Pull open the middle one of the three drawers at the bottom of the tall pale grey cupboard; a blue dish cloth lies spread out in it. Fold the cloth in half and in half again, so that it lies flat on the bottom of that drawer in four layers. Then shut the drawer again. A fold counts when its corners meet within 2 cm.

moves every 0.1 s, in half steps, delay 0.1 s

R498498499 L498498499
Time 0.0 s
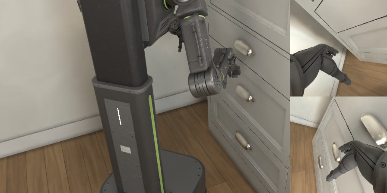C533 R569722609500600500546500589081t513490603i518589604m503590605r489590602l476588586e533666520 L526705676500600500454500411080t513510603i518411604m503410605r489410602l476412586e448680626

Rt506503501i500503499m500501500
Rt531522501i501508497m500508499r500503499
Rt549548489i503521488m500521494r499511496l498504498
Rt543570472i504527481m500528489r497524487l495508494 L498500499
Rt511576460i504523481m500526486r496526483l492513488
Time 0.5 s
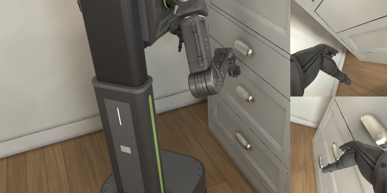C533 R569722609500600500546500589077t542508604i519597601m503598604r489594601l476588585e533666520 L526705676500600500454500411080t513510603i518411604m503410605r489410602l476412586e448680626

Rt490555468i502514486m500519486l492512488
Rt482529483i501504496m500508493r499507493l495506493
Ri500499500m501502498l497503497
Rt496503499i499483510m501490507r500496503l499500499
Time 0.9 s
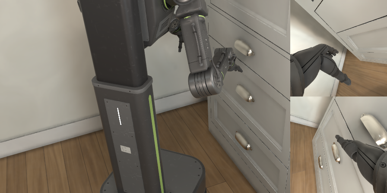C533 R569722609500600500546500589027t554583564i522619584m503626588r486619585l468599577e533666520 L526705676500600500454500411080t513510603i518411604m503410605r489410602l476412586e448680626

Rt501499501i498464511m501470512r501481511l501494503
Rt504496503i498456502m500455507r502461510l504476508
Ri498467495m500460499r503458503l505464503
Rt502498501m500473493r502468495l504469497
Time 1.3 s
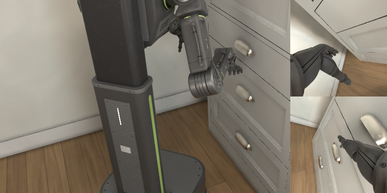C533 R569722609500600500546500589000t552584565i520584595m504597600r487599595l469591581e533666520 L526705676500600500454500411080t513510603i518411604m503410605r489410602l476412586e448680626

Rt502499500i500494497m500488495
Rt501499501r500494497l501494497
Ri500499499r500497498l501497498
R496504499498496495500
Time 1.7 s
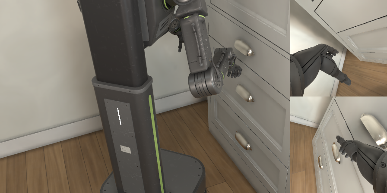C533 R569722609500600500546500589000t555581566i520568589m504571593r489568590l473560578e533666520 L526705676500600500454500411080t513510603i518411604m503410605r489410602l476412586e448680626

R494514500493492484500t500499500
R489524500489486474500t501499500
R487530499485480468500t500500499
R486534499482478465500
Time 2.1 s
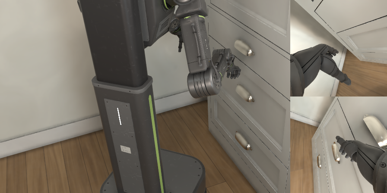C533 R569724609507600497543500590000t554580567i519567588m504571593r489566589l474558577e531666521 L526705676500600500454500411080t513510603i518411604m503410605r489410602l476412586e448680626

R486536499480476462500t499500500
R484538498481478460500
R483538500481476460500
R484538498480476462500e475510514
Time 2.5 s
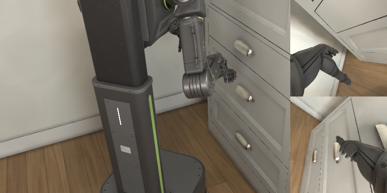C533 R567730609528595489531502595000t554580567i519567588m504571593r489566589l474558577e527668523 L526705676500600500454500411080t513510603i518411604m503410605r489410602l476412586e448680626

R486538499480476462500e489508513
R486538499480476462500e493508512
R487538499480476462500e501508513
R487536499480476464500e505510515
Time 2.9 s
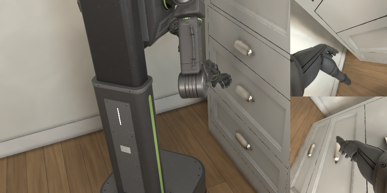C533 R566736609551585484519508598000t554580567i519567588m504571593r489566589l474558577e523670526 L526705676500600500454500411080t513510603i518411604m503410605r489410602l476412586e448680626

R489536500480476464500e503510519
R492534503476476467500
R494534504474476468500e509514527
R497532507471476469500e517516528
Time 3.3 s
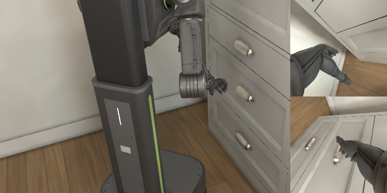C533 R565742609569570482507518598000t554580567i519567588m504571593r489566589l474558577e523672529 L526705676500600500454500411080t513510603i518411604m503410605r489410602l476412586e448680626

R499530508471474469500e525516529
R501528509470474473500e524516531
R502526511467476474500e519516533
R504526512466478476500
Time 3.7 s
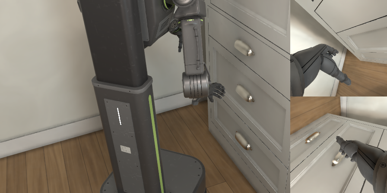C533 R565747610583553483498533594000t554580567i519567588m504571593r489566589l474558577e527674534 L526705676500600500454500411080t513510603i518411604m503410605r489410602l476412586e448680626

R507524516464478477500
R509520516463478479500
R511518517460478482500
R512516520459480484500
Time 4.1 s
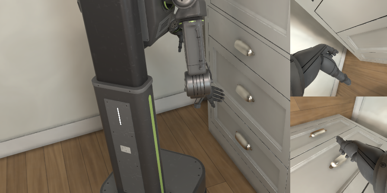C533 R566751613591538485492553584000t554580567i519567588m504571593r489566589l474558577e529677540 L526705676500600500454500411080t513510603i518411604m503410605r489410602l476412586e448680626

R513514522459480484500
R515512523458482486500e530510548
R517510524458482488500e534508550
R519510523458484488500
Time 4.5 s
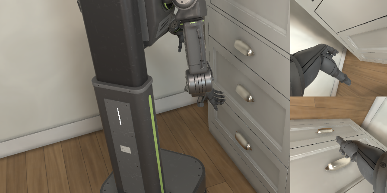C533 R569753616596526489489572568000t554580567i519567588m504571593r489566589l474558577e531679548 L526705676500600500454500411080t513510603i518411604m503410605r489410602l476412586e448680626

R518510524458484488500
R517508524458484488500
R517508524457484490500
R518508524455484489500
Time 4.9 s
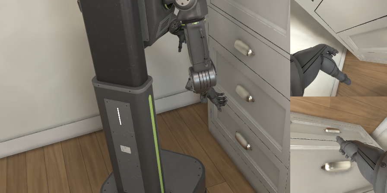C533 R572755621598516493489588547000t554580567i519567588m504571593r489566589l474558577e535681557 L526705676500600500454500411080t513510603i518411604m503410605r489410602l476412586e448680626

R518508524455484489500
R518508524456484487500
R518508524458484488500
R518508524458484488500
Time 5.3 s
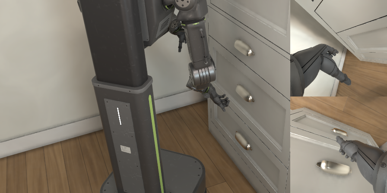C533 R575756625600508499492597521000t554580567i519567588m504571593r489566589l474558577e536681567 L526705676500600500454500411080t513510603i518411604m503410605r489410602l476412586e448680626

R518508524457484490500
R517506522459484490500
R514504518465486491500
R510502513475490492500
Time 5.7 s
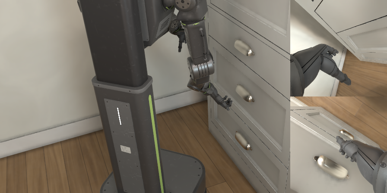C533 R579757629600502508498600495000t554580567i519567588m504571593r489566589l474558577e536680578 L526705676500600500454500411080t513510603i518411604m503410605r489410602l476412586e448680626

hold
R501500503
hold
hold
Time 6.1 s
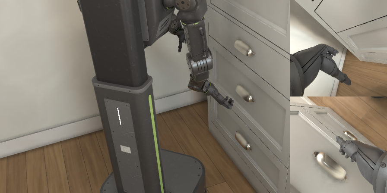C533 R580758631599500512502599484000t554580567i519567588m504571593r489566589l474558577e535679584 L526705676500600500454500411080t513510603i518411604m503410605r489410602l476412586e448680626

hold
R516498504
R535498509
R554498515
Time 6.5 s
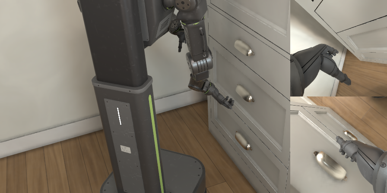C533 R581758632599500512502599485000t554580567i519567588m504571593r489566589l474558577e536679585 L526705676500600500454500411080t513510603i518411604m503410605r489410602l476412586e448680626

R564496517
R562490518
R552480514
R533472509
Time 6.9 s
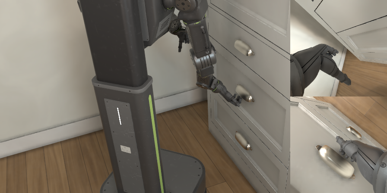C533 R592757634599500512502599484000t554580567i519567588m504571593r489566589l474558577e540677590 L526705676500600500454500411080t513510603i518411604m503410605r489410602l476412586e448680626

R514466503
R489470496
R470480488500500500500l500498499
R452488485
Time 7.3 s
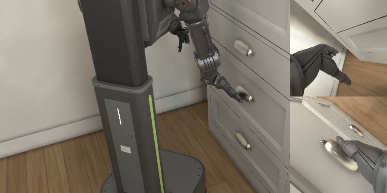C533 R594753635599500512502599484000t554580567i519568588m504571593r489566589l473561578e543678585 L526705676500600500454500411080t513510603i518411604m503410605r489410602l476412586e448680626

R436492482
R415494475501496503500l501494498
R400494470500492504500i501497499l502493498
R389496465500490504500l502493497 L496498499
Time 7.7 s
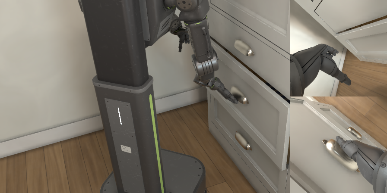C533 R586752632599498511504599484000t554580567i519569588m504571593r489566589l472561577e540679580 L526705676500600500454500411080t513510603i518411604m503410605r489410602l476412586e448680626

R385496464500488504500l502492497
R382496462501488503500i501497500
R378496461501488503500 L496498499
R376494460501488503500i500498500m500501502l502493497e432502448
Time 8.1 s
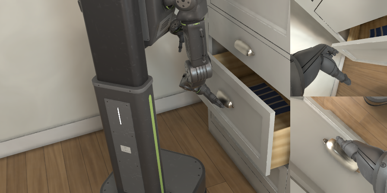C533 R568752627599499516504599484000t554580567i520567588m504570592r489566589l472559577e533681572 L526705676500600500454500411080t513510603i518411604m503410605r489410602l476412586e448680626

R376494460501486503500l502493497e418498446
R378496461503482503500m499501503e417494442
R386496462502476505500m499501504l502493497e433492441 L498498499
R405496467502472505500
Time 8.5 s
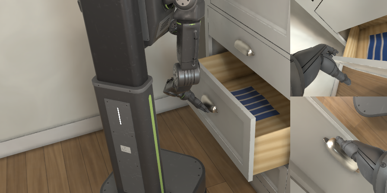C533 R548752621597498522505599484000t554580567i520566588m505570591r489566589l472559577e520681565 L526705676500600500454500411080t513510603i518411604m503410605r489410602l476412586e448680626

R428496476500470504500m499502505l503493496
R456496485501474503500i500501500m499501506l503492496e489494457
Rt500499503m498501507l503492495
Rt500497505
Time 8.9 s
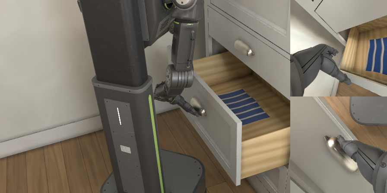C533 R537752617595499531506599484000t553583563i520566588m505570589r489566589l472558578e513680560 L526705676500600500454500411080t513510603i518411604m503410605r489410602l476412586e448680626

Rt501496506i500501500m498501508
Rt502495507m498501509l503493494
R496496499502484505500t502494507m498502509
Rt502494508m498502510
Rt500494508l503493493
R496504499t501493508
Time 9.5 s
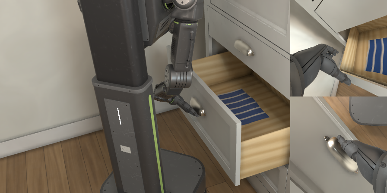C533 R537752617595499530506599484000t553583564i520567588m504569590r489566589l473558578e512680560 L526705676500600500454500411080t513510603i518411604m503410605r489410602l476412586e448680626

R496520499t500494508e525504497
R493532497502474505500t502493508e532504495
R484534492503462508500t502493508m497506509l501495492
R473528487505450510500t503495505m497510509l500497493
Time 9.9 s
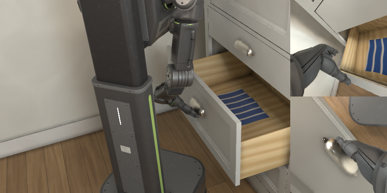C533 R537755617594499533507599485000t553580569i520567588m504560591r489566589l476556578e514680562 L526705676500600500454500411080t513510603i518411604m503410605r489410602l476412586e448680626

R465518480506446513500t502498501
R462500483510452519500t500503496m500506500l499502501
R458480488515464527500t499504495m502502497l498503504
R456460498518478535500t499504496m502501496l498503504
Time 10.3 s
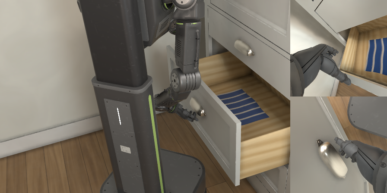C533 R530758615582504557502600490000t555577570i520567588m502573599r489566589l475554571e519680553 L526705676500600500454500411080t513510603i518411604m503410605r489410602l476412586e448680626

R454446503521490540500m502498496l499502503
R457438507520496542500m501498497l500502502
R457436507522498543500e515478439
R458438507522500543500l500501501e511476444
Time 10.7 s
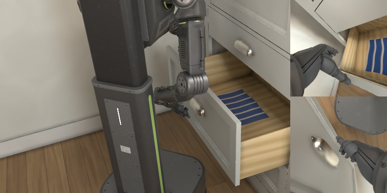C533 R523750616575516564478598501000t554580567i520567588m504571594r489566589l474557576e524677541 L526705676500600500454500411080t513510603i518411604m503410605r489410602l476412586e448680626

R458438509522500543500
R460438508520502542500
R460436508519502544500
R466436510519502544500
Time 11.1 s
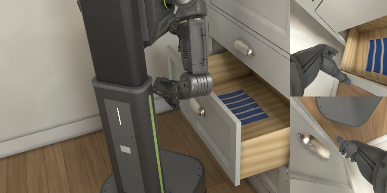C533 R516740617570527566455588512000t554581567i520567588m504571594r489566589l474557576e526673532 L526705676500600500454500411080t513510603i518411604m503410605r489410602l476412586e448680626

R471436512519502544500
R483434515517504545500
R493432517515504544500
R512428520512506546500
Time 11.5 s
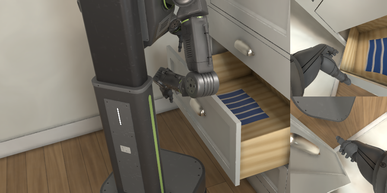C533 R511729619563538568434571522000t554581567i520567588m504571594r489566589l474557576e531670527 L526705676500600500454500411080t513510603i518411604m503410605r489410602l476412586e448680626

R527426524510508545500
R548424525506510545500
R564424527501512546500
R575428527495514545500
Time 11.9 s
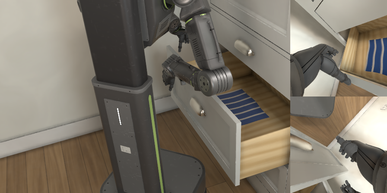C533 R516717623554550567418550529000t554581567i520567588m504571594r489566589l474557576e542668525 L526705676500600500454500411080t513510603i518411604m503410605r489410602l476412586e448680626

R580438521491516544500
R578450514486516542500
R573460505482518540500
R567470498478518539500
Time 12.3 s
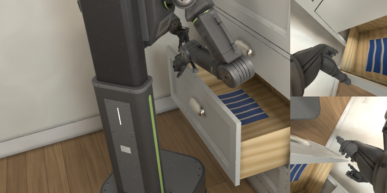C533 R529708626545566560411529534000t554581567i520567588m504571594r489566589l474557576e561662528 L526705676500600500454500411080t513510603i518411604m503410605r489410602l476412586e448680626

R563478492477520538500
R560484489475518535500
R557488486474520535500
R554494483472518534500
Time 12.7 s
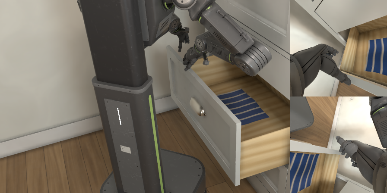C533 R539705625534582545410515541000t554581567i520567588m504571594r489566589l474557576e575653531 L526705676500600500454500411080t513510603i518411604m503410605r489410602l476412586e448680626

R552498482470518533500
R551500479469518535500
R551500479469520535500
R551500479470520533500
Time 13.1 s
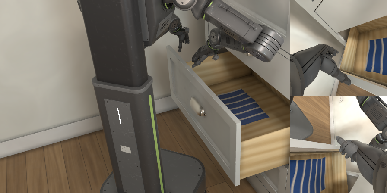C533 R548705621520594527413504549000t554581567i520567588m504571594r489566589l474557576e585643533 L526705676500600500454500411080t513510603i518411604m503410605r489410602l476412586e448680626

R551500479470520533500
R549500480472518532500
R543500483476516529500
R531500486483512521500
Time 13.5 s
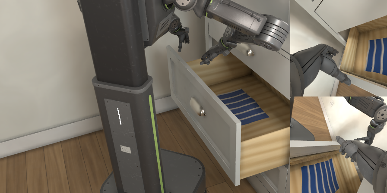C533 R556705617503600509419497558000t554581567i520567588m504571594r489566589l474557576e591634535 L526705676500600500454500411080t513510603i518411604m503410605r489410602l476412586e448680626

hold
R504500495496502505500
hold
hold
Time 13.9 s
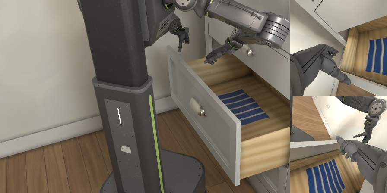C533 R559705615496600503421495561000t554581567i520567588m504571594r489566589l474557576e592632535 L526705676500600500454500411080t513510603i518411604m503410605r489410602l476412586e448680626

R497498501
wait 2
Rt506492505i499502506m500501501
Rt510469520i499509514m500505505r500503504l500502502
Rt497443533i498518515m500511509r500511510l501509509
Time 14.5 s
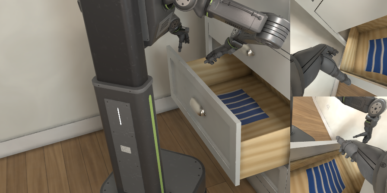C533 R559705615496600503421495561000t555579568i520568589m504571594r489566589l474557576e591633535 L526705676500600500454500411080t513510603i518411604m503410605r489410602l476412586e448680626

Rt466425533i499518510m499516510r501518512l502521512
Rt454436519m499511506r501517509l503524508
Rt463462506m499506503r501513504l502519501
Rt482481497m500503500l502508498
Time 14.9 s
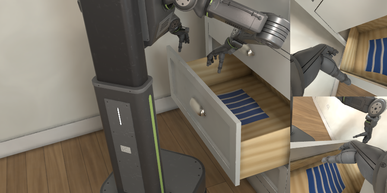C533 R559705615496600503421495561067t535508606i518589604m503587605r489583601l475578589e591633535 L526705676500600500454500411080t513510603i518411604m503410605r489410602l476412586e448680626

Rt491492498m500502500r500503500l500504498
Rt494496499
R496502499t495503501i500496501m500496500r500498500l500500501
R493518497t498506502i499494502m500497501r500496500l500498501
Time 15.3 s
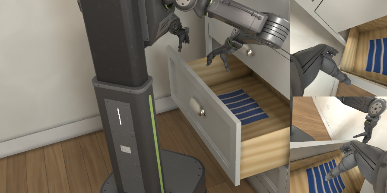C533 R559705615496600503421495561081t515490604i518589604m503589605r490590602l476587586e591633535 L526705676500600500454500411080t513510603i518411604m503410605r489410602l476412586e448680626

R489540496t499516503i499490503m500495501r500492500l501494503
R483564493t500502500i500495500m500496500r500497500l500499501
R477580493t500504499i500495499m500493499r500494500l500497501
R471580491t500505499i500495499m500489500r500491500l500495502
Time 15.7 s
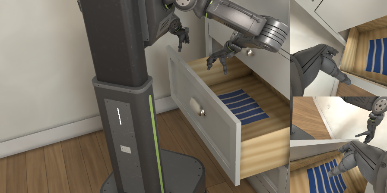C533 R558711615496600503421494561069t513501606i517580607m503584606r490583602l477581589e590637536 L526705676500600500454500411080t513510603i518411604m503410605r489410602l476412586e448680626

R464570488t500508499i500496498m500494500r500489500l500495502
R455544484t500504500i500499499m500495500r500496500l500496501
R445522481t500503500i500498500m500496500r500497500
R438506471500498500500t500506500i500497500m500497500
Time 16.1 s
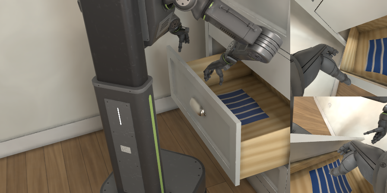C533 R553723613495600503421494561057t513506605i517575605m503575605r490574602l477575592e584646536 L526705676500600500454500411080t513510603i518411604m503410605r489410602l476412586e448680626

R434500459500494500500t501519498i500490500m500495500
R429498440500488500500t500500499i501501500m500499500
R419500421500480500500t500495500i502503500l499501500
R417498411502476501500i502505500
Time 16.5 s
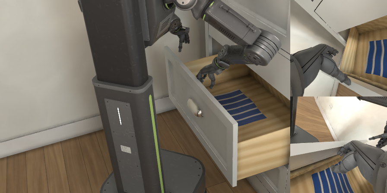C533 R543724608495600503420494560040t513517604i515568606m503571605r490573602l478572593e583646533 L526705676500600500454500411080t513510603i518411604m503410605r489410602l476412586e448680626

R416498407502476501500i503503499m500501500e488484465
R419498410502476501500t500498500l500502499
R423500416500478500500i503503500
R432498433500482500500i504503500
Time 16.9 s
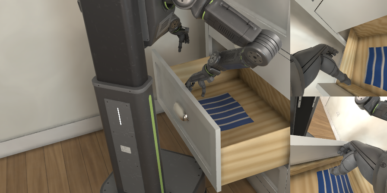C533 R530724594494600504413493549052t513507605i516571605m503572605r490573602l477573592e581643527 L526705676500600500454500411080t513510603i518411604m503410605r489410602l476412586e448680626

R442498451i504502500l500501500
R451498470500494500500
R460498482
R474500490i501501500l499502499
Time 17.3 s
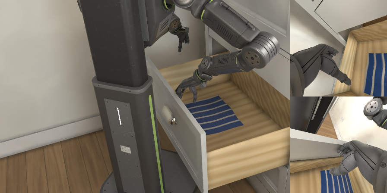C533 R520724584494600503410493543053t513507604i519573605m503572605r490573602l478572593e578643523 L526705676500600500454500411080t513510603i518411604m503410605r489410602l476412586e448680626

hold
Ri500501500
Rl500501499
Ri499500500l500501500
hold
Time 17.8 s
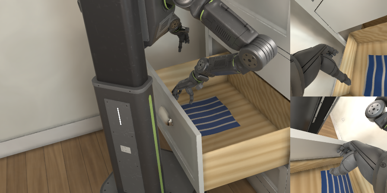C533 R517724583494600503410493542053t513507604i519573605m503572605r490573602l478571593e576644522 L526705676500600500454500411080t513510603i518411604m503410605r489410602l476412586e448680626

hold
R497498501l500502499
R496498500i499499500l500502499
hold
R496500499l500501500
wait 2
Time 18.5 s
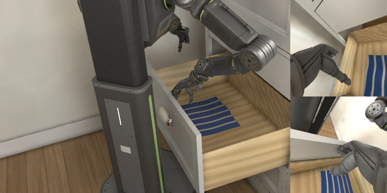C533 R516724583494600503410493542053t513507604i517572605m503572605r490573602l478571593e576644522 L526705676500600500454500411080t513510603i518411604m503410605r489410602l476412586e448680626

R514494503l499502499 L509500493502510501500t500499500i500501500r500503500l500502501e493498519
R531490510i501500500m500499500r500499500l499503499 L520502488502520501500t500490503i500505502m500503501r500506500l500504502e491496535
R551482522l499502499 L531504482504532501500t500498501i500502501m500502500r500502500l500501501e493494540
R566478534500498500500t500503500i500497500m500497500r500498500l499502499 L538506479504538501500t500495501i500506501m500507500r500505500l500503502e500492534
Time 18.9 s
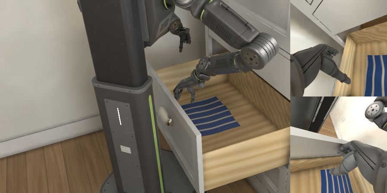C533 R519723584494600503410493542052t513507604i518572605m503572605r490572602l478571593e578643523 L528705675500600501448501415080t513506605i518414605m503412606r490414602l477415587e447680628

R572472552499494497500t500506500m500499500r500497500l499499499 L542506476506542502500t500496500i500504500m500511500r500505500l500506503
R572468569499490497500t501517499i499491500m500496500r500494500l499496499 L544506476506544502500t500493500i500508500m500511500r500507500l500508504
R570464585500486496500t500504500i500496500m500496500r500496500l500501499 L544504476506544502500t500490500i500505499m500510500r500510500l500509503
R567462593500484496500t500505500i500496500r500493500l500498498 L544504476504544501500t500490499r500507500l500504502
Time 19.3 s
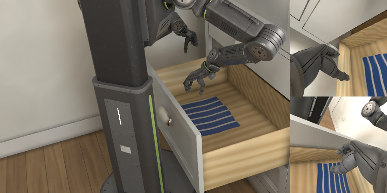C533 R531719593495600502408494539038t513516604i517566605m503569605r490568602l477568593e585639528 L535706671498600505429502430065t513500605i517422607m503423606r490420602l476421590e448678633

R563462591500486496500t501515497i500490499m500492499l500497499 L544504476504544501500t500491500i500506499m500505500r500510500l500504501
R557464585499486497500t500501500i500496500m500496500l500498499 L542504476504542501500t500496500i500509500m500505500r500505500l500506500
R547472568499490497500t500501500m500499500r500498500l500496500 L537504478504538501500t500496500i500510500m500505500r500505500
R532480549499492497500t499493501m500499500 L529504481504530501500t500497500i500504500m500505500r500505500l500505500
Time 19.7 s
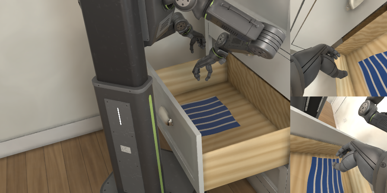C533 R542713608496600501405496531025t513523604i517559605m503562605r490563602l477566592e587642537 L543707667498600508414502450048t513491605i517430606m503430606r490430602l477429592e450677638

R519488529 L518502488502520501500t500497500i500503500m500504500l500503500
Rm500498500 Lt500496499i500503499m500502499
Lt501484498i500510499m500504499
Lt500498500i500502500m500501500
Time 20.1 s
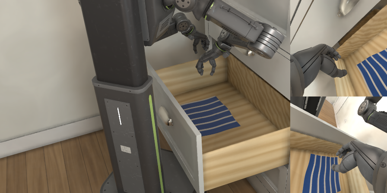C533 R546711613497600501404497528030t513518604i517561605m503561605r490562602l477563592e588644541 L546708665498600509408502460039t513486604i517436605m504434605r490434602l477433592e452675640

L498498499t499502500i500498500
hold
hold
hold
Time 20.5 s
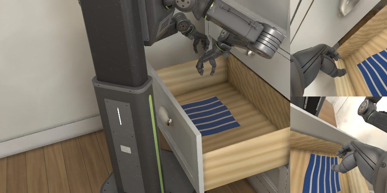C533 R546711613497600501404497528030t513518604i517561605m503561605r490562602l477563592e588644541 L546708665498600509408502460038t512486604i517436605m504435605r490434602l477433592e452675640

L498496499
hold
hold
L496498499
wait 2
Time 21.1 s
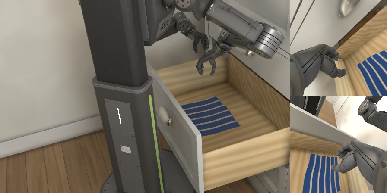C533 R546711613497600501404497528030t513518604i517561605m503561605r490562602l477563592e588644541 L546707665498600509408502460038t512486604i517435605m504435605r490434602l477433592e452675640

hold
L500498500e495492530
Le488472575
L500498500501500498500e485448615
L497498501e489428631
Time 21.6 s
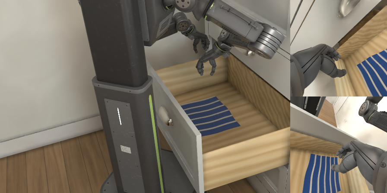C533 R546711613497600501404497528030t513518604i517561605m503561605r490562602l477563592e588645541 L546707665499600509408502460038t512486604i517435605m504435605r490434602l477433592e452674644

Le499412629
Le514400619
Le525388606
Le537380592
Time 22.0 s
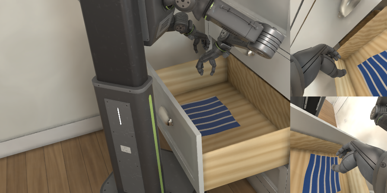C533 R546711613497600501404497528030t513518604i517561605m503561605r490562602l477563592e588644541 L547707665499600510408503460038t512486604i517435605m504435605r490434602l477433592e451661665

Le549374577
Le560368560
Le569366542
Le579364522
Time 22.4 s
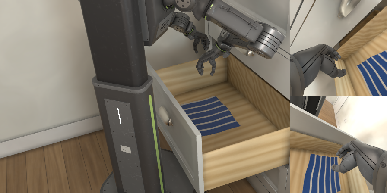C533 R546711613497600501404497528030t513518604i517561605m503561605r490562602l477563592e588644541 L547708665500600509408503460038t512486604i517435605m504435605r490434602l477433592e458641679

Le585370503
Le593374483
Le596380464
L497496503e577406462
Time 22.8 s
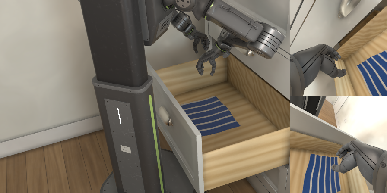C533 R546711613497600501404497528030t513518604i517561605m503561605r490562602l477563592e588644541 L546708665499600509408503460038t512486604i517435605m504435605r490434602l477433592e472619681

Le550446470
hold
hold
hold
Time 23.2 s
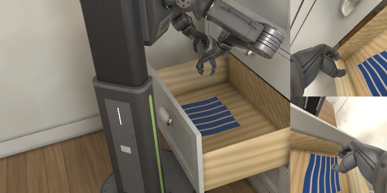C533 R546711613497600501404497528030t513518604i517561605m503561605r490562602l477563592e588644541 L546707665499600509408503460038t512486604i517435605m504435605r490434602l477433592e481607676

hold
hold
R498500499 L498502499
R498508499e496514499 L498508499e500512500
R496518499e496524499 L498518499e500522500
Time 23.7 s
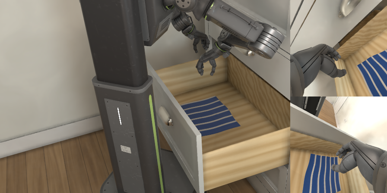C533 R546711613497600501404497528030t513518604i517561605m503561605r490562602l477563592e588644541 L546708665499600509408502460038t512486604i517435605m504435605r490434602l477433592e482607676

R498530499e498536499 L498530499e500532500
R498538499e500542500 L498540499e501542498
R498548499e499550502 L498550499e501552498
R498558499e497556503 L498558499e501560498
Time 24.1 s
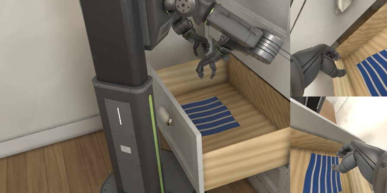C533 R546716613497600501404497528030t513518604i517561605m503561605r490562602l477563592e587649541 L546713665499600509408502460038t512486604i517435605m504435605r490434602l477433592e482612676

R498564499e497560503 L498562499e501564498
R498562499e497560503 L498560499e501562498
R498556499e499558502 L498556499e500558500
R498552499e499556502 L498552499e500556500
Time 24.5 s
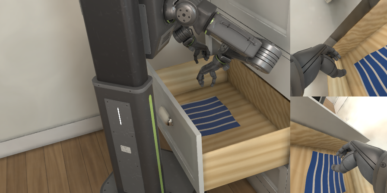C533 R546727613497600501404497528030t513518604i517561605m503561605r490562602l477563592e587659541 L546724665499600509408502460038t512486604i517435605m504435605r490434602l477433592e482622676

R498552499e499556502 L498552499e500556500
R498550499e499554502 L498550499e500552500
R497552501e499554502 L498552499e501554498
R497550501e499552502 L498550499e501552498
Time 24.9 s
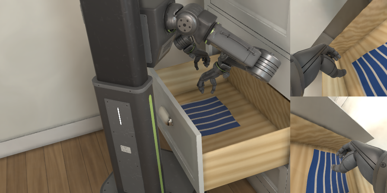C533 R546736613497600501404497528030t513518604i517561605m503561605r490562602l477563592e587668541 L546733665499600509408502460038t512486604i517435605m504435605r490434602l477433592e481632676

R498550499e499552502 L498550499e501552498
R498548499e502550501 L498548499e500550500
R498550499e500554500 L498552499e500554500
R498550499e502554501 L498550499e500552500
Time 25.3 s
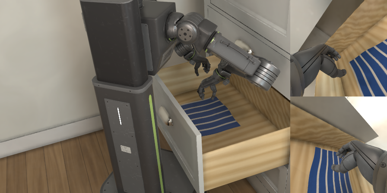C533 R546745613497600501404497528030t513518604i517561605m503561605r490562602l477563592e587677541 L546741665499600509408502460038t512486604i517435605m504435605r490434602l477433592e482640676

R498552499e500556500 L497552501e500554500
R498554499e500556500 L497552501e500554500
R498556499e499556502 L498554499e501556498
R498554499e499556502 L498554499e501556498
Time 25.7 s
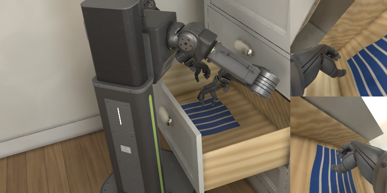C533 R546754613497600501404497528030t513518604i517561605m503561605r490562602l477563592e587686541 L546750665499600509408502460038t512486604i517435605m504435605r490434602l477433592e481649676

R498552499e499554502 L498554499e501556498
R498550499e500554500 L498552499e500554500
R498552499e500554500 L498552499e500554500
R498552499e502554501 L498550499e500552500
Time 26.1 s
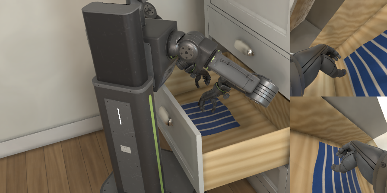C533 R546763613497600501404497528030t513518604i517561605m503561605r490562602l477563592e587695541 L546760665499600509408502460038t512486604i517435605m504435605r490434602l477433592e481658676

R498554499e499556502 L498552499e501554498
R500550500e499554502 L498550499e501552498
R500550500e499552502 L498550499e501552498
R498544499e502548501 L498544499e500548500
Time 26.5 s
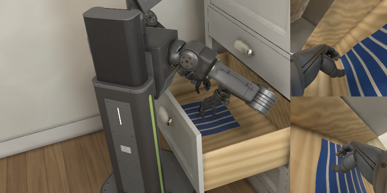C533 R546772613497600501404497528030t513518604i517561605m503561605r490562602l477563592e587704541 L546768665499600509408502460038t512486604i517435605m504435605r490434602l477433592e482667676

R498538499e504546500 L498538499e500540500
R498526499e504534500 L500526500
L500514500
R498506499
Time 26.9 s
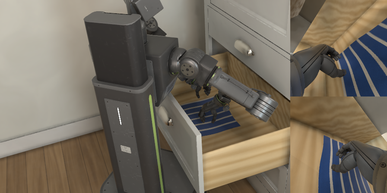C533 R546778613497600501404497528030t513518604i517561605m503561605r490562602l477563592e587712541 L546775665499600509408502460038t512486604i517435605m504435605r490434602l477433592e481674676

R498502499 L498502499
hold
hold
hold
R512504509500506500500
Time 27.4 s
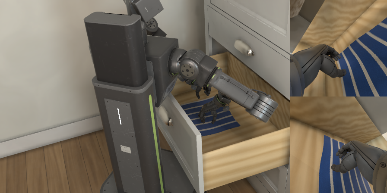C533 R546778613497600501404497528030t513518604i517561605m503561605r490562602l477563592e588712541 L546775665499600509408502460038t512486604i517435605m504435605r490434602l477433592e482675676

R529508520500512500500
R552516538500522500500
R568522550500530500500
R582526560501536498500
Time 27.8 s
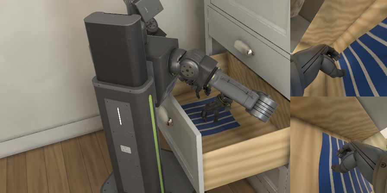C533 R550780616497600501406497534030t513518604i517561605m503561605r490562602l477563592e587713542 L546775665499600509408502460038t512486604i517435605m504435605r490434602l477433592e482675676

R587528562501538498500
R574536553501530498500
R555540541501522498500
R533544526
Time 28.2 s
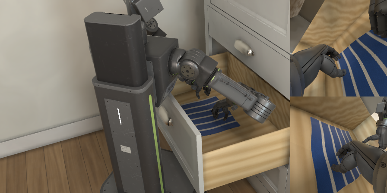C533 R564785626497600501415497552030t513518604i517561605m503561605r490562602l477563592e586717546 L546775665499600509408502460038t512486604i517435605m504435605r490434602l477433592e482675676

R520538514
R522526498501504498500
R531512486501506498500
R545506473500508500500
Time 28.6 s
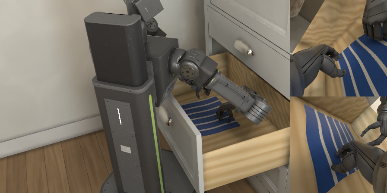C533 R569791629498600501417497556029t513519604i517561605m503561605r490562602l477563592e584721549 L546775665499600509408502460038t512486604i517435605m504435605r490434602l477433592e482675676

R554504467500510500500t499495501
R560504463500510500500
R560504463500510500500t499493501
R560504461500510500500t499492502
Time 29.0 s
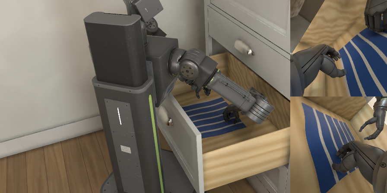C533 R577791625498600502421497561027t513522603i517561605m503561605r490562602l477563592e586718546 L546775665499600509408502460038t512486604i517435605m504435605r490434602l477433592e482675676

R560504463500510500500
R554506465500510500500t500491502
R546506471500508500500t500488501i500502500m500502500r500501500l500502500
R530504479t500487501
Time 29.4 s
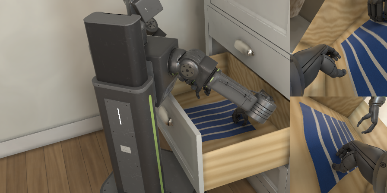C533 R587791619498600502424497565027t512521604i517561605m503561605r490562602l477563592e587714543 L546775665499600509408502460038t512486604i517435605m504435605r490434602l477433592e482675676

R511498487t500486501r500502500l500502500
R495486490500496500500t500485500i500502500m500502500r500503500l500503500
R484474485500488500500i500502500m500502500
R474472479500476500500t501496500
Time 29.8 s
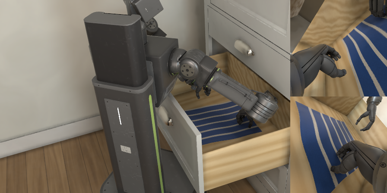C533 R590791616498600502425497567040t512510605i517563605m503563605r490564602l477565592e587713541 L546775665499600509408502460038t512486604i517435605m504435605r490434602l477433592e482675676

R465478475500466500500t500505500
R463488473500458500500t500508500
R462492472500456500500
R463494473500456500500t500504500
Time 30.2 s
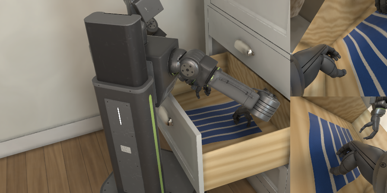C533 R585787613498600502415497553043t512510605i517565605m503565605r490565602l477567592e589710540 L546775665499600509408502460038t512486604i517435605m504435605r490434602l477433592e482675676

R463494473500456500500
R463496473500456500500
R463496473500456500500
R463496473498456499500
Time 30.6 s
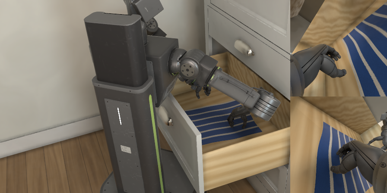C533 R579786608498600501405497530039t513513605i517565605m503565605r490565602l477567592e589709540 L546775665499600509408502460038t512486604i517435605m504435605r490434602l477433592e482675676

R462494472498456499500e509492510
R462494472500456500500e514486514
R463494473499456502500e515484517
R469496475499460502500e515486517
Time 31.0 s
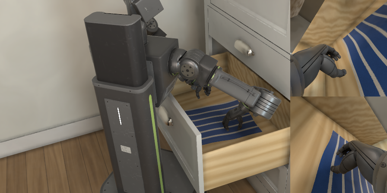C533 R573786604498600500400498504039t513514605i517565605m503565605r490565602l477567592e590708541 L546775665499600509408502460038t512486604i517435605m504435605r490434602l477433592e482675676

R474496479499468502500e513488516
R482498486500480500500
L498498499
hold
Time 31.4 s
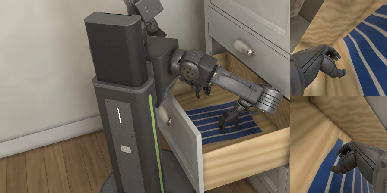C533 R569785600497600500401497484039t513514605i517565605m503565605r490565602l477567592e592706543 L546775665499600509408502460038t512486604i517435605m504435605r490434602l477433592e482675676

hold
R501502498500502500500 L505506498500506500500
R501506496 L513514494500512500500e501524498
R502510494502504501500 L524526488500520500500e499544497
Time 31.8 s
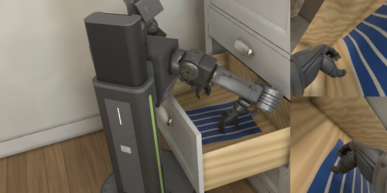C533 R568785600497600500401497483039t513514605i517565605m503565605r490565602l477567592e593705543 L547776665499600509408502461038t512486604i517435605m504435605r490434602l477433592e482675676

R503512493504506500500 L533534487501524498500e498554495
R503514493504506500500 L536540486501528498500e502562490
R502516494504504500500 L536542486501528498500e503564486
R500516496 L526542489501522498500e501558486
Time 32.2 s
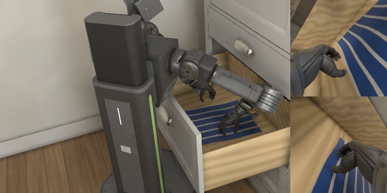C533 R569788599497600502401497486039t513514605i517565605m503565605r490565602l477567592e592705542 L552782663500600509403502475038t512486604i517435605m504435605r490434602l477433592e482683675

R499514497502502501500 L517538494e499550487
R499512497 L508532497501506498500e495544490
R498512499 L501528498e492540493
R498510499 L498526499e491536494
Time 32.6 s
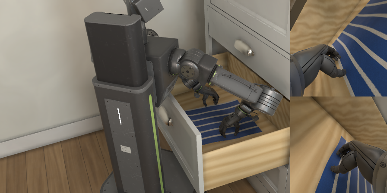C533 R569790598497600503401497487039t513514605i517565605m503565605r490565602l477567592e592706542 L555788662501600509402503482038t512486604i517435605m504435605r490434602l477433592e482691673

R498508499 L497522501e493532495
Le495522496
hold
L500504500t501500501
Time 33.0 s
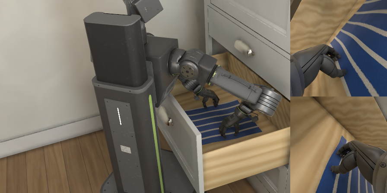C533 R569791598497600503401498487039t512514604i517565605m503565605r490565602l477567592e591707542 L555791662501600509402503483038t512486604i517435605m504435605r490434602l477433592e480696672

L500504500500500500500t501501501
hold
hold
hold
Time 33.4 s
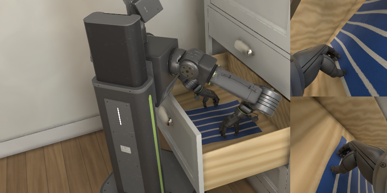C533 R569791598498600503401498487039t512514604i517565605m503565605r490565602l477567592e591707542 L555791662501600509402502483038t512486604i517435605m504435605r490434602l477433592e481696672

hold
Le516490493
Le527478487
Lt502501500e533470483
hold
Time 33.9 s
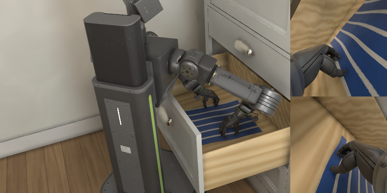C533 R569791598498600503401498487039t512514604i517565605m503565605r490565602l477567592e591707542 L555791662501600509402502482038t512486604i517435605m504435605r490434602l477433592e483694671

Rt501500500
Lt502500501
hold
hold
Rt500501500r500496500l500496500 Lt501499500m500501500r500504500l500504500
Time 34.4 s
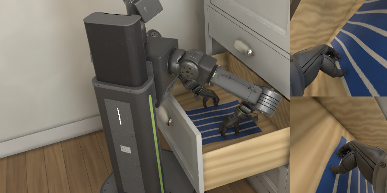C533 R569791598498600503401498487039t513514604i517565605m503565605r490565602l477567592e591707542 L555791662501600509402502482038t513486605i517435605m504435605r490434602l477433592e486691669

R498504499t500506500i500497500m500499500r500494500l500494500 L499504497t500494499i500503500m500502500r500506500l500506500
Rt501510499i500495500m500497500 Lt501489498i500505499m500503499r500506500l500506500
Rt501513498i500494499m500497499 Lt501487498i500506499m500503499
Rt501512498i500494499m500496499r500498500l500498500 L500502500t501488498i500505499m500503499r500503500l500502500
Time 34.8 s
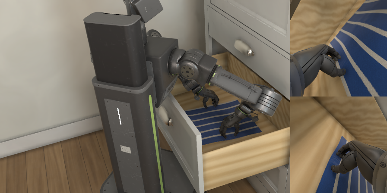C533 R569791598498600503401498487033t512517604i517562605m503563605r490560602l477562592e591707542 L555791662501600509402502482031t512482604i517439605m504437605r490440602l477439592e486691669

R498502499t501509498i500494499m500496499r500497500l500497500 Lt501492499i500504500m500503500r500503500l500503500
R500498500m500496500r500497500l500497500 L498498499t501494499i500504500m500504500r500503500l500503500
R500494500t500504500i500496500m500497500r500497500l500497500 L498492499i500504500r500503500l500503500e491504507
R496486500i500497500m500497500r500497500l500497500 L494486498t500496500i500504500m500504500r500503500l500504500e489498511
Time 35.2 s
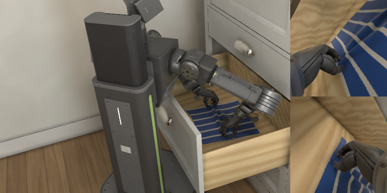C533 R569791598497600503401497487017t514528602i517556604m503559604r490557602l477559592e591707542 L555791662501600509402503483016t513471602i517444604m504441604r490444602l477442592e485691669

R492478499499500502500t500503500i500497500m500497500r500497500l500497500 L492478499499498502500t500497500i500503500m500503500r500503500e491486512
R491472496497500503500t500503500i500497500m500497500r500497500l500496500 L490472498499498504500t500497500i500503500m500503500r500503500l500503500e490480513
R491468496t500504499i500497499m500497500r500497500 L489466496498498506500t500496499i500504499m500503500r500504500l500503500e490478515
R491468496497500503500t499497502i500499501m500498501r500495500l500495500 L489468496498500506500m500503500l500503500e487480516
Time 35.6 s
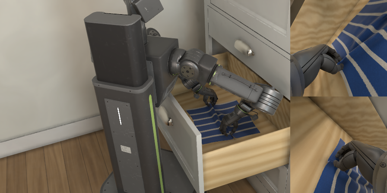C533 R568788598496600502401496487010t514531602i517552604m503555604r490553602l477555592e592705542 L554788662500600509402501482009t513468602i517448604m504445604r490447602l477446592e484690671

Rt499497502i500499501m500497501r500494500l500494500 L493478497t500497499i500503500m500503500r500503500l500503500e491490512
R496488499m500497500r500494500l500494500 L496488499499500502500
Rt500501501i500496500m500495500r500494500l500494500 Lt500498500i500502500m500502500r500502500l500502500
Rt500503501i500496500m500495500r500495500l500495500 Lt500498500i500503500m500502500r500502500l500502500
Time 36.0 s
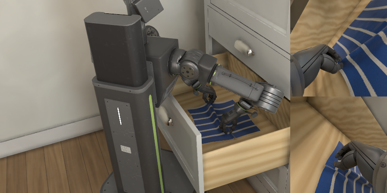C533 R567784598495600501401495487010t513529604i517551605m503552605r490547603l476548592e593703541 L553784661498600508402499482003t513465601i517450604m504448604r490451602l477449592e482687674

Ri500496500 Lt500497499i500503499r500502500l500502500
Rt500504500i500496500m500495500l501498500 Li500503499m500502499r500502500l500502500
Rt500506500i500495500m500495500 Lt500497499i500503499m500502499r500502500l500502500
Ri500495500m500495500
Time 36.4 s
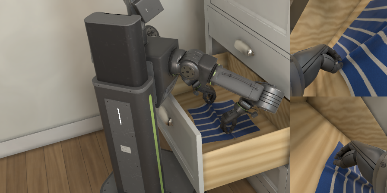C533 R567784598494600501401495487001t513533605i517546605m503546605r490543603l477544592e593703541 L553784661497600508402499481001t513464601i518452604m504450604r490453602l477451592e482687674

Rt500503499i500498500m500499500
Rt501509497i500495498m500498499 Lm500501500
Rt501512495i500493497m500497498 Lt500497499
Rt501514495i500492497m500496498 Lm500501500
R500500500t501509497i499494498m500498499r500501500l500501500
R500502500t501502499i499498499m500501500l500502500 Lm500501500l500501500
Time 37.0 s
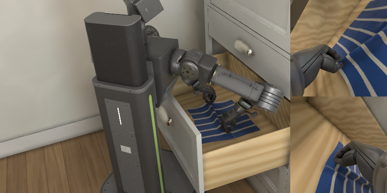C533 R567784598494600501401495487000t512538604i519544606m503542604r490543603l477544592e593703541 L553784661497600508402499481000t513464602i518452604m504451604r490454602l477452592e482687674

R500504500501500498500t500491501i499506500m500508501r500507500l500506500 Lt500496499r500501500
R502506501t500494500i500503500m500502501r500502500l500503500 Li500504499
R502506501t500492501i500505500m500506501r500506500l500505500 Lm500501500
R502506501501500498500t500498500i500501500m500501500r500501500l500502500 Lm500502500
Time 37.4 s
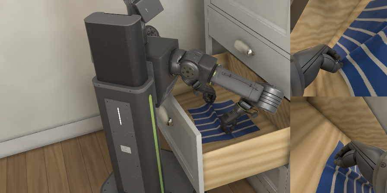C533 R568785598495600501401495487002t512532604i518548606m503547606r490547603l477548592e593703541 L553784661497600508402499481000t513464602i518452605m504451604r490455602l477453592e482687674

R502506501t501494500i500506500m500507500r500507500l500505500 Lr500501500l500501500
R502506501503500499500t501498500i500502500m500502500r500501500l500502500 Lt500495499i499505499
R502506501503500499500t500494500i500505500m500506500r500506500l500506500
R502506501t500499500i500501500m500501500r500501500l500502500 Lm500502499
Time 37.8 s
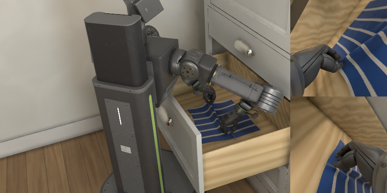C533 R568787598496600502401496487011t513528605i518552606m503551606r490551603l477552592e593704541 L553784661497600508402499481000t513464602i518452605m504452605r490456602l477454592e482687674

R502506501501500498500t500494500i500506500m500506500r500507500l500507500 Lt501494498i500506498r500501500l500501500
R502506501501500498500t500499500i500501500m500501500r500501500l500501500 Lm500503499
Rt500494500i500506500m500506500r500506500l500506500 Lr500501500l500501500
R500506500501500498500t500490500i500509500m500509500r500509500l500510500 Lr500501500l500501500
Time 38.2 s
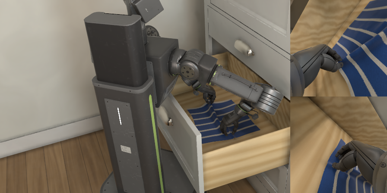C533 R569788598496600503401497487019t513524605i518555606m503556606r490556603l477557592e592705542 L553784661497600508402499481000t514464603i518452605m503453605r490456602l477455592e482687674

R500510500i500509500
R500516500
R500516500
R500514500
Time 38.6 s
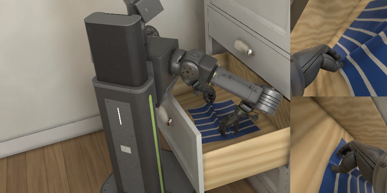C533 R569790599497600503401497487037t513514605i518564606m503564606r490565603l477567592e592706542 L553784661497600508402499481000t514464603i518452605m503453605r490457602l477456592e482687674

R498508499
R498504499
hold
hold
Rt500502500i500499500m500499500r500496499l500497500
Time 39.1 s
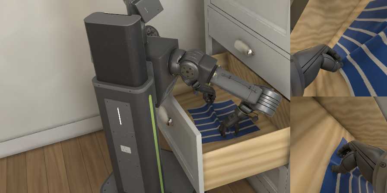C533 R569791599497600503401498487038t513514604i518565606m503565606r490565603l477567592e591707542 L553784661497600508402499481000t514464603i518452605m503453605r490457602l477456592e482687674

Rt500506499i500496499m500498499r500494499l500493500
Rt501511498i500494499m501497499
Rt501513498i500493499m501496499
Rr500498500
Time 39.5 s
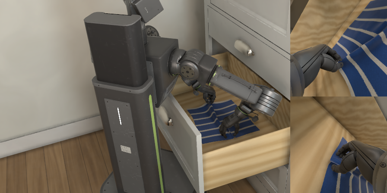C533 R569791599497600503401498487029t513520603i518561605m503562605r490559602l477561592e591707542 L553784661497600508402499481000t514464603i518452605m503453605r490457602l477456592e482687674

Rt501507499i500496500m500497500r500497500l500498500
Rt500505500i500496500m500497500r500496500l500497500
Ri500496500m500497500l500496500
Rt500504499i500495499m500496499r500497500l500496500
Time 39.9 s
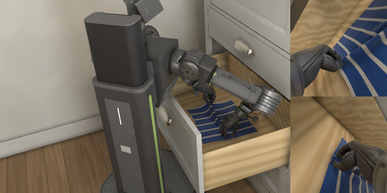C533 R569791599497600503401497487016t514529602i518556605m504558605r490556602l477558592e591707542 L553784661497600508402499481000t514464603i518452605m503453605r490457602l477456592e482687674

Rt500504499i500495499m500496500r500497500l500496500
Rr500497500
Rt500503500i500497500m500498500r500497500l500498500
Rm500498500l500498500
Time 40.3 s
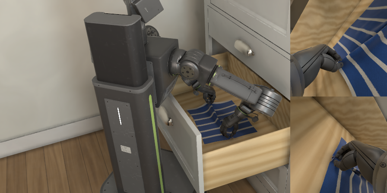C533 R569791599497600503401497487008t514533602i518552604m504554604r490553602l477554592e591707542 L553784661497600508402499481000t514464603i518452605m503453605r490457602l477456592e482687674

Rt500502500i500498500m500498500r500498500
Rt500503499i500497500m500498500r500498500l500498500
Rm500498500r500497500l500498500
Ri500497500m500498500l500498500
Rt500503500m500498500l500498500
Ri500497499r500499500
R498498499i500497499m500498500r500498500l501498500
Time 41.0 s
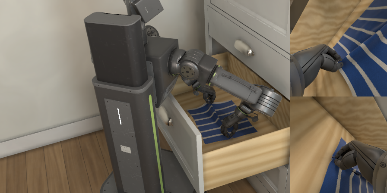C533 R569791599497600503401497487002t513535602i518549604m504550604r490548602l476550592e591707542 L553784661497600508402499481000t514464603i518452605m503453605r490457602l477456592e482687674

Rt500504499i500496499m500498500
R498496499r500498500l500498500
Ri500496499m500498499r500498500
R500496500t501505498i499495499l500498500
R498490499
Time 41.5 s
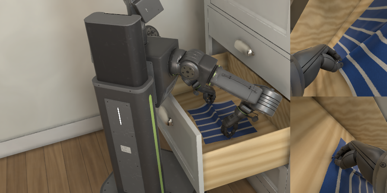C533 R569791599497600503401497487000t513536602i518548604m504549604r490546602l476547592e591707542 L553784661497600508402499481000t514464603i518452605m503453605r490457602l477456592e482687674

R494484498r500499500
R491476496m500498500
R490470494
R491470496r500499500
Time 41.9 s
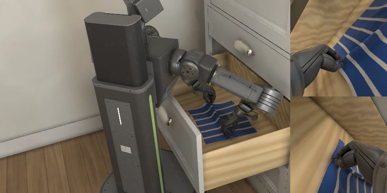C533 R568788598497600503401497487000t513536602i517548605m504548604r490545602l477546592e592706542 L553784661497600508402499481000t514464603i518452605m503453605r490457602l477456592e482687674

R493474497
R494482498
hold
hold
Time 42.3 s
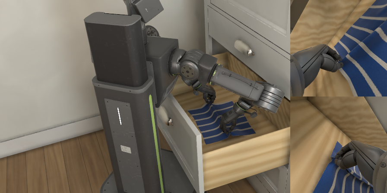C533 R567784598497600503401497487000t513536602i517548605m504547604r490544602l477546592e593702540 L553784661497600508402499481000t514464603i518452605m503453605r490457602l477456592e482687674

Rl500499500
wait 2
R487482495499500502500 L485482494499500504500e489488511
R473466492496500505500 L469466490497498507500e479476522
R456446487493500508500 L452446485496496511500e460466536
R445438483491500512500 L441438481495496513500e452466539
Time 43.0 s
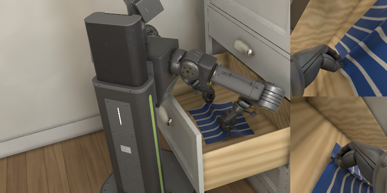C533 R566782597496600502401496487000t513536602i517548605m504547604r490544602l477545592e594700540 L551782661496600507402497481000t514464603i518452605m503453605r490457602l477456592e480686675

R439434480490500513500 L431432477492496514500e443472540
R435434479490500513500i500495498 L428434476492496514500e437474540
R431438477489500513500 L424436475492494516500e432486538
R430440477489500511500 L424442475493494517500e431498533
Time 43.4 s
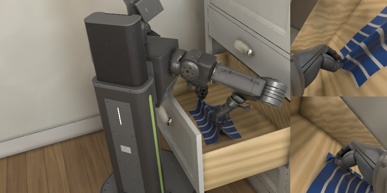C533 R556771594489599497401489488000t513536602i517548605m504547604r490544602l477545592e595695538 L541771657488599504403489479000t514464603i518452605m503453605r490457602l477456592e471681682

R430444477489498511500 L421444476493494517500e433502528
R428446476491498512500 L420446475494496515500
R426452475491498512500 L418450474492496514500
R426456475491500512500 L420454473492496514500
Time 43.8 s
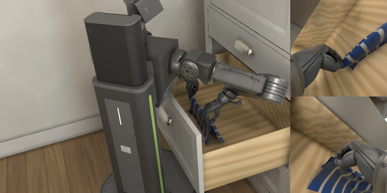C533 R544762590484598491402483488000t513536602i517548605m504547604r490544602l477545592e596691537 L528762653480598500405480476000t514464603i518452605m503453605r490457602l477456592e460680688

R433464478492500510500 L428464476493496512500
R446472483494500509500 L439474480496496511500
R466482489 L462484487
hold
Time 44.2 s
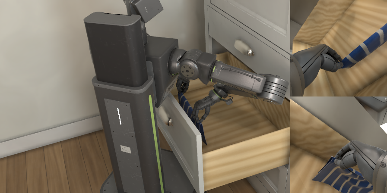C533 R533755586478597487403477489000t513536602i517548605m504547604r490544602l477545592e595692537 L515755649473596496407473475000t514464603i518452605m503453605r490457602l477456592e453675690

L494496498
R498500499
hold
hold
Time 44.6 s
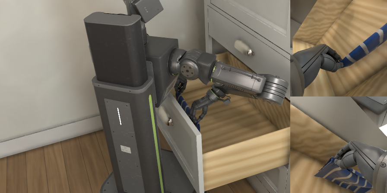C533 R530754586477596486404475489000t513536602i517548605m504547604r490544602l477545592e595692537 L513754648472596495408471475000t514464603i518452605m503453605r490457602l477456592e452675690

L498500499
hold
hold
hold
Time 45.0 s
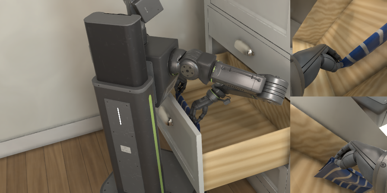C533 R530754586477596486404475489000t513536602i517548605m504547604r490544602l477545592e595692537 L513754648472596495408471475000t514464603i518452605m503453605r490457602l477456592e452675690

hold
hold
hold
hold
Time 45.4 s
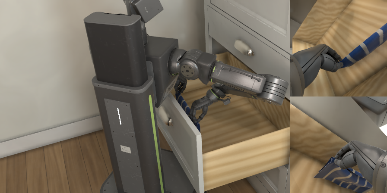C533 R530754586477596486404475489000t513536602i517548605m504547604r490544602l477545592e595692537 L513754648472596495408471475000t514464603i518452605m503453605r490457602l477456592e452675690

hold
hold
hold
hold
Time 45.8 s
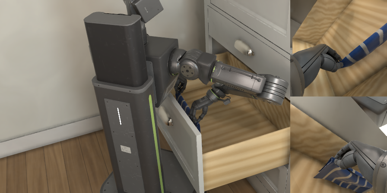C533 R530754586477596486404475489000t513536602i517548605m504547604r490544602l477545592e595692537 L513754648472596495408471475000t514464603i518452605m503453605r490457602l477456592e452675690

hold
hold
hold
hold
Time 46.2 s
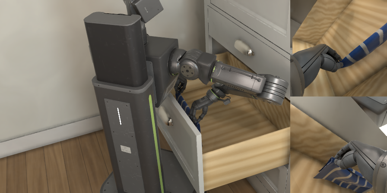C533 R530754586477596486404475489000t513536602i517548605m504547604r490544602l477545592e595692537 L513754648472596495408471475000t514464603i518452605m503453605r490457602l477456592e452675690

Le519464495
Le539428487
Le559400476
Le568394462
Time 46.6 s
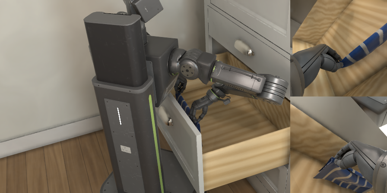C533 R530754586477596486404475489000t513536602i517548605m504547604r490544602l477545592e595692537 L513754648472596495408471475000t514464603i518452605m503453605r490457602l477456592e454670690

Le573396451
Le558416456
hold
hold
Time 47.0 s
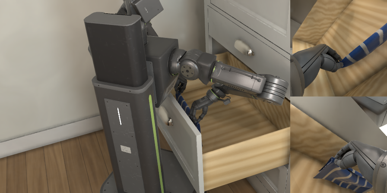C533 R531754586477596486404475489000t513536602i517548605m504547604r490544602l477545592e595692537 L513755648472596495408471474000t514464603i518452605m503453605r490457602l477456592e465653683

hold
hold
R513504501502500494500 L514504501501502498500e503514503
R528510505504500489500 L531510503500504494500e501532509
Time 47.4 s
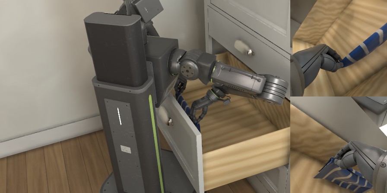C533 R530754586477596486404475489000t513536602i517548605m504547604r490544602l477545592e595692537 L513754648471596495408471474000t514464603i518452605m503453605r490457602l477456592e467651681

R541518505508500486500 L545518507501506492500e499552514
R546526507508500484500 L550526509502506490500e498564516
R545532507508500484500 L550532509504506491500e501574513
R545538507508502484500 L548538508504506491500e499576513
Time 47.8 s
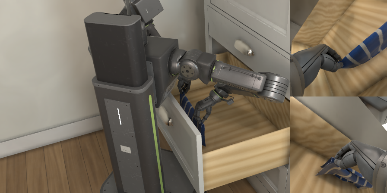C533 R536757587483598490402482488000t513536602i517548605m504547604r490544602l477545592e596689537 L519757649475597496406474477000t514464603i518452605m503453605r490457602l477456592e467658683

R543542506508502484500 L546542507503506493500e498578510
R543544506508500484500e500500500 L545544507501506492500e498582506
R541544505508500484500e498506499 L545546507501506492500e499582502
R541542505508500484500 L545544507502506490500e499578497
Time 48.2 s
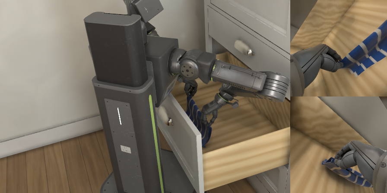C533 R544764588492600494401491488000t513536602i517548605m504547604r490544602l477545592e596688536 L528764651478598498404479480000t514464603i518452605m503453605r490457602l477456592e468671685

R541542505508500484500 L546544507502506490500e498576495
R543542506508500484500 L545542507502506490500e497578490
R543542504507500483500 L546542507502506490500e499576487
R542542503507500483500 L545542507502506490500e500574483
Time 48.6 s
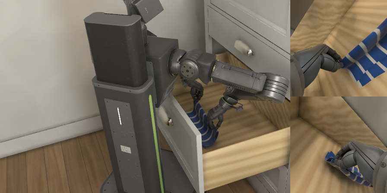C533 R552772589501600499401501488000t513536602i517547605m504547604r490544602l477545592e596690536 L536772652483599499403483483000t514464603i518452605m503453605r490457602l477456592e468684684

R537538504508500486500 L541540505e501568481
R531532503507500488500 L535534505501504492500e497564481
R521520502 L522520504
R510510502 L510510502
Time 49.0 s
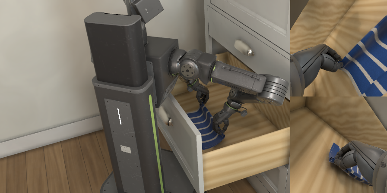C533 R559779590509600503401509488000t513536602i517547605m504547604r490544602l477545592e595691536 L544779653487599500402487486000t514464603i518452605m503453605r490457602l477456592e468695681

hold
hold
hold
hold
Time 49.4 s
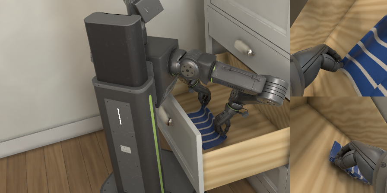C533 R560780590511599504401511488000t513536602i517547605m504547604r490544602l477545592e595692536 L545780653489599501401489487000t514464603i518452605m503453605r490457602l477456592e468698680

hold
Le524466499
Le547434495
Le568408486
Le572404476
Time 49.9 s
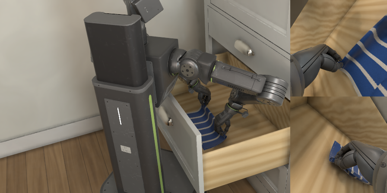C533 R560780590511599504401511488000t513536602i517547605m504547604r490544602l477545592e595692536 L545780653489599501401490487000t514464603i518452605m503453605r490457602l477456592e470694680

Le574410465
Le574418454
R498498499 Le563436454
hold
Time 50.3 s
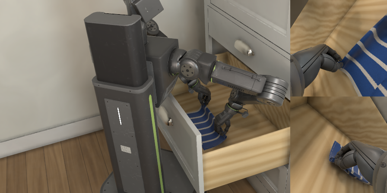C533 R560780590511599504401511488000t513536602i517547605m504547604r490544602l477545592e595692536 L545780653489599501401489487000t514464603i518452605m503453605r490457602l477456592e482679675

hold
hold
hold
R510510502501498496500 L513510501501502498500
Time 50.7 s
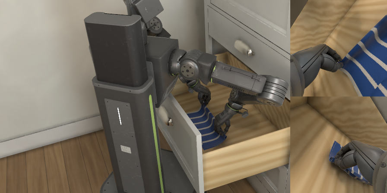C533 R560780590511599504401511488000t513536602i517547605m504547604r490544602l477545592e595692536 L545780653489599501401489487000t514464603i518452605m503453605r490457602l477456592e487674671

R523522502506498491500 L527520502501504496500e501540496
R537532504507498488500 L541530505501506492500e500558496
R543534504508500484500 L546532507501506492500e498562493
R548532504509500482500 L550530509502506490500e500564489
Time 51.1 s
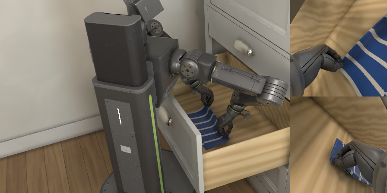C533 R565784591515599506402516488000t513536602i517547605m504547604r490544602l477545592e595693536 L550784654491600501401491489000t514464603i518452605m503453605r490457602l477456592e487679671

R550526504509498482500 L554526506502506490500e502560484
R548520504508498484500 L552520505502506490500e503552482
R541514505508498486500 L545514507502506490500e505546483
R529508503504500489500 L531508503
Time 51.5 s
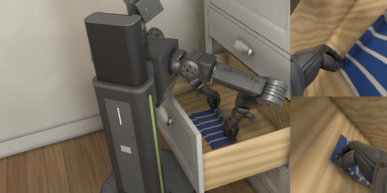C533 R573788592524596511404525488000t513536602i517547605m504547604r490544602l477545592e594694536 L559788655496600502400496493000t514464603i518452605m503453605r490457602l477456592e488688668

R514502501503500493500 L514502503500502496500
hold
L498498499
hold
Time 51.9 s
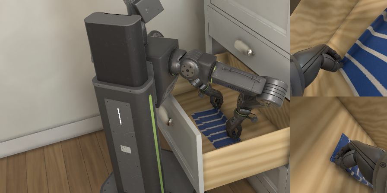C533 R576789592528595513405529488000t513536602i517547605m504547604r490544602l477545592e595693536 L562789656499600502400499494000t514464603i518452605m503453605r490457602l477456592e488692667

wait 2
R502498501i500496499 L502498501
R504498501t501504499 L506498502t500497499i500504499m500501500r500498500l500498500
R507496503t500501500i500498499m500501500r500502500l500502500 L510496502t499504501i500499500m500497501r500493500l500494500e505504493
R510496502t500495502i500502500m500503501r500506500l499506500 L510496502t499508502i500498500m500496501r500493500e502506494
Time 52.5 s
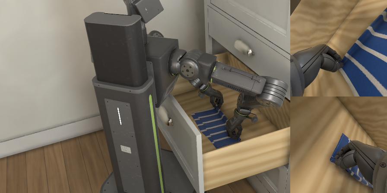C533 R577789592528595513405529488000t513536602i517547605m504547604r490544602l477545592e595693536 L562789656499600502400499494000t514464603i518452605m503453605r490457602l477455592e488692666

R514496503t500488502i500508500m500508501r500510500l500509500 L512496503t499513501i500492500m500491500r500493499l499490500e505510493
R514496503t500491502i500505501m500504501r500506500l501505499 L514496503t499507501i500497500m500497500r500496500l500496500e509504488
R516496504t500489501i500508501m500508501r500509500l501508500 L516496504t500508500i500494500m500494500r500492500l500493500e512502485
R516492504t500496500i500502500m500502500r500503500l500504500 L514492501t500502500i500498500m500498500r500495501l501497500e511500487
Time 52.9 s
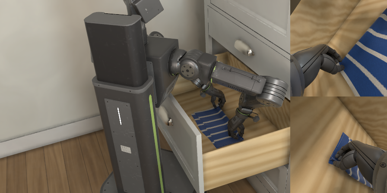C533 R579789593528595513405529488013t513528604i517553605m504553605r490552602l477553592e595693536 L564789656499600502400499494015t513474604i518447605m503447605r490449602l476446592e489693665

R512476503t500492500i500506500m500507500r500507500l500509500 L510476502t500507500i500493500m500493500r500492500l500492500e501492503
R504458501499502502500t500499500i500501500m500501500r500501500l500503500 L504460500t500502500i500498500m500498500r500498500l500497500e492480516
R492444499497508507500t500495500i500506500m500505500r500505500l500506500 L500448500t500506500i500495500m500495500r500495500l500494500e483474526
R483442495496516516500i500504500 L498448499e481478527
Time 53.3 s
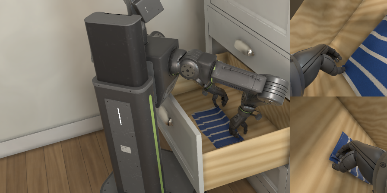C533 R581785593528595513405529489025t513521604i517558605m504558605r490558602l477560592e595690536 L567786657499600502400499494025t512479604i518442605m503442605r490441602l477440592e489691665

R476454495494526521500 L498462499m500497500e486486518
R472468494494532528500t500498500
R470480495493534529500r500501500 L498492499
R469486492492534531500
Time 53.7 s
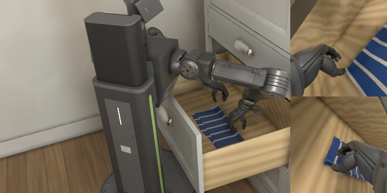C533 R577777593519598507402519500031t513518604i518562605m504561605r490561602l477563592e597683536 L567779657499600502400499494031t512483604i518439605m503439605r490439602l477437592e487688669

R472488494492532527500
R477490493493526523500
R484494496497518514500
hold
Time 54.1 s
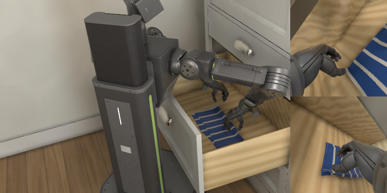C533 R572775591503600501402503518031t513517604i518562605m504561605r490562602l477563592e597681535 L567779657499600502400499494031t512483604i518439605m503439605r490439602l477437592e487688669

R496498499
hold
hold
hold
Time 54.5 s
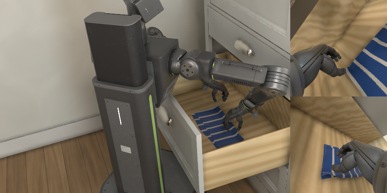C533 R571775591500600500402500522031t513517604i518562605m504561605r490562602l477563592e597681535 L567779657499600502400499494031t512483604i518439605m503439605r490439602l477437592e487688669

R484500513500504500500 L494494504i500499500r500499500
R469502529501510498500 L491490507m500499500l500499500e487502512
R445506552501518496500 L484484513e474502522
R431508567503524493500 L478480517t500501500i500499500m500499500r500499500l500499500e465506529
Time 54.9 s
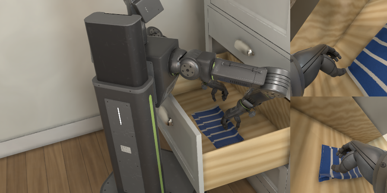C533 R569776594501600500403501525031t513517604i518562605m504561605r490562602l477563592e597682535 L566778657499600502400499494032t512483604i518438605m503438605r490438602l477436592e486688670

R416508583505528493500 L472472523503500499500m500499500l500499500e458502535
R409508589506530491500 L468468528t500502500i500498500m500498500r500498500l500498500e453498537
R406508592507532492500 L464462531503502499500e451496539
R406508592505534493500 L463462535t500502500e447494537
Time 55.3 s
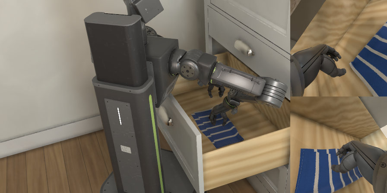C533 R555777607505600501408504540031t513517604i518562605m504561605r490562602l477563592e595695537 L562773662499600503400499494035t512484604i518437605m503437605r490436602l477435592e479688675

R413510597506534496500 L463462533r500499500e446498535
R424510606505536498500r500498500l500499500 L464464531503502499500i500499500m500499500l500499500e450500530
R449516613503536503500t500505500i500497500m500498500 L468470526e461496523
R473518618501536509500t500502500i500498500 L474474522r500499500e469490518
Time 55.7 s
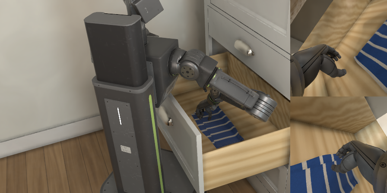C533 R542779624508600503418505557031t513517604i518562605m504561605r490561602l477563592e588714544 L556767667500600505400500495037t512486604i518436605m503436605r490435602l477433592e470688682

R495522616500532515500t500503500r500499500l500498500 L481480516
R508526606500528515500t500499500i500499500 L487486512
R511532575499520513500 L491490507
R508538544500512506500t500499500
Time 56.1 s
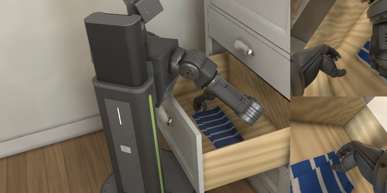C533 R540783643500600502430499571027t513520604i517559605m504559605r490560602l477561592e580727557 L553764670500600505400500496038t512486604i518435605m503435605r490435602l477433592e466686684

R504540517501506503500
R501536503
R501524498
hold
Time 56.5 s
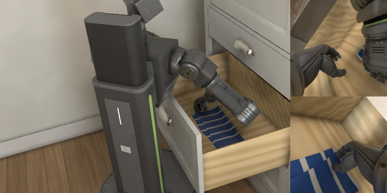C533 R541790647498600502432498574027t513519604i517559605m504559605r490560602l477561592e577731561 L553764670500600505400500496038t512486604i518435605m503435605r490435602l477433592e465686685

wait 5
R500498500
hold
hold
R493498495
R488498491
R484498487
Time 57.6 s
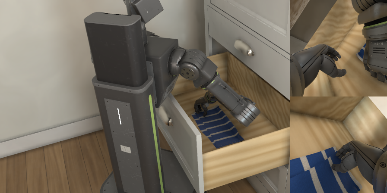C533 R541790647498600502432497574027t513519604i517559605m504559605r490560602l477561592e577731561 L553764670500600505400500496038t512486604i518435605m503435605r490435602l477433592e465686685

R482500486
R482500486
R484500487
R488498491
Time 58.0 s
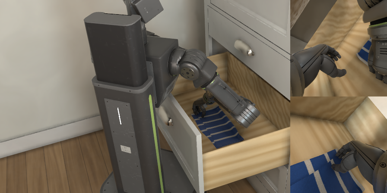C533 R538790645498600502432497574027t513519604i517559605m504559605r490560602l477561592e576732559 L553764670500600505400500496038t512486604i518435605m503435605r490435602l477433592e465686685

hold
hold
hold
R497484501498492499500 L494496504500502500500
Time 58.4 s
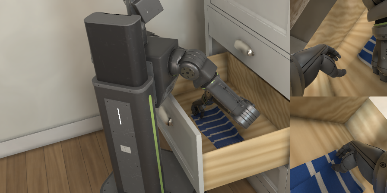C533 R537790644498600502432498574027t513519604i517559605m504559605r490560602l477561592e576732558 L553764670500600505400500496038t512486604i518435605m503435605r490435602l477433592e465686685

R497470503498482499500 L487494510500506500500
R498468506499470497500 L479492520499512502500e481486510
R498480506501462498500i500501500m500501500l500501500 L470490527497516503500e476490512
R500490506500458500500 L463488533496520505500
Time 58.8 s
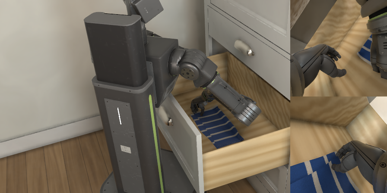C533 R537787644499600501425499566027t513519604i517559605m504559605r490560602l477561592e578730560 L551763672500600505400500500038t512486604i518435605m503435605r490435602l477433592e464684685

R497496507500456500500t500499500r500501500 L458486537496522505500
R500496506498454499500 L457484539496524505500t500501500
R498498506498454499500l500501500 L457484539496524505500
R500496506500454500500 L462484537497522503500
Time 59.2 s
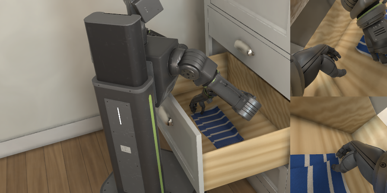C533 R537786645499600501410499544029t513519604i517560605m504560605r490561602l477562592e580729567 L544761679497600503401497512038t512486604i518435605m503435605r490435602l477433592e458681688

R498496506500454500500i500501500m500501500 L467488530497518503500
R500496506501456498500 L473490524497514503500
R498498506501456498500t500499500r500501500e503492548 L479494515499510504500
R498498506501456498500e507484552 L488496508499508502500
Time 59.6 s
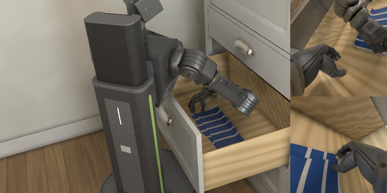C533 R536786646499600501402499519030t513519604i518561605m504561605r490561602l477562592e580728574 L539759684496600501403495523039t512486604i518435605m503435605r490435602l477433592e452681690

R498498506498454499500l500501500e510476557
R499496504498454499500e509474559 L497498501
R500496504498456499500i500501500e508472557
R500496504501462498500e507472552
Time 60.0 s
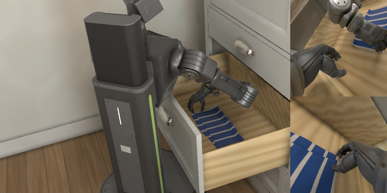C533 R536786647500600500400500492030t512518604i518561605m504561605r490562602l477563592e581725583 L538759685495600501403495525039t512486604i518435605m503435605r490435602l477433592e451682690

R500498504501468498500e504474545
R499498502500480500500
hold
hold
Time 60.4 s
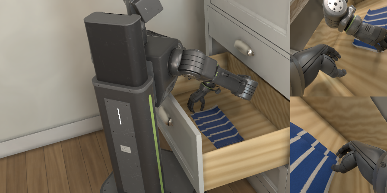C533 R536785648500600500403500475031t512518604i518562605m504561605r490562602l477563592e582721590 L538759685495600501403495525039t512486604i518435605m503435605r490435602l477433592e451682690

hold
R497506501e499498508
R497514501e500496511
R497520501e499496513
R496522499e497498512
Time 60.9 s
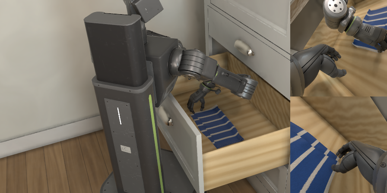C533 R536786648500600500403500475031t512518604i518562605m504561605r490562602l477563592e582720591 L538759685495600501403495525039t512486604i518435605m503435605r490435602l477433592e451682690

R496520500
R496518500
hold
hold
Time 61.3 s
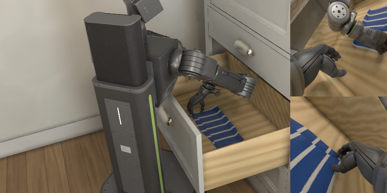C533 R536790648500600500403500475031t512518604i518562605m504561605r490562602l477563592e582720593 L538759685495600501403495525039t512486604i518435605m503435605r490435602l477433592e451682690

hold
hold
R502500501t500502500i500499500m500499500r500495500l500495500
R504498501499500502500t501507499i500496499m500498499r500494500l500494500
R506498500t501511498i500494499m500497499
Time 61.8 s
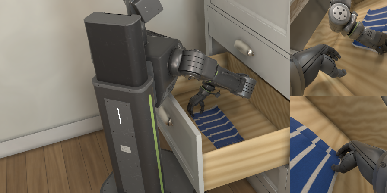C533 R536791648500600500403500475030t512518604i518561605m504561605r490559602l476561592e582720593 L538759685495600501403495525039t512486604i518435605m503435605r490435602l477433592e451682690

R506498500t501512497i500494499m500496499r500497500l500497500
R506500500i500495499r500498500l500498500
R506500502t500505499m500497500r500497500l500497500
R506498502t500503500i500497500m500497500
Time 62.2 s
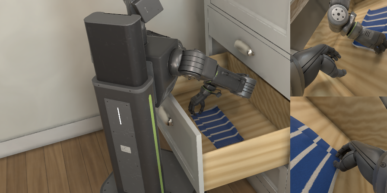C533 R537791649499600500403499475012t514530602i518554604m504557604r490555602l476557592e582720593 L538759685495600501403495525039t512486604i518435605m503435605r490435602l477433592e451682690

R506498500t499492503i500502502m500500501l501497500
R504498500t499496503i500500502m500497501r500498500
Ri500498501m500496501
Rt500503500i500498500m500499500r500497500l500497500
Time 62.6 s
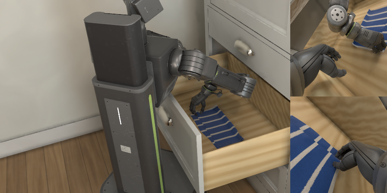C533 R538791649499600500403499475015t513527604i518554606m504554605r490552602l477553592e582720593 L538759685495600501403495525039t512486604i518435605m503435605r490435602l477433592e451682690

Rt501509497i500494498m500497499r500495500l500496500
Rt501511497i500494498m500497499r500495500l500495500
Rt500507498i500496499
Rt500504499i500498500
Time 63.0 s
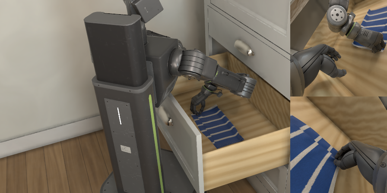C533 R538791649499600500403499475002t514535602i518548604m504551605r490547602l477549592e582720593 L538759685495600501403495525039t512486604i518435605m503435605r490435602l477433592e451682690

Rt500501500
Rt500499501i500499500r500499500
Rl500499500
R502498501t500504499i500497499m500498500r500499500
R504500501t500507498i500496499r500499500e503492508
R506500502m500497499r500499500l500499500
R506500500t500507497r500498500l500499500
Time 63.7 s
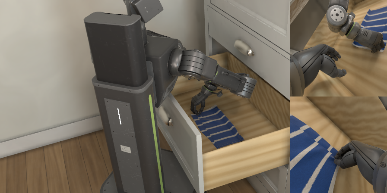C533 R538791649499600500403499475000t513536603i518548605m504549605r490545602l477547592e582720593 L538759685495600501403495525039t512486604i518435605m503435605r490435602l477433592e451682690

R506498500i499495498m500497499l500498500
hold
R502496501
hold
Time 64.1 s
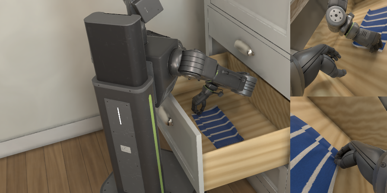C533 R539791649499600500403499475000t513536603i517548605m504548605r490544602l477545592e583719594 L538759685495600501403495525039t512486604i518435605m503435605r490435602l477433592e451682690

R500496500
R498494499
R497490497
R495486496
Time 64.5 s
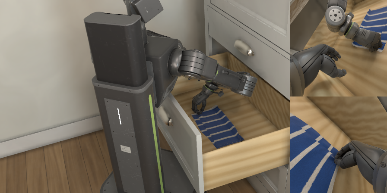C533 R540790649499600500403499475000t513536603i517548605m504548605r490544602l477545592e583719594 L538759685495600501403495525039t512486604i518435605m503435605r490435602l477433592e451682690

R492486493
R489488489
R485494488
R485500488
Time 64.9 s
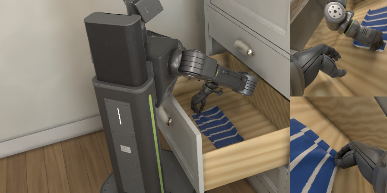C533 R538788648499600500403499475000t513536603i517548605m504548605r490544602l477545592e584718593 L538759685495600501403495525039t512486604i518435605m503435605r490435602l477433592e451682690

R489506489
R492508493
R496508494
hold
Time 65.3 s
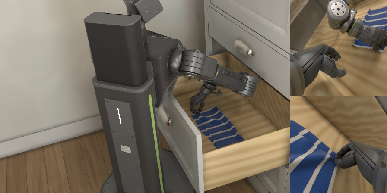C533 R537789647499600500403499475000t513536603i517548605m504548605r490544602l477545592e584719592 L538759685495600501403495525039t512486604i518435605m503435605r490435602l477433592e451682690

hold
hold
R496498499
R493498497t501504499i500496499m500499500r500501500l500502500
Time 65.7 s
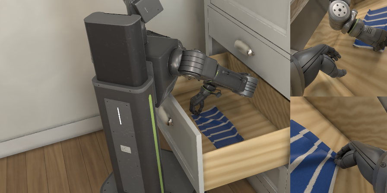C533 R536789646499600500403499475000t513536603i517548605m504548605r490544602l477545592e583719592 L538759685495600501403495525039t512486604i518435605m503435605r490435602l477433592e451682690

R489498496t500498500i501500500m500501500r500505500l500505500
R488500497t500492502i501503501m500503501r500508500l500507500
R488498497t500488502i500508501m500507501l500509500
R488498497t500492501i500504500m500503500r500505500l500505500
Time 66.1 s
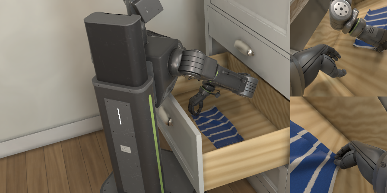C533 R535789646499600500403499475005t513532604i518549605m504550605r490549602l477550592e583719592 L538759685495600501403495525039t512486604i518435605m503435605r490435602l477433592e451682690

R487496495t500491500i500507500m500507500r500508500l500507500
R487496495t500498500i500501500m500501500r500503500l500502500
R489492496t500494500i500506500m500506500r500507500l500507500
R491490496t500495500i500505500m500505500r500505500l500506500
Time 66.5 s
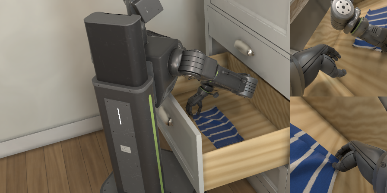C533 R533789645499600500403499475019t513523604i518555605m504555605r490556602l477557592e583719591 L538759685495600501403495525039t512486604i518435605m503435605r490435602l477433592e451682690

R494486498504508506500t500495500r500505500
R497484497506518511500
R498482495511528517500
R498482495512534520500
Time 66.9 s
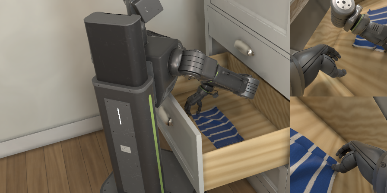C533 R532787645495600502402496481029t513519604i518560605m504560605r490561602l477562592e584719589 L538759685495600501403495525039t512486604i518435605m503435605r490435602l477433592e451682690

R502480490511538521500
R506480485508542518500
R513480477505544515500
R516482470501544509500
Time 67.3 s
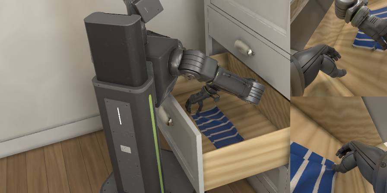C533 R532784644486598510401485502029t513518604i518560605m504560605r490561602l477563592e587719579 L538759685495600501403495525039t512486604i518435605m503435605r490435602l477433592e451682690

R520484465498546506500
R523484464496546505500i500501500e523468436
R525486465494546504500
R526488465493546502500t500499500m500501500r500501500l500501500
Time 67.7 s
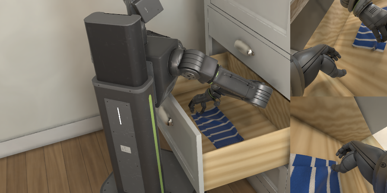C533 R536781638485598513406482529030t513518604i518561605m504560605r490561602l477563592e591716567 L538759685495600501403495525039t512486604i518435605m503435605r490435602l477433592e451682690

R530488467491546501500
R534488468492546499500t500498500i500501500m500502500r500502500l500502500
R538490470493544497500r500501500
R540492470491544496500t500498500i500502500m500502500r500502500l500502500
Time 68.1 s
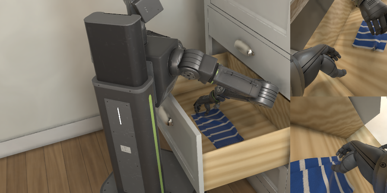C533 R541779633488599512417484554032t513517604i518562605m504562605r490562602l477564592e594709557 L538759685495600501403495525039t512486604i518435605m503435605r490435602l477433592e451682690

R543492474489544496500
R546494475490546494500t500498500i500502500m500502500r500502500l500502500
R547494478488546493500
R547494478488544493500t500498500i500502500r500502500
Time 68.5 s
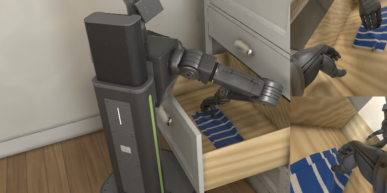C533 R549778628494599508434490574036t512515604i518564605m504564606r490564602l477566592e595703550 L538759685495600501403495525039t512486604i518435605m503435605r490435602l477433592e451682690

R542496480490540494500m500501500r500501500
R534496483491532494500
R522498487495520496500
R511498494
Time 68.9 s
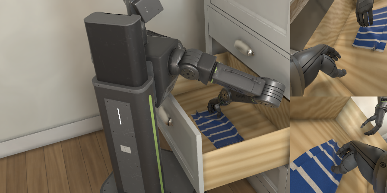C533 R556778625498600503451496587039t512514604i518565605m504565606r490565602l477566592e595700544 L538759685495600501403495525039t512486604i518435605m503435605r490435602l477433592e451682690

hold
hold
hold
R488500508497490501500
R477502519497478503500
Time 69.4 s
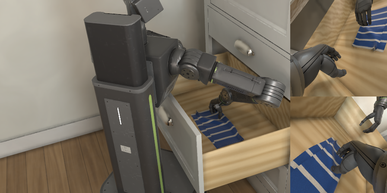C533 R557778624499600502453497588039t512514604i518565605m504565606r490565602l477566592e595699543 L538759685495600501403495525039t512486604i518435605m503435605r490435602l477433592e451682690

R467504530496466505500
R461504534498460506500l500501500
R458504537498456506500
R458504537498454506500t500499500i500501500m500501500r500501500l500501500
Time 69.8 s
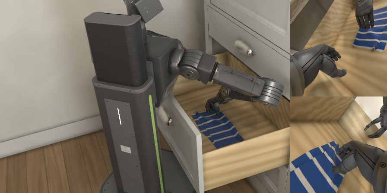C533 R553778628496600500440498580039t512514604i518565605m504565606r490565602l477567592e596703549 L538759685495600501403495525039t512486604i518435605m503435605r490435602l477433592e451682690

R461504539500452504500
R466504536503452503500t500498500i500502500m500502500r500502500l500502500
R471504536506452502500
R474506533506454502500t500497500i500502500m500502500r500502500l500503500
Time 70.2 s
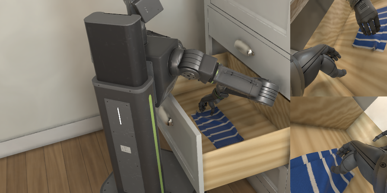C533 R546779635494600498421496561041t512513604i518566605m504566606r490566602l476568592e594709560 L538759685495600501403495525039t512486604i518435605m503435605r490435602l477433592e451682690

R479506532508454501500r500502500
R483506532511454500500i500502500m500502500r500502500
R486508531513454499500t500498500i500502500m500502500r500503500l501502500
R488508530513456499500i500502500m500502500
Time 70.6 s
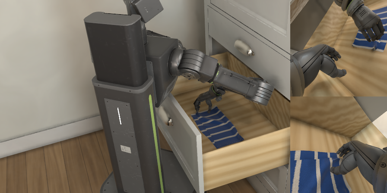C533 R543781640493600501407493537045t512510604i518568605m504568606r490568602l476571592e592714569 L538759685495600501403495525039t512486604i518435605m503435605r490435602l477433592e451682690

R488510530511456498500t500497500i500503500m500503500r500503500l500502500e485512554
R491510529510456495500
R493514529505456493500l500501500
R494520526497458490500r500501500
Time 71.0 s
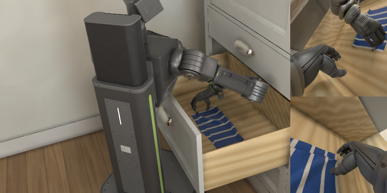C533 R541782646493600506401492511050t512508604i518571605m503571606r489572602l477573592e590716577 L538759685495600501403495525039t512486604i518435605m503435605r490435602l477433592e451682690

R496522520492464488500
R497520514489470485500l500501500
R500512506
hold
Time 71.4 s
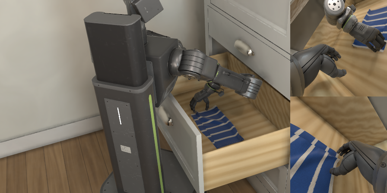C533 R540786649497600502401498489052t512507604i518572605m503572605r489572602l477574592e585718588 L538759685495600501403495525039t512486604i518435605m503435605r490435602l477433592e451682690

hold
hold
R506502502499500502500
R512506503
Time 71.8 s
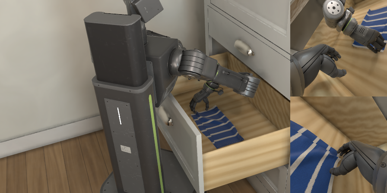C533 R541787650500600500401500485052t512507604i518572605m503572605r489572602l477574592e585718590 L538759685495600501403495525039t512486604i518435605m503435605r490435602l477433592e451682690

R517508505
R520508504501500503500
R520508504
R518508503499500504500
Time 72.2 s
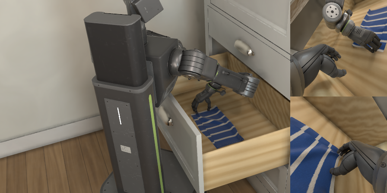C533 R544788650499600500401499485052t512507604i518572605m503572605r489572602l477574592e584718591 L538759685495600501403495525039t512486604i518435605m503435605r490435602l477433592e451682690

R514508501499500502500
R508508501
R504508500
R502506501
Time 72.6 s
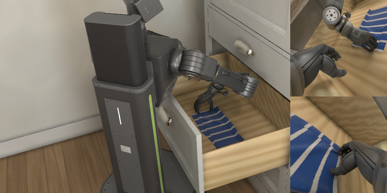C533 R546790651497600499401497485052t512507604i518572605m503572606r489572602l477574592e584719591 L538759685495600501403495525039t512486604i518435605m503435605r490435602l477433592e451682690

R500504500
hold
Rt501499500
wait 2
R500500500501500498500
Rt500497500i500503500m500503499r500502500l500502499
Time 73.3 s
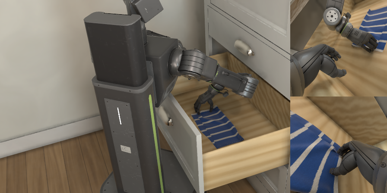C533 R546791651497600500401497485052t513507604i518572605m504572605r489572602l477574592e583719591 L538759685495600501403495525039t512486604i518435605m503435605r490435602l477433592e451682690

R496502499t500496500m500504499
R494502498501500498500t500496500r500502500
R493500497t500494500i500503500m500505500r500504500l500504498
R493500497r500503500
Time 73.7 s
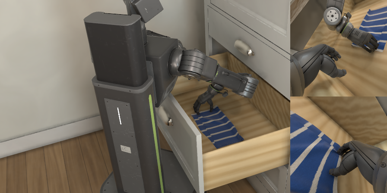C533 R546791651498600500401498485058t513504604i518574605m504575604r489574602l477574592e583719591 L538759685495600501403495525039t512486604i518435605m503435605r490435602l477433592e451682690

R493500497t500492500i500505500m500506501r500505500l500506498
R492500499r500503500l499506498
R492500499t501492499i499507499m500507500r500505500l499506498
R492500499t501494499i500505500m499507500r500504500l499505498
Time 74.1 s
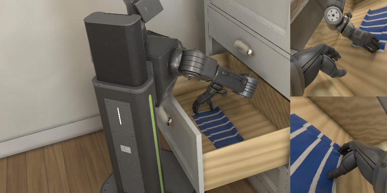C533 R545791651499600500401499485070t512497604i518579605m504580605r489579602l477579590e583719591 L538759685495600501403495525039t512486604i518435605m503435605r490435602l477433592e451682690

R493500497t501493499i500505500m499509500r500505500l500504498
R493500497t500497500m500507500l500503498
R493500497i500502500m500507499r500504500l500503498
R492500499t499502501
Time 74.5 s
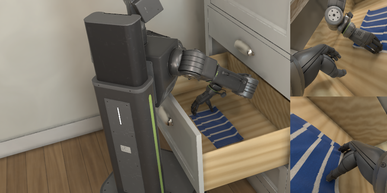C533 R543791650498600500401499485081t513490603i518585605m503588605r489585602l477582589e583719591 L538759685495600501403495525039t512486604i518435605m503435605r490435602l477433592e451682690

Rt500505501i500495500m500498500r500497500l499500500
Rt500509502i500492501m500493501r500492500l500497501
Rt500513503i500491501m500492501
Rt500509502i500495501
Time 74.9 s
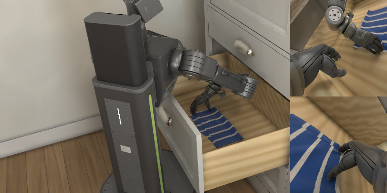C533 R543791650499600500401499485076t513495605i518580606m503587605r489581602l477579590e583719591 L538759685495600501403495525039t512486604i518435605m503435605r490435602l477433592e451682690

Rt500504501i500498500r500498500
Rt500499500r500498500l499501500
hold
Rt500498500i500501500
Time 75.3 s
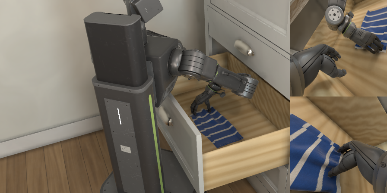C533 R543791650499600500401499485069t513499606i518577606m503583605r489578602l477577591e583719591 L538759685495600501403495525039t512486604i518435605m503435605r490435602l477433592e451682690

Rt500498500r500499500
R499496497t500498500i500502500r500501500l500501500
R499488497499504502500t500497499i500504500m500501500r500504500l500504498
R496480494504510506500i500505499r500507500l500506497
R492474493508520514500t500498499i500505499r500507500l500506497
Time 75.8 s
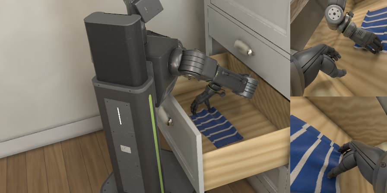C533 R542790650498600500401498486074t513496605i518581606m503583605r489579602l477578590e583719591 L538759685495600501403495525039t512486604i518435605m503435605r490435602l477433592e451682690

R490472487512530518500t500499500i500501500m500499500r500501500l499503499
R492472482512538520500t500505501i500497501m500498500r500495500l499499501
R497474475511542517500t500502500i500497500r500499500l499501500
R503478469504544512500t500502500i500499500m501500500r500499500
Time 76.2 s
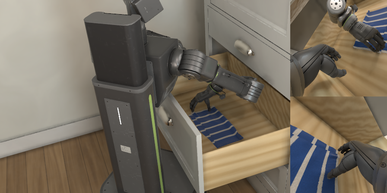C533 R541785648490599507401489503073t513497605i518582606m503583605r489580602l476580590e586719582 L538759685495600501403495525039t512486604i518435605m503435605r490435602l477433592e451682690

R510482463499546508500t500505501i500498500m500499500r500498500l500499500e526478429
R513482460496546505500t500502500i500497500m500496500
R517482457497546503500m500495500r500496500l500497501
R517484457495546502500i500497500m500495500r500497500
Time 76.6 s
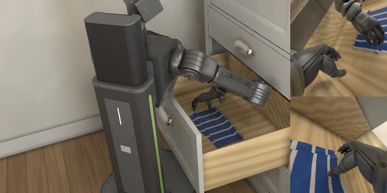C533 R542782642487599510406485529066t513501606i518579606m503580605r489579602l477577591e591716570 L538759685495600501403495525039t512486604i518435605m503435605r490435602l477433592e451682690

R520484459496546500500t500501499i500497500m500495500r500496500l500499500
R522486461494546500500i500497500m500495500
R525486463494546500500t500503500i500497500m500495500r500496500l500499500
R527488463492546499500t500504500i500497500m500496500r500497500
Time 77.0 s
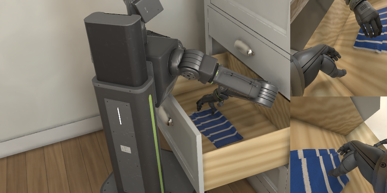C533 R546780636490599511417486554061t513501605i518575606m503574605r489575602l478573592e594710559 L538759685495600501403495525039t512486604i518435605m503435605r490435602l477433592e451682690

R529490464491546496500t500504500i500497500m500495500r500495500l499499499
R530490467491546496500i500497500l499500499
R534490468491546494500t500503500i500497500m500495500r500495500l499501499
R534490468491546496500t500504500i500497500m500497500l499504499
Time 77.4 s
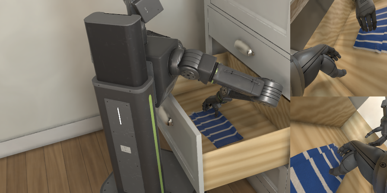C533 R552778630494600507434491575052t513506605i518572606m503569605r489570602l478568593e596704550 L538759685495600501403495525039t512486604i518435605m503435605r490435602l477433592e451682690

R532492472491544494500t500504500i500496500m500497500r500496500l499507498
R529492475491538496500t500504500i500496500m500498500
R522494483493528495500t500504500i500496500
R513496490496516499500t500504500
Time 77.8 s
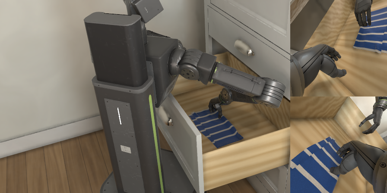C533 R557777625498600503454496589044t513510605i518567606m503566605r489566602l477572593e595699544 L538759685495600501403495525039t512486604i518435605m503435605r490435602l477433592e451682690

Rt500504500i500498500m500498500
Rt500501500m500499500l500501499
Rt500501500m500501500l500493500
Rm500501500l500495499
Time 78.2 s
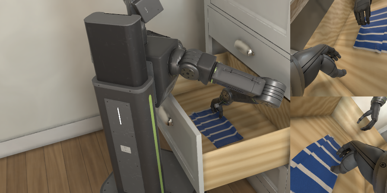C533 R558777624498600502459497591039t513513605i518565606m503564605r489565602l477571593e595698542 L538759685495600501403495525039t512486604i518435605m503435605r490435602l477433592e451682690

R495498502l500494499
R482500512498496499500l499501499
R468504528498490499500
R444508549498482499500
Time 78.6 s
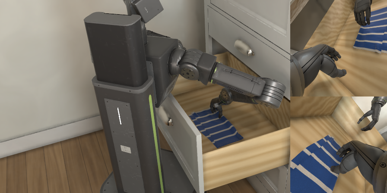C533 R557777625499600502458498591039t513513605i518565606m503565605r489565602l477566592e595699543 L538759685495600501403495525039t512486604i518435605m503435605r490435602l477433592e451682690

R426512568498476499500
R410514581498472499500
R405516589500472500500
R405516594506474502500
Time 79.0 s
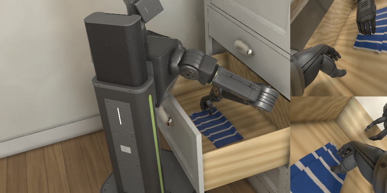C533 R545779636499600500446499584039t513513605i518565606m503565605r489565602l477567592e592711553 L538759685495600501403495525039t512486604i518435605m503435605r490435602l477433592e451682690

R409518595511478504500e457564599
R415518591513482505500
R425520582514486508500
R447526559
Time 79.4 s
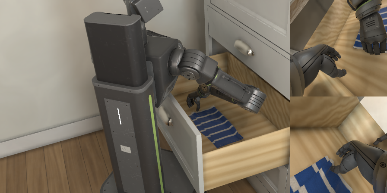C533 R530783652496600505435494576039t513513605i518565606m503565605r489565602l477567592e585723569 L538759685495600501403495525039t512486604i518435605m503435605r490435602l477433592e451682690

R469532535507496503500
R486526514
R494514504
hold
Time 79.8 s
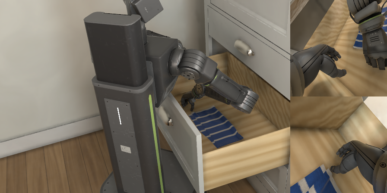C533 R525787659494599508433490574039t513513605i518565606m503565605r489565602l477567592e580728577 L538759685495600501403495525039t512486604i518435605m503435605r490435602l477433592e451682690

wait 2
R501504498
R503510497
R501514496
R501514496
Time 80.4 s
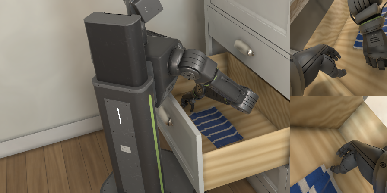C533 R525788659494599509433490574039t513513605i518565606m503565605r489565602l477567592e580728577 L538759685495600501403495525039t512486604i518435605m503435605r490435602l477433592e451682690

R499510497
R498506499
R496504499
R493502497
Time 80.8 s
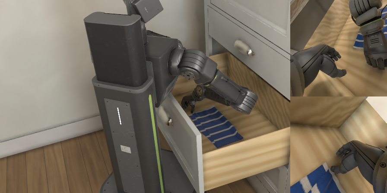C533 R525790659494599509433490574039t513513605i518565606m503565605r489565602l477567592e579728577 L538759685495600501403495525039t512486604i518435605m503435605r490435602l477433592e451682690

R487502495
R481502493
R479502494
R480502492t502501500
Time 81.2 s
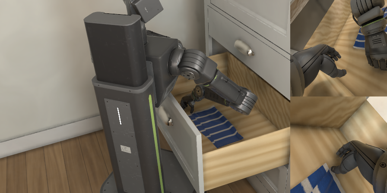C533 R524790658494599509433490574039t511513605i518565606m503565605r489565602l477567592e579729577 L538759685495600501403495525039t512486604i518435605m503435605r490435602l477433592e451682690

R485502494
hold
Rt503500500
Rt503500500
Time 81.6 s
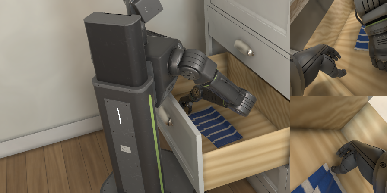C533 R521790657494599509433490574039t511514604i518565606m503565605r489565602l477567592e577730576 L538759685495600501403495525039t512486604i518435605m503435605r490435602l477433592e451682690

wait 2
R501484498
R503468493497496501500
R514460475490486503500
R526464456483474504500t499500500
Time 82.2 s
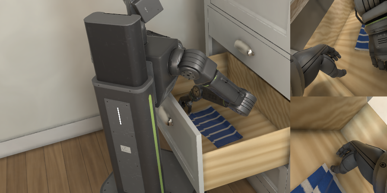C533 R521788657494599508433490574039t514514604i518565606m503565605r489565602l477567592e578729576 L538759685495600501403495525039t512486604i518435605m503435605r490435602l477433592e451682690

R536474441478466506500
R539480434478462506500
R540486432481460505500
R538490431486456503500i500499500r500499500l500499500
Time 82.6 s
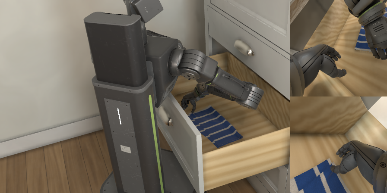C533 R526784648491600497422495562039t513514604i518565606m503565605r489565602l477567592e586722575 L538759685495600501403495525039t512486604i518435605m503435605r490435602l477433592e451682690

R537494433491454501500t500501500m500499500
R535496438498454499500t499500500i500498500l500498500
R532498441503454497500t500505499i500496499m500498499r500499500
R528500444508454497500t500502500i500498500m500498500r500498500
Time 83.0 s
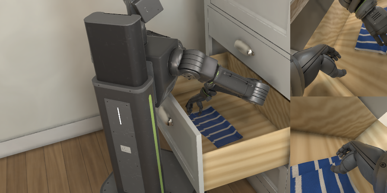C533 R532782637492599489409497541037t513514604i518564606m503565605r489564602l477566592e590716572 L538759685495600501403495525039t512486604i518435605m503435605r490435602l477433592e451682690

R527502448510454495500t500504500i500497500l500499500
R526504450512456496500t500500501i500501500l500498500
R525504452514456497500t500502500i500498500
R525508452514458497500t500499500i500501500m500499500
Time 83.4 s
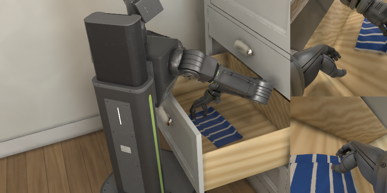C533 R537783628496600493401497516032t513518604i518561606m503563605r489563602l476565592e592713568 L538759685495600501403495525039t512486604i518435605m503435605r490435602l477433592e451682690

R522518461510468497500
R515526472505480498500
R508522486
hold
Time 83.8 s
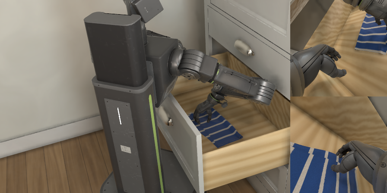C533 R541785622499600500400498495032t513517604i518562606m503562605r489563602l476563592e593712565 L538759685495600501403495525039t512486604i518435605m503435605r490435602l477433592e451682690

hold
R498500499
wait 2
R498506499
R500514500501500503500
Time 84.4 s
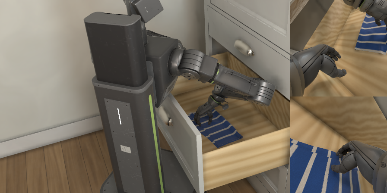C533 R542787621499600500400499494033t513517604i518562606m503562605r489563602l476563592e593712565 L538759685495600501403495525039t512486604i518435605m503435605r490435602l477433592e451682690

R500518500
R500518500i500499500r500498500
R498512499t500505499i500497499m500499499
R500508500t500502500i500497500m500498500r500497500l500498500
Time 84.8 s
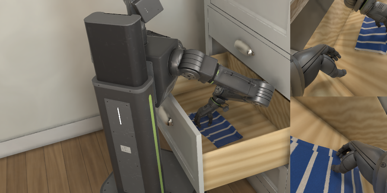C533 R542790621497600500400497494032t513517604i518561606m503562605r489562602l476563592e592713565 L538759685495600501403495525039t512486604i518435605m503435605r490435602l477433592e451682690

R503502499i500499500m500499500r500497500l500497500
R506500500t500504500i500497500m500499500r500495500l500494500
R507500498t500503500i500496500m500496500l500496500
R508500501t500503500i500495500m500495500r500495500l501495500
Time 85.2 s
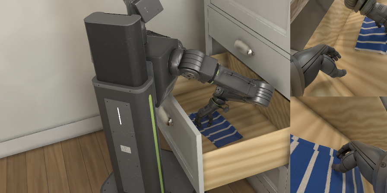C533 R542791621498600500400498494026t513521604i518558605m504560605r490557602l476559592e592714565 L538759685495600501403495525039t512486604i518435605m503435605r490435602l477433592e451682690

R506500500t500503500i500495500
R506498500m500495500
Rt500501500i500499500m500499500r500498500l500498500
Rt500503500i500498500m500499500r500495500l500495500
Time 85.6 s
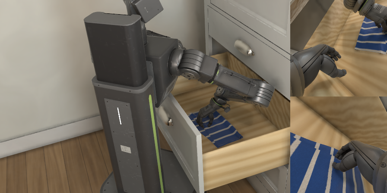C533 R544791621498600500400498494017t513525604i518553605m504554605r490553602l477555592e592713565 L538759685495600501403495525039t512486604i518435605m503435605r490435602l477433592e451682690

Rt500508498i500495499m500498499l500495500
Rt501511497i500493498m500497499l500496500
Ri500494498m500496499r500497500l500497500
hold
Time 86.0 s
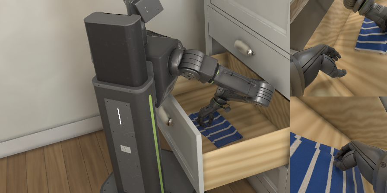C533 R544791621498600500400498494005t513533602i518547604m504552604r490549602l477550592e592713565 L538759685495600501403495525039t512486604i518435605m503435605r490435602l477433592e451682690

Rt499492503i500506502m500501501r500505500l500505500
Rt499489503i500509502m500504501r500508500l500508500
R498498499l500506500
R496498499t499493501i500506500m500505500r500506500l500506500
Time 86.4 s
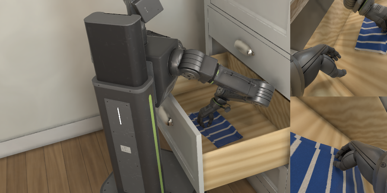C533 R544791621498600500400498494013t513527604i518552605m504553605r489553603l477555592e592713565 L538759685495600501403495525039t512486604i518435605m503435605r490435602l477433592e451682690

R494498500
R494498500t500495500i500504500m500504500r500504500l500505500
R494498500i500503500m500503500
R494498500t500495500i500504500m500504500r500504500l500504500
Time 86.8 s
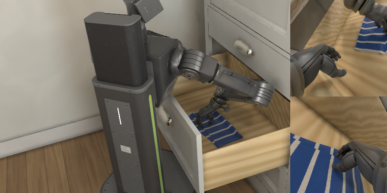C533 R543790621498600500400498494024t512521604i518557605m504558605r489558603l477560592e592713565 L538759685495600501403495525039t512486604i518435605m503435605r490435602l477433592e451682690

R494498500i500503500
R494500500
R496500499
Ri500501500
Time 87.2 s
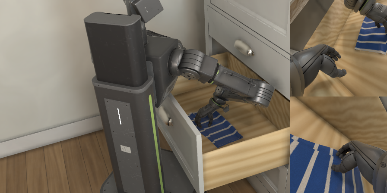C533 R542790621498600500400498494031t512518604i518561605m503561605r489562603l477563592e592714565 L538759685495600501403495525039t512486604i518435605m503435605r490435602l477433592e451682690

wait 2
R498498499499498491500
R498498499500498485500
R503498503
R509500504501500492500
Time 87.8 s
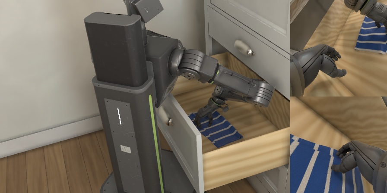C533 R542790621501600500400501494032t512517604i518562605m503561605r489562603l477563592e592714566 L538759685495600501403495525039t512486604i518435605m503435605r490435602l477433592e451682690

R513500505
R517500505
R519498507
R519498507
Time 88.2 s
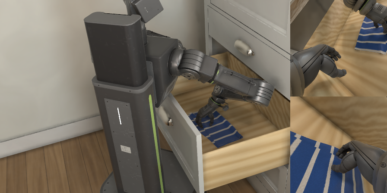C533 R544791622505600500400505494032t512517604i518562605m503561605r489562603l477563592e592713566 L538759685495600501403495525039t512486604i518435605m503435605r490435602l477433592e451682690

R513498505
hold
hold
hold
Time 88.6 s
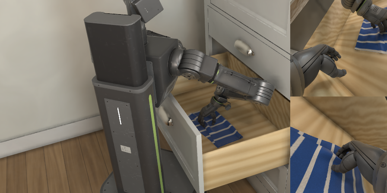C533 R547791623505600500400505494032t512517604i518562605m503561605r489562603l477563592e593713566 L538759685495600501403495525039t512486604i518435605m503435605r490435602l477433592e451682690

R498500499499500502500t500503500i500498500m500498500r500498500l500498500
Rt501504499m500499500r500495500l500495500
R496500499500500504500t501509499i500496500m500498500r500495500
R496500499500500504500t500504500i500496500m500496500r500495500
R496500499500500504500i500495500r500496500l500496500
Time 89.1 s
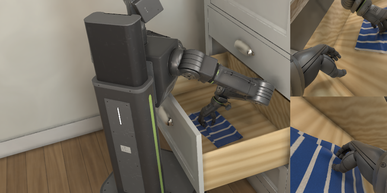C533 R547791623503600500400503493026t513521604i518560605m504560605r489558603l477559592e593713566 L538759685495600501403495525039t512486604i518435605m503435605r490435602l477433592e451682690

R496500499500500504500t500502500i500495500m500496500r500495500l500495500
R496500500500500506500t500503500i500495500m500496500l500495500
Ri500495500m500496500r500495499l500494500
R496500500t500503500i500495500m500496500
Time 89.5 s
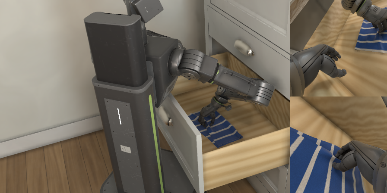C533 R546791623500600500400500494017t513525604i518554605m504555605r489553603l477554592e592713566 L538759685495600501403495525039t512486604i518435605m503435605r490435602l477433592e451682690

Rt500503500i500495500m500496500r500494500l500495500
R494500498t500504500i500495500m500496500l500494500
Ri500495500m500495500r500495500l501494500
Rt500504500i500495500m500495500r500494500l501494499
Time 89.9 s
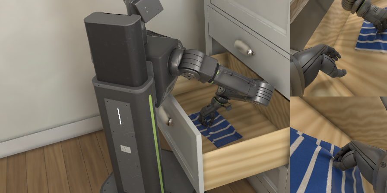C533 R546791623499600500400499493009t513527604i518548605m504550605r489547602l476548592e592713566 L538759685495600501403495525039t512486604i518435605m503435605r490435602l477433592e451682690

Rt500505500i500494499m500495500r500494500l501494499
R498498499i500494499m500495500r500494500
Rt500506500i500495499m500495500
R498498499t500507500i500495499m500495500
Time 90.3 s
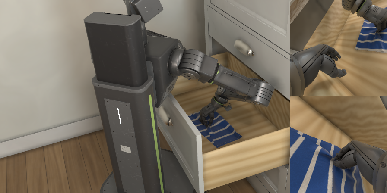C533 R545791623499600500400499493001t513530605i518543605m504544605r489541603l477541591e592713566 L538759685495600501403495525039t512486604i518435605m503435605r490435602l477433592e451682690

R498494499t500506500m500495500
R493486497t500509497i499495498m500498499
R485476494t501514495i498492497m500496498
R480466490499500502500t502518493i498490496m500495497e510484495
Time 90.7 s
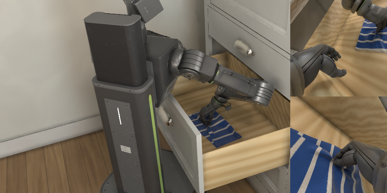C533 R545790622499600500400499493000t512531606i518542605m503541606r489538602l477540591e592713566 L538759685495600501403495525039t512486604i518435605m503435605r490435602l477433592e451682690

R478460489500500504500t502518494
R479460488499500508500m501496498
R480464486500500511500
R478480485
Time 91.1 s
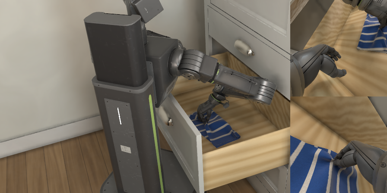C533 R542784621497600500400497493000t512531606i517541605m503540606r489538602l477540591e594710564 L538759685495600501403495525039t512486604i518435605m503435605r490435602l477433592e451682690

R478494485
R483502489499500502500
hold
hold
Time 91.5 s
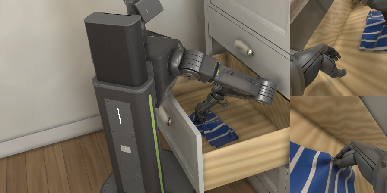C533 R538782618494600500400494493000t512531606i517542605m504541606r489538602l477540591e594710563 L538759685495600501403495525039t512486604i518435605m503435605r490435602l477433592e451682690

hold
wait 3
R507504505
R512510507
R513518510501500498500
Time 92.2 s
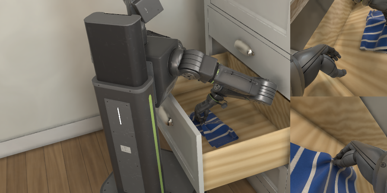C533 R538782618493600500400493493000t512531606i517542605m504541606r489538602l477540591e594710563 L538759685495600501403495525039t512486604i518435605m503435605r490435602l477433592e451682690

R510522506500500496500
R505526504501500492500
R501526503502500490500
R499518502
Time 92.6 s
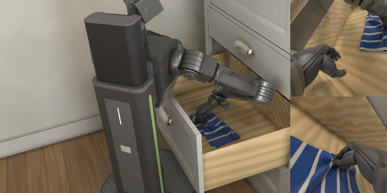C533 R540786620495600499400495493000t512531606i517542605m504541606r489538602l477540591e594711564 L538759685495600501403495525039t512486604i518435605m503435605r490435602l477433592e451682690

hold
hold
hold
R498488499498500506500
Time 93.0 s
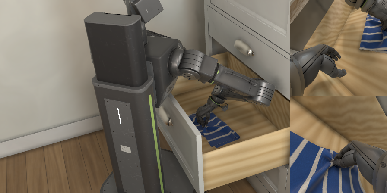C533 R541788620498600500400498493000t512531606i517542605m504541606r489538602l477540591e593712565 L538759685495600501403495525039t512486604i518435605m503435605r490435602l477433592e451682690

R500476500497500512500
R502466501498500516500
R506464502499500519500
R510470506500500517500
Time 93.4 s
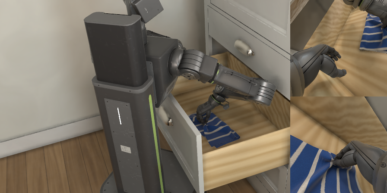C533 R541784620492600499401492493000t512531606i517542605m504541606r489538602l477540591e593712564 L538759685495600501403495525039t512486604i518435605m503435605r490435602l477433592e451682690

R516478508499500514500
R519486512500500511500
R522492511499500508500
R520498510500500506500
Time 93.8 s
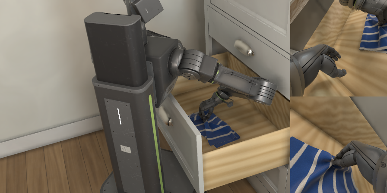C533 R543781621483599499402483493000t512531606i517542605m504541606r489538602l477540591e594710563 L538759685495600501403495525039t512486604i518435605m503435605r490435602l477433592e451682690

R518502509
hold
R506502502
R502500501
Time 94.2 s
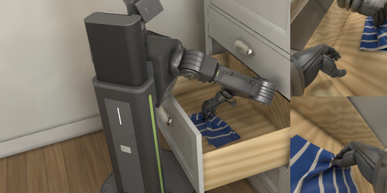C533 R546781623481598499402481494000t512531606i517542605m504541606r489538602l477540591e594711564 L538759685495600501403495525039t512486604i518435605m503435605r490435602l477433592e451682690

hold
hold
R486508492501498496500
R471516486500496494500
R459524480501494492500
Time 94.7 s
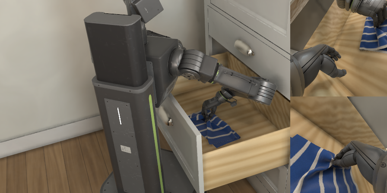C533 R546781623482598499402482493000t512531606i517542605m504541606r489538602l477540591e594711564 L538759685495600501403495525039t512486604i518435605m503435605r490435602l477433592e451682690

R454526480500492489500
R457526479503492488500
R460524482503490488500
R469522486501492492500e493510512
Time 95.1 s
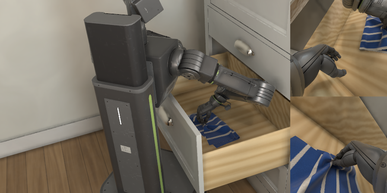C533 R539786620487599498401487489000t512531606i517542605m504541606r489538602l477540591e593713565 L538759685495600501403495525039t512486604i518435605m503435605r490435602l477433592e451682690

R480520490500494494500
R493514497501496492500
R500508500503498488500
R506502502504500484500
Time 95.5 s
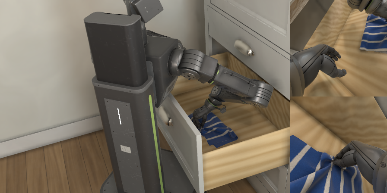C533 R535790618492600499401492485000t512531606i517542605m504541606r489538602l477540591e591715566 L538759685495600501403495525039t512486604i518435605m503435605r490435602l477433592e451682690

R507502503503502482500
hold
hold
hold
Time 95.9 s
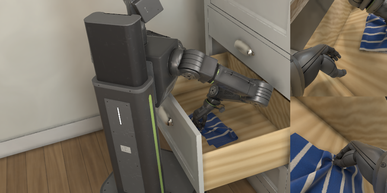C533 R537790618501600500401501486000t512531606i517542605m504541606r489538602l477540591e592714567 L538759685495600501403495525039t512486604i518435605m503435605r490435602l477433592e451682690

hold
R503498499501498498500
R504498500501498496500t502514495i500493497m500498498r500501500l499501501
R504498500501500492500t501504497i501504500m500505499r500507500l499506501
R504498500502500490500t501504499i500502500m500503500r500506500l499504500
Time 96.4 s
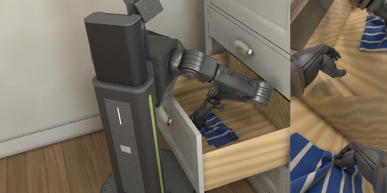C533 R537790618502600500401502485000t512531606i517541605m504541606r489539602l477540592e592714567 L538759685495600501403495525039t512486604i518435605m503435605r490435602l477433592e451682690

R504498500502500490500t501498499i500508500m500508500r500508500l500510500
R504496500501500492500t501501499m500503500r500504500l500504500
R506496500t501495499i500514499m500507500r500508500l500507500
R506492500501502498500t500499500i500505500m500501500r500503500l501502500
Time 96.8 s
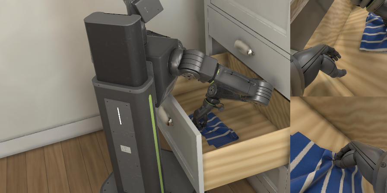C533 R538790618508600501401508485003t513531605i518546605m503547605r489546602l476549592e592714567 L538759685495600501403495525039t512486604i518435605m503435605r490435602l477433592e451682690

R504482500502510505500t500494500i500506500m500506500r500507500l500506500
R503472499502520511500i500501500m500504500r500504500l501505500
R504464500504530517500t500491500i500506500m500509500r500509500l500507500
R509460499504538517500t500497500i500501500m500503500r500502500l500503500
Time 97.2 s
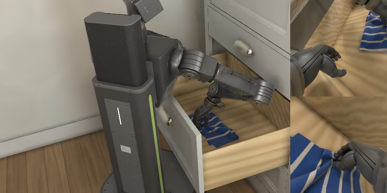C533 R539788618506600502401506490014t513526604i518554605m503552605r489553602l477554592e593712565 L538759685495600501403495525039t512486604i518435605m503435605r490435602l477433592e451682690

R516466498504544512500t500494500i500505500m500506500r500506500l500507500
R524472499502548507500t500498500i500502500m500502500r500502500l500504500
R530480499499548504500t500493500i500507500m500507500r500507500l500508500
R532484500497548501500t500498500i500502500m500502500r500502500l500502500
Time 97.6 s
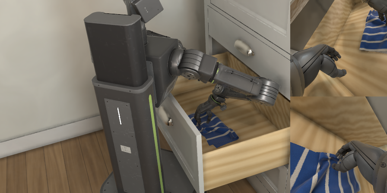C533 R542782618499600503401498514025t513521604i518558605m503559605r489559602l477561592e595707557 L538759685495600501403495525039t512486604i518435605m503435605r490435602l477433592e451682690

R534486500497548501500t500495500i500505500m500505500r500505500l500504500
R534488500498548499500t500498500i500502500m500502500r500502500
R534490500500548500500t500496500i500503500m500503500r500503500l500503500
R532490500500548500500
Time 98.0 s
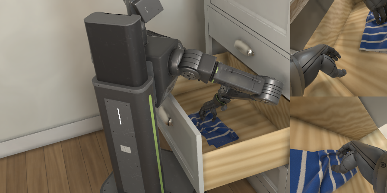C533 R547780619499600502409498541035t512516604i518563605m503563605r489564602l477565592e597702551 L538759685495600501403495525039t512486604i518435605m503435605r490435602l477433592e451682690

R532492500500548500500
R533494502500550500500
R532496502500548500500
R531498503499548502500
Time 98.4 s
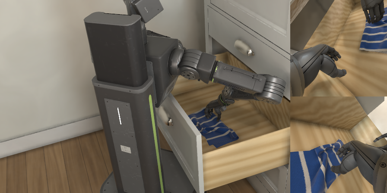C533 R553778619499600502424498565038t512514604i518564605m503565605r489565602l477567592e597697546 L538759685495600501403495525039t512486604i518435605m503435605r490435602l477433592e451682690

R532498502499548502500
R530500501501548503500
R527498502502544501500
R522498500500536500500
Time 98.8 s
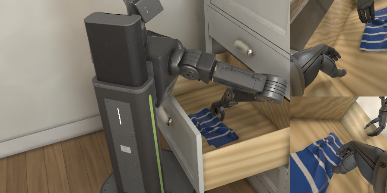C533 R559778619499600502445498584038t512514604i518565605m503565605r489565602l477567592e597694542 L538759685495600501403495525039t512486604i518435605m503435605r490435602l477433592e451682690

R513498501500524500500
hold
hold
hold
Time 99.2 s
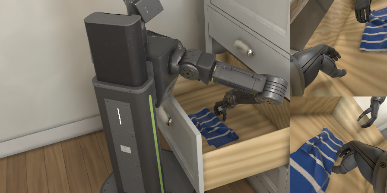C533 R562778619499600502460497592038t512514604i518565605m503565605r489565602l477567592e596694540 L538759685495600501403495525039t512486604i518435605m503435605r490435602l477433592e451682690

hold
R500500500
R505502498498496495500
R516508493494490487500
R527514487490482481500e497508501
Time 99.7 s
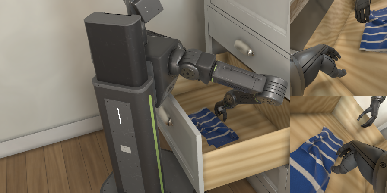C533 R562779619500600502459498591038t512514604i518565605m503565605r489565602l477567592e596694540 L538759685495600501403495525039t512486604i518435605m503435605r490435602l477433592e451682690

R536520480484472474500e496512499
R541522471479462472500e493518495
R543520461474450473500e491522496
R540516453473440481500e488524491
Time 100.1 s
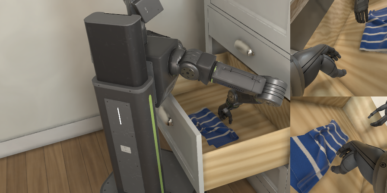C533 R569782615514599494445513583038t512514604i518565605m503565605r489565602l477567592e596695540 L538759685495600501403495525039t512486604i518435605m503435605r490435602l477433592e451682690

R532510446473430492500e487524490
R522502444478422502500e485524488
R512492447484420513500e485522488
R503484449493422523500e484522485
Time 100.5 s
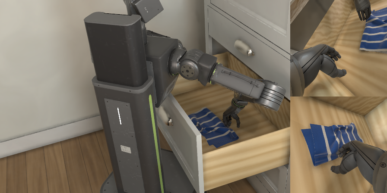C533 R575784606523596487419526552038t512514604i518565605m503565605r489565602l477567592e594699539 L538759685495600501403495525039t512486604i518435605m503435605r490435602l477433592e451682690

R498478456499428530500e484520485
R493476463507436533500e486518486
R491478473510448530500e487516489
R492480482510462523500e490512492
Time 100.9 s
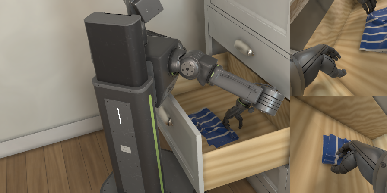C533 R574780599510599495402511514038t512514604i518565605m503565605r489565602l477567592e591702536 L538759685495600501403495525039t512486604i518435605m503435605r490435602l477433592e451682690

R494486489507476516500e493508495
R496492494503488508500e496506499
hold
hold
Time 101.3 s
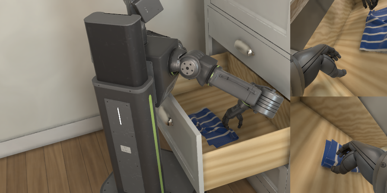C533 R573778598502600500400502501038t512514604i518565605m503565605r489565602l477567592e590703535 L538759685495600501403495525039t512486604i518435605m503435605r490435602l477433592e451682690

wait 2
L498504495499498502500
L496516488500494504500
L495534474500488511500e517516494
L494552461503482514500e519530490
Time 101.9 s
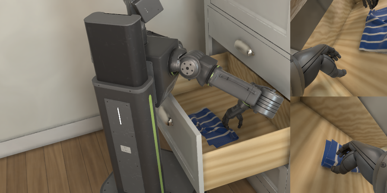C533 R573778598502600500400502501038t512514604i518565605m503565605r489565602l477567592e590703535 L537760684493600501403493523039t512486604i518435605m503435605r490435602l477433592e452682690

L498564450504476517500e527544485
L504570441508470514500e533550481
L512570436508464507500e537554476
L523564431509460499500e534558473
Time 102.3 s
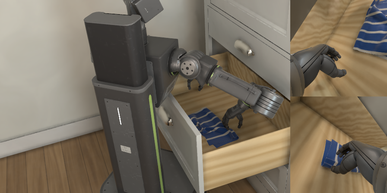C533 R573779598502600500400502501038t512514604i518565605m503565605r489565602l477567592e590703535 L537771675484599502402484509039t512486604i518435605m503435605r490435602l477433592e456688688

L532552429509458488500e533558470
L539538427505460481500e531554469
L542524431504464474500e529546470
L542514437500472472500e524540473
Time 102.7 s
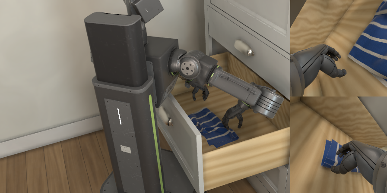C533 R573778598502600500400502501038t512514604i518565605m503565605r489565602l477567592e590703535 L543779664489599503402490486039t512486604i518435605m503435605r490435602l477433592e461697683

L500496504501500498500
R498496499
hold
hold
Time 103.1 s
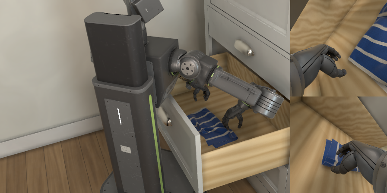C533 R573778598502600500400502501038t512514604i518565605m503565605r489565602l477567592e590703535 L543780664490599503402490486039t512486604i518435605m503435605r490435602l477433592e462698682

L498498499
Le506492500
L501498498e525464501
Le548434499
Le563414492
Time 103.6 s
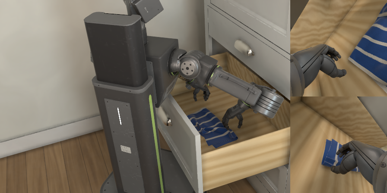C533 R573778598502600500400502501038t512514604i518565605m503565605r489565602l477567592e590703535 L543780664490599503402490486039t512486604i518435605m503435605r490435602l477433592e463697683

Le571408483
Le573412473
Le572418464
Le567434460
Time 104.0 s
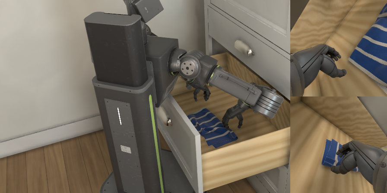C533 R573778598502600500400502501038t512514604i518565605m503565605r489565602l477567592e590703535 L543780664490599503402490486039t512486604i518435605m503435605r490435602l477433592e474683680

Le550452466
L497498501
hold
hold
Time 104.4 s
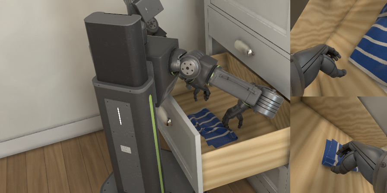C533 R573778598502600500400502501038t512514604i518565605m503565605r489565602l477567592e590703535 L543780664489599503402490485039t512486604i518435605m503435605r490435602l477433592e482674675

hold
R496506499501498503500t500498500i500502500m500502500r500502500l500503500 L503506486500494496500
R493514495500496506500i500503500r500503500e500510506 L509514476499488491500t500501500i500499500m500499500r500499500l500499500e480548514
R491522494499494508500t500495500i500505500m500505500r500505500l500505500e498514510 L515522463498482489500e470576516
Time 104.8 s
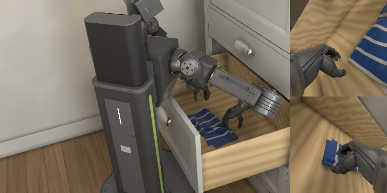C533 R573779598501600500400501500040t512513604i518565605m503566605r489566602l476568592e590703535 L543780663490599502402491484039t512486604i518435605m503435605r490435602l477433592e483674675

R490524494498494510500t500498500i500502500m500502500r500502500l500501500e499516513 L515526461497480486500l500499500e464590514
R491524494501494509500t500495500i500504500m500505500r500504500l500504500e497514512 L513524460497480486500l500499500e465588508
R490520494501494509500m500503500e498512510 L511520466499482487500e470580501
R495512496 L507512477499488491500e479556498
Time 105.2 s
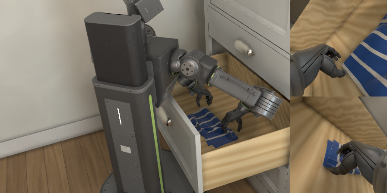C533 R571783597495600500400495497048t512509604i518570605m503570605r489570602l476573592e590705536 L546784657497600500404498473040t512487604i518434605m503434605r490434602l477432592e477687677

R497506497
hold
hold
hold
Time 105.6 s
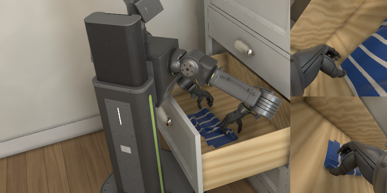C533 R571784596494600500400494495052t512507604i518571605m503571605r489572602l476574592e590706537 L547785654500600500405500470040t512487604i518434605m503434605r490434602l477432592e475694677

Le512488496
Le532464489
L500498500e549448480
Le562438468
Le562440462
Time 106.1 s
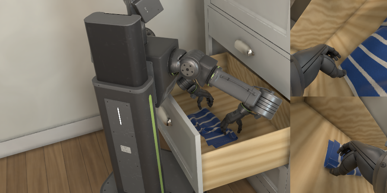C533 R571784596494600500400494495052t512507604i518571605m503571605r489572602l476574592e590706537 L547786654500600500405500470040t512487604i518434605m503434605r490434602l477432592e478689676

Le550454466
hold
hold
hold
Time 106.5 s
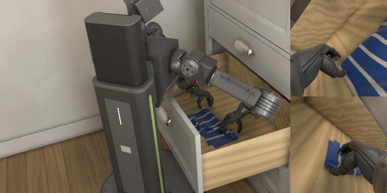C533 R571784596494600500400494495052t512507604i518571605m503571605r489572602l476574592e590706537 L547785655500600500405500470040t512487604i518434605m503434605r490434602l477432592e487681671

hold
R498510499 L498508499
R498522499e498510510 L498518499
R498528499e499512513 L498524499e490534503
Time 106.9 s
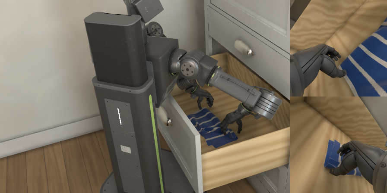C533 R571785596494600500400494495052t512507604i518571605m503571605r489572602l476574592e590706537 L547786655500600500405500470040t512487604i518434605m503434605r490434602l477432592e487681671

R498526499e499510513 L498524499e488536504
R500520500e498510510 L498518499e484534507
R500514500 L498512499e487526506
L500506500e490516505
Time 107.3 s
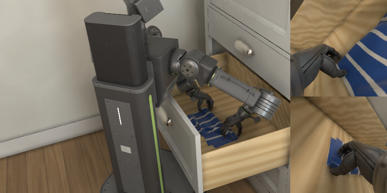C533 R571790596493600499400493495052t512507604i518571605m503571605r489572602l476574592e589708539 L547790654500600500405500470040t512487604i518434605m503434605r490434602l477432592e485686671

Le495508502
hold
R498498499
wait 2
Rt501503500i500499500m500499500r500498500l501497500 L496498499
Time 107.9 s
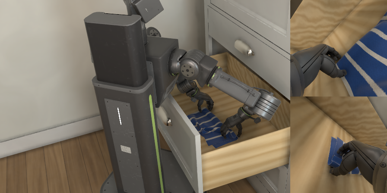C533 R571790596494600500400494495052t512507604i518571605m503571605r489572602l476574592e589709539 L547791655500600500405500470040t512487604i518434605m503434605r490434602l477432592e484689672

Rt501508500i500496500m500498500r500495500l501494500 Lt501498500i500501500m500501500r500503500l500502500
R501498498t500505500i500495500m500495500l500498499 L494498498t501499500r500501500l500501500e491508505
Rt500504500i500498500m500498500r500495500l500496499 Lt500497500i500503500m500503500r500503500l500502500e486510508
R501498498501500498500t500508500i500495500m500497500r500495500l500495500 Lt500496500m500501500r500505500l500506500
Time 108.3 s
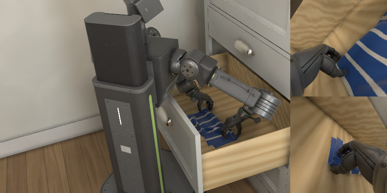C533 R571790596494600500400494495043t513512604i518567605m503568605r489567602l477570592e589709539 L547791654500600500405500470039t513486604i518435605m503435605r490435602l477433592e484689672

R501500498t500508499m500498499r500495500 Lt500499500m500502500r500502500l500501500e486512508
R503500499499500497500t500501500i500498500m500498500r500498500l500498500 L502498501r500504500l500505500
R504498500499500497500t500502500i500495500m500495500r500495500l500496500 L504498501t500495500i500503500m500503500r500504500l500505500e490514505
Rt500502500i500495500l500496500 L506498502t501490498i499506499m500503499e490512503
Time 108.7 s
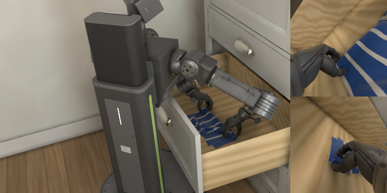C533 R571790596494600499400494495035t513518604i518564605m503566605r489563602l477564592e589708539 L547791654500600500405500470035t513484604i518437605m503437605r490439602l477437592e481691673

R503498499501500498500t500503500m500495500r500494500l500495500 L506498502t501488498i499507499m500504499r500503500e490514503
R503500499501500498500t500503500i500495500m500495500l500496500 L506498502t501490498i500506499m500504499r500503500l500503500e493514502
R503500499t500503500i500495500m500495500r500495500l500495500 L506500502t500493499i500504500m500504500r500503500l500503500e493514502
R504498501501500498500t500503500i500495500m500495500l500496500 L506498502i500504500m500504500r500504500l500503500e493510502
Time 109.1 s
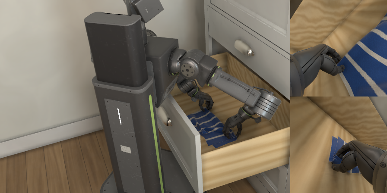C533 R572790596495600499400495495026t513520604i518558605m503560605r489557602l477559592e589708539 L548790655500600500405500470016t514472602i517445604m503442604r490444602l477442592e480693674

R504498501t500503500i500495500m500495500r500495500l500495500 L506500502t500496500i500504500m500504500r500504500l500504500e494512500
R504498501499500497500t500504500i500495500m500495500l500496500 L506498502t500496499i500504499r500504500l500504500e494512500
R503498499499500497500i500495500m500495500r500495500l500495500 L506500502t500496499i500504499m500503499r500504500l500504500e494514500
R503498499t500504500i500495500m500495500l500496500 L506498502t500497499m500503499l500503500e494514500
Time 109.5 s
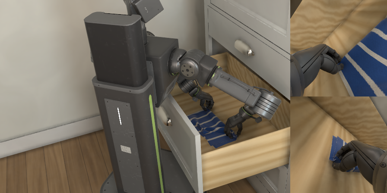C533 R573790596496600499400496495016t513524604i518552605m503554605r489552602l477553592e589708539 L549791655500600500405500470007t514468602i517449604m503446604r490448602l477447592e479695674

R504498500501500498500t500504500i500495500m500495500r500494500l500495500 L506498502m500503500r500502500e494514500
R504498500501500498500t500504500i500494500m500495500r500494500l500494500 L506498502t500498500i500501500l500502500e494514500
R503500499501500496500t500504500i500494500m500495500r500494500l500494500 L504500501i500502500r500502500e494514500
R500498500t500504500i500494499m500495500r500494499l500494500 L502498501t500498500m500501500l500502500e491514501
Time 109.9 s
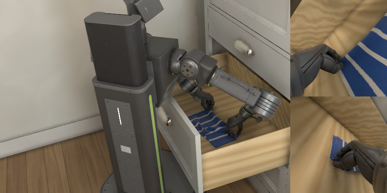C533 R574790596497600499400497495006t513528604i518546606m503548605r489545603l477547592e590708539 L551791656500600500405500470002t514465601i517451604m503449604r490451602l477449592e478697674

R500498500t500504500i500494498m500495500r500494499l500494500 Lt500498500i500502500m500502500r500502500e491512501
R500496500t500505500i500494498m500495500 L500496500t500497500i500502500r500502500l500502500e489512502
Rt500507500m500494500 Li500503500m500502500e491512501
Rt500504499i499498499m500498499 L500496500500500500500t500497499m500502500r500502500l500502500
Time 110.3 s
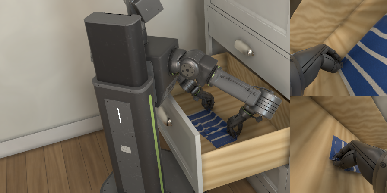C533 R574790596499600500400499495001t513529605i519542606m503543606r489539602l476541592e590707539 L551790656500600500405500470000t514464602i517452604m503451604r490453602l477451592e476699674

Rt500510497i498496498m500497498 L498498499t500496499i500504499m500503500r500502500l500502500
R498498499t501516495i498492497m501495497 Li500505499r500502500l500502500
Rt502518494i499490496m501494497 Lt500495498r500502500l500502500
Lm500502499r500502500l500502500
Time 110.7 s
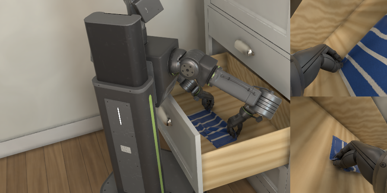C533 R574790596499600500400499495000t512530605i518543606m503543606r489539602l476540592e590707539 L551790656500600500405500470000t514464603i518453605m503453604r490455602l477454592e475700674

Lt500494498i499505498
hold
hold
hold
Li500506498
hold
hold
Lr500501500l500501500
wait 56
Le510490497
Le529470492
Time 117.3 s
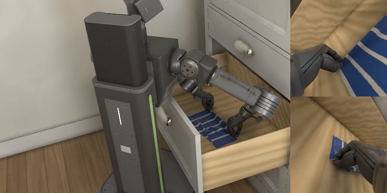C533 R574790596499600500400499495000t513531605i519543606m504543606r489539602l476540592e590707539 L551790656500600500405500470000t513464603i517453605m503454604r490458602l477456592e475700674

L501498498e547450484
Le559438476
Le556440472
Le544454474
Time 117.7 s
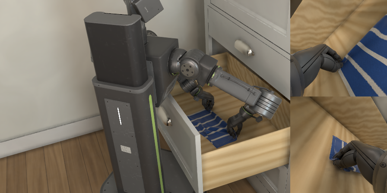C533 R574790596499600500400498495000t513531605i519543606m504543606r489539602l476540592e590707539 L551790655500600500405500470000t513464603i517453605m503454604r490458602l477456592e481693673

L497498501
L497498501
hold
hold
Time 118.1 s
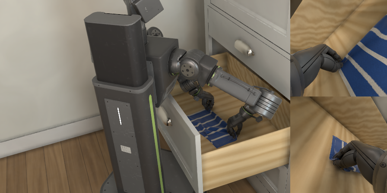C533 R574790596499600500400499495000t513531605i519543606m504543606r489539602l476540592e590707539 L551790656500600500405500469000t513464603i517453605m503454604r490458602l477456592e486688670

R490484498500502500500 L491484496499500504500
R481468495499504497500 L483468495498500506500e492472514
R473454492 L475452492497500507500e482460525
R468450489499506497500 L471446491496500509500e476460529
R462446487 L468442489497500512500e474458528
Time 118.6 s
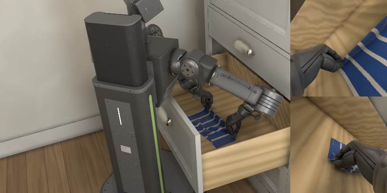C533 R572786595500600500400500497000t513531605i519543606m504543606r489539602l476540592e591703537 L549786655497600499405497469000t513464603i517453605m503454604r490458602l477456592e485684672

R456440485501506503500 L462438487497500514500e466458532
R451434483500504504500 L454432486497500514500e458458535
R443430480501504509500 L445428483495500513500e451460539
R438430478499504513500 L440426479495500513500e446466539
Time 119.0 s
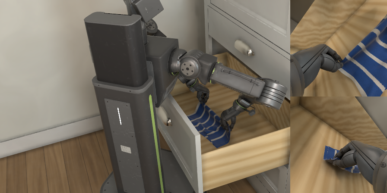C533 R565776593499600500400499500000t513531605i519543606m504543606r489539602l476540592e594693535 L543776653491600497405490469000t513464603i517453605m503454604r490458602l477456592e480677677

R434430476500504517500 L438428478495500513500e442474538
R436438477500504517500 L440434479494500515500e441486535
R440446479500502517500 L443444480494500515500e443498531
R445454481500502515500 L445454481495500513500e447506526
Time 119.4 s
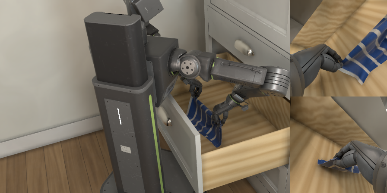C533 R554765590492600500400492502000t513531605i519543606m504543606r489539602l476540592e597680535 L533764650483598495406483470000t513464603i517453605m503454604r490458602l477456592e470672683

R449460482500502515500 L449460482496500511500e453510520
R453466484500502515500 L453466484496500509500e457512517
R458474486499502513500 L458472486496500509500e463516513
R472484489501502509500 L470482488e476516508
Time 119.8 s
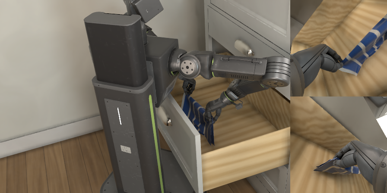C533 R545758587483599500401483503000t513531605i519543606m504543606r489539602l476540592e598672537 L524757647477597492408476470000t513464603i517453605m503454604r490458602l477456592e461673687

R485492494
hold
hold
hold
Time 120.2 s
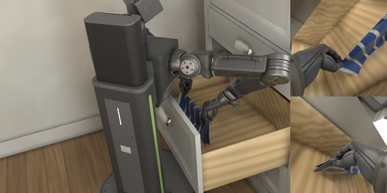C533 R542756586479598501402479504000t513531605i519543606m504543606r489539602l476540592e598670537 L520754645474596491408473470000t513464603i517453605m503454604r490458602l477456592e458675689

R498498499
hold
hold
hold
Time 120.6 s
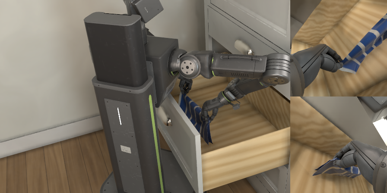C533 R542756586479598501402479504000t513531605i519543606m504543606r489539602l476540592e598670537 L520754645474596491408473470000t513464603i517453605m503454604r490458602l477456592e458675689

hold
hold
hold
hold
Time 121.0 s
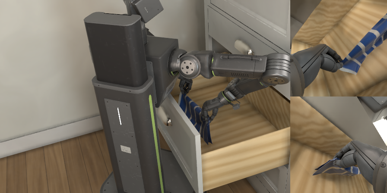C533 R542756586479598501402479504000t513531605i519543606m504543606r489539602l476540592e598670537 L520754645474596491408473470000t513464603i517453605m503454604r490458602l477456592e458675689

hold
hold
hold
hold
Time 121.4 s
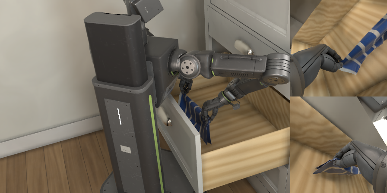C533 R542756586479598501402479504000t513531605i519543606m504543606r489539602l476540592e598670537 L520754645474596491408473470000t513464603i517453605m503454604r490458602l477456592e458675689

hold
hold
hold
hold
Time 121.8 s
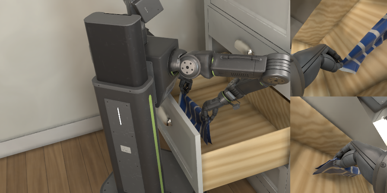C533 R542756586479598501402479504000t513531605i519543606m504543606r489539602l476540592e598670537 L520754645474596491408473470000t513464603i517453605m503454604r490458602l477456592e458675689

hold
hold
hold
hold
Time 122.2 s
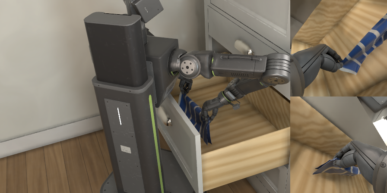C533 R542756586479598501402479504000t513531605i519543606m504543606r489539602l476540592e598670537 L520754645474596491408473470000t513464603i517453605m503454604r490458602l477456592e458675689

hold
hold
R513506505500502496500 L515504506499500502500
R529514509499504491500 L531510510500500504500
R544526515499504487500 L545520516500500506500
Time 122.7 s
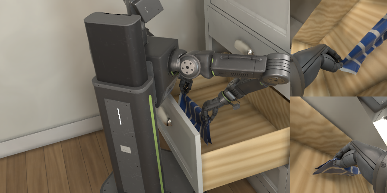C533 R542756586480598501402480504000t513531605i519543606m504543606r489539602l476540592e598670537 L521755645474596491409472471000t513464603i517453605m503454604r490458602l477456592e458675688

R547534516498506482500 L552528516498500506500
R547542516499506480500 L553538519497500507500
R547546516500508478500 L554544517497500507500
R545550516500508478500 L552550516497500507500
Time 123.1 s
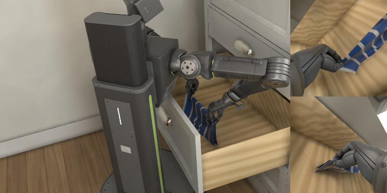C533 R550761588488599500401488507000t513531605i519543606m504543606r489539602l476540592e598673536 L529759648470595490410468471000t513464603i517453605m503454604r490458602l477456592e465678686

R545550516498506478500 L552550516498500506500
R544548515497506475500 L550550515499500504500e544534470
R544544515497506475500 L549548517500500504500e543536467
R540540513497506475500 L545542516e533542470
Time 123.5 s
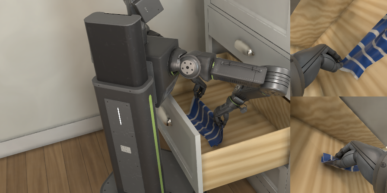C533 R559770591500600499401500511000t512531605i519543606m504543606r489539602l476540592e596682535 L538768651465593488411463472000t513464603i517453605m503454604r490458602l477456592e472684681

R534534513498506478500 L538536513e518550475
R520520508 L522524509
hold
hold
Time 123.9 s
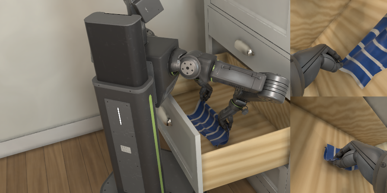C533 R565776593513599498402513514000t512531605i519543606m504543606r489539602l476540592e595688534 L545774653464592488412462472000t513464603i517453605m503454604r490458602l477456592e477691677

R498500499
hold
hold
L499498497e510484497
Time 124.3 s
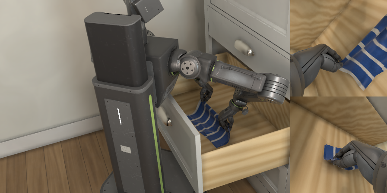C533 R565777593513599498402514515000t512531605i519543606m504543606r489539602l476540592e595689534 L545775653464593489412462471000t513464603i517453605m503454604r490458602l477456592e477692676

Le529452492
L501498498e545426483
Le557406471
Le562406458
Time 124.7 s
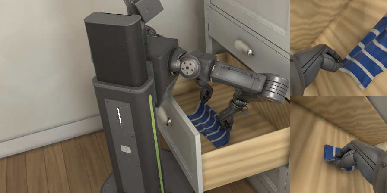C533 R565777593513599498402514515000t512531605i519543606m504543606r489539602l476540592e595689534 L545775653464593489412462472000t513464603i517453605m503454604r490458602l477456592e480686676

Re498504499 Le562414447
L497496501500500500500e556430445
L499498502e542454454
hold
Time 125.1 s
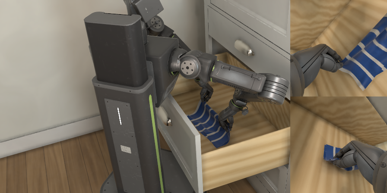C533 R565777593513599497402514515000t512531605i519543606m504543606r489539602l476540592e595689534 L545775653464593489412462472000t513464603i517453605m503454604r490458602l477456592e490671668

hold
L498498499
hold
hold
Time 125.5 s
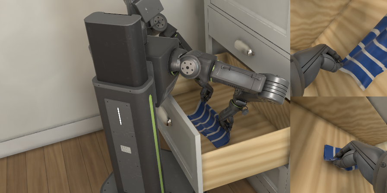C533 R565777593513599498402514515000t512531605i519543606m504543606r489539602l476540592e595689534 L545775653464593489412462472000t513464603i517453605m503454604r490458602l477456592e493668664

R507508503500500496500 L509510504501500498500e498526506
R519518505498502493500e498514499 L521522506501500496500e494546510
R529530509499504491500e493532502 L534534511502500494500e491568507
R534534511498504489500 L540538513503500493500e495576502
R536536512498504489500 L542540514503500488500e494580500
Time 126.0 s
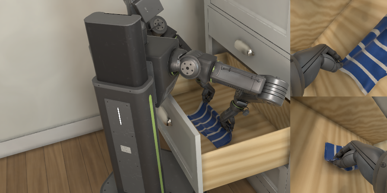C533 R568779594516599497403517515000t512531605i519543606m504543606r489539602l476540592e594691534 L548778654465593489411464472000t513464603i517453605m503454604r490458602l477456592e492674665

R535532514498502489500 L540538513503500488500e493576495
R524522509 L528528511e497554492
Le498532495
hold
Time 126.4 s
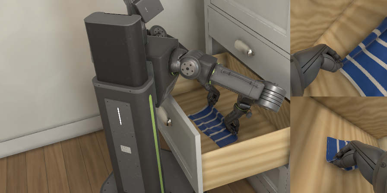C533 R574785596522598496404522517000t512531605i519543606m504543606r489539602l476540592e592698535 L555784657470595490410468471000t513464603i517453605m503454604r490458602l477456592e491686665

R498500499501502498500
R498498499 L498498499501500498500
hold
hold
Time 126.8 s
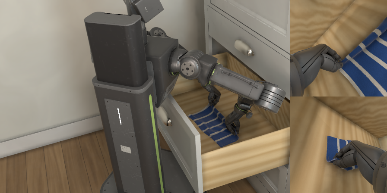C533 R575785596522597495404523517000t512531605i519543606m504543606r489539602l476540592e592698535 L556785657471595490409469471000t513464603i517453605m503454604r490458602l477456592e491687665

hold
Le507494494
Le516486487
Le526478478
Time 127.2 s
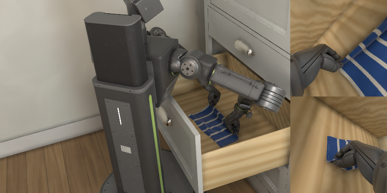C533 R575785596523597495404523518000t512531605i519543606m504543606r489539602l476540592e592698535 L556785657471595491409470471000t513464603i517453605m503454604r490458602l477456592e491687665

Le524478477
L500498500
hold
hold
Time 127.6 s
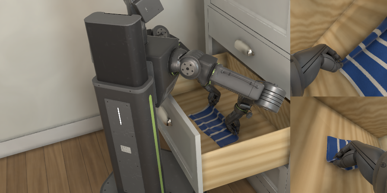C533 R575785596523597496404523518000t512531605i519543606m504543606r489539602l476540592e592698535 L556785657471595491409470471000t513464603i517453605m503454604r490458602l477456592e494683662

hold
R512508503499500497500 L512508503502500494500
R525516508500500496500 L525516508504500491500e496540494
R532520511500500496500 L534522511505500487500e492552493
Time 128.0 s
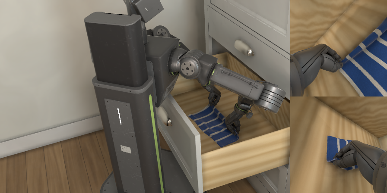C533 R576786596523597495404524517000t512531605i519543606m504543606r489539602l476540592e592698535 L557786657472596491409471471000t513464603i517453605m503454604r490458602l477456592e495683661

R531516510500500496500 L531520510506500485500e488552497
R519510507 L520512508
L509504504503500493500
R502500501
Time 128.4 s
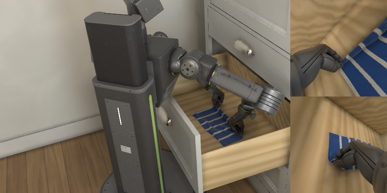C533 R580789598525597495405525517000t512531605i519543606m504543606r489539602l476540592e591702536 L562789659479598494407478470000t513464603i517453605m503454604r490458602l477456592e493691660

hold
hold
hold
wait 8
R502498501500500496500t502516495i497492497 L502498501r500499500l500499500
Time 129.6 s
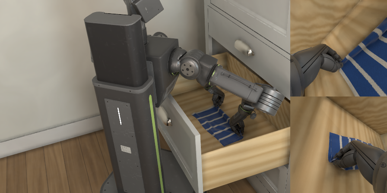C533 R581789598525597495405526517000t512531605i519543606m504543606r489539602l476540592e591702536 L562789659480598494407479470000t513464603i517453605m503454604r490458602l477456592e493691660

R506496502498502493500t501511496i498495498m500497498r500502500l500503500 L504498501t500499500i500502499m500499501r500496500l500496500
R507496503497502490500t501501498i499505500m499506499r500508500l499512501 L508496501t499506501i500497500m500496501r500493500l500494500e496516499
R509496504498504489500t501502499i500502499m499503499r500507500l502504499 L508496501t499508502i500496500m500495501r500493500e494518500
R511496504498504489500t501497499i500508499m500508499r501507500l500510500 L510496502t499514502i500491501m500492501r500489500l499490500e492522499
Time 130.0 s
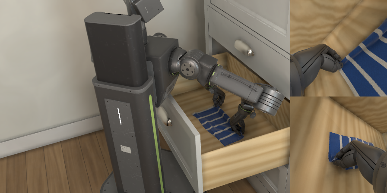C533 R582789598529596494406529518001t512531605i518545606m503545605r489543602l476546593e591702537 L564789659480598494407479470002t513466603i517452605m503452605r490453602l477452592e493692660

R513496505498504489500t501498500i499505499m500503500r500505501l501503499 L509496504t500506501i500497500m500497500r500495500l500494500e495520496
R513496505497502490500t501492500i499509500m500508500r500509500l499508500 L511496504t500508500i500494500m500494500r500492500l500493500e496520494
R513494505497504490500t500497500i500503500m500503500r500505500l500504500 L511494504t500501500i500499500m500499500r500498500l500497500e496518494
R504480501499508491500t500492500i500506500m500507500r500508500l500508500 L507484503t500506500i500494500m500493500r500493500l500493500e495508502
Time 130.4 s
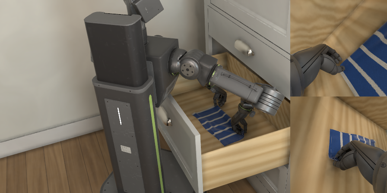C533 R584788599534594492408535519013t513527604i517553605m503552605r489551602l477553592e591702537 L566788660480598494407479470018t512476604i517445605m503445605r490445602l477444592e492695660

R492464499499514491500t500497500i500502500m500503500r500503500l500504500 L500472500t500502500i500498500m500498500r500498500l500497500e490496515
R474454494501524496500t500492500i500507500m500507500r500508500l500508500 L489460496500508500500t500507500i500494500m500493500r500494500l500493500e479482532
R461456491501534503500t500498500i500502500m500503500r500503500l500503500 L477452493500518500500t500502500i500499500m500499500r500499500l500499500e471476547
R457464490503536508500t500493500i500507500m500507500r500507500l500507500 L473456492498522499500t500505500i500495500m500495500r500496500l500495500e467476547
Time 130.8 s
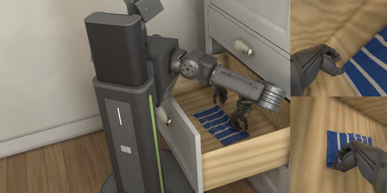C533 R583783599537592488412539528024t513521604i517558605m503558605r489558602l477560592e593699536 L566784660480598494406479472028t512481604i517440605m503440605r490440602l477438592e491695662

R461472491503532510500 L473464492498522499500i500497500e472482538
R474482494 L483478493e483492521
L490490494500508500500m500499500e490498509
hold
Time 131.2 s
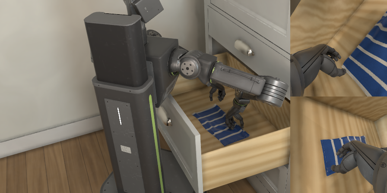C533 R577778597531594484416535542035t513516604i517563605m503563605r489563602l477565592e594692534 L562778659480598496404479483035t512484604i517437605m503437605r490437602l477434592e486692669

hold
L498498499
hold
R499498504502504501500 L495496496500504500500
R498496510504508501500 L489490489501512498500e485506511
R500494517505514504500 L480484479503524499500e473508520
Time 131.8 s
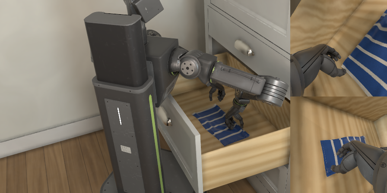C533 R577778598530594484416534543035t513515604i517563605m503563605r489564602l477565592e594692534 L562778658479598497404479484035t512485604i517437605m503436605r490437602l477434592e485692670

R499494525507520505500 L474478473503532497500e466510526
R501494530509524506500 L471474469503538497500e466508526
R500494534510526506500 L469472469503540497500e465508525
R500494534512526507500 L467472468503542497500e470502523
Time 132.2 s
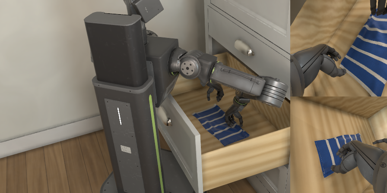C533 R577778601526595484420530552035t513515604i517563605m503563605r489564602l477565592e594693535 L558775655480598502402480499035t512485604i517437605m503436605r490437602l477434592e480693673

R499494536512526507500 L468474466503542497500e473498520
R499496536512526507500 L471476465504540495500e483488517
R499496536510526506500 L474478462504540495500
R498498538512526507500 L477482461502540494500
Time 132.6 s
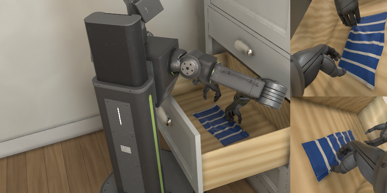C533 R577777607520597487428523566035t513515604i517563605m503563605r489564602l477565592e593695535 L553771649484598508404482522035t512485604i517437605m503436605r490437602l477434592e475692677

R495500539512526507500 L479484460500540494500
R496502543513526505500t500499500r500501500 L481488460500540494500
R495506545513526505500 L484490457500540494500
R494508547513526505500i500501500m500501500l500501500 L487494456499540491500i500499500r500499500
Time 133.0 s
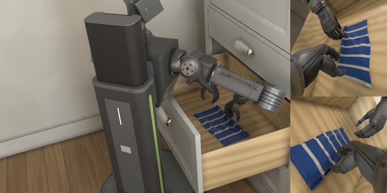C533 R576777614514599491439516577035t513515604i517563605m503563605r489564602l477565592e592699535 L550768643490599513411486544035t512485604i517437605m503436605r490437602l477434592e474690679

R493510546515526506500 L492496454497540490500
R493512546515526506500t500499500m500501500r500501500 L493500452497540490500t500501500m500499500l500499500
R493512546516524504500 L495502453497540490500
R494512543514522503500 L495502453498540489500r500499500
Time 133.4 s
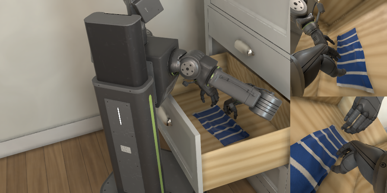C533 R575779622510599497451508587037t513515604i517564605m503564605r489565602l476566592e589707536 L549768636498599514423490564036t512485604i517436605m503436605r489436602l477434592e474690679

R493508534510516502500 L495502453496540488500e510508491
R495506524507512503500 L496502451496540488500t501501500i500499500e506518490
L496504451495540490500e501534487
L496504455497536490500e496540488
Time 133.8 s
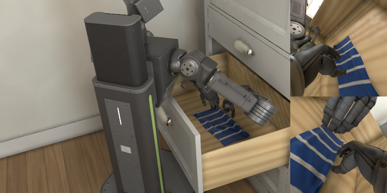C533 R574781629508600502460501592038t513514604i517564605m503564605r489565602l476566592e585714537 L549768628508599511440496580037t512485604i517436605m503436605r489435602l477433592e475692677

L497502463497530490500e496540488
L498500473498522493500e495532490
hold
hold
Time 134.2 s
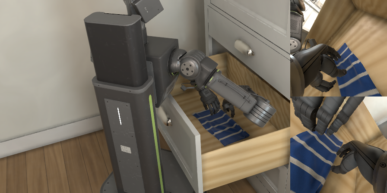C533 R574781630507600503462500592038t513514604i517564605m503565605r489565602l476566592e585714537 L549769621515599508456500590038t513486604i517435605m503436605r489435602l477433592e475698675

hold
hold
Le511484500
L499498497e530446501
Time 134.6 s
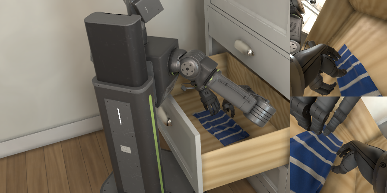C533 R574781630507600503461500592038t513514604i517564605m503565605r489565602l476566592e585714537 L548769620516599507458500591038t513486604i517435605m503436605r489435602l477433592e475699675

L499498497500502500500e546414497
Le557402486
Le554410478
Le544424476
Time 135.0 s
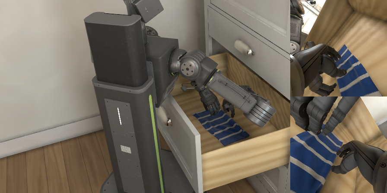C533 R574781630507600503461500592038t513514604i517564605m503565605r489565602l476566592e585714537 L548769620516599507459500591038t513486604i517435605m503436605r489435602l477433592e481688674

Le538440474
Le531454476
hold
hold
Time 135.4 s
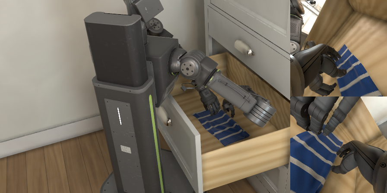C533 R574781630507600503461500592038t513514604i517564605m503565605r489565602l476566592e585714537 L548769620516599507458500591038t513486604i517435605m503436605r489435602l477433592e488677670

L497498501
hold
hold
hold
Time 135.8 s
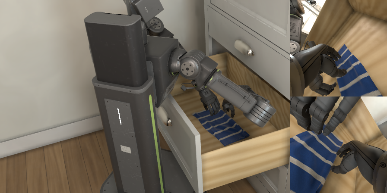C533 R574781630507600503461500592038t513514604i517564605m503565605r489565602l476566592e585714537 L548769620515599507458500591038t513486604i517435605m503436605r489435602l477433592e489675669

R497502501 L501512498
R497508501 L503528499498500499500e492544503
R495514502502498501500 L507548498496500500500e486576503
R495518502 L509558499494498500500e477594504
R495516502 L508556501e479588498
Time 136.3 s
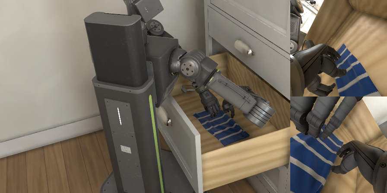C533 R574783630507600503461500592038t513514604i517564605m503565605r489565602l476566592e584715538 L549773620515599506459501591038t513486604i517435605m503436605r489435602l477433592e488681670

R495512502501498498500 L504544500496500499500
L503526499498500499500
hold
R498500499 L498502499
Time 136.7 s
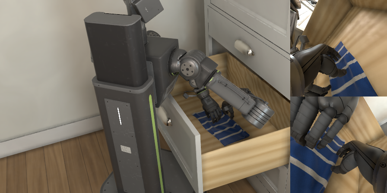C533 R573785630507600504460499592038t513514604i517564605m503565605r489565602l476566592e583717538 L550781620515599503458504591038t513486604i517435605m503436605r489435602l477433592e485693669

hold
hold
hold
Le505492498
Le516482491
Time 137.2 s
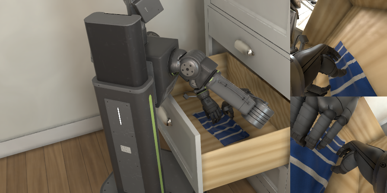C533 R573785630508600504460499592038t513514604i517564605m503565605r489565602l476566592e583717538 L550781620515599503458504591038t513486604i517435605m503436605r489435602l477433592e484694669

Le521470489
Le525468486
Le526470484
Le524472483
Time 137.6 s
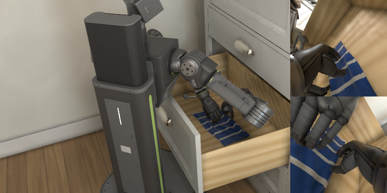C533 R573785630508600504460499592038t513514604i517564605m503565605r489565602l476566592e583717538 L550781620515599503458504591038t513486604i517435605m503436605r489435602l477433592e487690668

Le518476486
hold
Le513490490
hold
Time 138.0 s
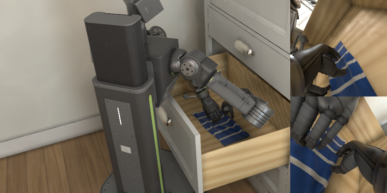C533 R573785630508600504460499592038t513514604i517564605m503565605r489565602l476566592e583717538 L550781620515599503458503591038t513486604i517435605m503436605r489435602l477433592e491686666

hold
hold
hold
R498514499 L501524498
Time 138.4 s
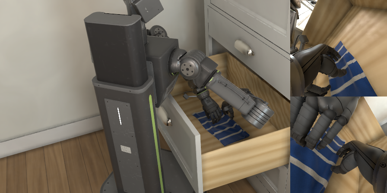C533 R573785630508600504460499592038t513514604i517564605m503565605r489565602l476566592e583717538 L550781620515599503458503591038t513486604i517435605m503436605r489435602l477433592e492685665

R498526499 L501546498e490560494
R498534499 L501558498
R498528499 L500548500
R498516499 L497530501
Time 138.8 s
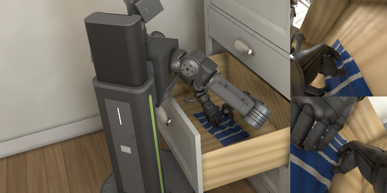C533 R573789630507600504460499592038t513514604i517564605m503565605r489565602l476566592e582719539 L551788620515599503458504591038t513486604i517435605m503436605r489435602l477433592e490692664

hold
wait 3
Ri500501501
hold
Le503498497
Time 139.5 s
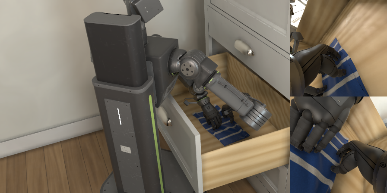C533 R573791630508600504460499592038t513514604i517564605m503565605r489565602l476566592e581720539 L550791620515599504458503591038t512486604i517435605m503436605r489435602l477433592e490695663

Ri501501500
R500502500 Lt500501501
Ri501502500 Li501501500
L500502500
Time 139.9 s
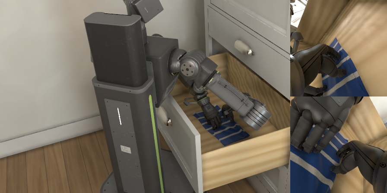C533 R573791630507600504460499592038t513514604i518564605m503565605r489565602l476566592e581720539 L550791620515599504458503591038t512486604i517435605m503436605r489435602l477433592e490695663

L500502500t501502500
hold
Li499500500
Rt500503500i500498500m500497500r500497500l500497500 Lt500498500i499503500m500503500r500503500l500502500
Rt500504500m500499500r500494500l500494500 Lt500495500m500501500r500506500l500506500
Rt500509499i499496500m500498500 Lt501490498i500505499m500502499
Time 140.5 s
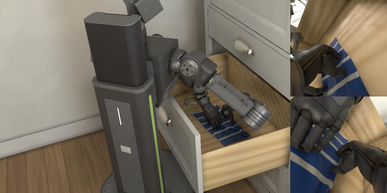C533 R573791630507600504460499592036t513515604i518564605m503563605r489564602l476565592e581720539 L550791620515599504458503591036t513486605i518437605m503437605r489436602l477434592e490695663

Rt501513498i499493499m500497499r500495500 Lt501486498i500506499m500503499r500505500l500505500
Ri500493499l501498500 Lt501488498i500506499m500504499r500503500l500503500
R498502499500500500500t501508499i500493499m500496500r500497500l501497500 Lr500503500l500503500
R498500499t500505499i500495499m500497500r500497500l500496500 Lt500495499i500505500m500504500r500503500l500504500
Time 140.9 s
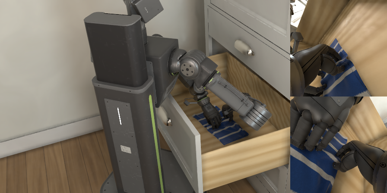C533 R573791630507600504460499592020t514526603i517558605m503560604r489558602l477560592e581720539 L551791620515599503458503591019t513473603i517442605m503440604r489442602l477441592e490695663

Rt500504499i500495499m500497500r500496500l500496500 Lt500496499i500505499m500504500r500504500l500504500
Rt500504499i500496500m500497500l500497500
Ri500497500m500497500r500497500l500497500 Lt500496499i500504499m500503500r500503500l500503500
Rt500503500i500497500m500497500 Lr500503500
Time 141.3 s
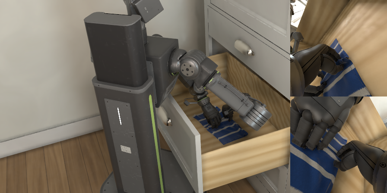C533 R573791630507600504460499592011t514531602i517553604m503557604r489554602l477556592e581720539 L551791620515599503458503591011t513469602i517447604m503444604r490446602l477445592e490695663

Rt500503500i500497500m500497500r500497500l500497500 Li500502500m500502500l500502500
Ri500497500 Lt501498500i500502500m500502500l500502500
Rt500503500i500497500m500497500r500497500l500497500 Li500502500r500501500
Rt500503499i500497499r500497500 Lt500498500i500502500m500502500r500502500l500502500e495506502
Rt500504499i500496499m500497500r500497500l500497500 L498498499t500498500i500502500m500502500
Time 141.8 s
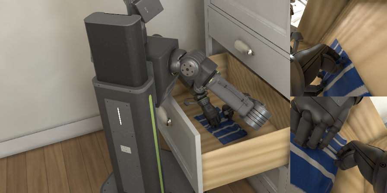C533 R573791630507600504460499592006t514533602i517550604m503553604r489551602l477552592e581720539 L551791620515599503458503591005t513466601i517450604m503447604r490449602l477448592e490695663

Lt500498500i500502500r500502500l500502500
Ri500496499r500498500 Lt500498500i500503500m500502500r500502500
Rt500504499i500495499m500498499l500499500 Lt500497500r500502500l500502500
Rl500499500 Lt500497499i500503499m500502499r500502500l500502500
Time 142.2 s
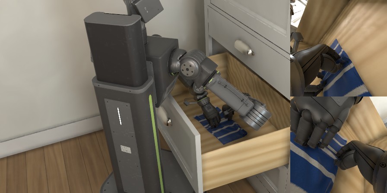C533 R573791630507600504460499592003t514534602i518550604m503550604r489547602l477549592e581720539 L550791620515599503458503591002t513465602i517451604m503450604r490452602l477450592e490696663

Rr500499500 Lt500496499i500504499m500502500r500502500l500502500
Rt500505499l500499500 Lm500502500r500502500l500502500
hold
Rt501505498i500495499m500498500r500499500l500499500 Lt501495498i500504499m500502499
Rt501506498 Lr500501500l500501500
Rr500499500l500499500 Le506496496
Ri499494498r500499500
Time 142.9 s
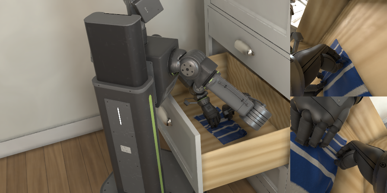C533 R573791630507600505460499592002t513535602i518549605m503549604r489546602l476547592e581720539 L550791620515599503458503591001t513465602i518452605m503451604r489454603l477453592e490696663

Rm500498499l500499500
hold
hold
R500498500500498500500
R500496500500496500500t501505499i500495499m500498500
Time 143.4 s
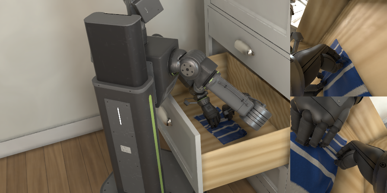C533 R573791630507600504460499592002t512534603i517549605m503549604r489545602l476546592e581720539 L550791620515599503458503591001t513465602i518452605m503451604r489455603l477453592e490695663

R500494500t501502499i500497499m501500500r500502500l500502500
R498492499t501496501i500501500m500502501r500506500l500506500
R499494497t500489502i500507501m500506501r500508500l500510500
R500496496t500488502i500508501m500506501r500508500
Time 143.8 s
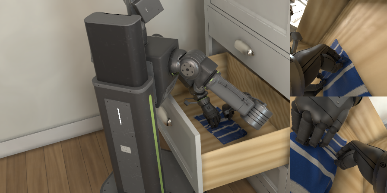C533 R573790630507600505458499591004t513533603i517549605m503550605r489548602l476550592e582719540 L550791620515599503458503591001t514465602i518452605m503451604r489455603l477453592e490695663

Rt500492501r500506500l501506500
Ri500502500
hold
hold
hold
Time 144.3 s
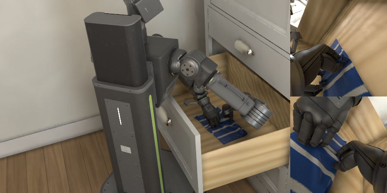C533 R573790630507600505458499591019t513523604i517555606m504555606r489556602l477557592e582719539 L550791620515599503458503591001t514465602i518452605m503451604r489455603l477453592e490695663

R499498497504500501500t500503499i500498499m500499499r500494500l500494500
R499500497507500503500t501508498i500495499m500497499r500493500l500493500
R501504498507500503500t501512497i500493498m500497499
R500506500t501511497m500497499
Rt499496502i500501501m500500501r500504500l500504500
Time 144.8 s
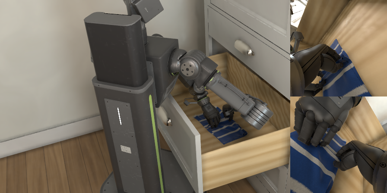C533 R574790630506600508459495591007t514532602i517550604m504552604r489549602l477551592e582718538 L550791620515599503458503591001t514465602i518452605m503451604r489455603l477453592e490695663

R498502499t499495502i500502501m500500501r500499500l500499500
Rt500500501i500499500m500499500r500498500l500498500
Rt501506498i500496499m500497499r500496500l500496500
Rt500504499i500497499m500498499r500499500l500499500
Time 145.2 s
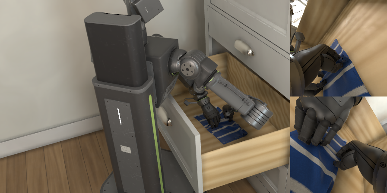C533 R573791630505600508459495591007t513531603i518550605m504552605r489548602l477550592e582718539 L550791620515599503458503591001t514465602i518452605m503451604r489455603l477453592e490695663

Rt499497502i500500501m500498501r500501500l500501500
Rt500497501i500502501m500501501r500499500l500499500
Rt500503499i500499500m500499500r500498500l500498500
Rt501510497i500495499m500497499r500496500l500496500
Rt501509497i500494498
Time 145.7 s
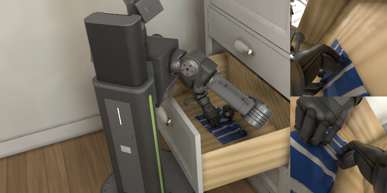C533 R573791630505600508459495591004t513533603i518549605m504550605r489547602l477548592e582718538 L550791620515599503458503591001t514465602i518452605m503451604r489455603l477453592e490695663

hold
Rt501507497m500497499
hold
hold
Rm500498499
R498498499
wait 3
R500496500506498507500
R501494498512498513500t500503499i499497499m500499500r500502500l500502500
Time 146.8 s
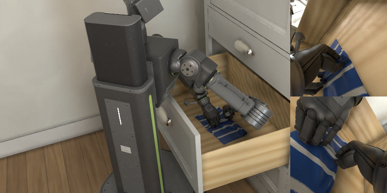C533 R573791630505600508459495591000t513535603i518548605m503548605r489544602l477546592e582718538 L550791620515599503458503591001t514465602i518452605m503451604r489455603l477453592e490695663

R502492494515498521500t500496501i500501500m500502500r500506500l500505500
R503492493517498524500t500492502i500503501m500504501r500508500
R505492493512500518500t500491502i500504501l500505500
R503496497l500505500
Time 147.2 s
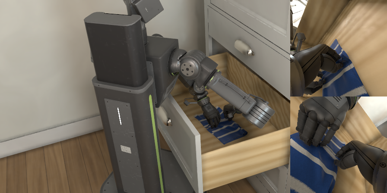C533 R573790629495599515458484590005t513532604i518549605m503550605r489549602l477550592e584716537 L550791620515599503458503591001t514465602i518452605m503451604r489455603l477453592e490695663

R501502498503500503500t500497500m500501500
R498508499
hold
hold
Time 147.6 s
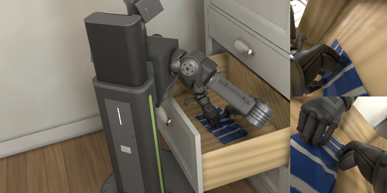C533 R574790629491598519459479589013t513526604i517552606m503552605r489552602l477554592e583717537 L550791620515599503458503591001t514465602i518452605m503451604r489455603l477453592e490695663

hold
R497502501t500501501i500497500m500497500r500498500l500497500
R497502503t500502500i500497499m500499500r500493500l500493500
R496502505494500498500t500507498i500494498m500497499l500493500
R496502505489500496500t501512496i500492497m500496498r500494500l500494500
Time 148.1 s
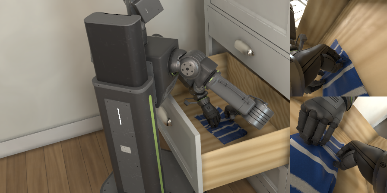C533 R574790629491598519459479589009t513529604i517550605m503551605r489549602l477550592e583717537 L550791620515599503458503591001t514465602i518452605m503451604r489455603l477453592e490695663

R497500503488500493500t501510497
R497498503490502492500i500496499
R497498501495502491500
R497498501498500495500i499495499r500499500
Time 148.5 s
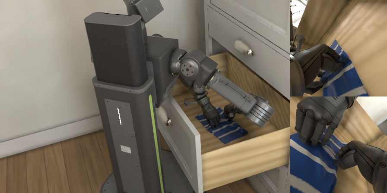C533 R574791630495599512459487590001t513534603i518547604m503548604r489545602l477546592e584716539 L550791620515599503458503591001t514465602i518452605m503451604r489455603l477453592e490695663

Rm500498500l500499500
hold
Rt501507498i500494498r500499500
Rm500498499l500499500
hold
Rt501508497r500499500
hold
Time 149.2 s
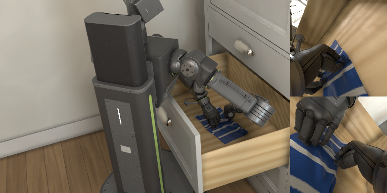C533 R574791630496599512458488590000t513534603i518547605m503547604r489543602l476544592e585716539 L550791620515599503458503591001t514465602i518452605m503451604r489455603l477453592e490695663

hold
R498494499 L500496500
R498480499e502480501 L500482500e503482497
R500462500e502462501 L500464500e503462497
R500446500e502446501 L498444499e503446499
R498438499e502442501 L498438499e500440500
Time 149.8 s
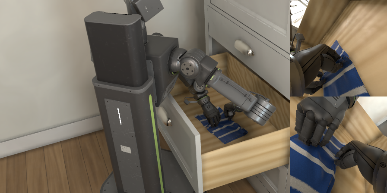C533 R574788630496599512458488590000t513534603i518547605m503547604r489542602l476544592e585713539 L551788620515599503458503591001t514465602i518452605m503451604r489455603l477453592e491692663

R498440499e500444500 L498440499e500442500
R498452499e497450503 L498452499e500454496
R498470499 L498470499
hold
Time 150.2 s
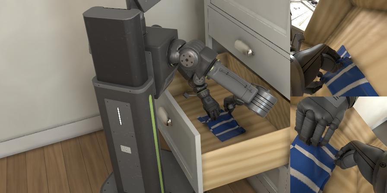C533 R574778630496599512458488590000t513534603i518547605m503547604r489542602l476544592e585703539 L551779620515599503458503591001t514465602i518452605m503451604r489455603l477453592e491682663

R498496499
hold
hold
hold
R498486493500500496500 L501486492503500499500
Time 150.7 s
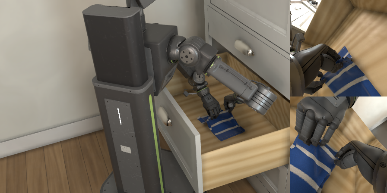C533 R574777630496599512458488590000t513534603i518547605m503547604r489542602l476544592e585701539 L551777620515599503458503591001t514465602i518452605m503451604r489455603l477453592e490681663

R501472486499502491500 L502470484
R502454473499502487500 L505450472504500500500e522452494
R505442465498502484500 L506438464504500501500e523442492
R505436461496502483500 L508432458e525436486
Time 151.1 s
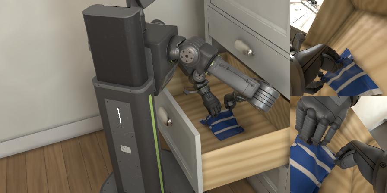C533 R574772627501599511459490591000t513534603i518547605m503547604r489542602l476544592e586698537 L551772617515599505458502591001t514465602i518452605m503451604r489455603l477453592e492676662

R505438459495500485500 L508434458504500501500e524440483
R504446463494500487500 L506440462501502503500e518452486
R504452467495500491500 L507448466e509468493
R505460472494500493500 L505456470499500504500e507476494
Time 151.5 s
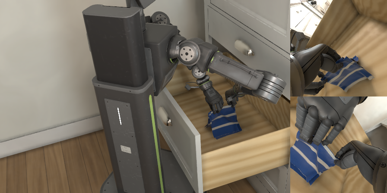C533 R576762620510599508459496591000t513534603i518547605m503547604r489542602l476544592e590685532 L553761611514599507458500591001t514465602i518452605m503451604r489455603l477453592e496666660

R503468475495500496500 L503464475e503484497
R500480483 L502478484e500494500
R499488491499500497500 Le500498500
L499496497
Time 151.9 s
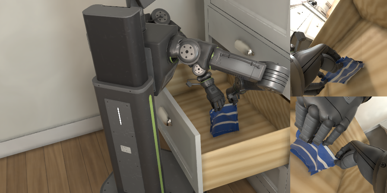C533 R576758616512599506459500591000t513534603i518547605m503547604r489542602l476544592e593675532 L554756607513599506458500591001t514465602i518452605m503451604r489455603l477453592e497662659

hold
hold
hold
hold
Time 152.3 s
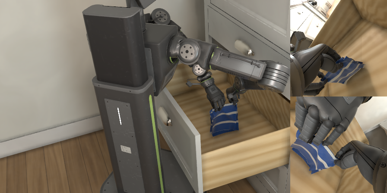C533 R577757616513599506459500591000t513534603i518547605m503547604r489542602l476544592e594674532 L554756606513599506458500591001t514465602i518452605m503451604r489455603l477453592e497662659

hold
hold
hold
hold
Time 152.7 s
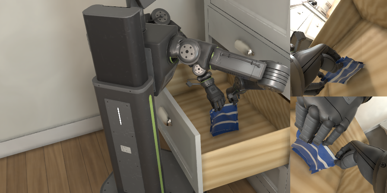C533 R577757616513599506459500591000t513534603i518547605m503547604r489542602l476544592e594674532 L554756607513599506458500591001t514465602i518452605m503451604r489455603l477453592e497662659

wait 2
R492504516 L492504516
R485512533499500502500 L485510533499500502500e472530534
R481522548 L482522547e458552546
R480532552 L480534552e449568549
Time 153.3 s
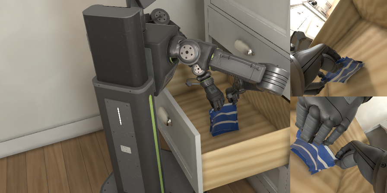C533 R576758618513599506459500591000t513534603i518547605m503547604r489542602l476544592e592679531 L553757609513599506458500591001t514465602i518452605m503451604r489455603l477453592e496663661

R478544551 L480546552499500502500e448580540
R478552550499500502500 L479552548499500504500e445588530
R479554548 L481556548e444592521
R479554548 L479556548e443592514
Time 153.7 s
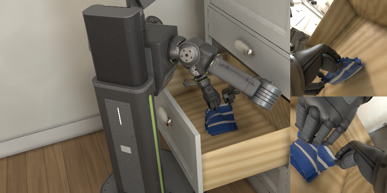C533 R573765627511599505459500591000t513534603i518547605m503547604r489542602l476544592e587696535 L550763617511599505458500591001t514465602i518452605m503451604r489455603l477453592e487676669

R479554548 L478554550499500502500e443588508
R481552548499500502500 L479552548e444584500
R481550548 L480552550499500502500e447580492
R482546547 L480550546499500502500e454572486
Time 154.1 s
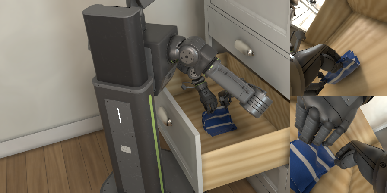C533 R569775635510599505459500591000t513534603i518547605m503547604r489542602l476544592e581708543 L547773625510599504459500591001t514465602i518452605m503451604r489455603l477453592e477691671

R485532533 L484534535e468548489
hold
R496504505
L498500499
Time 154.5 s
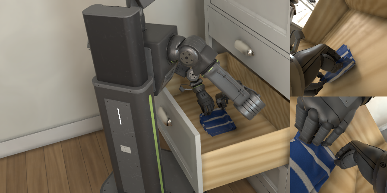C533 R567781641510599504459500591000t513534603i518547605m503547604r489542602l476544592e578714549 L544779632509600504459500591001t514465602i518452605m503451604r489455603l477453592e471700669

hold
hold
hold
Le509488504
Le525466508
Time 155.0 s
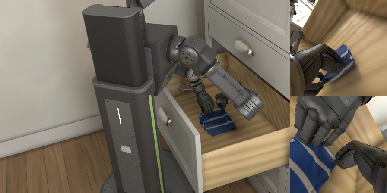C533 R567781642510599504459500591000t513534603i518547605m503547604r489542602l476544592e577714549 L544780632509600504459500591001t514465602i518452605m503451604r489455603l477453592e471700669

L500498500e539448509
Le545440505
Le548442499
Le545446494
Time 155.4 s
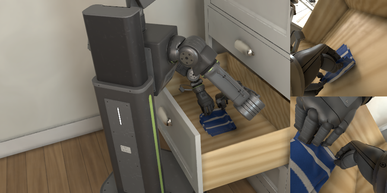C533 R567781642510599504459500591000t513534603i518547605m503547604r489542602l476544592e578714549 L544780631509600504459500591001t514465602i518452605m503451604r489455603l477453592e476693670

Le542452491
Le537458487
Le534464485
hold
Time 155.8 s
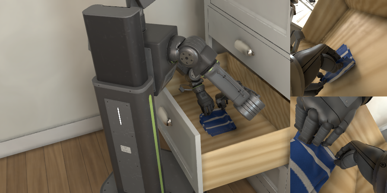C533 R567781642510599504459500591000t513534603i518547605m503547604r489542602l476544592e578714549 L544780632509600504459500591001t514465602i518452605m503451604r489455603l477453592e483684669

L500498500
hold
hold
R490512526 L489516523505500504500
R482526547 L481532544509500506500
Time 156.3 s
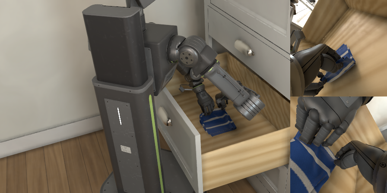C533 R567781642510599504459500591000t513534603i518547605m503547604r489542602l476544592e577714549 L544780632509600504458500591001t514465602i518452605m503451604r489455603l477453592e486681668

R480524546 L481532544509500506500e486524503
R487514527 L487518527
hold
hold
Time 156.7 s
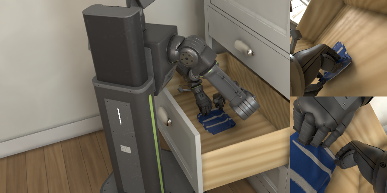C533 R565785648510599504459500591000t513534603i518547605m503547604r489542602l476544592e575718555 L542784638506600508459495591001t514465602i518452605m503451604r489455603l477453592e484684668

hold
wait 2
L501498498e512490492
Le514488491
hold
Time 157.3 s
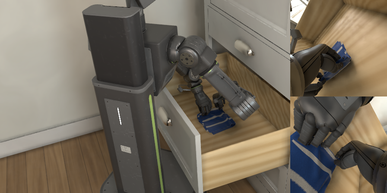C533 R565785648510599504459500591000t513534603i518547605m503547604r489542602l476544592e574719556 L542784638506599508459495591001t514465602i518452605m503451604r489455603l477453592e484684668

hold
hold
hold
R491512524499500502500 L489516523
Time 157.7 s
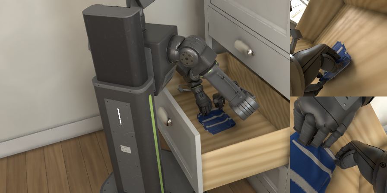C533 R565785648510599504459500591000t513534603i518547605m503547604r489542602l476544592e574718556 L542784638506599508459495591001t514465602i518452605m503451604r489455603l477453592e485683667

R483524543499500504500 L483530545499500502500e469544507
R483524543 L481530544e469544507
R488514525 Le481528503
L495504507
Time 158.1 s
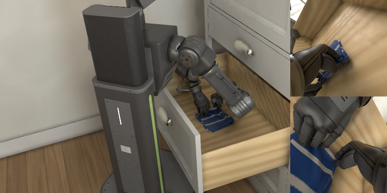C533 R563789654508600504459500591000t513534603i518547605m503547604r489542602l476544592e572721561 L540788644505600508459495591001t514465602i518452605m503451604r489455603l477453592e482688668

hold
hold
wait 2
Le510492495
hold
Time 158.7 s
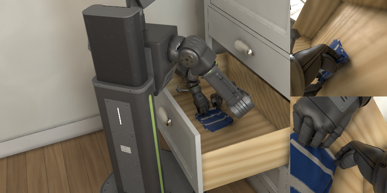C533 R562789654508600504459500591000t513534603i518547605m503547604r489542602l476544592e572721562 L540789645505600508459495591001t514465602i518452605m503451604r489455603l477453592e481689668

hold
hold
hold
hold
R497498503t501506498r500501500 L499496504
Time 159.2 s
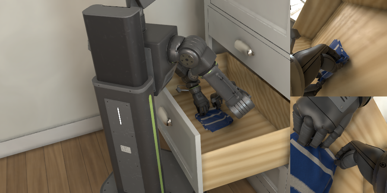C533 R562789654508600504459500591000t513534603i518547605m503547604r489542602l476544592e572721562 L540789645505600508459495591001t514465602i518452605m503451604r489455603l477453592e482688668

R495496507t500501500i500499500m500501501r500505500l500504500 L495496507
R494496510t500494501i500504500m500504501r500509500l500507500 L494496510t500498499i500502499m501500500r500499500l500498500
R493496512t500493501 L493496512t499505501i500498500m500497501r500495500l500495500
R492496514t500489501i500509500m500507500r501508500l500507500 L492496514t499511502i500493501m500493501r500490500l500493500e488506508
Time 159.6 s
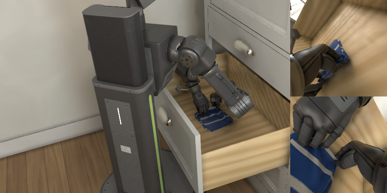C533 R562788656508600504459500591005t513532604i518548605m503549605r489548602l476549592e571722563 L539788646505600508459495591001t514465602i518452604m504451604r489454603l477452592e482687668

R492496514i500506500r500506500l500506500 L492496516t499512502i500492501e486508509
Rt500496500l501506500 Li500495501l500494500e489508506
L496498505500500500500i500498500l500495500
R497498501r500501500 Lt500501500
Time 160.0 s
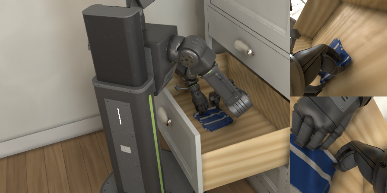C533 R561788658508600504459500591019t513523604i518555605m503555605r489555602l477556592e571722565 L538788648505600508459495591019t512477604i518444606m503445605r489445603l477445592e480688670

hold
hold
R496498505t500497500i500503500m500504500r500503500l500504500 L495498507t500503500i500497500m500497500r500496499l500497500
R494494510i500504500 L493494512
R492480514t500494500i500506500m500506500r500506500l500506500 L490480513t500505500i500495500m500495500r500494500l500495500e485492518
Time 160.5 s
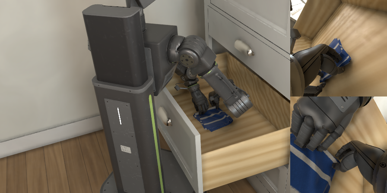C533 R561788658508600504459500591022t513522604i518557605m503557605r489557602l477559592e570722565 L538788648505600508459495591022t512478604i518443605m503443605r489443602l477441592e480688670

R493462512t500497500i500503500m500502500r500503500l500502500 L491464512t500503500i500498500m500497500r500497500l500498500e482480525
R495444507t500495500i500504500m500504500r500505500l500504500 L495446507t500505500i500495500m500495500r500496500l500496500e479466531
R497438503 L497438503i500497500m500497500r500497500e482460529
R498452499 L500452500
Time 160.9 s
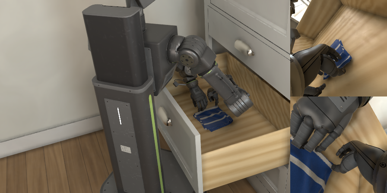C533 R560782660508600504459500591032t512517604i518562605m503562605r489562602l477564592e571722566 L537782650505600508459495591032t512483604i518438605m503438605r489438602l477437592e477685674

L498474499
L498492499
hold
hold
R502498484
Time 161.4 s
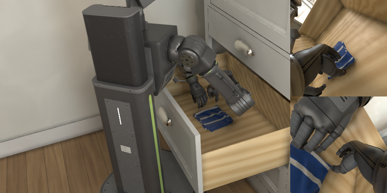C533 R560777660508600504459500591035t512515604i518563605m503563605r489564602l477565592e573721565 L537777650505600508459495591035t512485604i518437605m503437605r489436602l477435592e475681676

R506498464
R510498435
R515498413
R517498395
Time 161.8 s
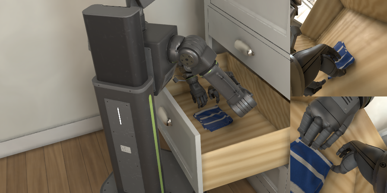C533 R561777655508600504459500591035t512515604i518563605m503563605r489564602l477565592e574719561 L537777650505600508459495591035t512485604i518437605m503437605r489436602l477435592e475681676

R515500385
R498504383497500501500
R476512385
R450520397
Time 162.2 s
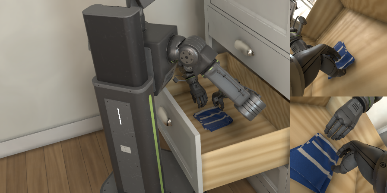C533 R563777637508600504459500591035t512515604i518563605m503563605r489564602l477565592e578712545 L537777650505600508459495591035t512485604i518437605m503437605r489436602l477435592e475681676

R432526409496500500500
R431534430
R442540450
R462544470e467522485
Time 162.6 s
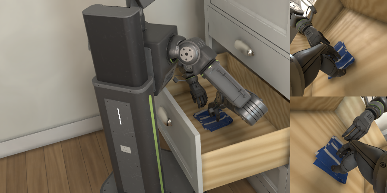C533 R554781621508600502459501591035t512515604i518563605m503563605r489564602l477565592e575709533 L537777650505600508459495591035t512485604i518437605m503437605r489436602l477435592e475681676

R480540486e477520498
R493528495e486514503
Re494506504
hold
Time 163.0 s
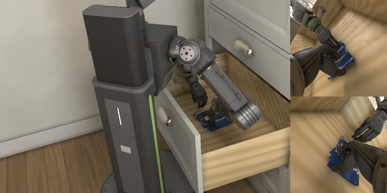C533 R549788617507600502459502591035t512515604i518563605m503563605r489564602l477565592e570712531 L537777650505600508459495591035t512485604i518437605m503437605r489436602l477435592e475681677

hold
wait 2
Le515488495
Le523480492
L500498500e528478489
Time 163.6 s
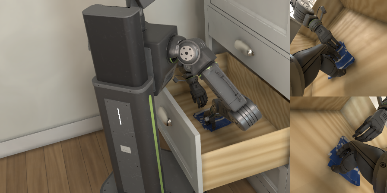C533 R549789617507600502459502591035t512515604i518563605m503563605r489564602l477565592e570712531 L537777650505600508459495591035t512485604i518437605m503437605r489436602l477435592e476680676

Le521482491
hold
hold
hold
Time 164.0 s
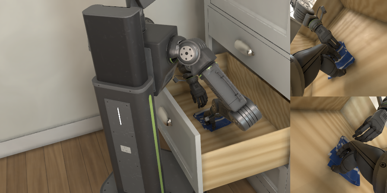C533 R549789617507600502459502591035t512515604i518563605m503563605r489564602l477565592e570712531 L537777650505600508459495591035t512485604i518437605m503437605r489436602l477435592e479677675

hold
L502528494511500500500e512522485
L506554490519500501500e522534470
L507554488519500501500e521534469
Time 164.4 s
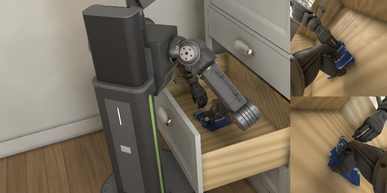C533 R549789617507600502459502591035t512515604i518563605m503563605r489564602l477565592e570712531 L537779650505599510459492591035t512485604i518437605m503437605r489436602l477435592e480677675

L504530491
hold
hold
hold
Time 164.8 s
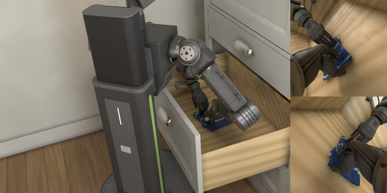C533 R549789617507600502459502591035t512515604i518563605m503563605r489564602l477565592e570712531 L538785649504598517459486590035t512485604i518437605m503437605r489436602l477435592e482682671

R498504499 L501516498
R498508499 L501532498e494542487
R498508499 L501532498e492542488
L498518499
hold
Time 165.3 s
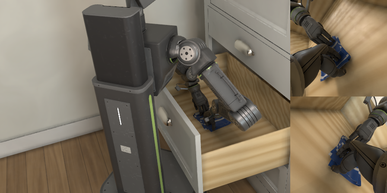C533 R549790617507600502459502591035t512515604i518563605m503563605r489564602l477565592e569712531 L538789649504599517459486590035t512485604i518437605m503437605r489436602l477435592e482686669

hold
hold
L500502500
Ri500501501 Li500499500
hold
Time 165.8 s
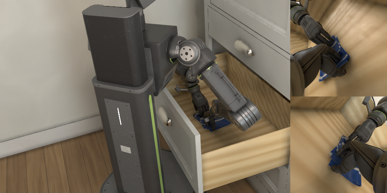C533 R549790617507600502459502591035t512515604i518563605m503563605r489564602l477565592e570713531 L538790649504598517459486590035t512485604i518437605m503437605r489436602l477435592e481687669

L498502499
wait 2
R501500496
R503500493
R504500491 Li500498501
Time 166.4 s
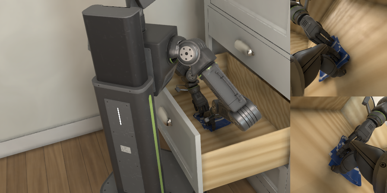C533 R549790617507600502459501591035t512515604i518563606m503563605r489564602l477565592e570712531 L538790649504599517459487590035t512485604i518438605m503437605r489436602l477435592e481688669

R504500489
R504500489 L499502502
R504500489i500498499 Li500497500
Ri500497499
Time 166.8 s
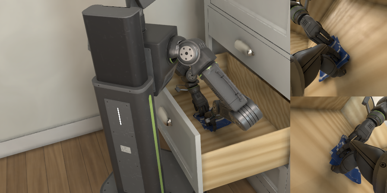C533 R550790616507600502459501591037t512515604i518566606m503563605r489564602l477565592e570711530 L538790649504599517459487590035t512485604i518438605m503437605r489436602l477435592e481688669

hold
R501500498i500497499 Li500497501
hold
Ri500497500
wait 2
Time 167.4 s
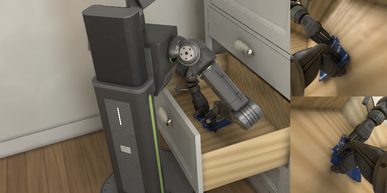C533 R550790615507600502459502591035t512515604i518563605m503563605r489564602l477565592e571710530 L538790649504599516459487590035t512485604i518437606m503437605r489436602l477435592e481688669

R500490500 L497482501e494488510
R500480500i499499500 L497458503e489470523
R499462502 L494422509e477442543
R497452507i500501500 L489394517499498497500i500501499e465428555
R496450526501500503500 L479380532496496494500i500502499e435430567
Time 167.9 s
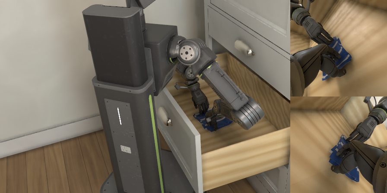C533 R551787615507600502459502591035t512515604i517562605m503563605r489564602l477565592e572709529 L538784649504598517459486590036t512485604i518435606m503437605r489436602l477435592e479683672

R494458547505500504500 L470378550490494492500e406446571
R493472566508500507500i500501500 L462382565489492489500e381466567
R492484576508498507500 L458384574488490487500
R491492583510498508500 L455386577488490487500
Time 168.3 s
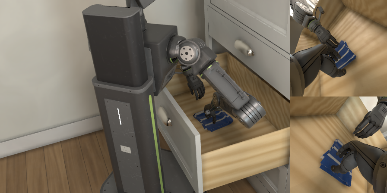C533 R550780621505600503459499591035t512515604i518563605m503563605r489564602l477565592e573710532 L534764656508599513456491589036t512485604i518436605m503437605r489436602l477435592e466673684

R491496584510500506500 L454388579486490486500
R493496583510500506500 L454388579486490486500e391464526
R493494579509500506500 L453388576486490486500e398466518
R494494571509500506500 L453388576486490486500e408466511
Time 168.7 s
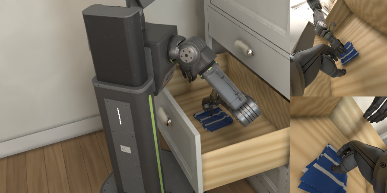C533 R549780635501600509459492591035t512515604i517563605m503563605r489564602l477565592e572716542 L527745669515599507450501587036t512485604i518436605m503437605r489436602l477435592e446667691

R494496560507500505500 L454388574485490488500
R495496545507500505500 L456392573485490488500
R496498533 L458398569487490489500
R497498518 L465416557489492489500
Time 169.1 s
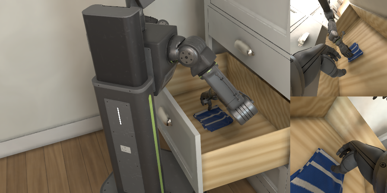C533 R548779646498599513459488590035t512515604i517563605m503563605r489564602l477565592e571720550 L520727681523597501445512583036t512485604i518436605m503437605r489436602l477435592e431662692

L472436543492494493500e467486498
R499498502 L484464524e482490497
L494482510499498497500e494492500
hold
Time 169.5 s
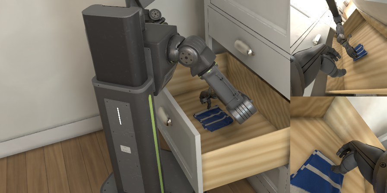C533 R548779649497599514459486590035t512515604i517563605m503563605r489564602l477565592e571720552 L515715690528596497443519580036t512485604i518436605m503437605r489436602l477435592e424659692

L498498499
hold
hold
R492512503494502498500t500502500i500499500r500498500l500499500
R484526507488502493500t501507499i500497500m500499500r500497500l500498500
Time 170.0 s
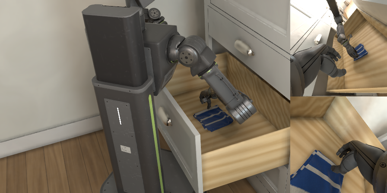C533 R547779649497599514459486590035t512515604i517563605m503563605r489564602l477565592e571720552 L515714690528596497443519580036t512485604i518436605m503437605r489436602l477435592e423659692

R481542510486504492500t500501500i501500500m501500500
R484548509486502492500t500504500i500498500m500498500
R488546504t500499500
R493538502t500502500m500499500r500498500l500497500
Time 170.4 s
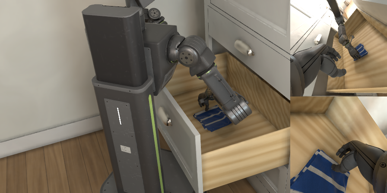C533 R545785650501600507460494591031t513518604i518562605m503563605r489561602l477563592e567724556 L515714690528596497443519580036t512485604i518436605m503437605r489436602l477435592e423659692

R497524501t500506499i500496500m500499500
R499512504t500503500m500496500r500496500
R498502506i500496500l500497500
R496500505t500501501i500496500m500496500r500495500l500496500
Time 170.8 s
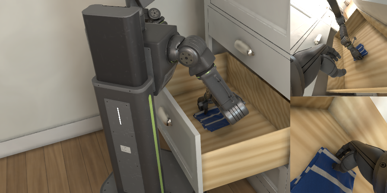C533 R544790651502600505460496591024t513523604i518558605m503561605r489559602l477561592e565725558 L515714690528596497443519580036t512485604i518436605m503437605r489436602l477435592e423659692

R496498505m500496500l500496500
R496498505t500501500i500499500m500498500r500497500l500496500
Rt500504499i500498500r500496500l500495499
Rt500501500i500499500m500498500r501500500l500499499
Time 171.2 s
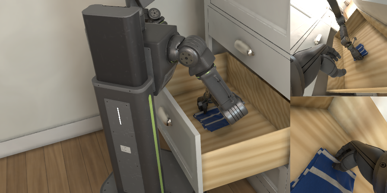C533 R544790652502600505460496591019t513523604i517554605m503556605r489554602l477556592e564726559 L515714690528596497443519580036t512485604i518436605m503437605r489436602l477435592e423659692

Rt500502500m500499500r500497500l500497500
Rt500506499i500497499m500498500r500497500l500498500
Rt500501500i500499500m501500500r500499500l500499500
Rt500504499i500497500m500499500r500497500l500497500
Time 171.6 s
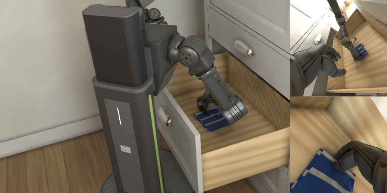C533 R544790652502600505460496591013t513528604i517552605m503554605r489551602l477552592e564726559 L515714690528596497443519580036t512485604i518436605m503437605r489436602l477435592e423659692

Rt500497501i500502501r500504500l500504500
R500500500
R500502500r500504500l500504500
R499504502t500501500i500499500r500497500l500497500
R497502501t500506499i500496499m500499500r500494500l500494500
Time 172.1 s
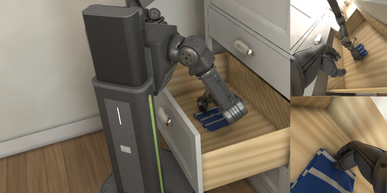C533 R544790652502600505460496591015t513526604i517553606m503553605r489554602l477556592e564726559 L515714690528596497443519580036t512485604i518436605m503437605r489436602l477435592e423659692

R497502503t500502500i500497500m500498500r500498500l500498500
R496500505t500503500i500496500m500496500r500498500l500498500
R497500507t500503500i500496500m500496500r500494500l500495500
R497500507t500504500i500495500m500496500r500494500
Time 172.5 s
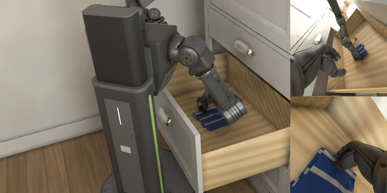C533 R543790653502600505460496591010t513528604i517550605m503551605r489550602l477552592e564726560 L515714690528596497443519580036t512485604i518436605m503437605r489436602l477435592e423659692

R498500506t500504500i500495500m500495500r500494500l500495500
Rt500505500i500494500m500495500r500494499l501494500
Rt500505500i500493499m500495500r500494500
R498500499t500506500i500492498m500495500l501495500
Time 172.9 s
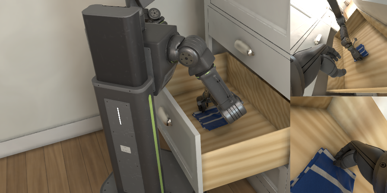C533 R543790654502600505460496591002t513531605i518546606m503546605r489543603l476545592e563726561 L515714690528596497443519580036t512485604i518436605m503437605r489436602l477435592e423659692

Rt500507500m500494500
R499500497t500503499i500496499m500494500
Rt501509497i499494498m500498499
Rt501516495i499490496m501495497
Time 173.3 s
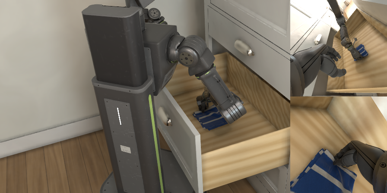C533 R543790654502600505460496591000t512532606i518544606m503542607r489539603l477540592e563726561 L515714690528596497443519580036t512485604i518436605m503437605r489436602l477435592e423659692

Rt502521494i498488495m501495497
hold
hold
hold
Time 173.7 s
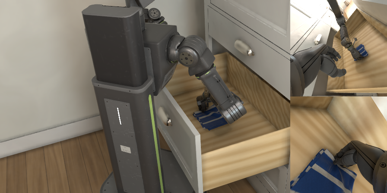C533 R543790654502600505460496591000t512533606i518545606m503543607r489538603l477540592e563726561 L515714690528596497443519580036t512485604i518436605m503437605r489436602l477435592e423659692

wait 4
R499498504t502518494i499487495
R496496509t501513496i500490497m501496498r500501500l499501500
R495494513t501502498i500499498m500503498r500509501l499507500
R492494514t500503498i500498499m500500498r500504500l499505500
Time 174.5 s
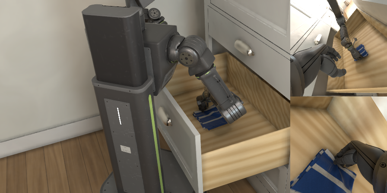C533 R543790654502600505460496591000t512534606i518545606m503543607r489539603l477540592e563726561 L515714690528596497443519580036t512485604i518436605m503437605r489436602l477435592e423659692

R492494514t500497498i499504499m500505499r500508499l500508500
R492494514t500499498i499501499m500502500r500502499l501503500
R496486511t501494498i499506498m500508499r500507500l500506500
R496474505500502500500t500497500i500503500m500503500r500503500l500503500
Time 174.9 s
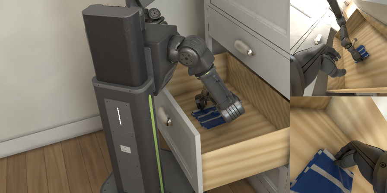C533 R542789657502600505460496591002t512532604i518547605m503546605r489546602l477548592e562727563 L515714690528596497443519580036t512485604i518436605m503437605r489436602l477435592e423659692

R496460494t500492501i500507501m500507501r500508500l500506500
R494454483498504499500t500495501m500504501l500506500
R491464458497508497500t500491500i500509500m500509500r500509500l500508500e493502457
R487480435495514496500t500498500i500502500m500502500r500502500l500503500
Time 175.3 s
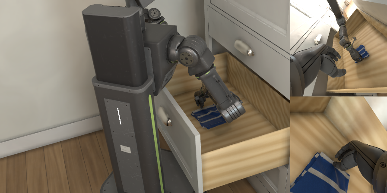C533 R541784657502600505461497592014t512526604i517553606m503553606r489553602l477554592e563727562 L515714690528596497443519580036t512485604i518436605m503437605r489436602l477435592e423659692

R485494417493518495500t500494500i500505500m500506500r500505500l500506500
R485500412493518497500t500498500i500502500m500502500r500502500l500503500
R486502420493516495500t500492500i500508500m500507500r500508500l500508500
R487502428494514498500t500498500i500502500m500501500r500502500l500502500
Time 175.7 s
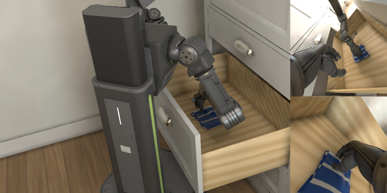C533 R539781645504600501469500595025t512520604i517558606m503559605r489559602l477560592e560727551 L515714690528596497443519580036t512485604i518436605m503437605r489436602l477435592e423659692

R489500446497510497500t500494500i500506500m500506500r500506500l500506500
R492500460498508499500t500491500i500509500m500509500r500509500l500509500
R496500477t500485500i500515500m500515500r500514500l501512499
R498502489498502499500t500485500i500514500m500514500r500514500l501511498
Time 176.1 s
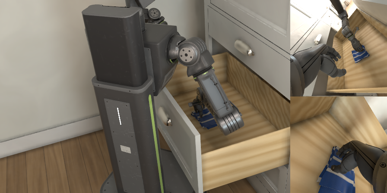C533 R537782634506600498476503597038t512514604i517565606m503565606r489565602l476567592e557725541 L515714690528596497443519580036t512485604i518436605m503437605r489436602l477435592e423659692

hold
hold
Rl500502499
Rl500502499
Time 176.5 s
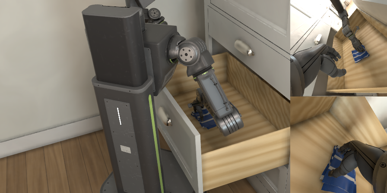C533 R537782633506600498477504597067t512500604i517579606m503579606r489579602l477578590e556725540 L515714690528596497443519580036t512485604i518436605m503437605r489436602l477435592e423659692

R500498500e519492507
Re553480519
Re583466530
Re595458542
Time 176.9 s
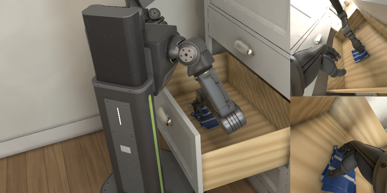C533 R537782633506600498477504597067t512499604i517579606m503579606r489579602l477580589e559724541 L515714690528596497443519580036t512485604i518436605m503437605r489436602l477435592e423659692

Re592452549
Re585452552
Re575452555
Re567452559
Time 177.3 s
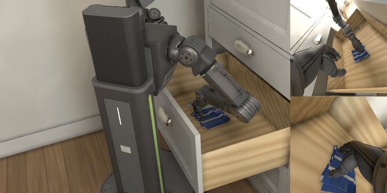C533 R537782633506600498477504597067t512499604i517579606m503579606r489579602l477580589e574717548 L515714690528596497443519580036t512485604i518436605m503437605r489436602l477435592e423659692

Re556456554
hold
hold
hold
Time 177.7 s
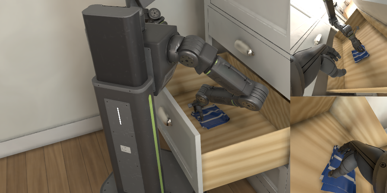C533 R537782633506600498477504597067t512499604i517579606m503579606r489579602l477580589e584710557 L515714690528596497443519580036t512485604i518436605m503437605r489436602l477435592e423659692

hold
R500514500506502500500
R500530500513502499500
R500540500517502500500
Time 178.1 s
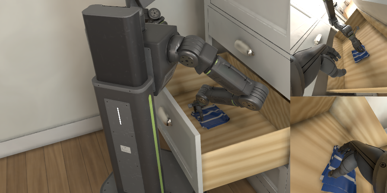C533 R537783633506600499477502597067t512499604i517579606m503579606r489579602l477580589e584710557 L515714690528596497443519580036t512485604i518436605m503437605r489436602l477435592e423659692

R498540499515502500500
R498534499
R498526499
R500516500
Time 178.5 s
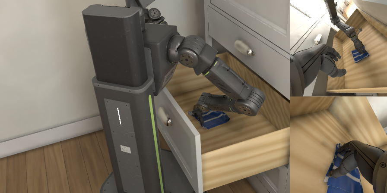C533 R537789634506600507478495597067t512499604i517579606m503579606r489579602l477580589e580713554 L515714690528596497443519580036t512485604i518436605m503437605r489436602l477435592e423659692

hold
hold
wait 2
R500502500498500499500t500499501i500502500m500502500r500502500l499502500
hold
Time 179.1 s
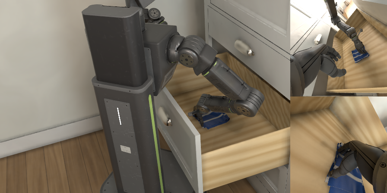C533 R537791634506600506478495597068t512499604i517579606m503579606r489579602l477580589e579714554 L515714690528596497443519580036t512485604i518436605m503437605r489436602l477435592e423659692

R499504502496500499500t501497500i500504499m500503499r500503500l500502499
R499504504t501496499i500504499m500503499r500503500l500502499
Rt501494499i500506499m500505500r500504500l500503499
R498502506t501494499i501506499l500502499
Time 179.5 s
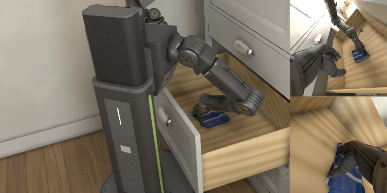C533 R537791634507600504478497598072t512497605i517582605m503582605r489583602l477583588e579714555 L515714690528596497443519580036t512485604i518436605m503437605r489436602l477435592e423659692

R498502506t501494499m501504501e502500511
Rm501503500
Ri500501500m501503500l500502499
hold
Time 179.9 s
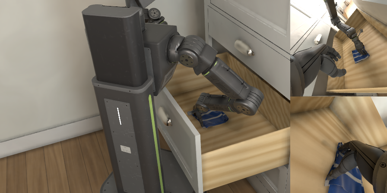C533 R537791635507600505478497598081t513492604i518587604m503585605r489585602l477582589e579714557 L515714690528596497443519580036t512485604i518436605m503437605r489436602l477435592e423659692

Ri500499501
hold
Rt501500500i499498501
hold
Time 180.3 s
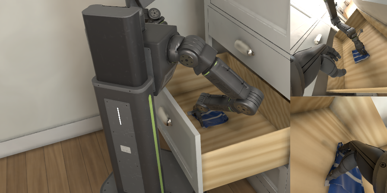C533 R537791635507600505478497598081t513492604i518587605m504586605r489585602l477584588e579714557 L515714690528596497443519580036t512485604i518436605m503437605r489436602l477435592e423659692

Ri499498501
Rt500501501
Rt501499500i499500500m500503500r500502500l500502499
R499502502498500499500i500501500
Rm500503500
hold
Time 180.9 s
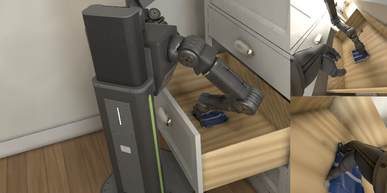C533 R537791635507600505478497598081t513492604i517587605m503587605r489587602l477586587e579714557 L515714690528596497443519580036t512485604i518436605m503437605r489436602l477435592e423659692

R500500500502500501500
R501498498508500501500m500503499
R501492498510500502500t500501500
R501486498t500501500m500501500
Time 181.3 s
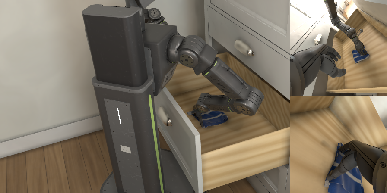C533 R537791636507600507478495597081t513491604i517586605m503589605r489587602l477586587e579714557 L515714690528596497443519580036t512485604i518436605m503437605r489436602l477435592e423659692

R498476499504500501500t499505501i500497500m500497500r501496500l500497502
R500464500t500509502i500495501m500494501r501493500l500495503
R511454498500498500500t500512503i500493502m500494501
R533446498498496499500t500511502i500496500m500495500r500496500l500497502
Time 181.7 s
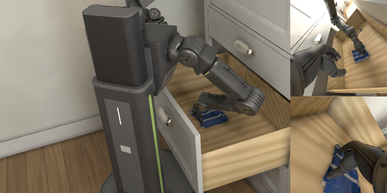C533 R537787636506599509478492597073t513497605i517580607m503585605r490582602l477583589e580713555 L515714690528596497443519580036t512485604i518436605m503437605r489436602l477435592e423659692

R561452498496490499500t500498499i500507498m500499500r500499500
R587466498493486497500t500496498i500504498m500496500r500499500l500499500
R602482497491482496500t500500498i500498499m500495500r500496500l500497501
R606490498491482496500t500500499i500491500l500497502
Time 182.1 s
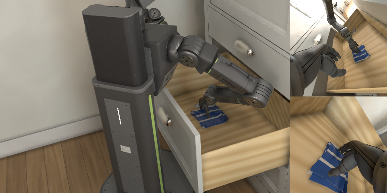C533 R547780635507600507472495596069t513500605i517582606m503581606r490580602l477580590e587705554 L515714690528596497443519580036t512485604i518436605m503437605r489436602l477435592e423659692

R593494498493484497500t500503500i500491500m500495500r500496500l500495502
R572494498t499504500i500498500m500495500r500496500
R546494499498494499500i500498500m500495500
R524496499t500504500
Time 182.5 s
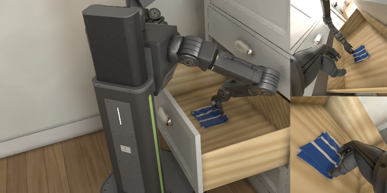C533 R562779635508600504464499593058t513504605i517574606m504575605r490574602l477573592e595694556 L515714690528596497443519580036t512485604i518436605m503437605r489436602l477435592e423659692

Rm500499500
Rt500501500i500501500m500499500
Rt500501500
Rt500506500i500498500m500497500
Rt500500499i500502500m500499500
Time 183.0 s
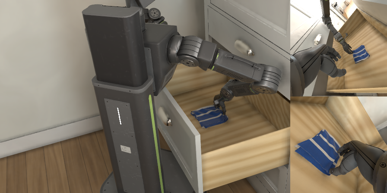C533 R564778635508600503464500593054t513507605i517574606m504572605r490573602l477573592e596692556 L515714690528596497443519580036t512485604i518436605m503437605r489436602l477435592e423659692

Rt500504500i500499500m500499500e495508496
Rt500497500m500501500l500502499e487520484
R498500499e480530475
Re475536471
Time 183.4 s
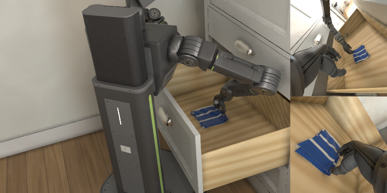C533 R564778635508600503464500593051t513509605i517573606m504571605r490573602l477572592e595693555 L515714690528596497443519580036t512485604i518436605m503437605r489436602l477435592e423659692

Rl499503499e469540469
R498498499l499503499e466542467
Re462544466
hold
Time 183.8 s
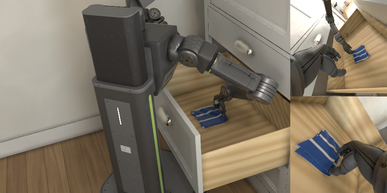C533 R564778635507600503464500593053t513507605i517572606m504572605r490573602l478572593e590699550 L515714690528596497443519580036t512485604i518436605m503437605r489436602l477435592e423659692

Re482522486
hold
hold
hold
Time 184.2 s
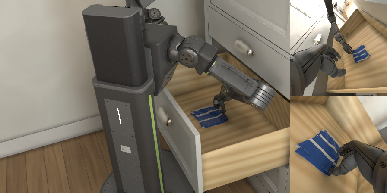C533 R564778635508600503464500593053t513507605i517572606m504572605r490573602l478572593e587703547 L515714690528596497443519580036t512485604i518436605m503437605r489436602l477435592e423659692

R500500500t500499500i500501500m500502500r500501500l500502499
R506506511t500498500l499504499
R515514523502500501500t500496500i500503500m500504500r500503500l499506498
R522520537506500502500t500496500i500503500m500504500r500503500l499506498
R526524543507500505500i500503500r500503500l500505498
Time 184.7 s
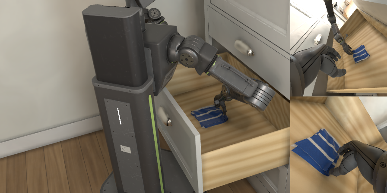C533 R565780637507600504464499593057t512504605i517574606m504574605r490575602l477574592e587704548 L515714690528596497443519580036t512485604i518436605m503437605r489436602l477435592e423659692

R527526545507500505500t500496500i500504500m500504500r500504500l500505498
R524526542l499505498
R516526530504500501500
R504526517
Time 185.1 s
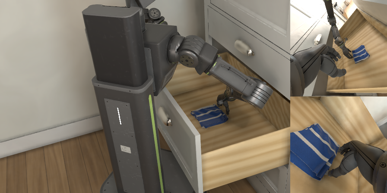C533 R570785644505600507464495593066t512500605i517578606m504579605r490579602l477577591e586706555 L515714690528596497443519580036t512485604i518436605m503437605r489436602l477435592e423659692

R496524505
R492524499502500501500
R491520496
R493516497
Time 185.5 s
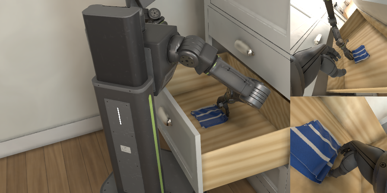C533 R570789646504600508464494593067t512500605i517579606m503579605r490579602l477577591e585709558 L515714690528596497443519580036t512485604i518436605m503437605r489436602l477435592e423659692

hold
hold
hold
R498500499496500499500t501500500
R497496501493502497500
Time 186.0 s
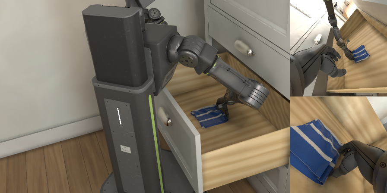C533 R569790645504600508464494593067t512500605i517579606m503579605r490579602l477577591e584710558 L515714690528596497443519580036t512485604i518436605m503437605r489436602l477435592e423659692

R496496500493504497500
R496496500496506499500
R496500499504506501500
R498502499507504503500
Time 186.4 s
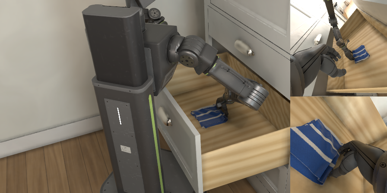C533 R568790645506600504465498594067t513500605i517579606m503579605r490579602l477577591e584710558 L515714690528596497443519580036t512485604i518436605m503437605r489436602l477435592e423659692

R499504497508502501500
Rt500498500i500502500m500502500r500502500l500504498
R498502499i500502499
R497502501t500496500i500503500m500503500r500503500l500506498
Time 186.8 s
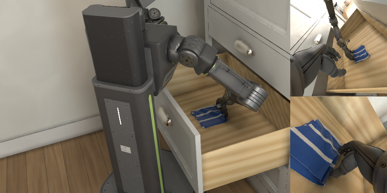C533 R568790646505600508467494594067t512499604i517579606m503579605r490580602l477578591e583711557 L515714690528596497443519580036t512485604i518436605m503437605r489436602l477435592e423659692

R497502503t501496500l499505498
R497502503500500500500t501495500i500503500m500503500r500503500l499505498
R499502504t501495500i500502500
R499502504m500502500
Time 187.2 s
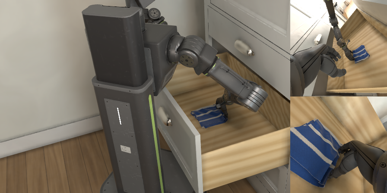C533 R568790646505600508467494594074t512496605i517583606m503582606r490583603l477583588e583711557 L515714690528596497443519580036t512485604i518436605m503437605r489436602l477435592e423659692

hold
R497502501
Rt500504501i500499500m500499500r500496500l500497501
Rt500509502i500496501m500498500r500495500l500496502
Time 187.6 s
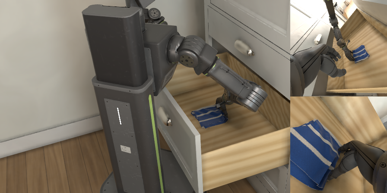C533 R568790647505600508467495594080t512492604i517584606m503584606r490584603l476584588e582712558 L515714690528596497443519580036t512485604i518436605m503437605r489436602l477435592e423659692

Rt500515503i500494501m500496500
R499502497500498500500t501513503
Rt501509502i500498500r500499500
Rt501504501i500501500r500499500l500499500
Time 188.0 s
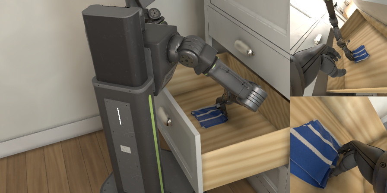C533 R568790647505600507467495594068t512499606i517578607m503581606r490579603l476580590e583712558 L515714690528596497443519580036t512485604i518436605m503437605r489436602l477435592e423659692

Rt501501500i500503499m500501500
R498502499t501499500i500503499
R497502501506500502500t501498500m500502500
Ri500502500r500499500
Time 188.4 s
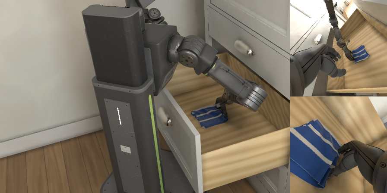C533 R568790647505600507466495594070t512498606i517581606m503581606r490579603l476579590e583711558 L515714690528596497443519580036t512485604i518436605m503437605r489436602l477435592e423659692

R498502499506500502500
Rt501499500i500501500r499500500
R498502499t501498500i500502500m500502500r500504500l500503499
R497502501t501497499i500503499m500503499r500507500l500505498
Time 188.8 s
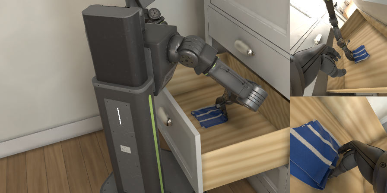C533 R568790647505599509466493594074t512496605i517583606m503582606r489578603l476579590e583711558 L515714690528596497443519580036t512485604i518436605m503437605r489436602l477435592e423659692

Rt501497499m500504499r500508500l500506498
Rt501497499m500503500
Rt501497499
hold
Rt502498500
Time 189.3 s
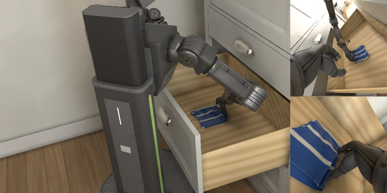C533 R568790647504599509466493594079t512493604i517582606m503587605r489587603l477584588e583711558 L515714690528596497443519580036t512485604i518436605m503437605r489436602l477435592e423659692

hold
hold
hold
R499498497506500502500t502500500
R501494496509500504500
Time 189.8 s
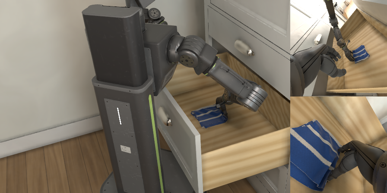C533 R568790647504599509466493594080t512491604i517582606m503587605r489587603l477584588e583711558 L515714690528596497443519580036t512485604i518436605m503437605r489436602l477435592e423659692

R509490499t502501500
R514486503m500499500
R514472503502502501500t501501500
R508462497500504500500t499505501i500503499m500498500r500498500l500498501
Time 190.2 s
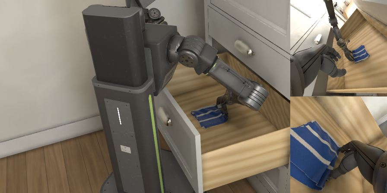C533 R569789648503599513466489594079t514492604i517582606m503587605r489587603l477584588e584710558 L515714690528596497443519580036t512485604i518436605m503437605r489436602l477435592e423659692

R509466478494512498500i500500499m500496500r500496500
R513478460491522496500t499506501i500498499m500495500l500496502
R519492445487530495500t499505500i500496499m500495500r500496500l500497502
R520500443485534494500i501497498m500495500r500496500l500496501
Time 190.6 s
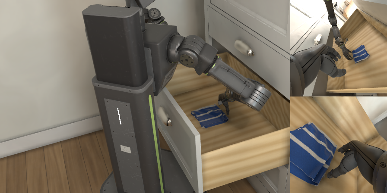C533 R571784645504599511472491596072t513497605i517579607m503583605r489583603l477581589e584708553 L515714690528596497443519580036t512485604i518436605m503437605r489436602l477435592e423659692

R515512452490530494500t500503500m500495500r500496500
R508522464495524496500t500503500i500501499r500496500
R498528478501512498500t500503500i500501500m500499500r500497500
R492530486503502499500t500510500i500496501m500498500
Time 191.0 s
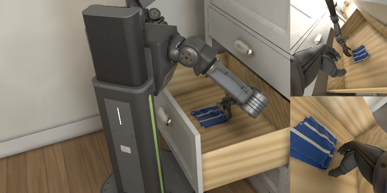C533 R574785636508600503489498599063t513501605i518576605m503577605r489579603l477577590e580710545 L515714690528596497443519580036t512485604i518436605m503437605r489436602l477435592e423659692

R490526494500492500500t500501500i500499500m500499500
R488522497496488499500t500498500l500501500
R494512500496490499500
hold
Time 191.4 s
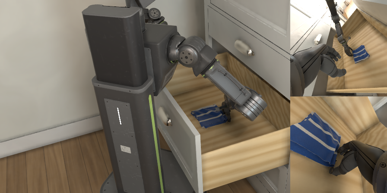C533 R572790635508600503488498599058t513505605i518575606m503576605r490577603l477578590e579712545 L515714690528596497443519580036t512485604i518436605m503437605r489436602l477435592e423659692

hold
hold
R497498501497500501500t500501500i500498500m500498500r500498500l500498501
R499498504496498500500t500502500m500499500r500493500l500494501
R498498506494500500500t500507500i500496500m500498500l500494501
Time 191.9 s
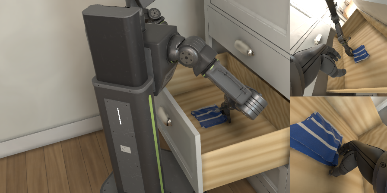C533 R572791635509600502485499599060t513503605i517576605m503575605r490577603l477578590e579712546 L515714690528596497443519580036t512485604i518436605m503437605r489436602l477435592e423659692

R498498506t500503500i500496500m500496500r500498500
R498498506498504499500t500503500i500495500m500495500r500498500
R498498506i500498500m500499500r500497500l500497500
R498500506500504500500t500506500i500496500m500499500r500495500l500496500
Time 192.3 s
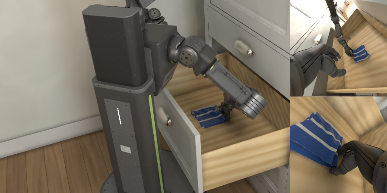C533 R572791636509600500485502599052t513507605i517572605m504572605r490571603l477572591e579712547 L515714690528596497443519580036t512485604i518436605m503437605r489436602l477435592e423659692

R498500506498504499500t500511499i500494500m500498500
R498500506t501512499i500494500m500497500r500497500l500498500
R496498505498504499500t501511498i500493499m500495499r500496500l500496500
R496500505498504499500t500509498i500492499m500493499r500494500l500494500
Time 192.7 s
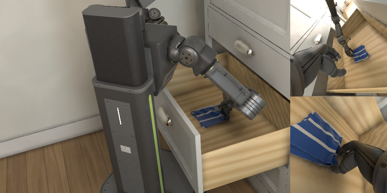C533 R572791637509600499488502599039t513516604i517567605m504569605r490567603l477568591e578713548 L515714690528596497443519580036t512485604i518436605m503437605r489436602l477435592e423659692

R497500503498504499500t500507498i500493499m500493499r500494500l500494500
Ri500494500m500495500r500494500l500495500
R499498502500502500500t500501500i500497500m500497500r500495500l500496500
Rt500498501i500499500l500496500
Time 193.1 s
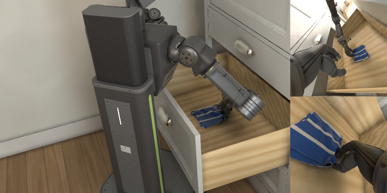C533 R571791638509600498490503599023t513525602i517559604m504562604r490560603l477561591e577714549 L515714690528596497443519580036t512485604i518436605m503437605r489436602l477435592e423659692

Rt500497501m500499500r500497500
Rt500497501l500497500
Rt500497501i500501501
hold
Rt500498501r500499500
Rm500499501
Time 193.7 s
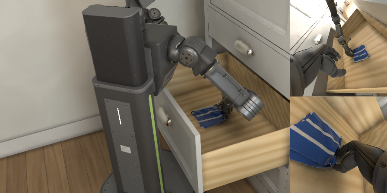C533 R571791638509600498490503599026t513520604i517558605m504560604r490555603l476556591e577715549 L515714690528596497443519580036t512485604i518436605m503437605r489436602l477435592e423659692

R500500500504500500500
R500502500511500500500r500499500l501499500
R502502501521502502500i501500500m500499500
R503502499529508503500t500501500r500499500
R501500498532518502500l500499500
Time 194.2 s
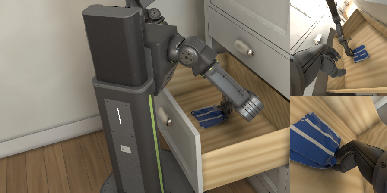C533 R571791638508600505491496599026t513520604i518558605m504559605r490554603l477555591e576715547 L515714690528596497443519580036t512485604i518436605m503437605r489436602l477435592e423659692

R501500496532526500500
R502500494526526499500
Rr500499500
Ri499499500m500499500
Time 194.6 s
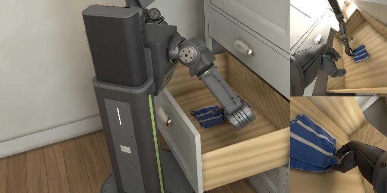C533 R572790638509597520504479598025t512521604i518558605m504559605r490554603l477555591e567719540 L515714690528596497443519580036t512485604i518436605m503437605r489436602l477435592e423659692

Rt501493500i500505500m500505500r500509500l500510500
Rt501491500
Rt501490501i500505500l500509500
R501502498t501491501r500505499l500504500
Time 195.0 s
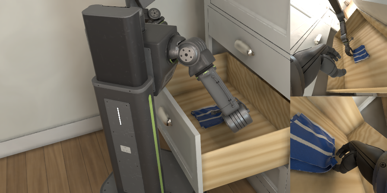C533 R572790638510597522505478597031t512519604i518562605m504563605r490561603l477563592e564720539 L515714690528596497443519580036t512485604i518436605m503437605r489436602l477435592e423659692

Rt501491501
Rt501491501r500502500
Rt500491501
R502498494t500490501
R507494492
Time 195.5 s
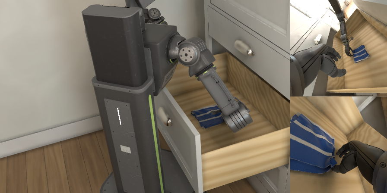C533 R572790638510597522505478597034t513517604i518563605m504564605r490564602l477566592e564720539 L515714690528596497443519580036t512485604i518436605m503437605r489436602l477435592e423659692

R518492486
R526488482
R525474480t499500500
R516458481498496499500t500501500r500499500
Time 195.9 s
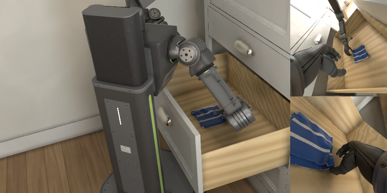C533 R575788636510597522505478597043t513508605i518563605m504564605r490564602l477566592e566718538 L515714690528596497443519580036t512485604i518436605m503437605r489436602l477435592e423659692

R502450479492484499500t500507499i500497499m500499499r500494500l500495500
R488454476484472498500t500503500i500503500m500503500r500503500l500503500
R480462475479464498500
R476470473477460498500t500499500i500505501m500504501r500507500l500506500
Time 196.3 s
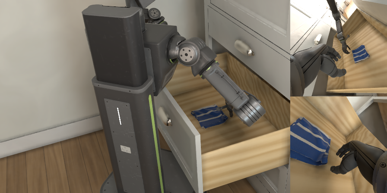C533 R575781633509598518496483598039t513512605i518564605m504565605r490563602l477565592e574711535 L515714690528596497443519580036t512485604i518436605m503437605r489436602l477435592e423659692

R478474474477464498500t500499500i500503500m500502500r500503500
R481478477479468498500
R487486484
hold
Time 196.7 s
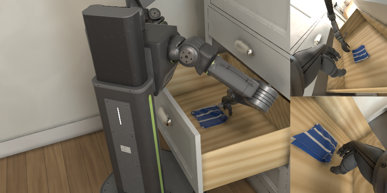C533 R572777628508599507476495597044t513511605i518568605m504568605r490568602l477569592e586699539 L515714690528596497443519580036t512485604i518436605m503437605r489436602l477435592e423659692

hold
R498498499500498500500
hold
hold
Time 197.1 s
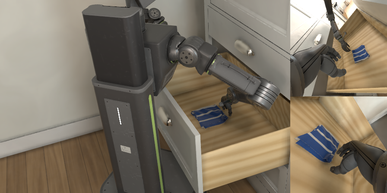C533 R571776628508600506473497596044t513511605i518568605m504568605r490568602l477569592e588697540 L515714690528596497443519580036t512485604i518436605m503437605r489436602l477435592e423659692

hold
R490506509
R477514519501500503500
R467522530503500503500
R463524533503500503500
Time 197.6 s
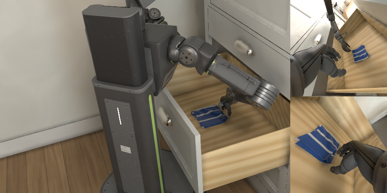C533 R570777629507600506473496596044t513511605i518568605m504568605r490568602l477569592e587699541 L515714690528596497443519580036t512485604i518436605m503437605r489436602l477435592e423659692

R469528531504500501500
R477528525504500501500
R491528518
R502524511
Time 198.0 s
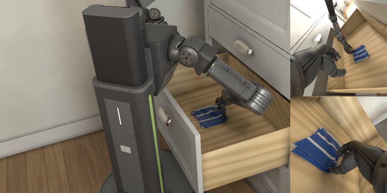C533 R565782634505600507473494596044t513511605i518568605m504568605r490568602l477569592e583706544 L515714690528596497443519580036t512485604i518436605m503437605r489436602l477435592e423659692

R512522507502500501500
R517516507
R519514507504500501500
R517514507
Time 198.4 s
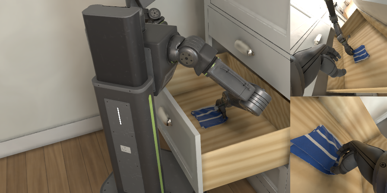C533 R566786636505600509473493596044t513511605i518568605m504568605r490568602l477569592e583708547 L515714690528596497443519580036t512485604i518436605m503437605r489436602l477435592e423659692

R517512507
R515512506502500501500
R515510506
R513508505504500501500
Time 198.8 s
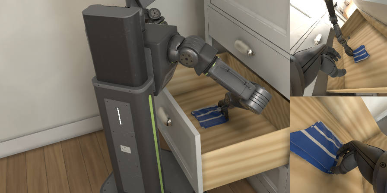C533 R569789638504599510473492596044t513511605i518568605m504568605r490568602l477569592e584708549 L515714690528596497443519580036t512485604i518436605m503437605r489436602l477435592e423659692

R509506504
hold
hold
hold
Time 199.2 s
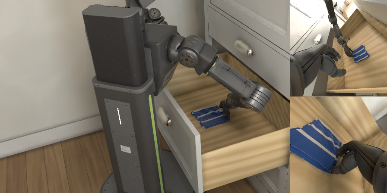C533 R571790638504599511473490596044t513511605i518568605m504568605r490568602l477569592e585707550 L515714690528596497443519580036t512485604i518436605m503437605r489436602l477435592e423659692

R499500502506500500500
R499498504512500503500
R496498505514500503500t498500499
R496498505514500503500
R496498505512500503500
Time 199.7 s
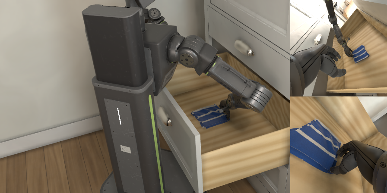C533 R571789639503599516473485595045t513510605i518568605m504568605r490568602l477569592e585707550 L515714690528596497443519580036t512485604i518436605m503437605r489436602l477435592e423659692

R495498507
R496498505506500502500
Rt501501501
R499496502500500500500
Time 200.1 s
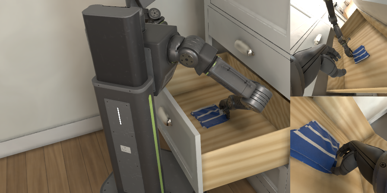C533 R570789641502598521474480594045t511511604i518568605m504568605r490568602l477569592e585707550 L515714690528596497443519580036t512485604i518436605m503437605r489436602l477435592e423659692

R500492500496500499500
R497486501491500496500
R497480501488500497500t501501500
R497470501491500496500t501500500
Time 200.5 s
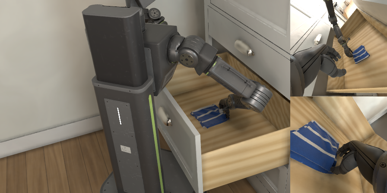C533 R570788641502598519474482595044t512511605i518568605m504568605r490568602l477569592e585707550 L515714690528596497443519580036t512485604i518436605m503437605r489436602l477435592e423659692

R500460496494500498500
R499456480494500498500
R500456461493500497500
R500462444489500496500
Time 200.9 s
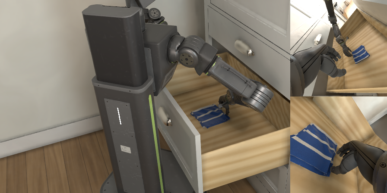C533 R570782640503599514473487595044t513511605i518568605m504568605r490568602l477569592e586705548 L515714690528596497443519580036t512485604i518436605m503437605r489436602l477435592e423659692

R501466436488500493500
R500472440490500494500
R500480451491500494500
R499488470494500498500
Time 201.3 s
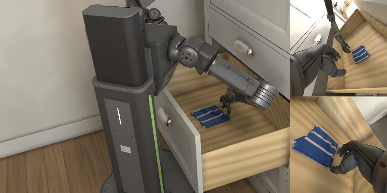C533 R571777630506599508473494596044t513511605i518568605m504568605r490568602l477569592e588699541 L515714690528596497443519580036t512485604i518436605m503437605r489436602l477435592e423659692

R500494485
hold
hold
hold
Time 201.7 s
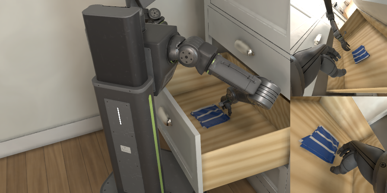C533 R571775626507600506473496596044t513511605i518568605m504568605r490568602l477569592e588696538 L515714690528596497443519580036t512485604i518436605m503437605r489436602l477435592e423659692

R481504503t500498500i500502500m500502500r500502500l500502500
R462508509t500497500m500503500r500503500l500503500
R435516513t500495500i500505500m500505500r500505500l500504500
R416522517500498500500t500497500i500502500m500502500r500502500
R402526520t500494500i500506500m500506500r500506500l501503499
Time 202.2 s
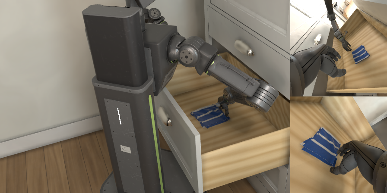C533 R566777627507600506473496596049t513509605i518570605m504570605r490571602l476573592e586700539 L515714690528596497443519580036t512485604i518436605m503437605r489436602l477435592e423659692

R399528523t500497500i500502500m500502500r500502500
R397528522500498500500t500493500i500507500m500507500r500507500l500506498
R401526522t500497500i500502500m500502500r500503500l500503500
R418520517t500494500i500506500m500506500r500506500l500505499
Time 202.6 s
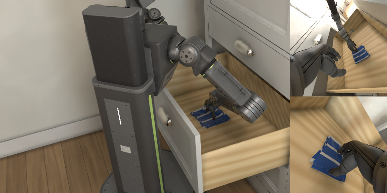C533 R549781631507600506472497596058t513504605i518575605m503575605r489575603l477576591e576713540 L515714690528596497443519580036t512485604i518436605m503437605r489436602l477435592e423659692

R437516512l500503499
R463508507
R481504503
hold
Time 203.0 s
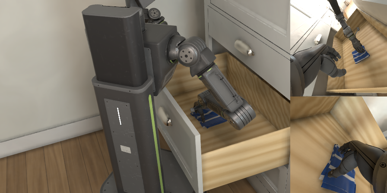C533 R538785634507600506472497596070t513498605i518581605m503581605r489581603l477581589e567720543 L515714690528596497443519580036t512485604i518436605m503437605r489436602l477435592e423659692

hold
hold
R499514497499504502500
R499530497499508502500
R496538499500508500500
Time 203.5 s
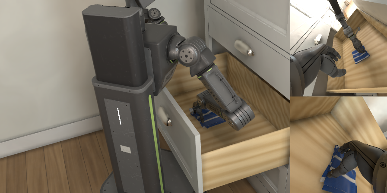C533 R537785634507600506472497596070t513498605i518581605m503581605r489581603l477582589e566721543 L515714690528596497443519580036t512485604i518436605m503437605r489436602l477435592e423659692

R498532499
R498520499
Rt500498500i500502500m500502500r500502500l500501499
hold
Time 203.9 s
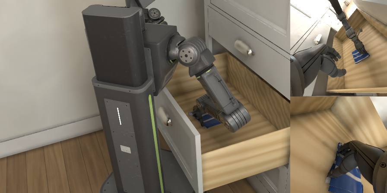C533 R537791634507600505475497597070t513498605i518581605m503581605r489581603l477582589e563723543 L515714690528596497443519580036t512485604i518436605m503437605r489436602l477435592e423659692

R499502502t500497500i500503500m500504500r500503500l500503499
R499502504t500497500
R499504504t500497499i500502500m500503500
Rt501497499m500502500
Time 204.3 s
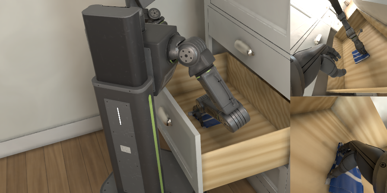C533 R537791635507600505475497597076t512495605i518584605m503584605r489584603l477584588e563723543 L515714690528596497443519580036t512485604i518436605m503437605r489436602l477435592e423659692

R500502500
R501498498506500502500m500502500
R501494496509500504500
R500490496509500504500
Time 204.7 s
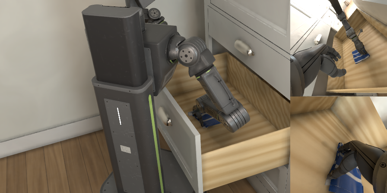C533 R537791635507600506475495597079t512494604i518585605m503585605r489584603l477584588e563723543 L515714690528596497443519580036t512485604i518436605m503437605r489436602l477435592e423659692

R501484498m500499500
R501476503t501500500i500499500
R502468507t500501500
R505460510m500499500
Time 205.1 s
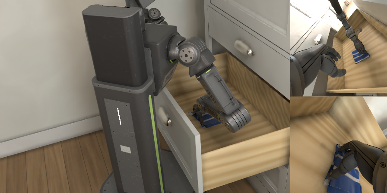C533 R537788635505599510476492597079t513493604i518584605m503585605r489584603l477584588e563722542 L515714690528596497443519580036t512485604i518436605m503437605r489436602l477435592e423659692

R506456513
R506458513
R503466510
R500478504
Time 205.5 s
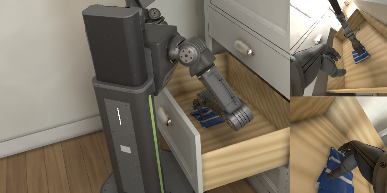C533 R538781637505599510476492597077t513494604i518584605m503584605r489584603l477584588e566721542 L515714690528596497443519580036t512485604i518436605m503437605r489436602l477435592e423659692

hold
R500496500
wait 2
R500496500 L500496500
R500488500e496490499 L500488500e504490501
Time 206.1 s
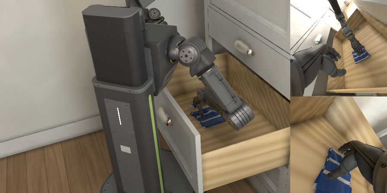C533 R538779637505599510476492597077t513494604i518584605m503584605r489584603l477584588e566721543 L515714690528596497443519580036t512485604i518436605m503437605r489436602l477435592e423659692

R500476500e496478499 L501476498e504478501
R498464499e496464500 L499464497e502462501
R498452499e500454500 L499452497e502452501
R500440500e502446501 L498440499e500446500
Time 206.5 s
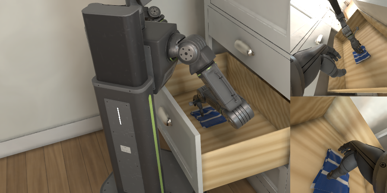C533 R538776638505599510475492597077t513494604i518584605m503584605r489584603l477584588e566718543 L515711690528596497443519580036t512485604i518436605m503437605r489436602l477435592e423656692

R501432498e504442500 L498432499e500442500
R501434498e504442500 L498434499e500442500
R499440497e502446501 L499440497e502444501
R498448499e499448502 L499448497e502450501
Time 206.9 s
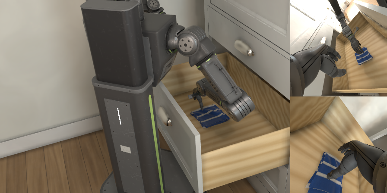C533 R538766638505599510476492597077t513494604i518584605m503584605r489584603l477584588e567708542 L515701690528596497443519580036t512485604i518436605m503437605r489436602l477435592e423646692

R500448500e499448502 L501448498e502450501
R500448500e499446502 L500446500e502448501
R500444500e500444500 L498444499e502446501
R499444497e500444500 L499444497e502444501
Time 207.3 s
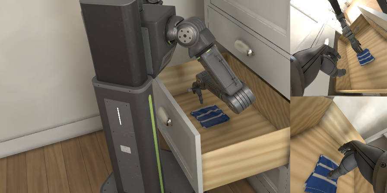C533 R538757638505599510476492597077t513494604i518584605m503584605r489584603l477584588e566699542 L515692690528596497443519580036t512485604i518436605m503437605r489436602l477435592e423637692

R499444497e500444500 L499444497e502446501
R499444497e500446500 L499444497e502446501
R500446500e501446503 L498446499e502448501
R500446500e501446503 L498444499e502446501
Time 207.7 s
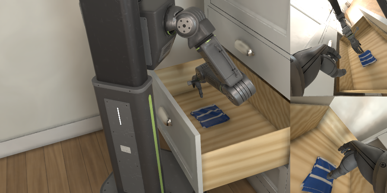C533 R538747637505599510476492597077t513494604i518584605m503584605r489584603l477584588e566690542 L515682690528596497443519580036t512485604i518436605m503437605r489436602l477435592e423628692

R500446500e501446503 L498444499e502446501
R498444499e500446500 L501444498e502446501
R498444499e500446500 L499446497e502448501
R498446499e499446502 L499448497e504448501
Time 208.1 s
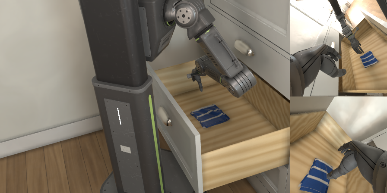C533 R538738638505599510476492597077t513494604i518584605m503584605r489584603l477584588e567681542 L515673690528596497443519580036t512485604i518436605m503437605r489436602l477435592e423619692

R501454498e497448501 L499454497e504450501
R501466498e497456501 L499466497e504460500
R501480498e497472501 L501480498e504476501
Re499488502 L500490500
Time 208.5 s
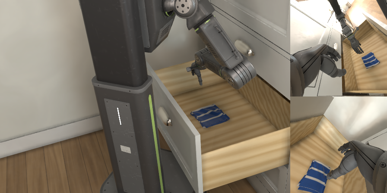C533 R538730638505599510476492597077t513494604i518584605m503584605r489584603l477584588e566672542 L515666690528596497443519580036t512485604i518436605m503437605r489436602l477435592e423610692

hold
R498498499 L498496499
hold
hold
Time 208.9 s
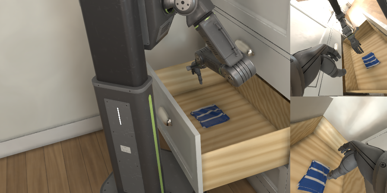C533 R538729638505599510476492597077t513494604i518584605m503584605r489584603l477584588e566671542 L515665690528596497443519580036t512485604i518436605m503437605r489436602l477435592e423609692

hold
R487482501500496504500t499506500i500496500m500496500r500497500l500499501
R471464504499490508500t499510500i500492500m500492500r500494500l500496502
R448438507499480514500t500514500i500489500m500488500r500489500l500492504
R428422508497474518500t500513500i500489500m500488500r500489500l500489503
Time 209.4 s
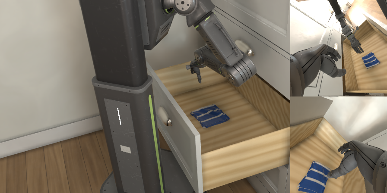C533 R536727638503599510474491596068t513499604i518579606m503581605r489582603l477583588e567670543 L515665690528596497443519580036t512485604i518436605m503437605r489436602l477435592e423609692

R408414509498468523500t500514500i500489500m500488500r500489500l500489502
R392418507496468522500t500513500i500489500m500488500r500489500l500489501
R378434504497468518500t500512500i500488500m500488500r500488500l500488500
R370452498499472514500t500510500i500487500m500488500r500488499l500488500
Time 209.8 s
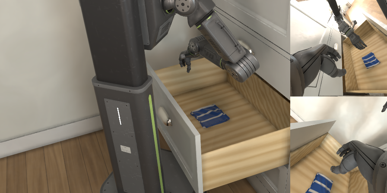C533 R522714640491599508460489591038t513515604i518566606m503566605r489568603l477569592e570670549 L515665690528596497443519580036t512485604i518436605m503437605r489436602l477435592e423609692

R365468494499474508500t500509500i500488500m500488500r500487499l500489500
R361478493500476506500t500507500i500493500m500495500r500494500l500495500
R359482492500478504500t500502500i500496500m500495500r500495500l500494500
R359486492500478504500t500499500m500499500r500497500
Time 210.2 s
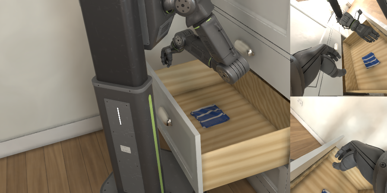C533 R500708639484599505447488584013t513526604i518552606m503552605r489553602l476556592e562677558 L515664690528596497443519580036t512485604i518436605m503437605r489436602l477435592e423609692

R364494492500478504500t501507498i500494498m500496499
R374508492500480504500t500501500i500499500m500499500
R409536492500484504500t501505499i500497499m500498500
R445564493t501511496i499495498m500497499
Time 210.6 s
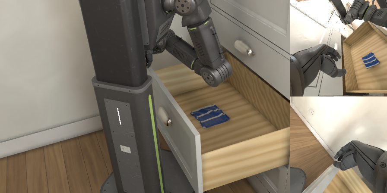C533 R477707638482598503437486576006t513530604i518548605m503549605r489551602l476552592e548683565 L515664690528596497443519580036t512485604i518436605m503437605r489436602l477435592e423609692

R482580497t500499501i500502500m500501500
R506580502
R528556506
R545532511
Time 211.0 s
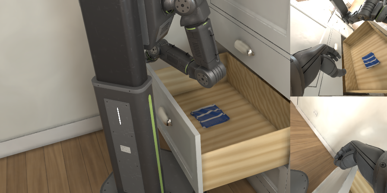C533 R470718638480598502434486574005t513532604i517548605m503549605r489551602l476552592e544684566 L515664690528596497443519580036t512485604i518436605m503437605r489436602l477435592e423609692

R563510514502506501500
R577502517506514500500
R600502520508528501500l497498500
R615500519512538503500l497497500
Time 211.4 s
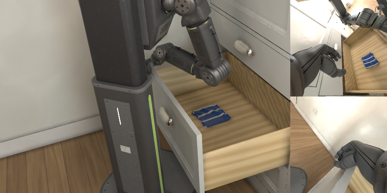C533 R477722640480598503435485575009t513529605i518550605m503550605r490551602l481555592e550682565 L515664690528596497443519580036t512485604i518436605m503437605r489436602l477435592e423609692

R620500517516546504500l496496500
R621500515516548502500
R619502514518550503500l495496499
R619500514518548503500l495496499
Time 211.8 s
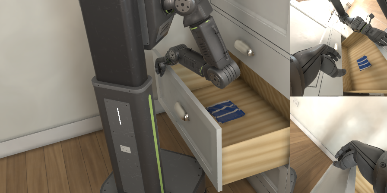C533 R496722644481597515454477586009t513529605i518550605m503550605r489551602l480554592e555679555 L515665690528596497443519580036t512485604i518436605m503437605r489436602l477435592e423609692

R616500515518548503500
R616500517521546502500l494498500
R613502518523546501500l494498500
R610502520527544502500
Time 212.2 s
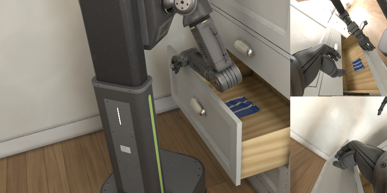C533 R515722647485594529478468592009t513529605i518550605m503550605r489551602l479551591e554677544 L515664690528596497443519580036t512485604i518436605m503437605r489436602l477435592e423609692

R608504521530542501500
R605504522532540502500l495500501
R603504523532538500500l495500501
R600504524534536500500l494501501
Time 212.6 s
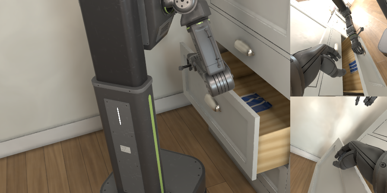C533 R533722652493588547499453588009t513529605i518550605m503550605r489551602l478550591e546678539 L515664690528596497443519580036t512485604i518436605m503437605r489436602l477435592e423609692

R598504523537536499500
R596506523537536499500l494501500
R592506523537534499500l494502500
R587504523533532498500l493502500
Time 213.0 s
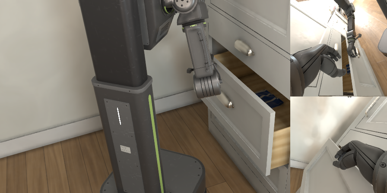C533 R549722657505576564515436575009t513529605i518550605m503550605r489551602l478551592e536681541 L515664690528596497443519580036t512485604i518436605m503437605r489436602l477435592e423609692

R576504521526524499500l494501500
R563502516
R549502513
R541498510l495500500
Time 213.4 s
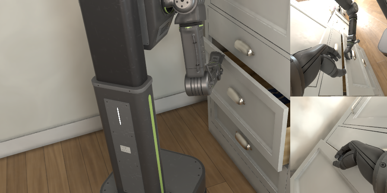C533 R563723661516565574525425561009t513529605i518550605m503550605r489551602l476552592e531684549 L515664690528596497443519580036t512485604i518436605m503437605r489436602l477435592e423609692

R537498510502502501500l495499500
R535498509
R535500509l496500500
R533500509
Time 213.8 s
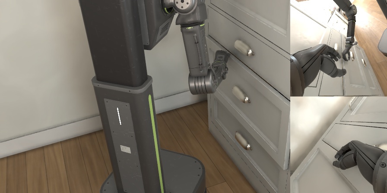C533 R569723663516564575525424560009t513529605i518550605m503550605r489551602l475551592e535684551 L515664690528596497443519580036t512485604i518436605m503437605r489436602l477435592e423609692

R522500504l497500500
R510498502l502501500
Rl502502500
hold
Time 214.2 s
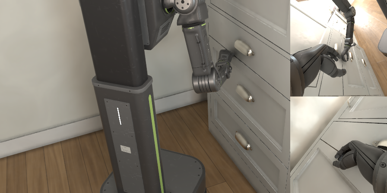C533 R573723664517564575526424560009t513529605i518550605m503550605r489551602l474550591e538684553 L515664690528596497443519580036t512485604i518436605m503437605r489436602l477435592e423609692

Rl501501501
Rl500501501
R490496494t500497500i500503500m500503500r500503500l501505501
R474494485l501504500
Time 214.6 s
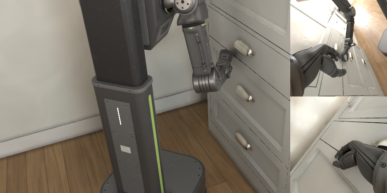C533 R573723664517564575526424560009t513529605i518550605m503550605r489551602l476552592e538684553 L515664690528596497443519580036t512485604i518436605m503437605r489436602l477435592e423609692

R453488473t500495500i500505500m500504500r500505500l501506499
R433484463t500493500i500507500m500507500r500507500l500506499
R421482456t500496500i500504500m500504500r500504500l500503500
R416480452t500492500i500507500m500508500r500507500l499507500
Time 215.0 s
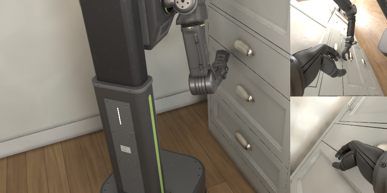C533 R567721660516565575526424560019t513524605i518555605m503555605r489556602l477558592e533683548 L515664690528596497443519580036t512485604i518436605m503437605r489436602l477435592e423609692

R423482455t500497500i500503500m500503500r500503500l500503500
R435486462t500492500i500507500m500507500r500507500l500507500
R456490474t500492500i500507500m500507500r500507500l500506500
R475494486l500506500
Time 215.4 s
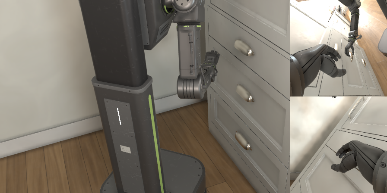C533 R554718653517565575526424560031t513518605i518561605m503562605r489562602l477564592e522681540 L515664690528596497443519580036t512485604i518436605m503437605r489436602l477435592e423609692

hold
hold
hold
hold
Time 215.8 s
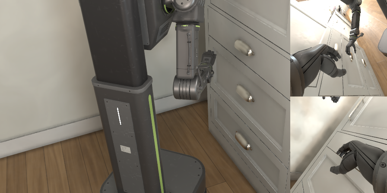C533 R551718651516564575526424560044t513511605i518567605m503568605r489568602l477570592e519680539 L515664690528596497443519580036t512485604i518436605m503437605r489436602l477435592e423609692

hold
hold
hold
hold
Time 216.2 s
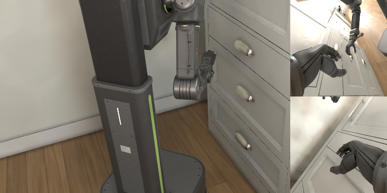C533 R551718651516564575526424560044t513511605i518567605m503568605r489568602l477570592e519680539 L515664690528596497443519580036t512485604i518436605m503437605r489436602l477435592e423609692

hold
hold
hold
hold
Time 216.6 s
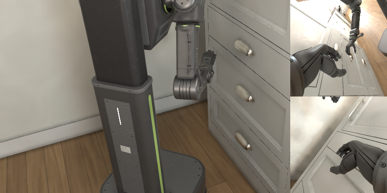C533 R551718651516564575526424560044t513511605i518567605m503568605r489568602l477570592e519680539 L515664690528596497443519580036t512485604i518436605m503437605r489436602l477435592e423609692

done
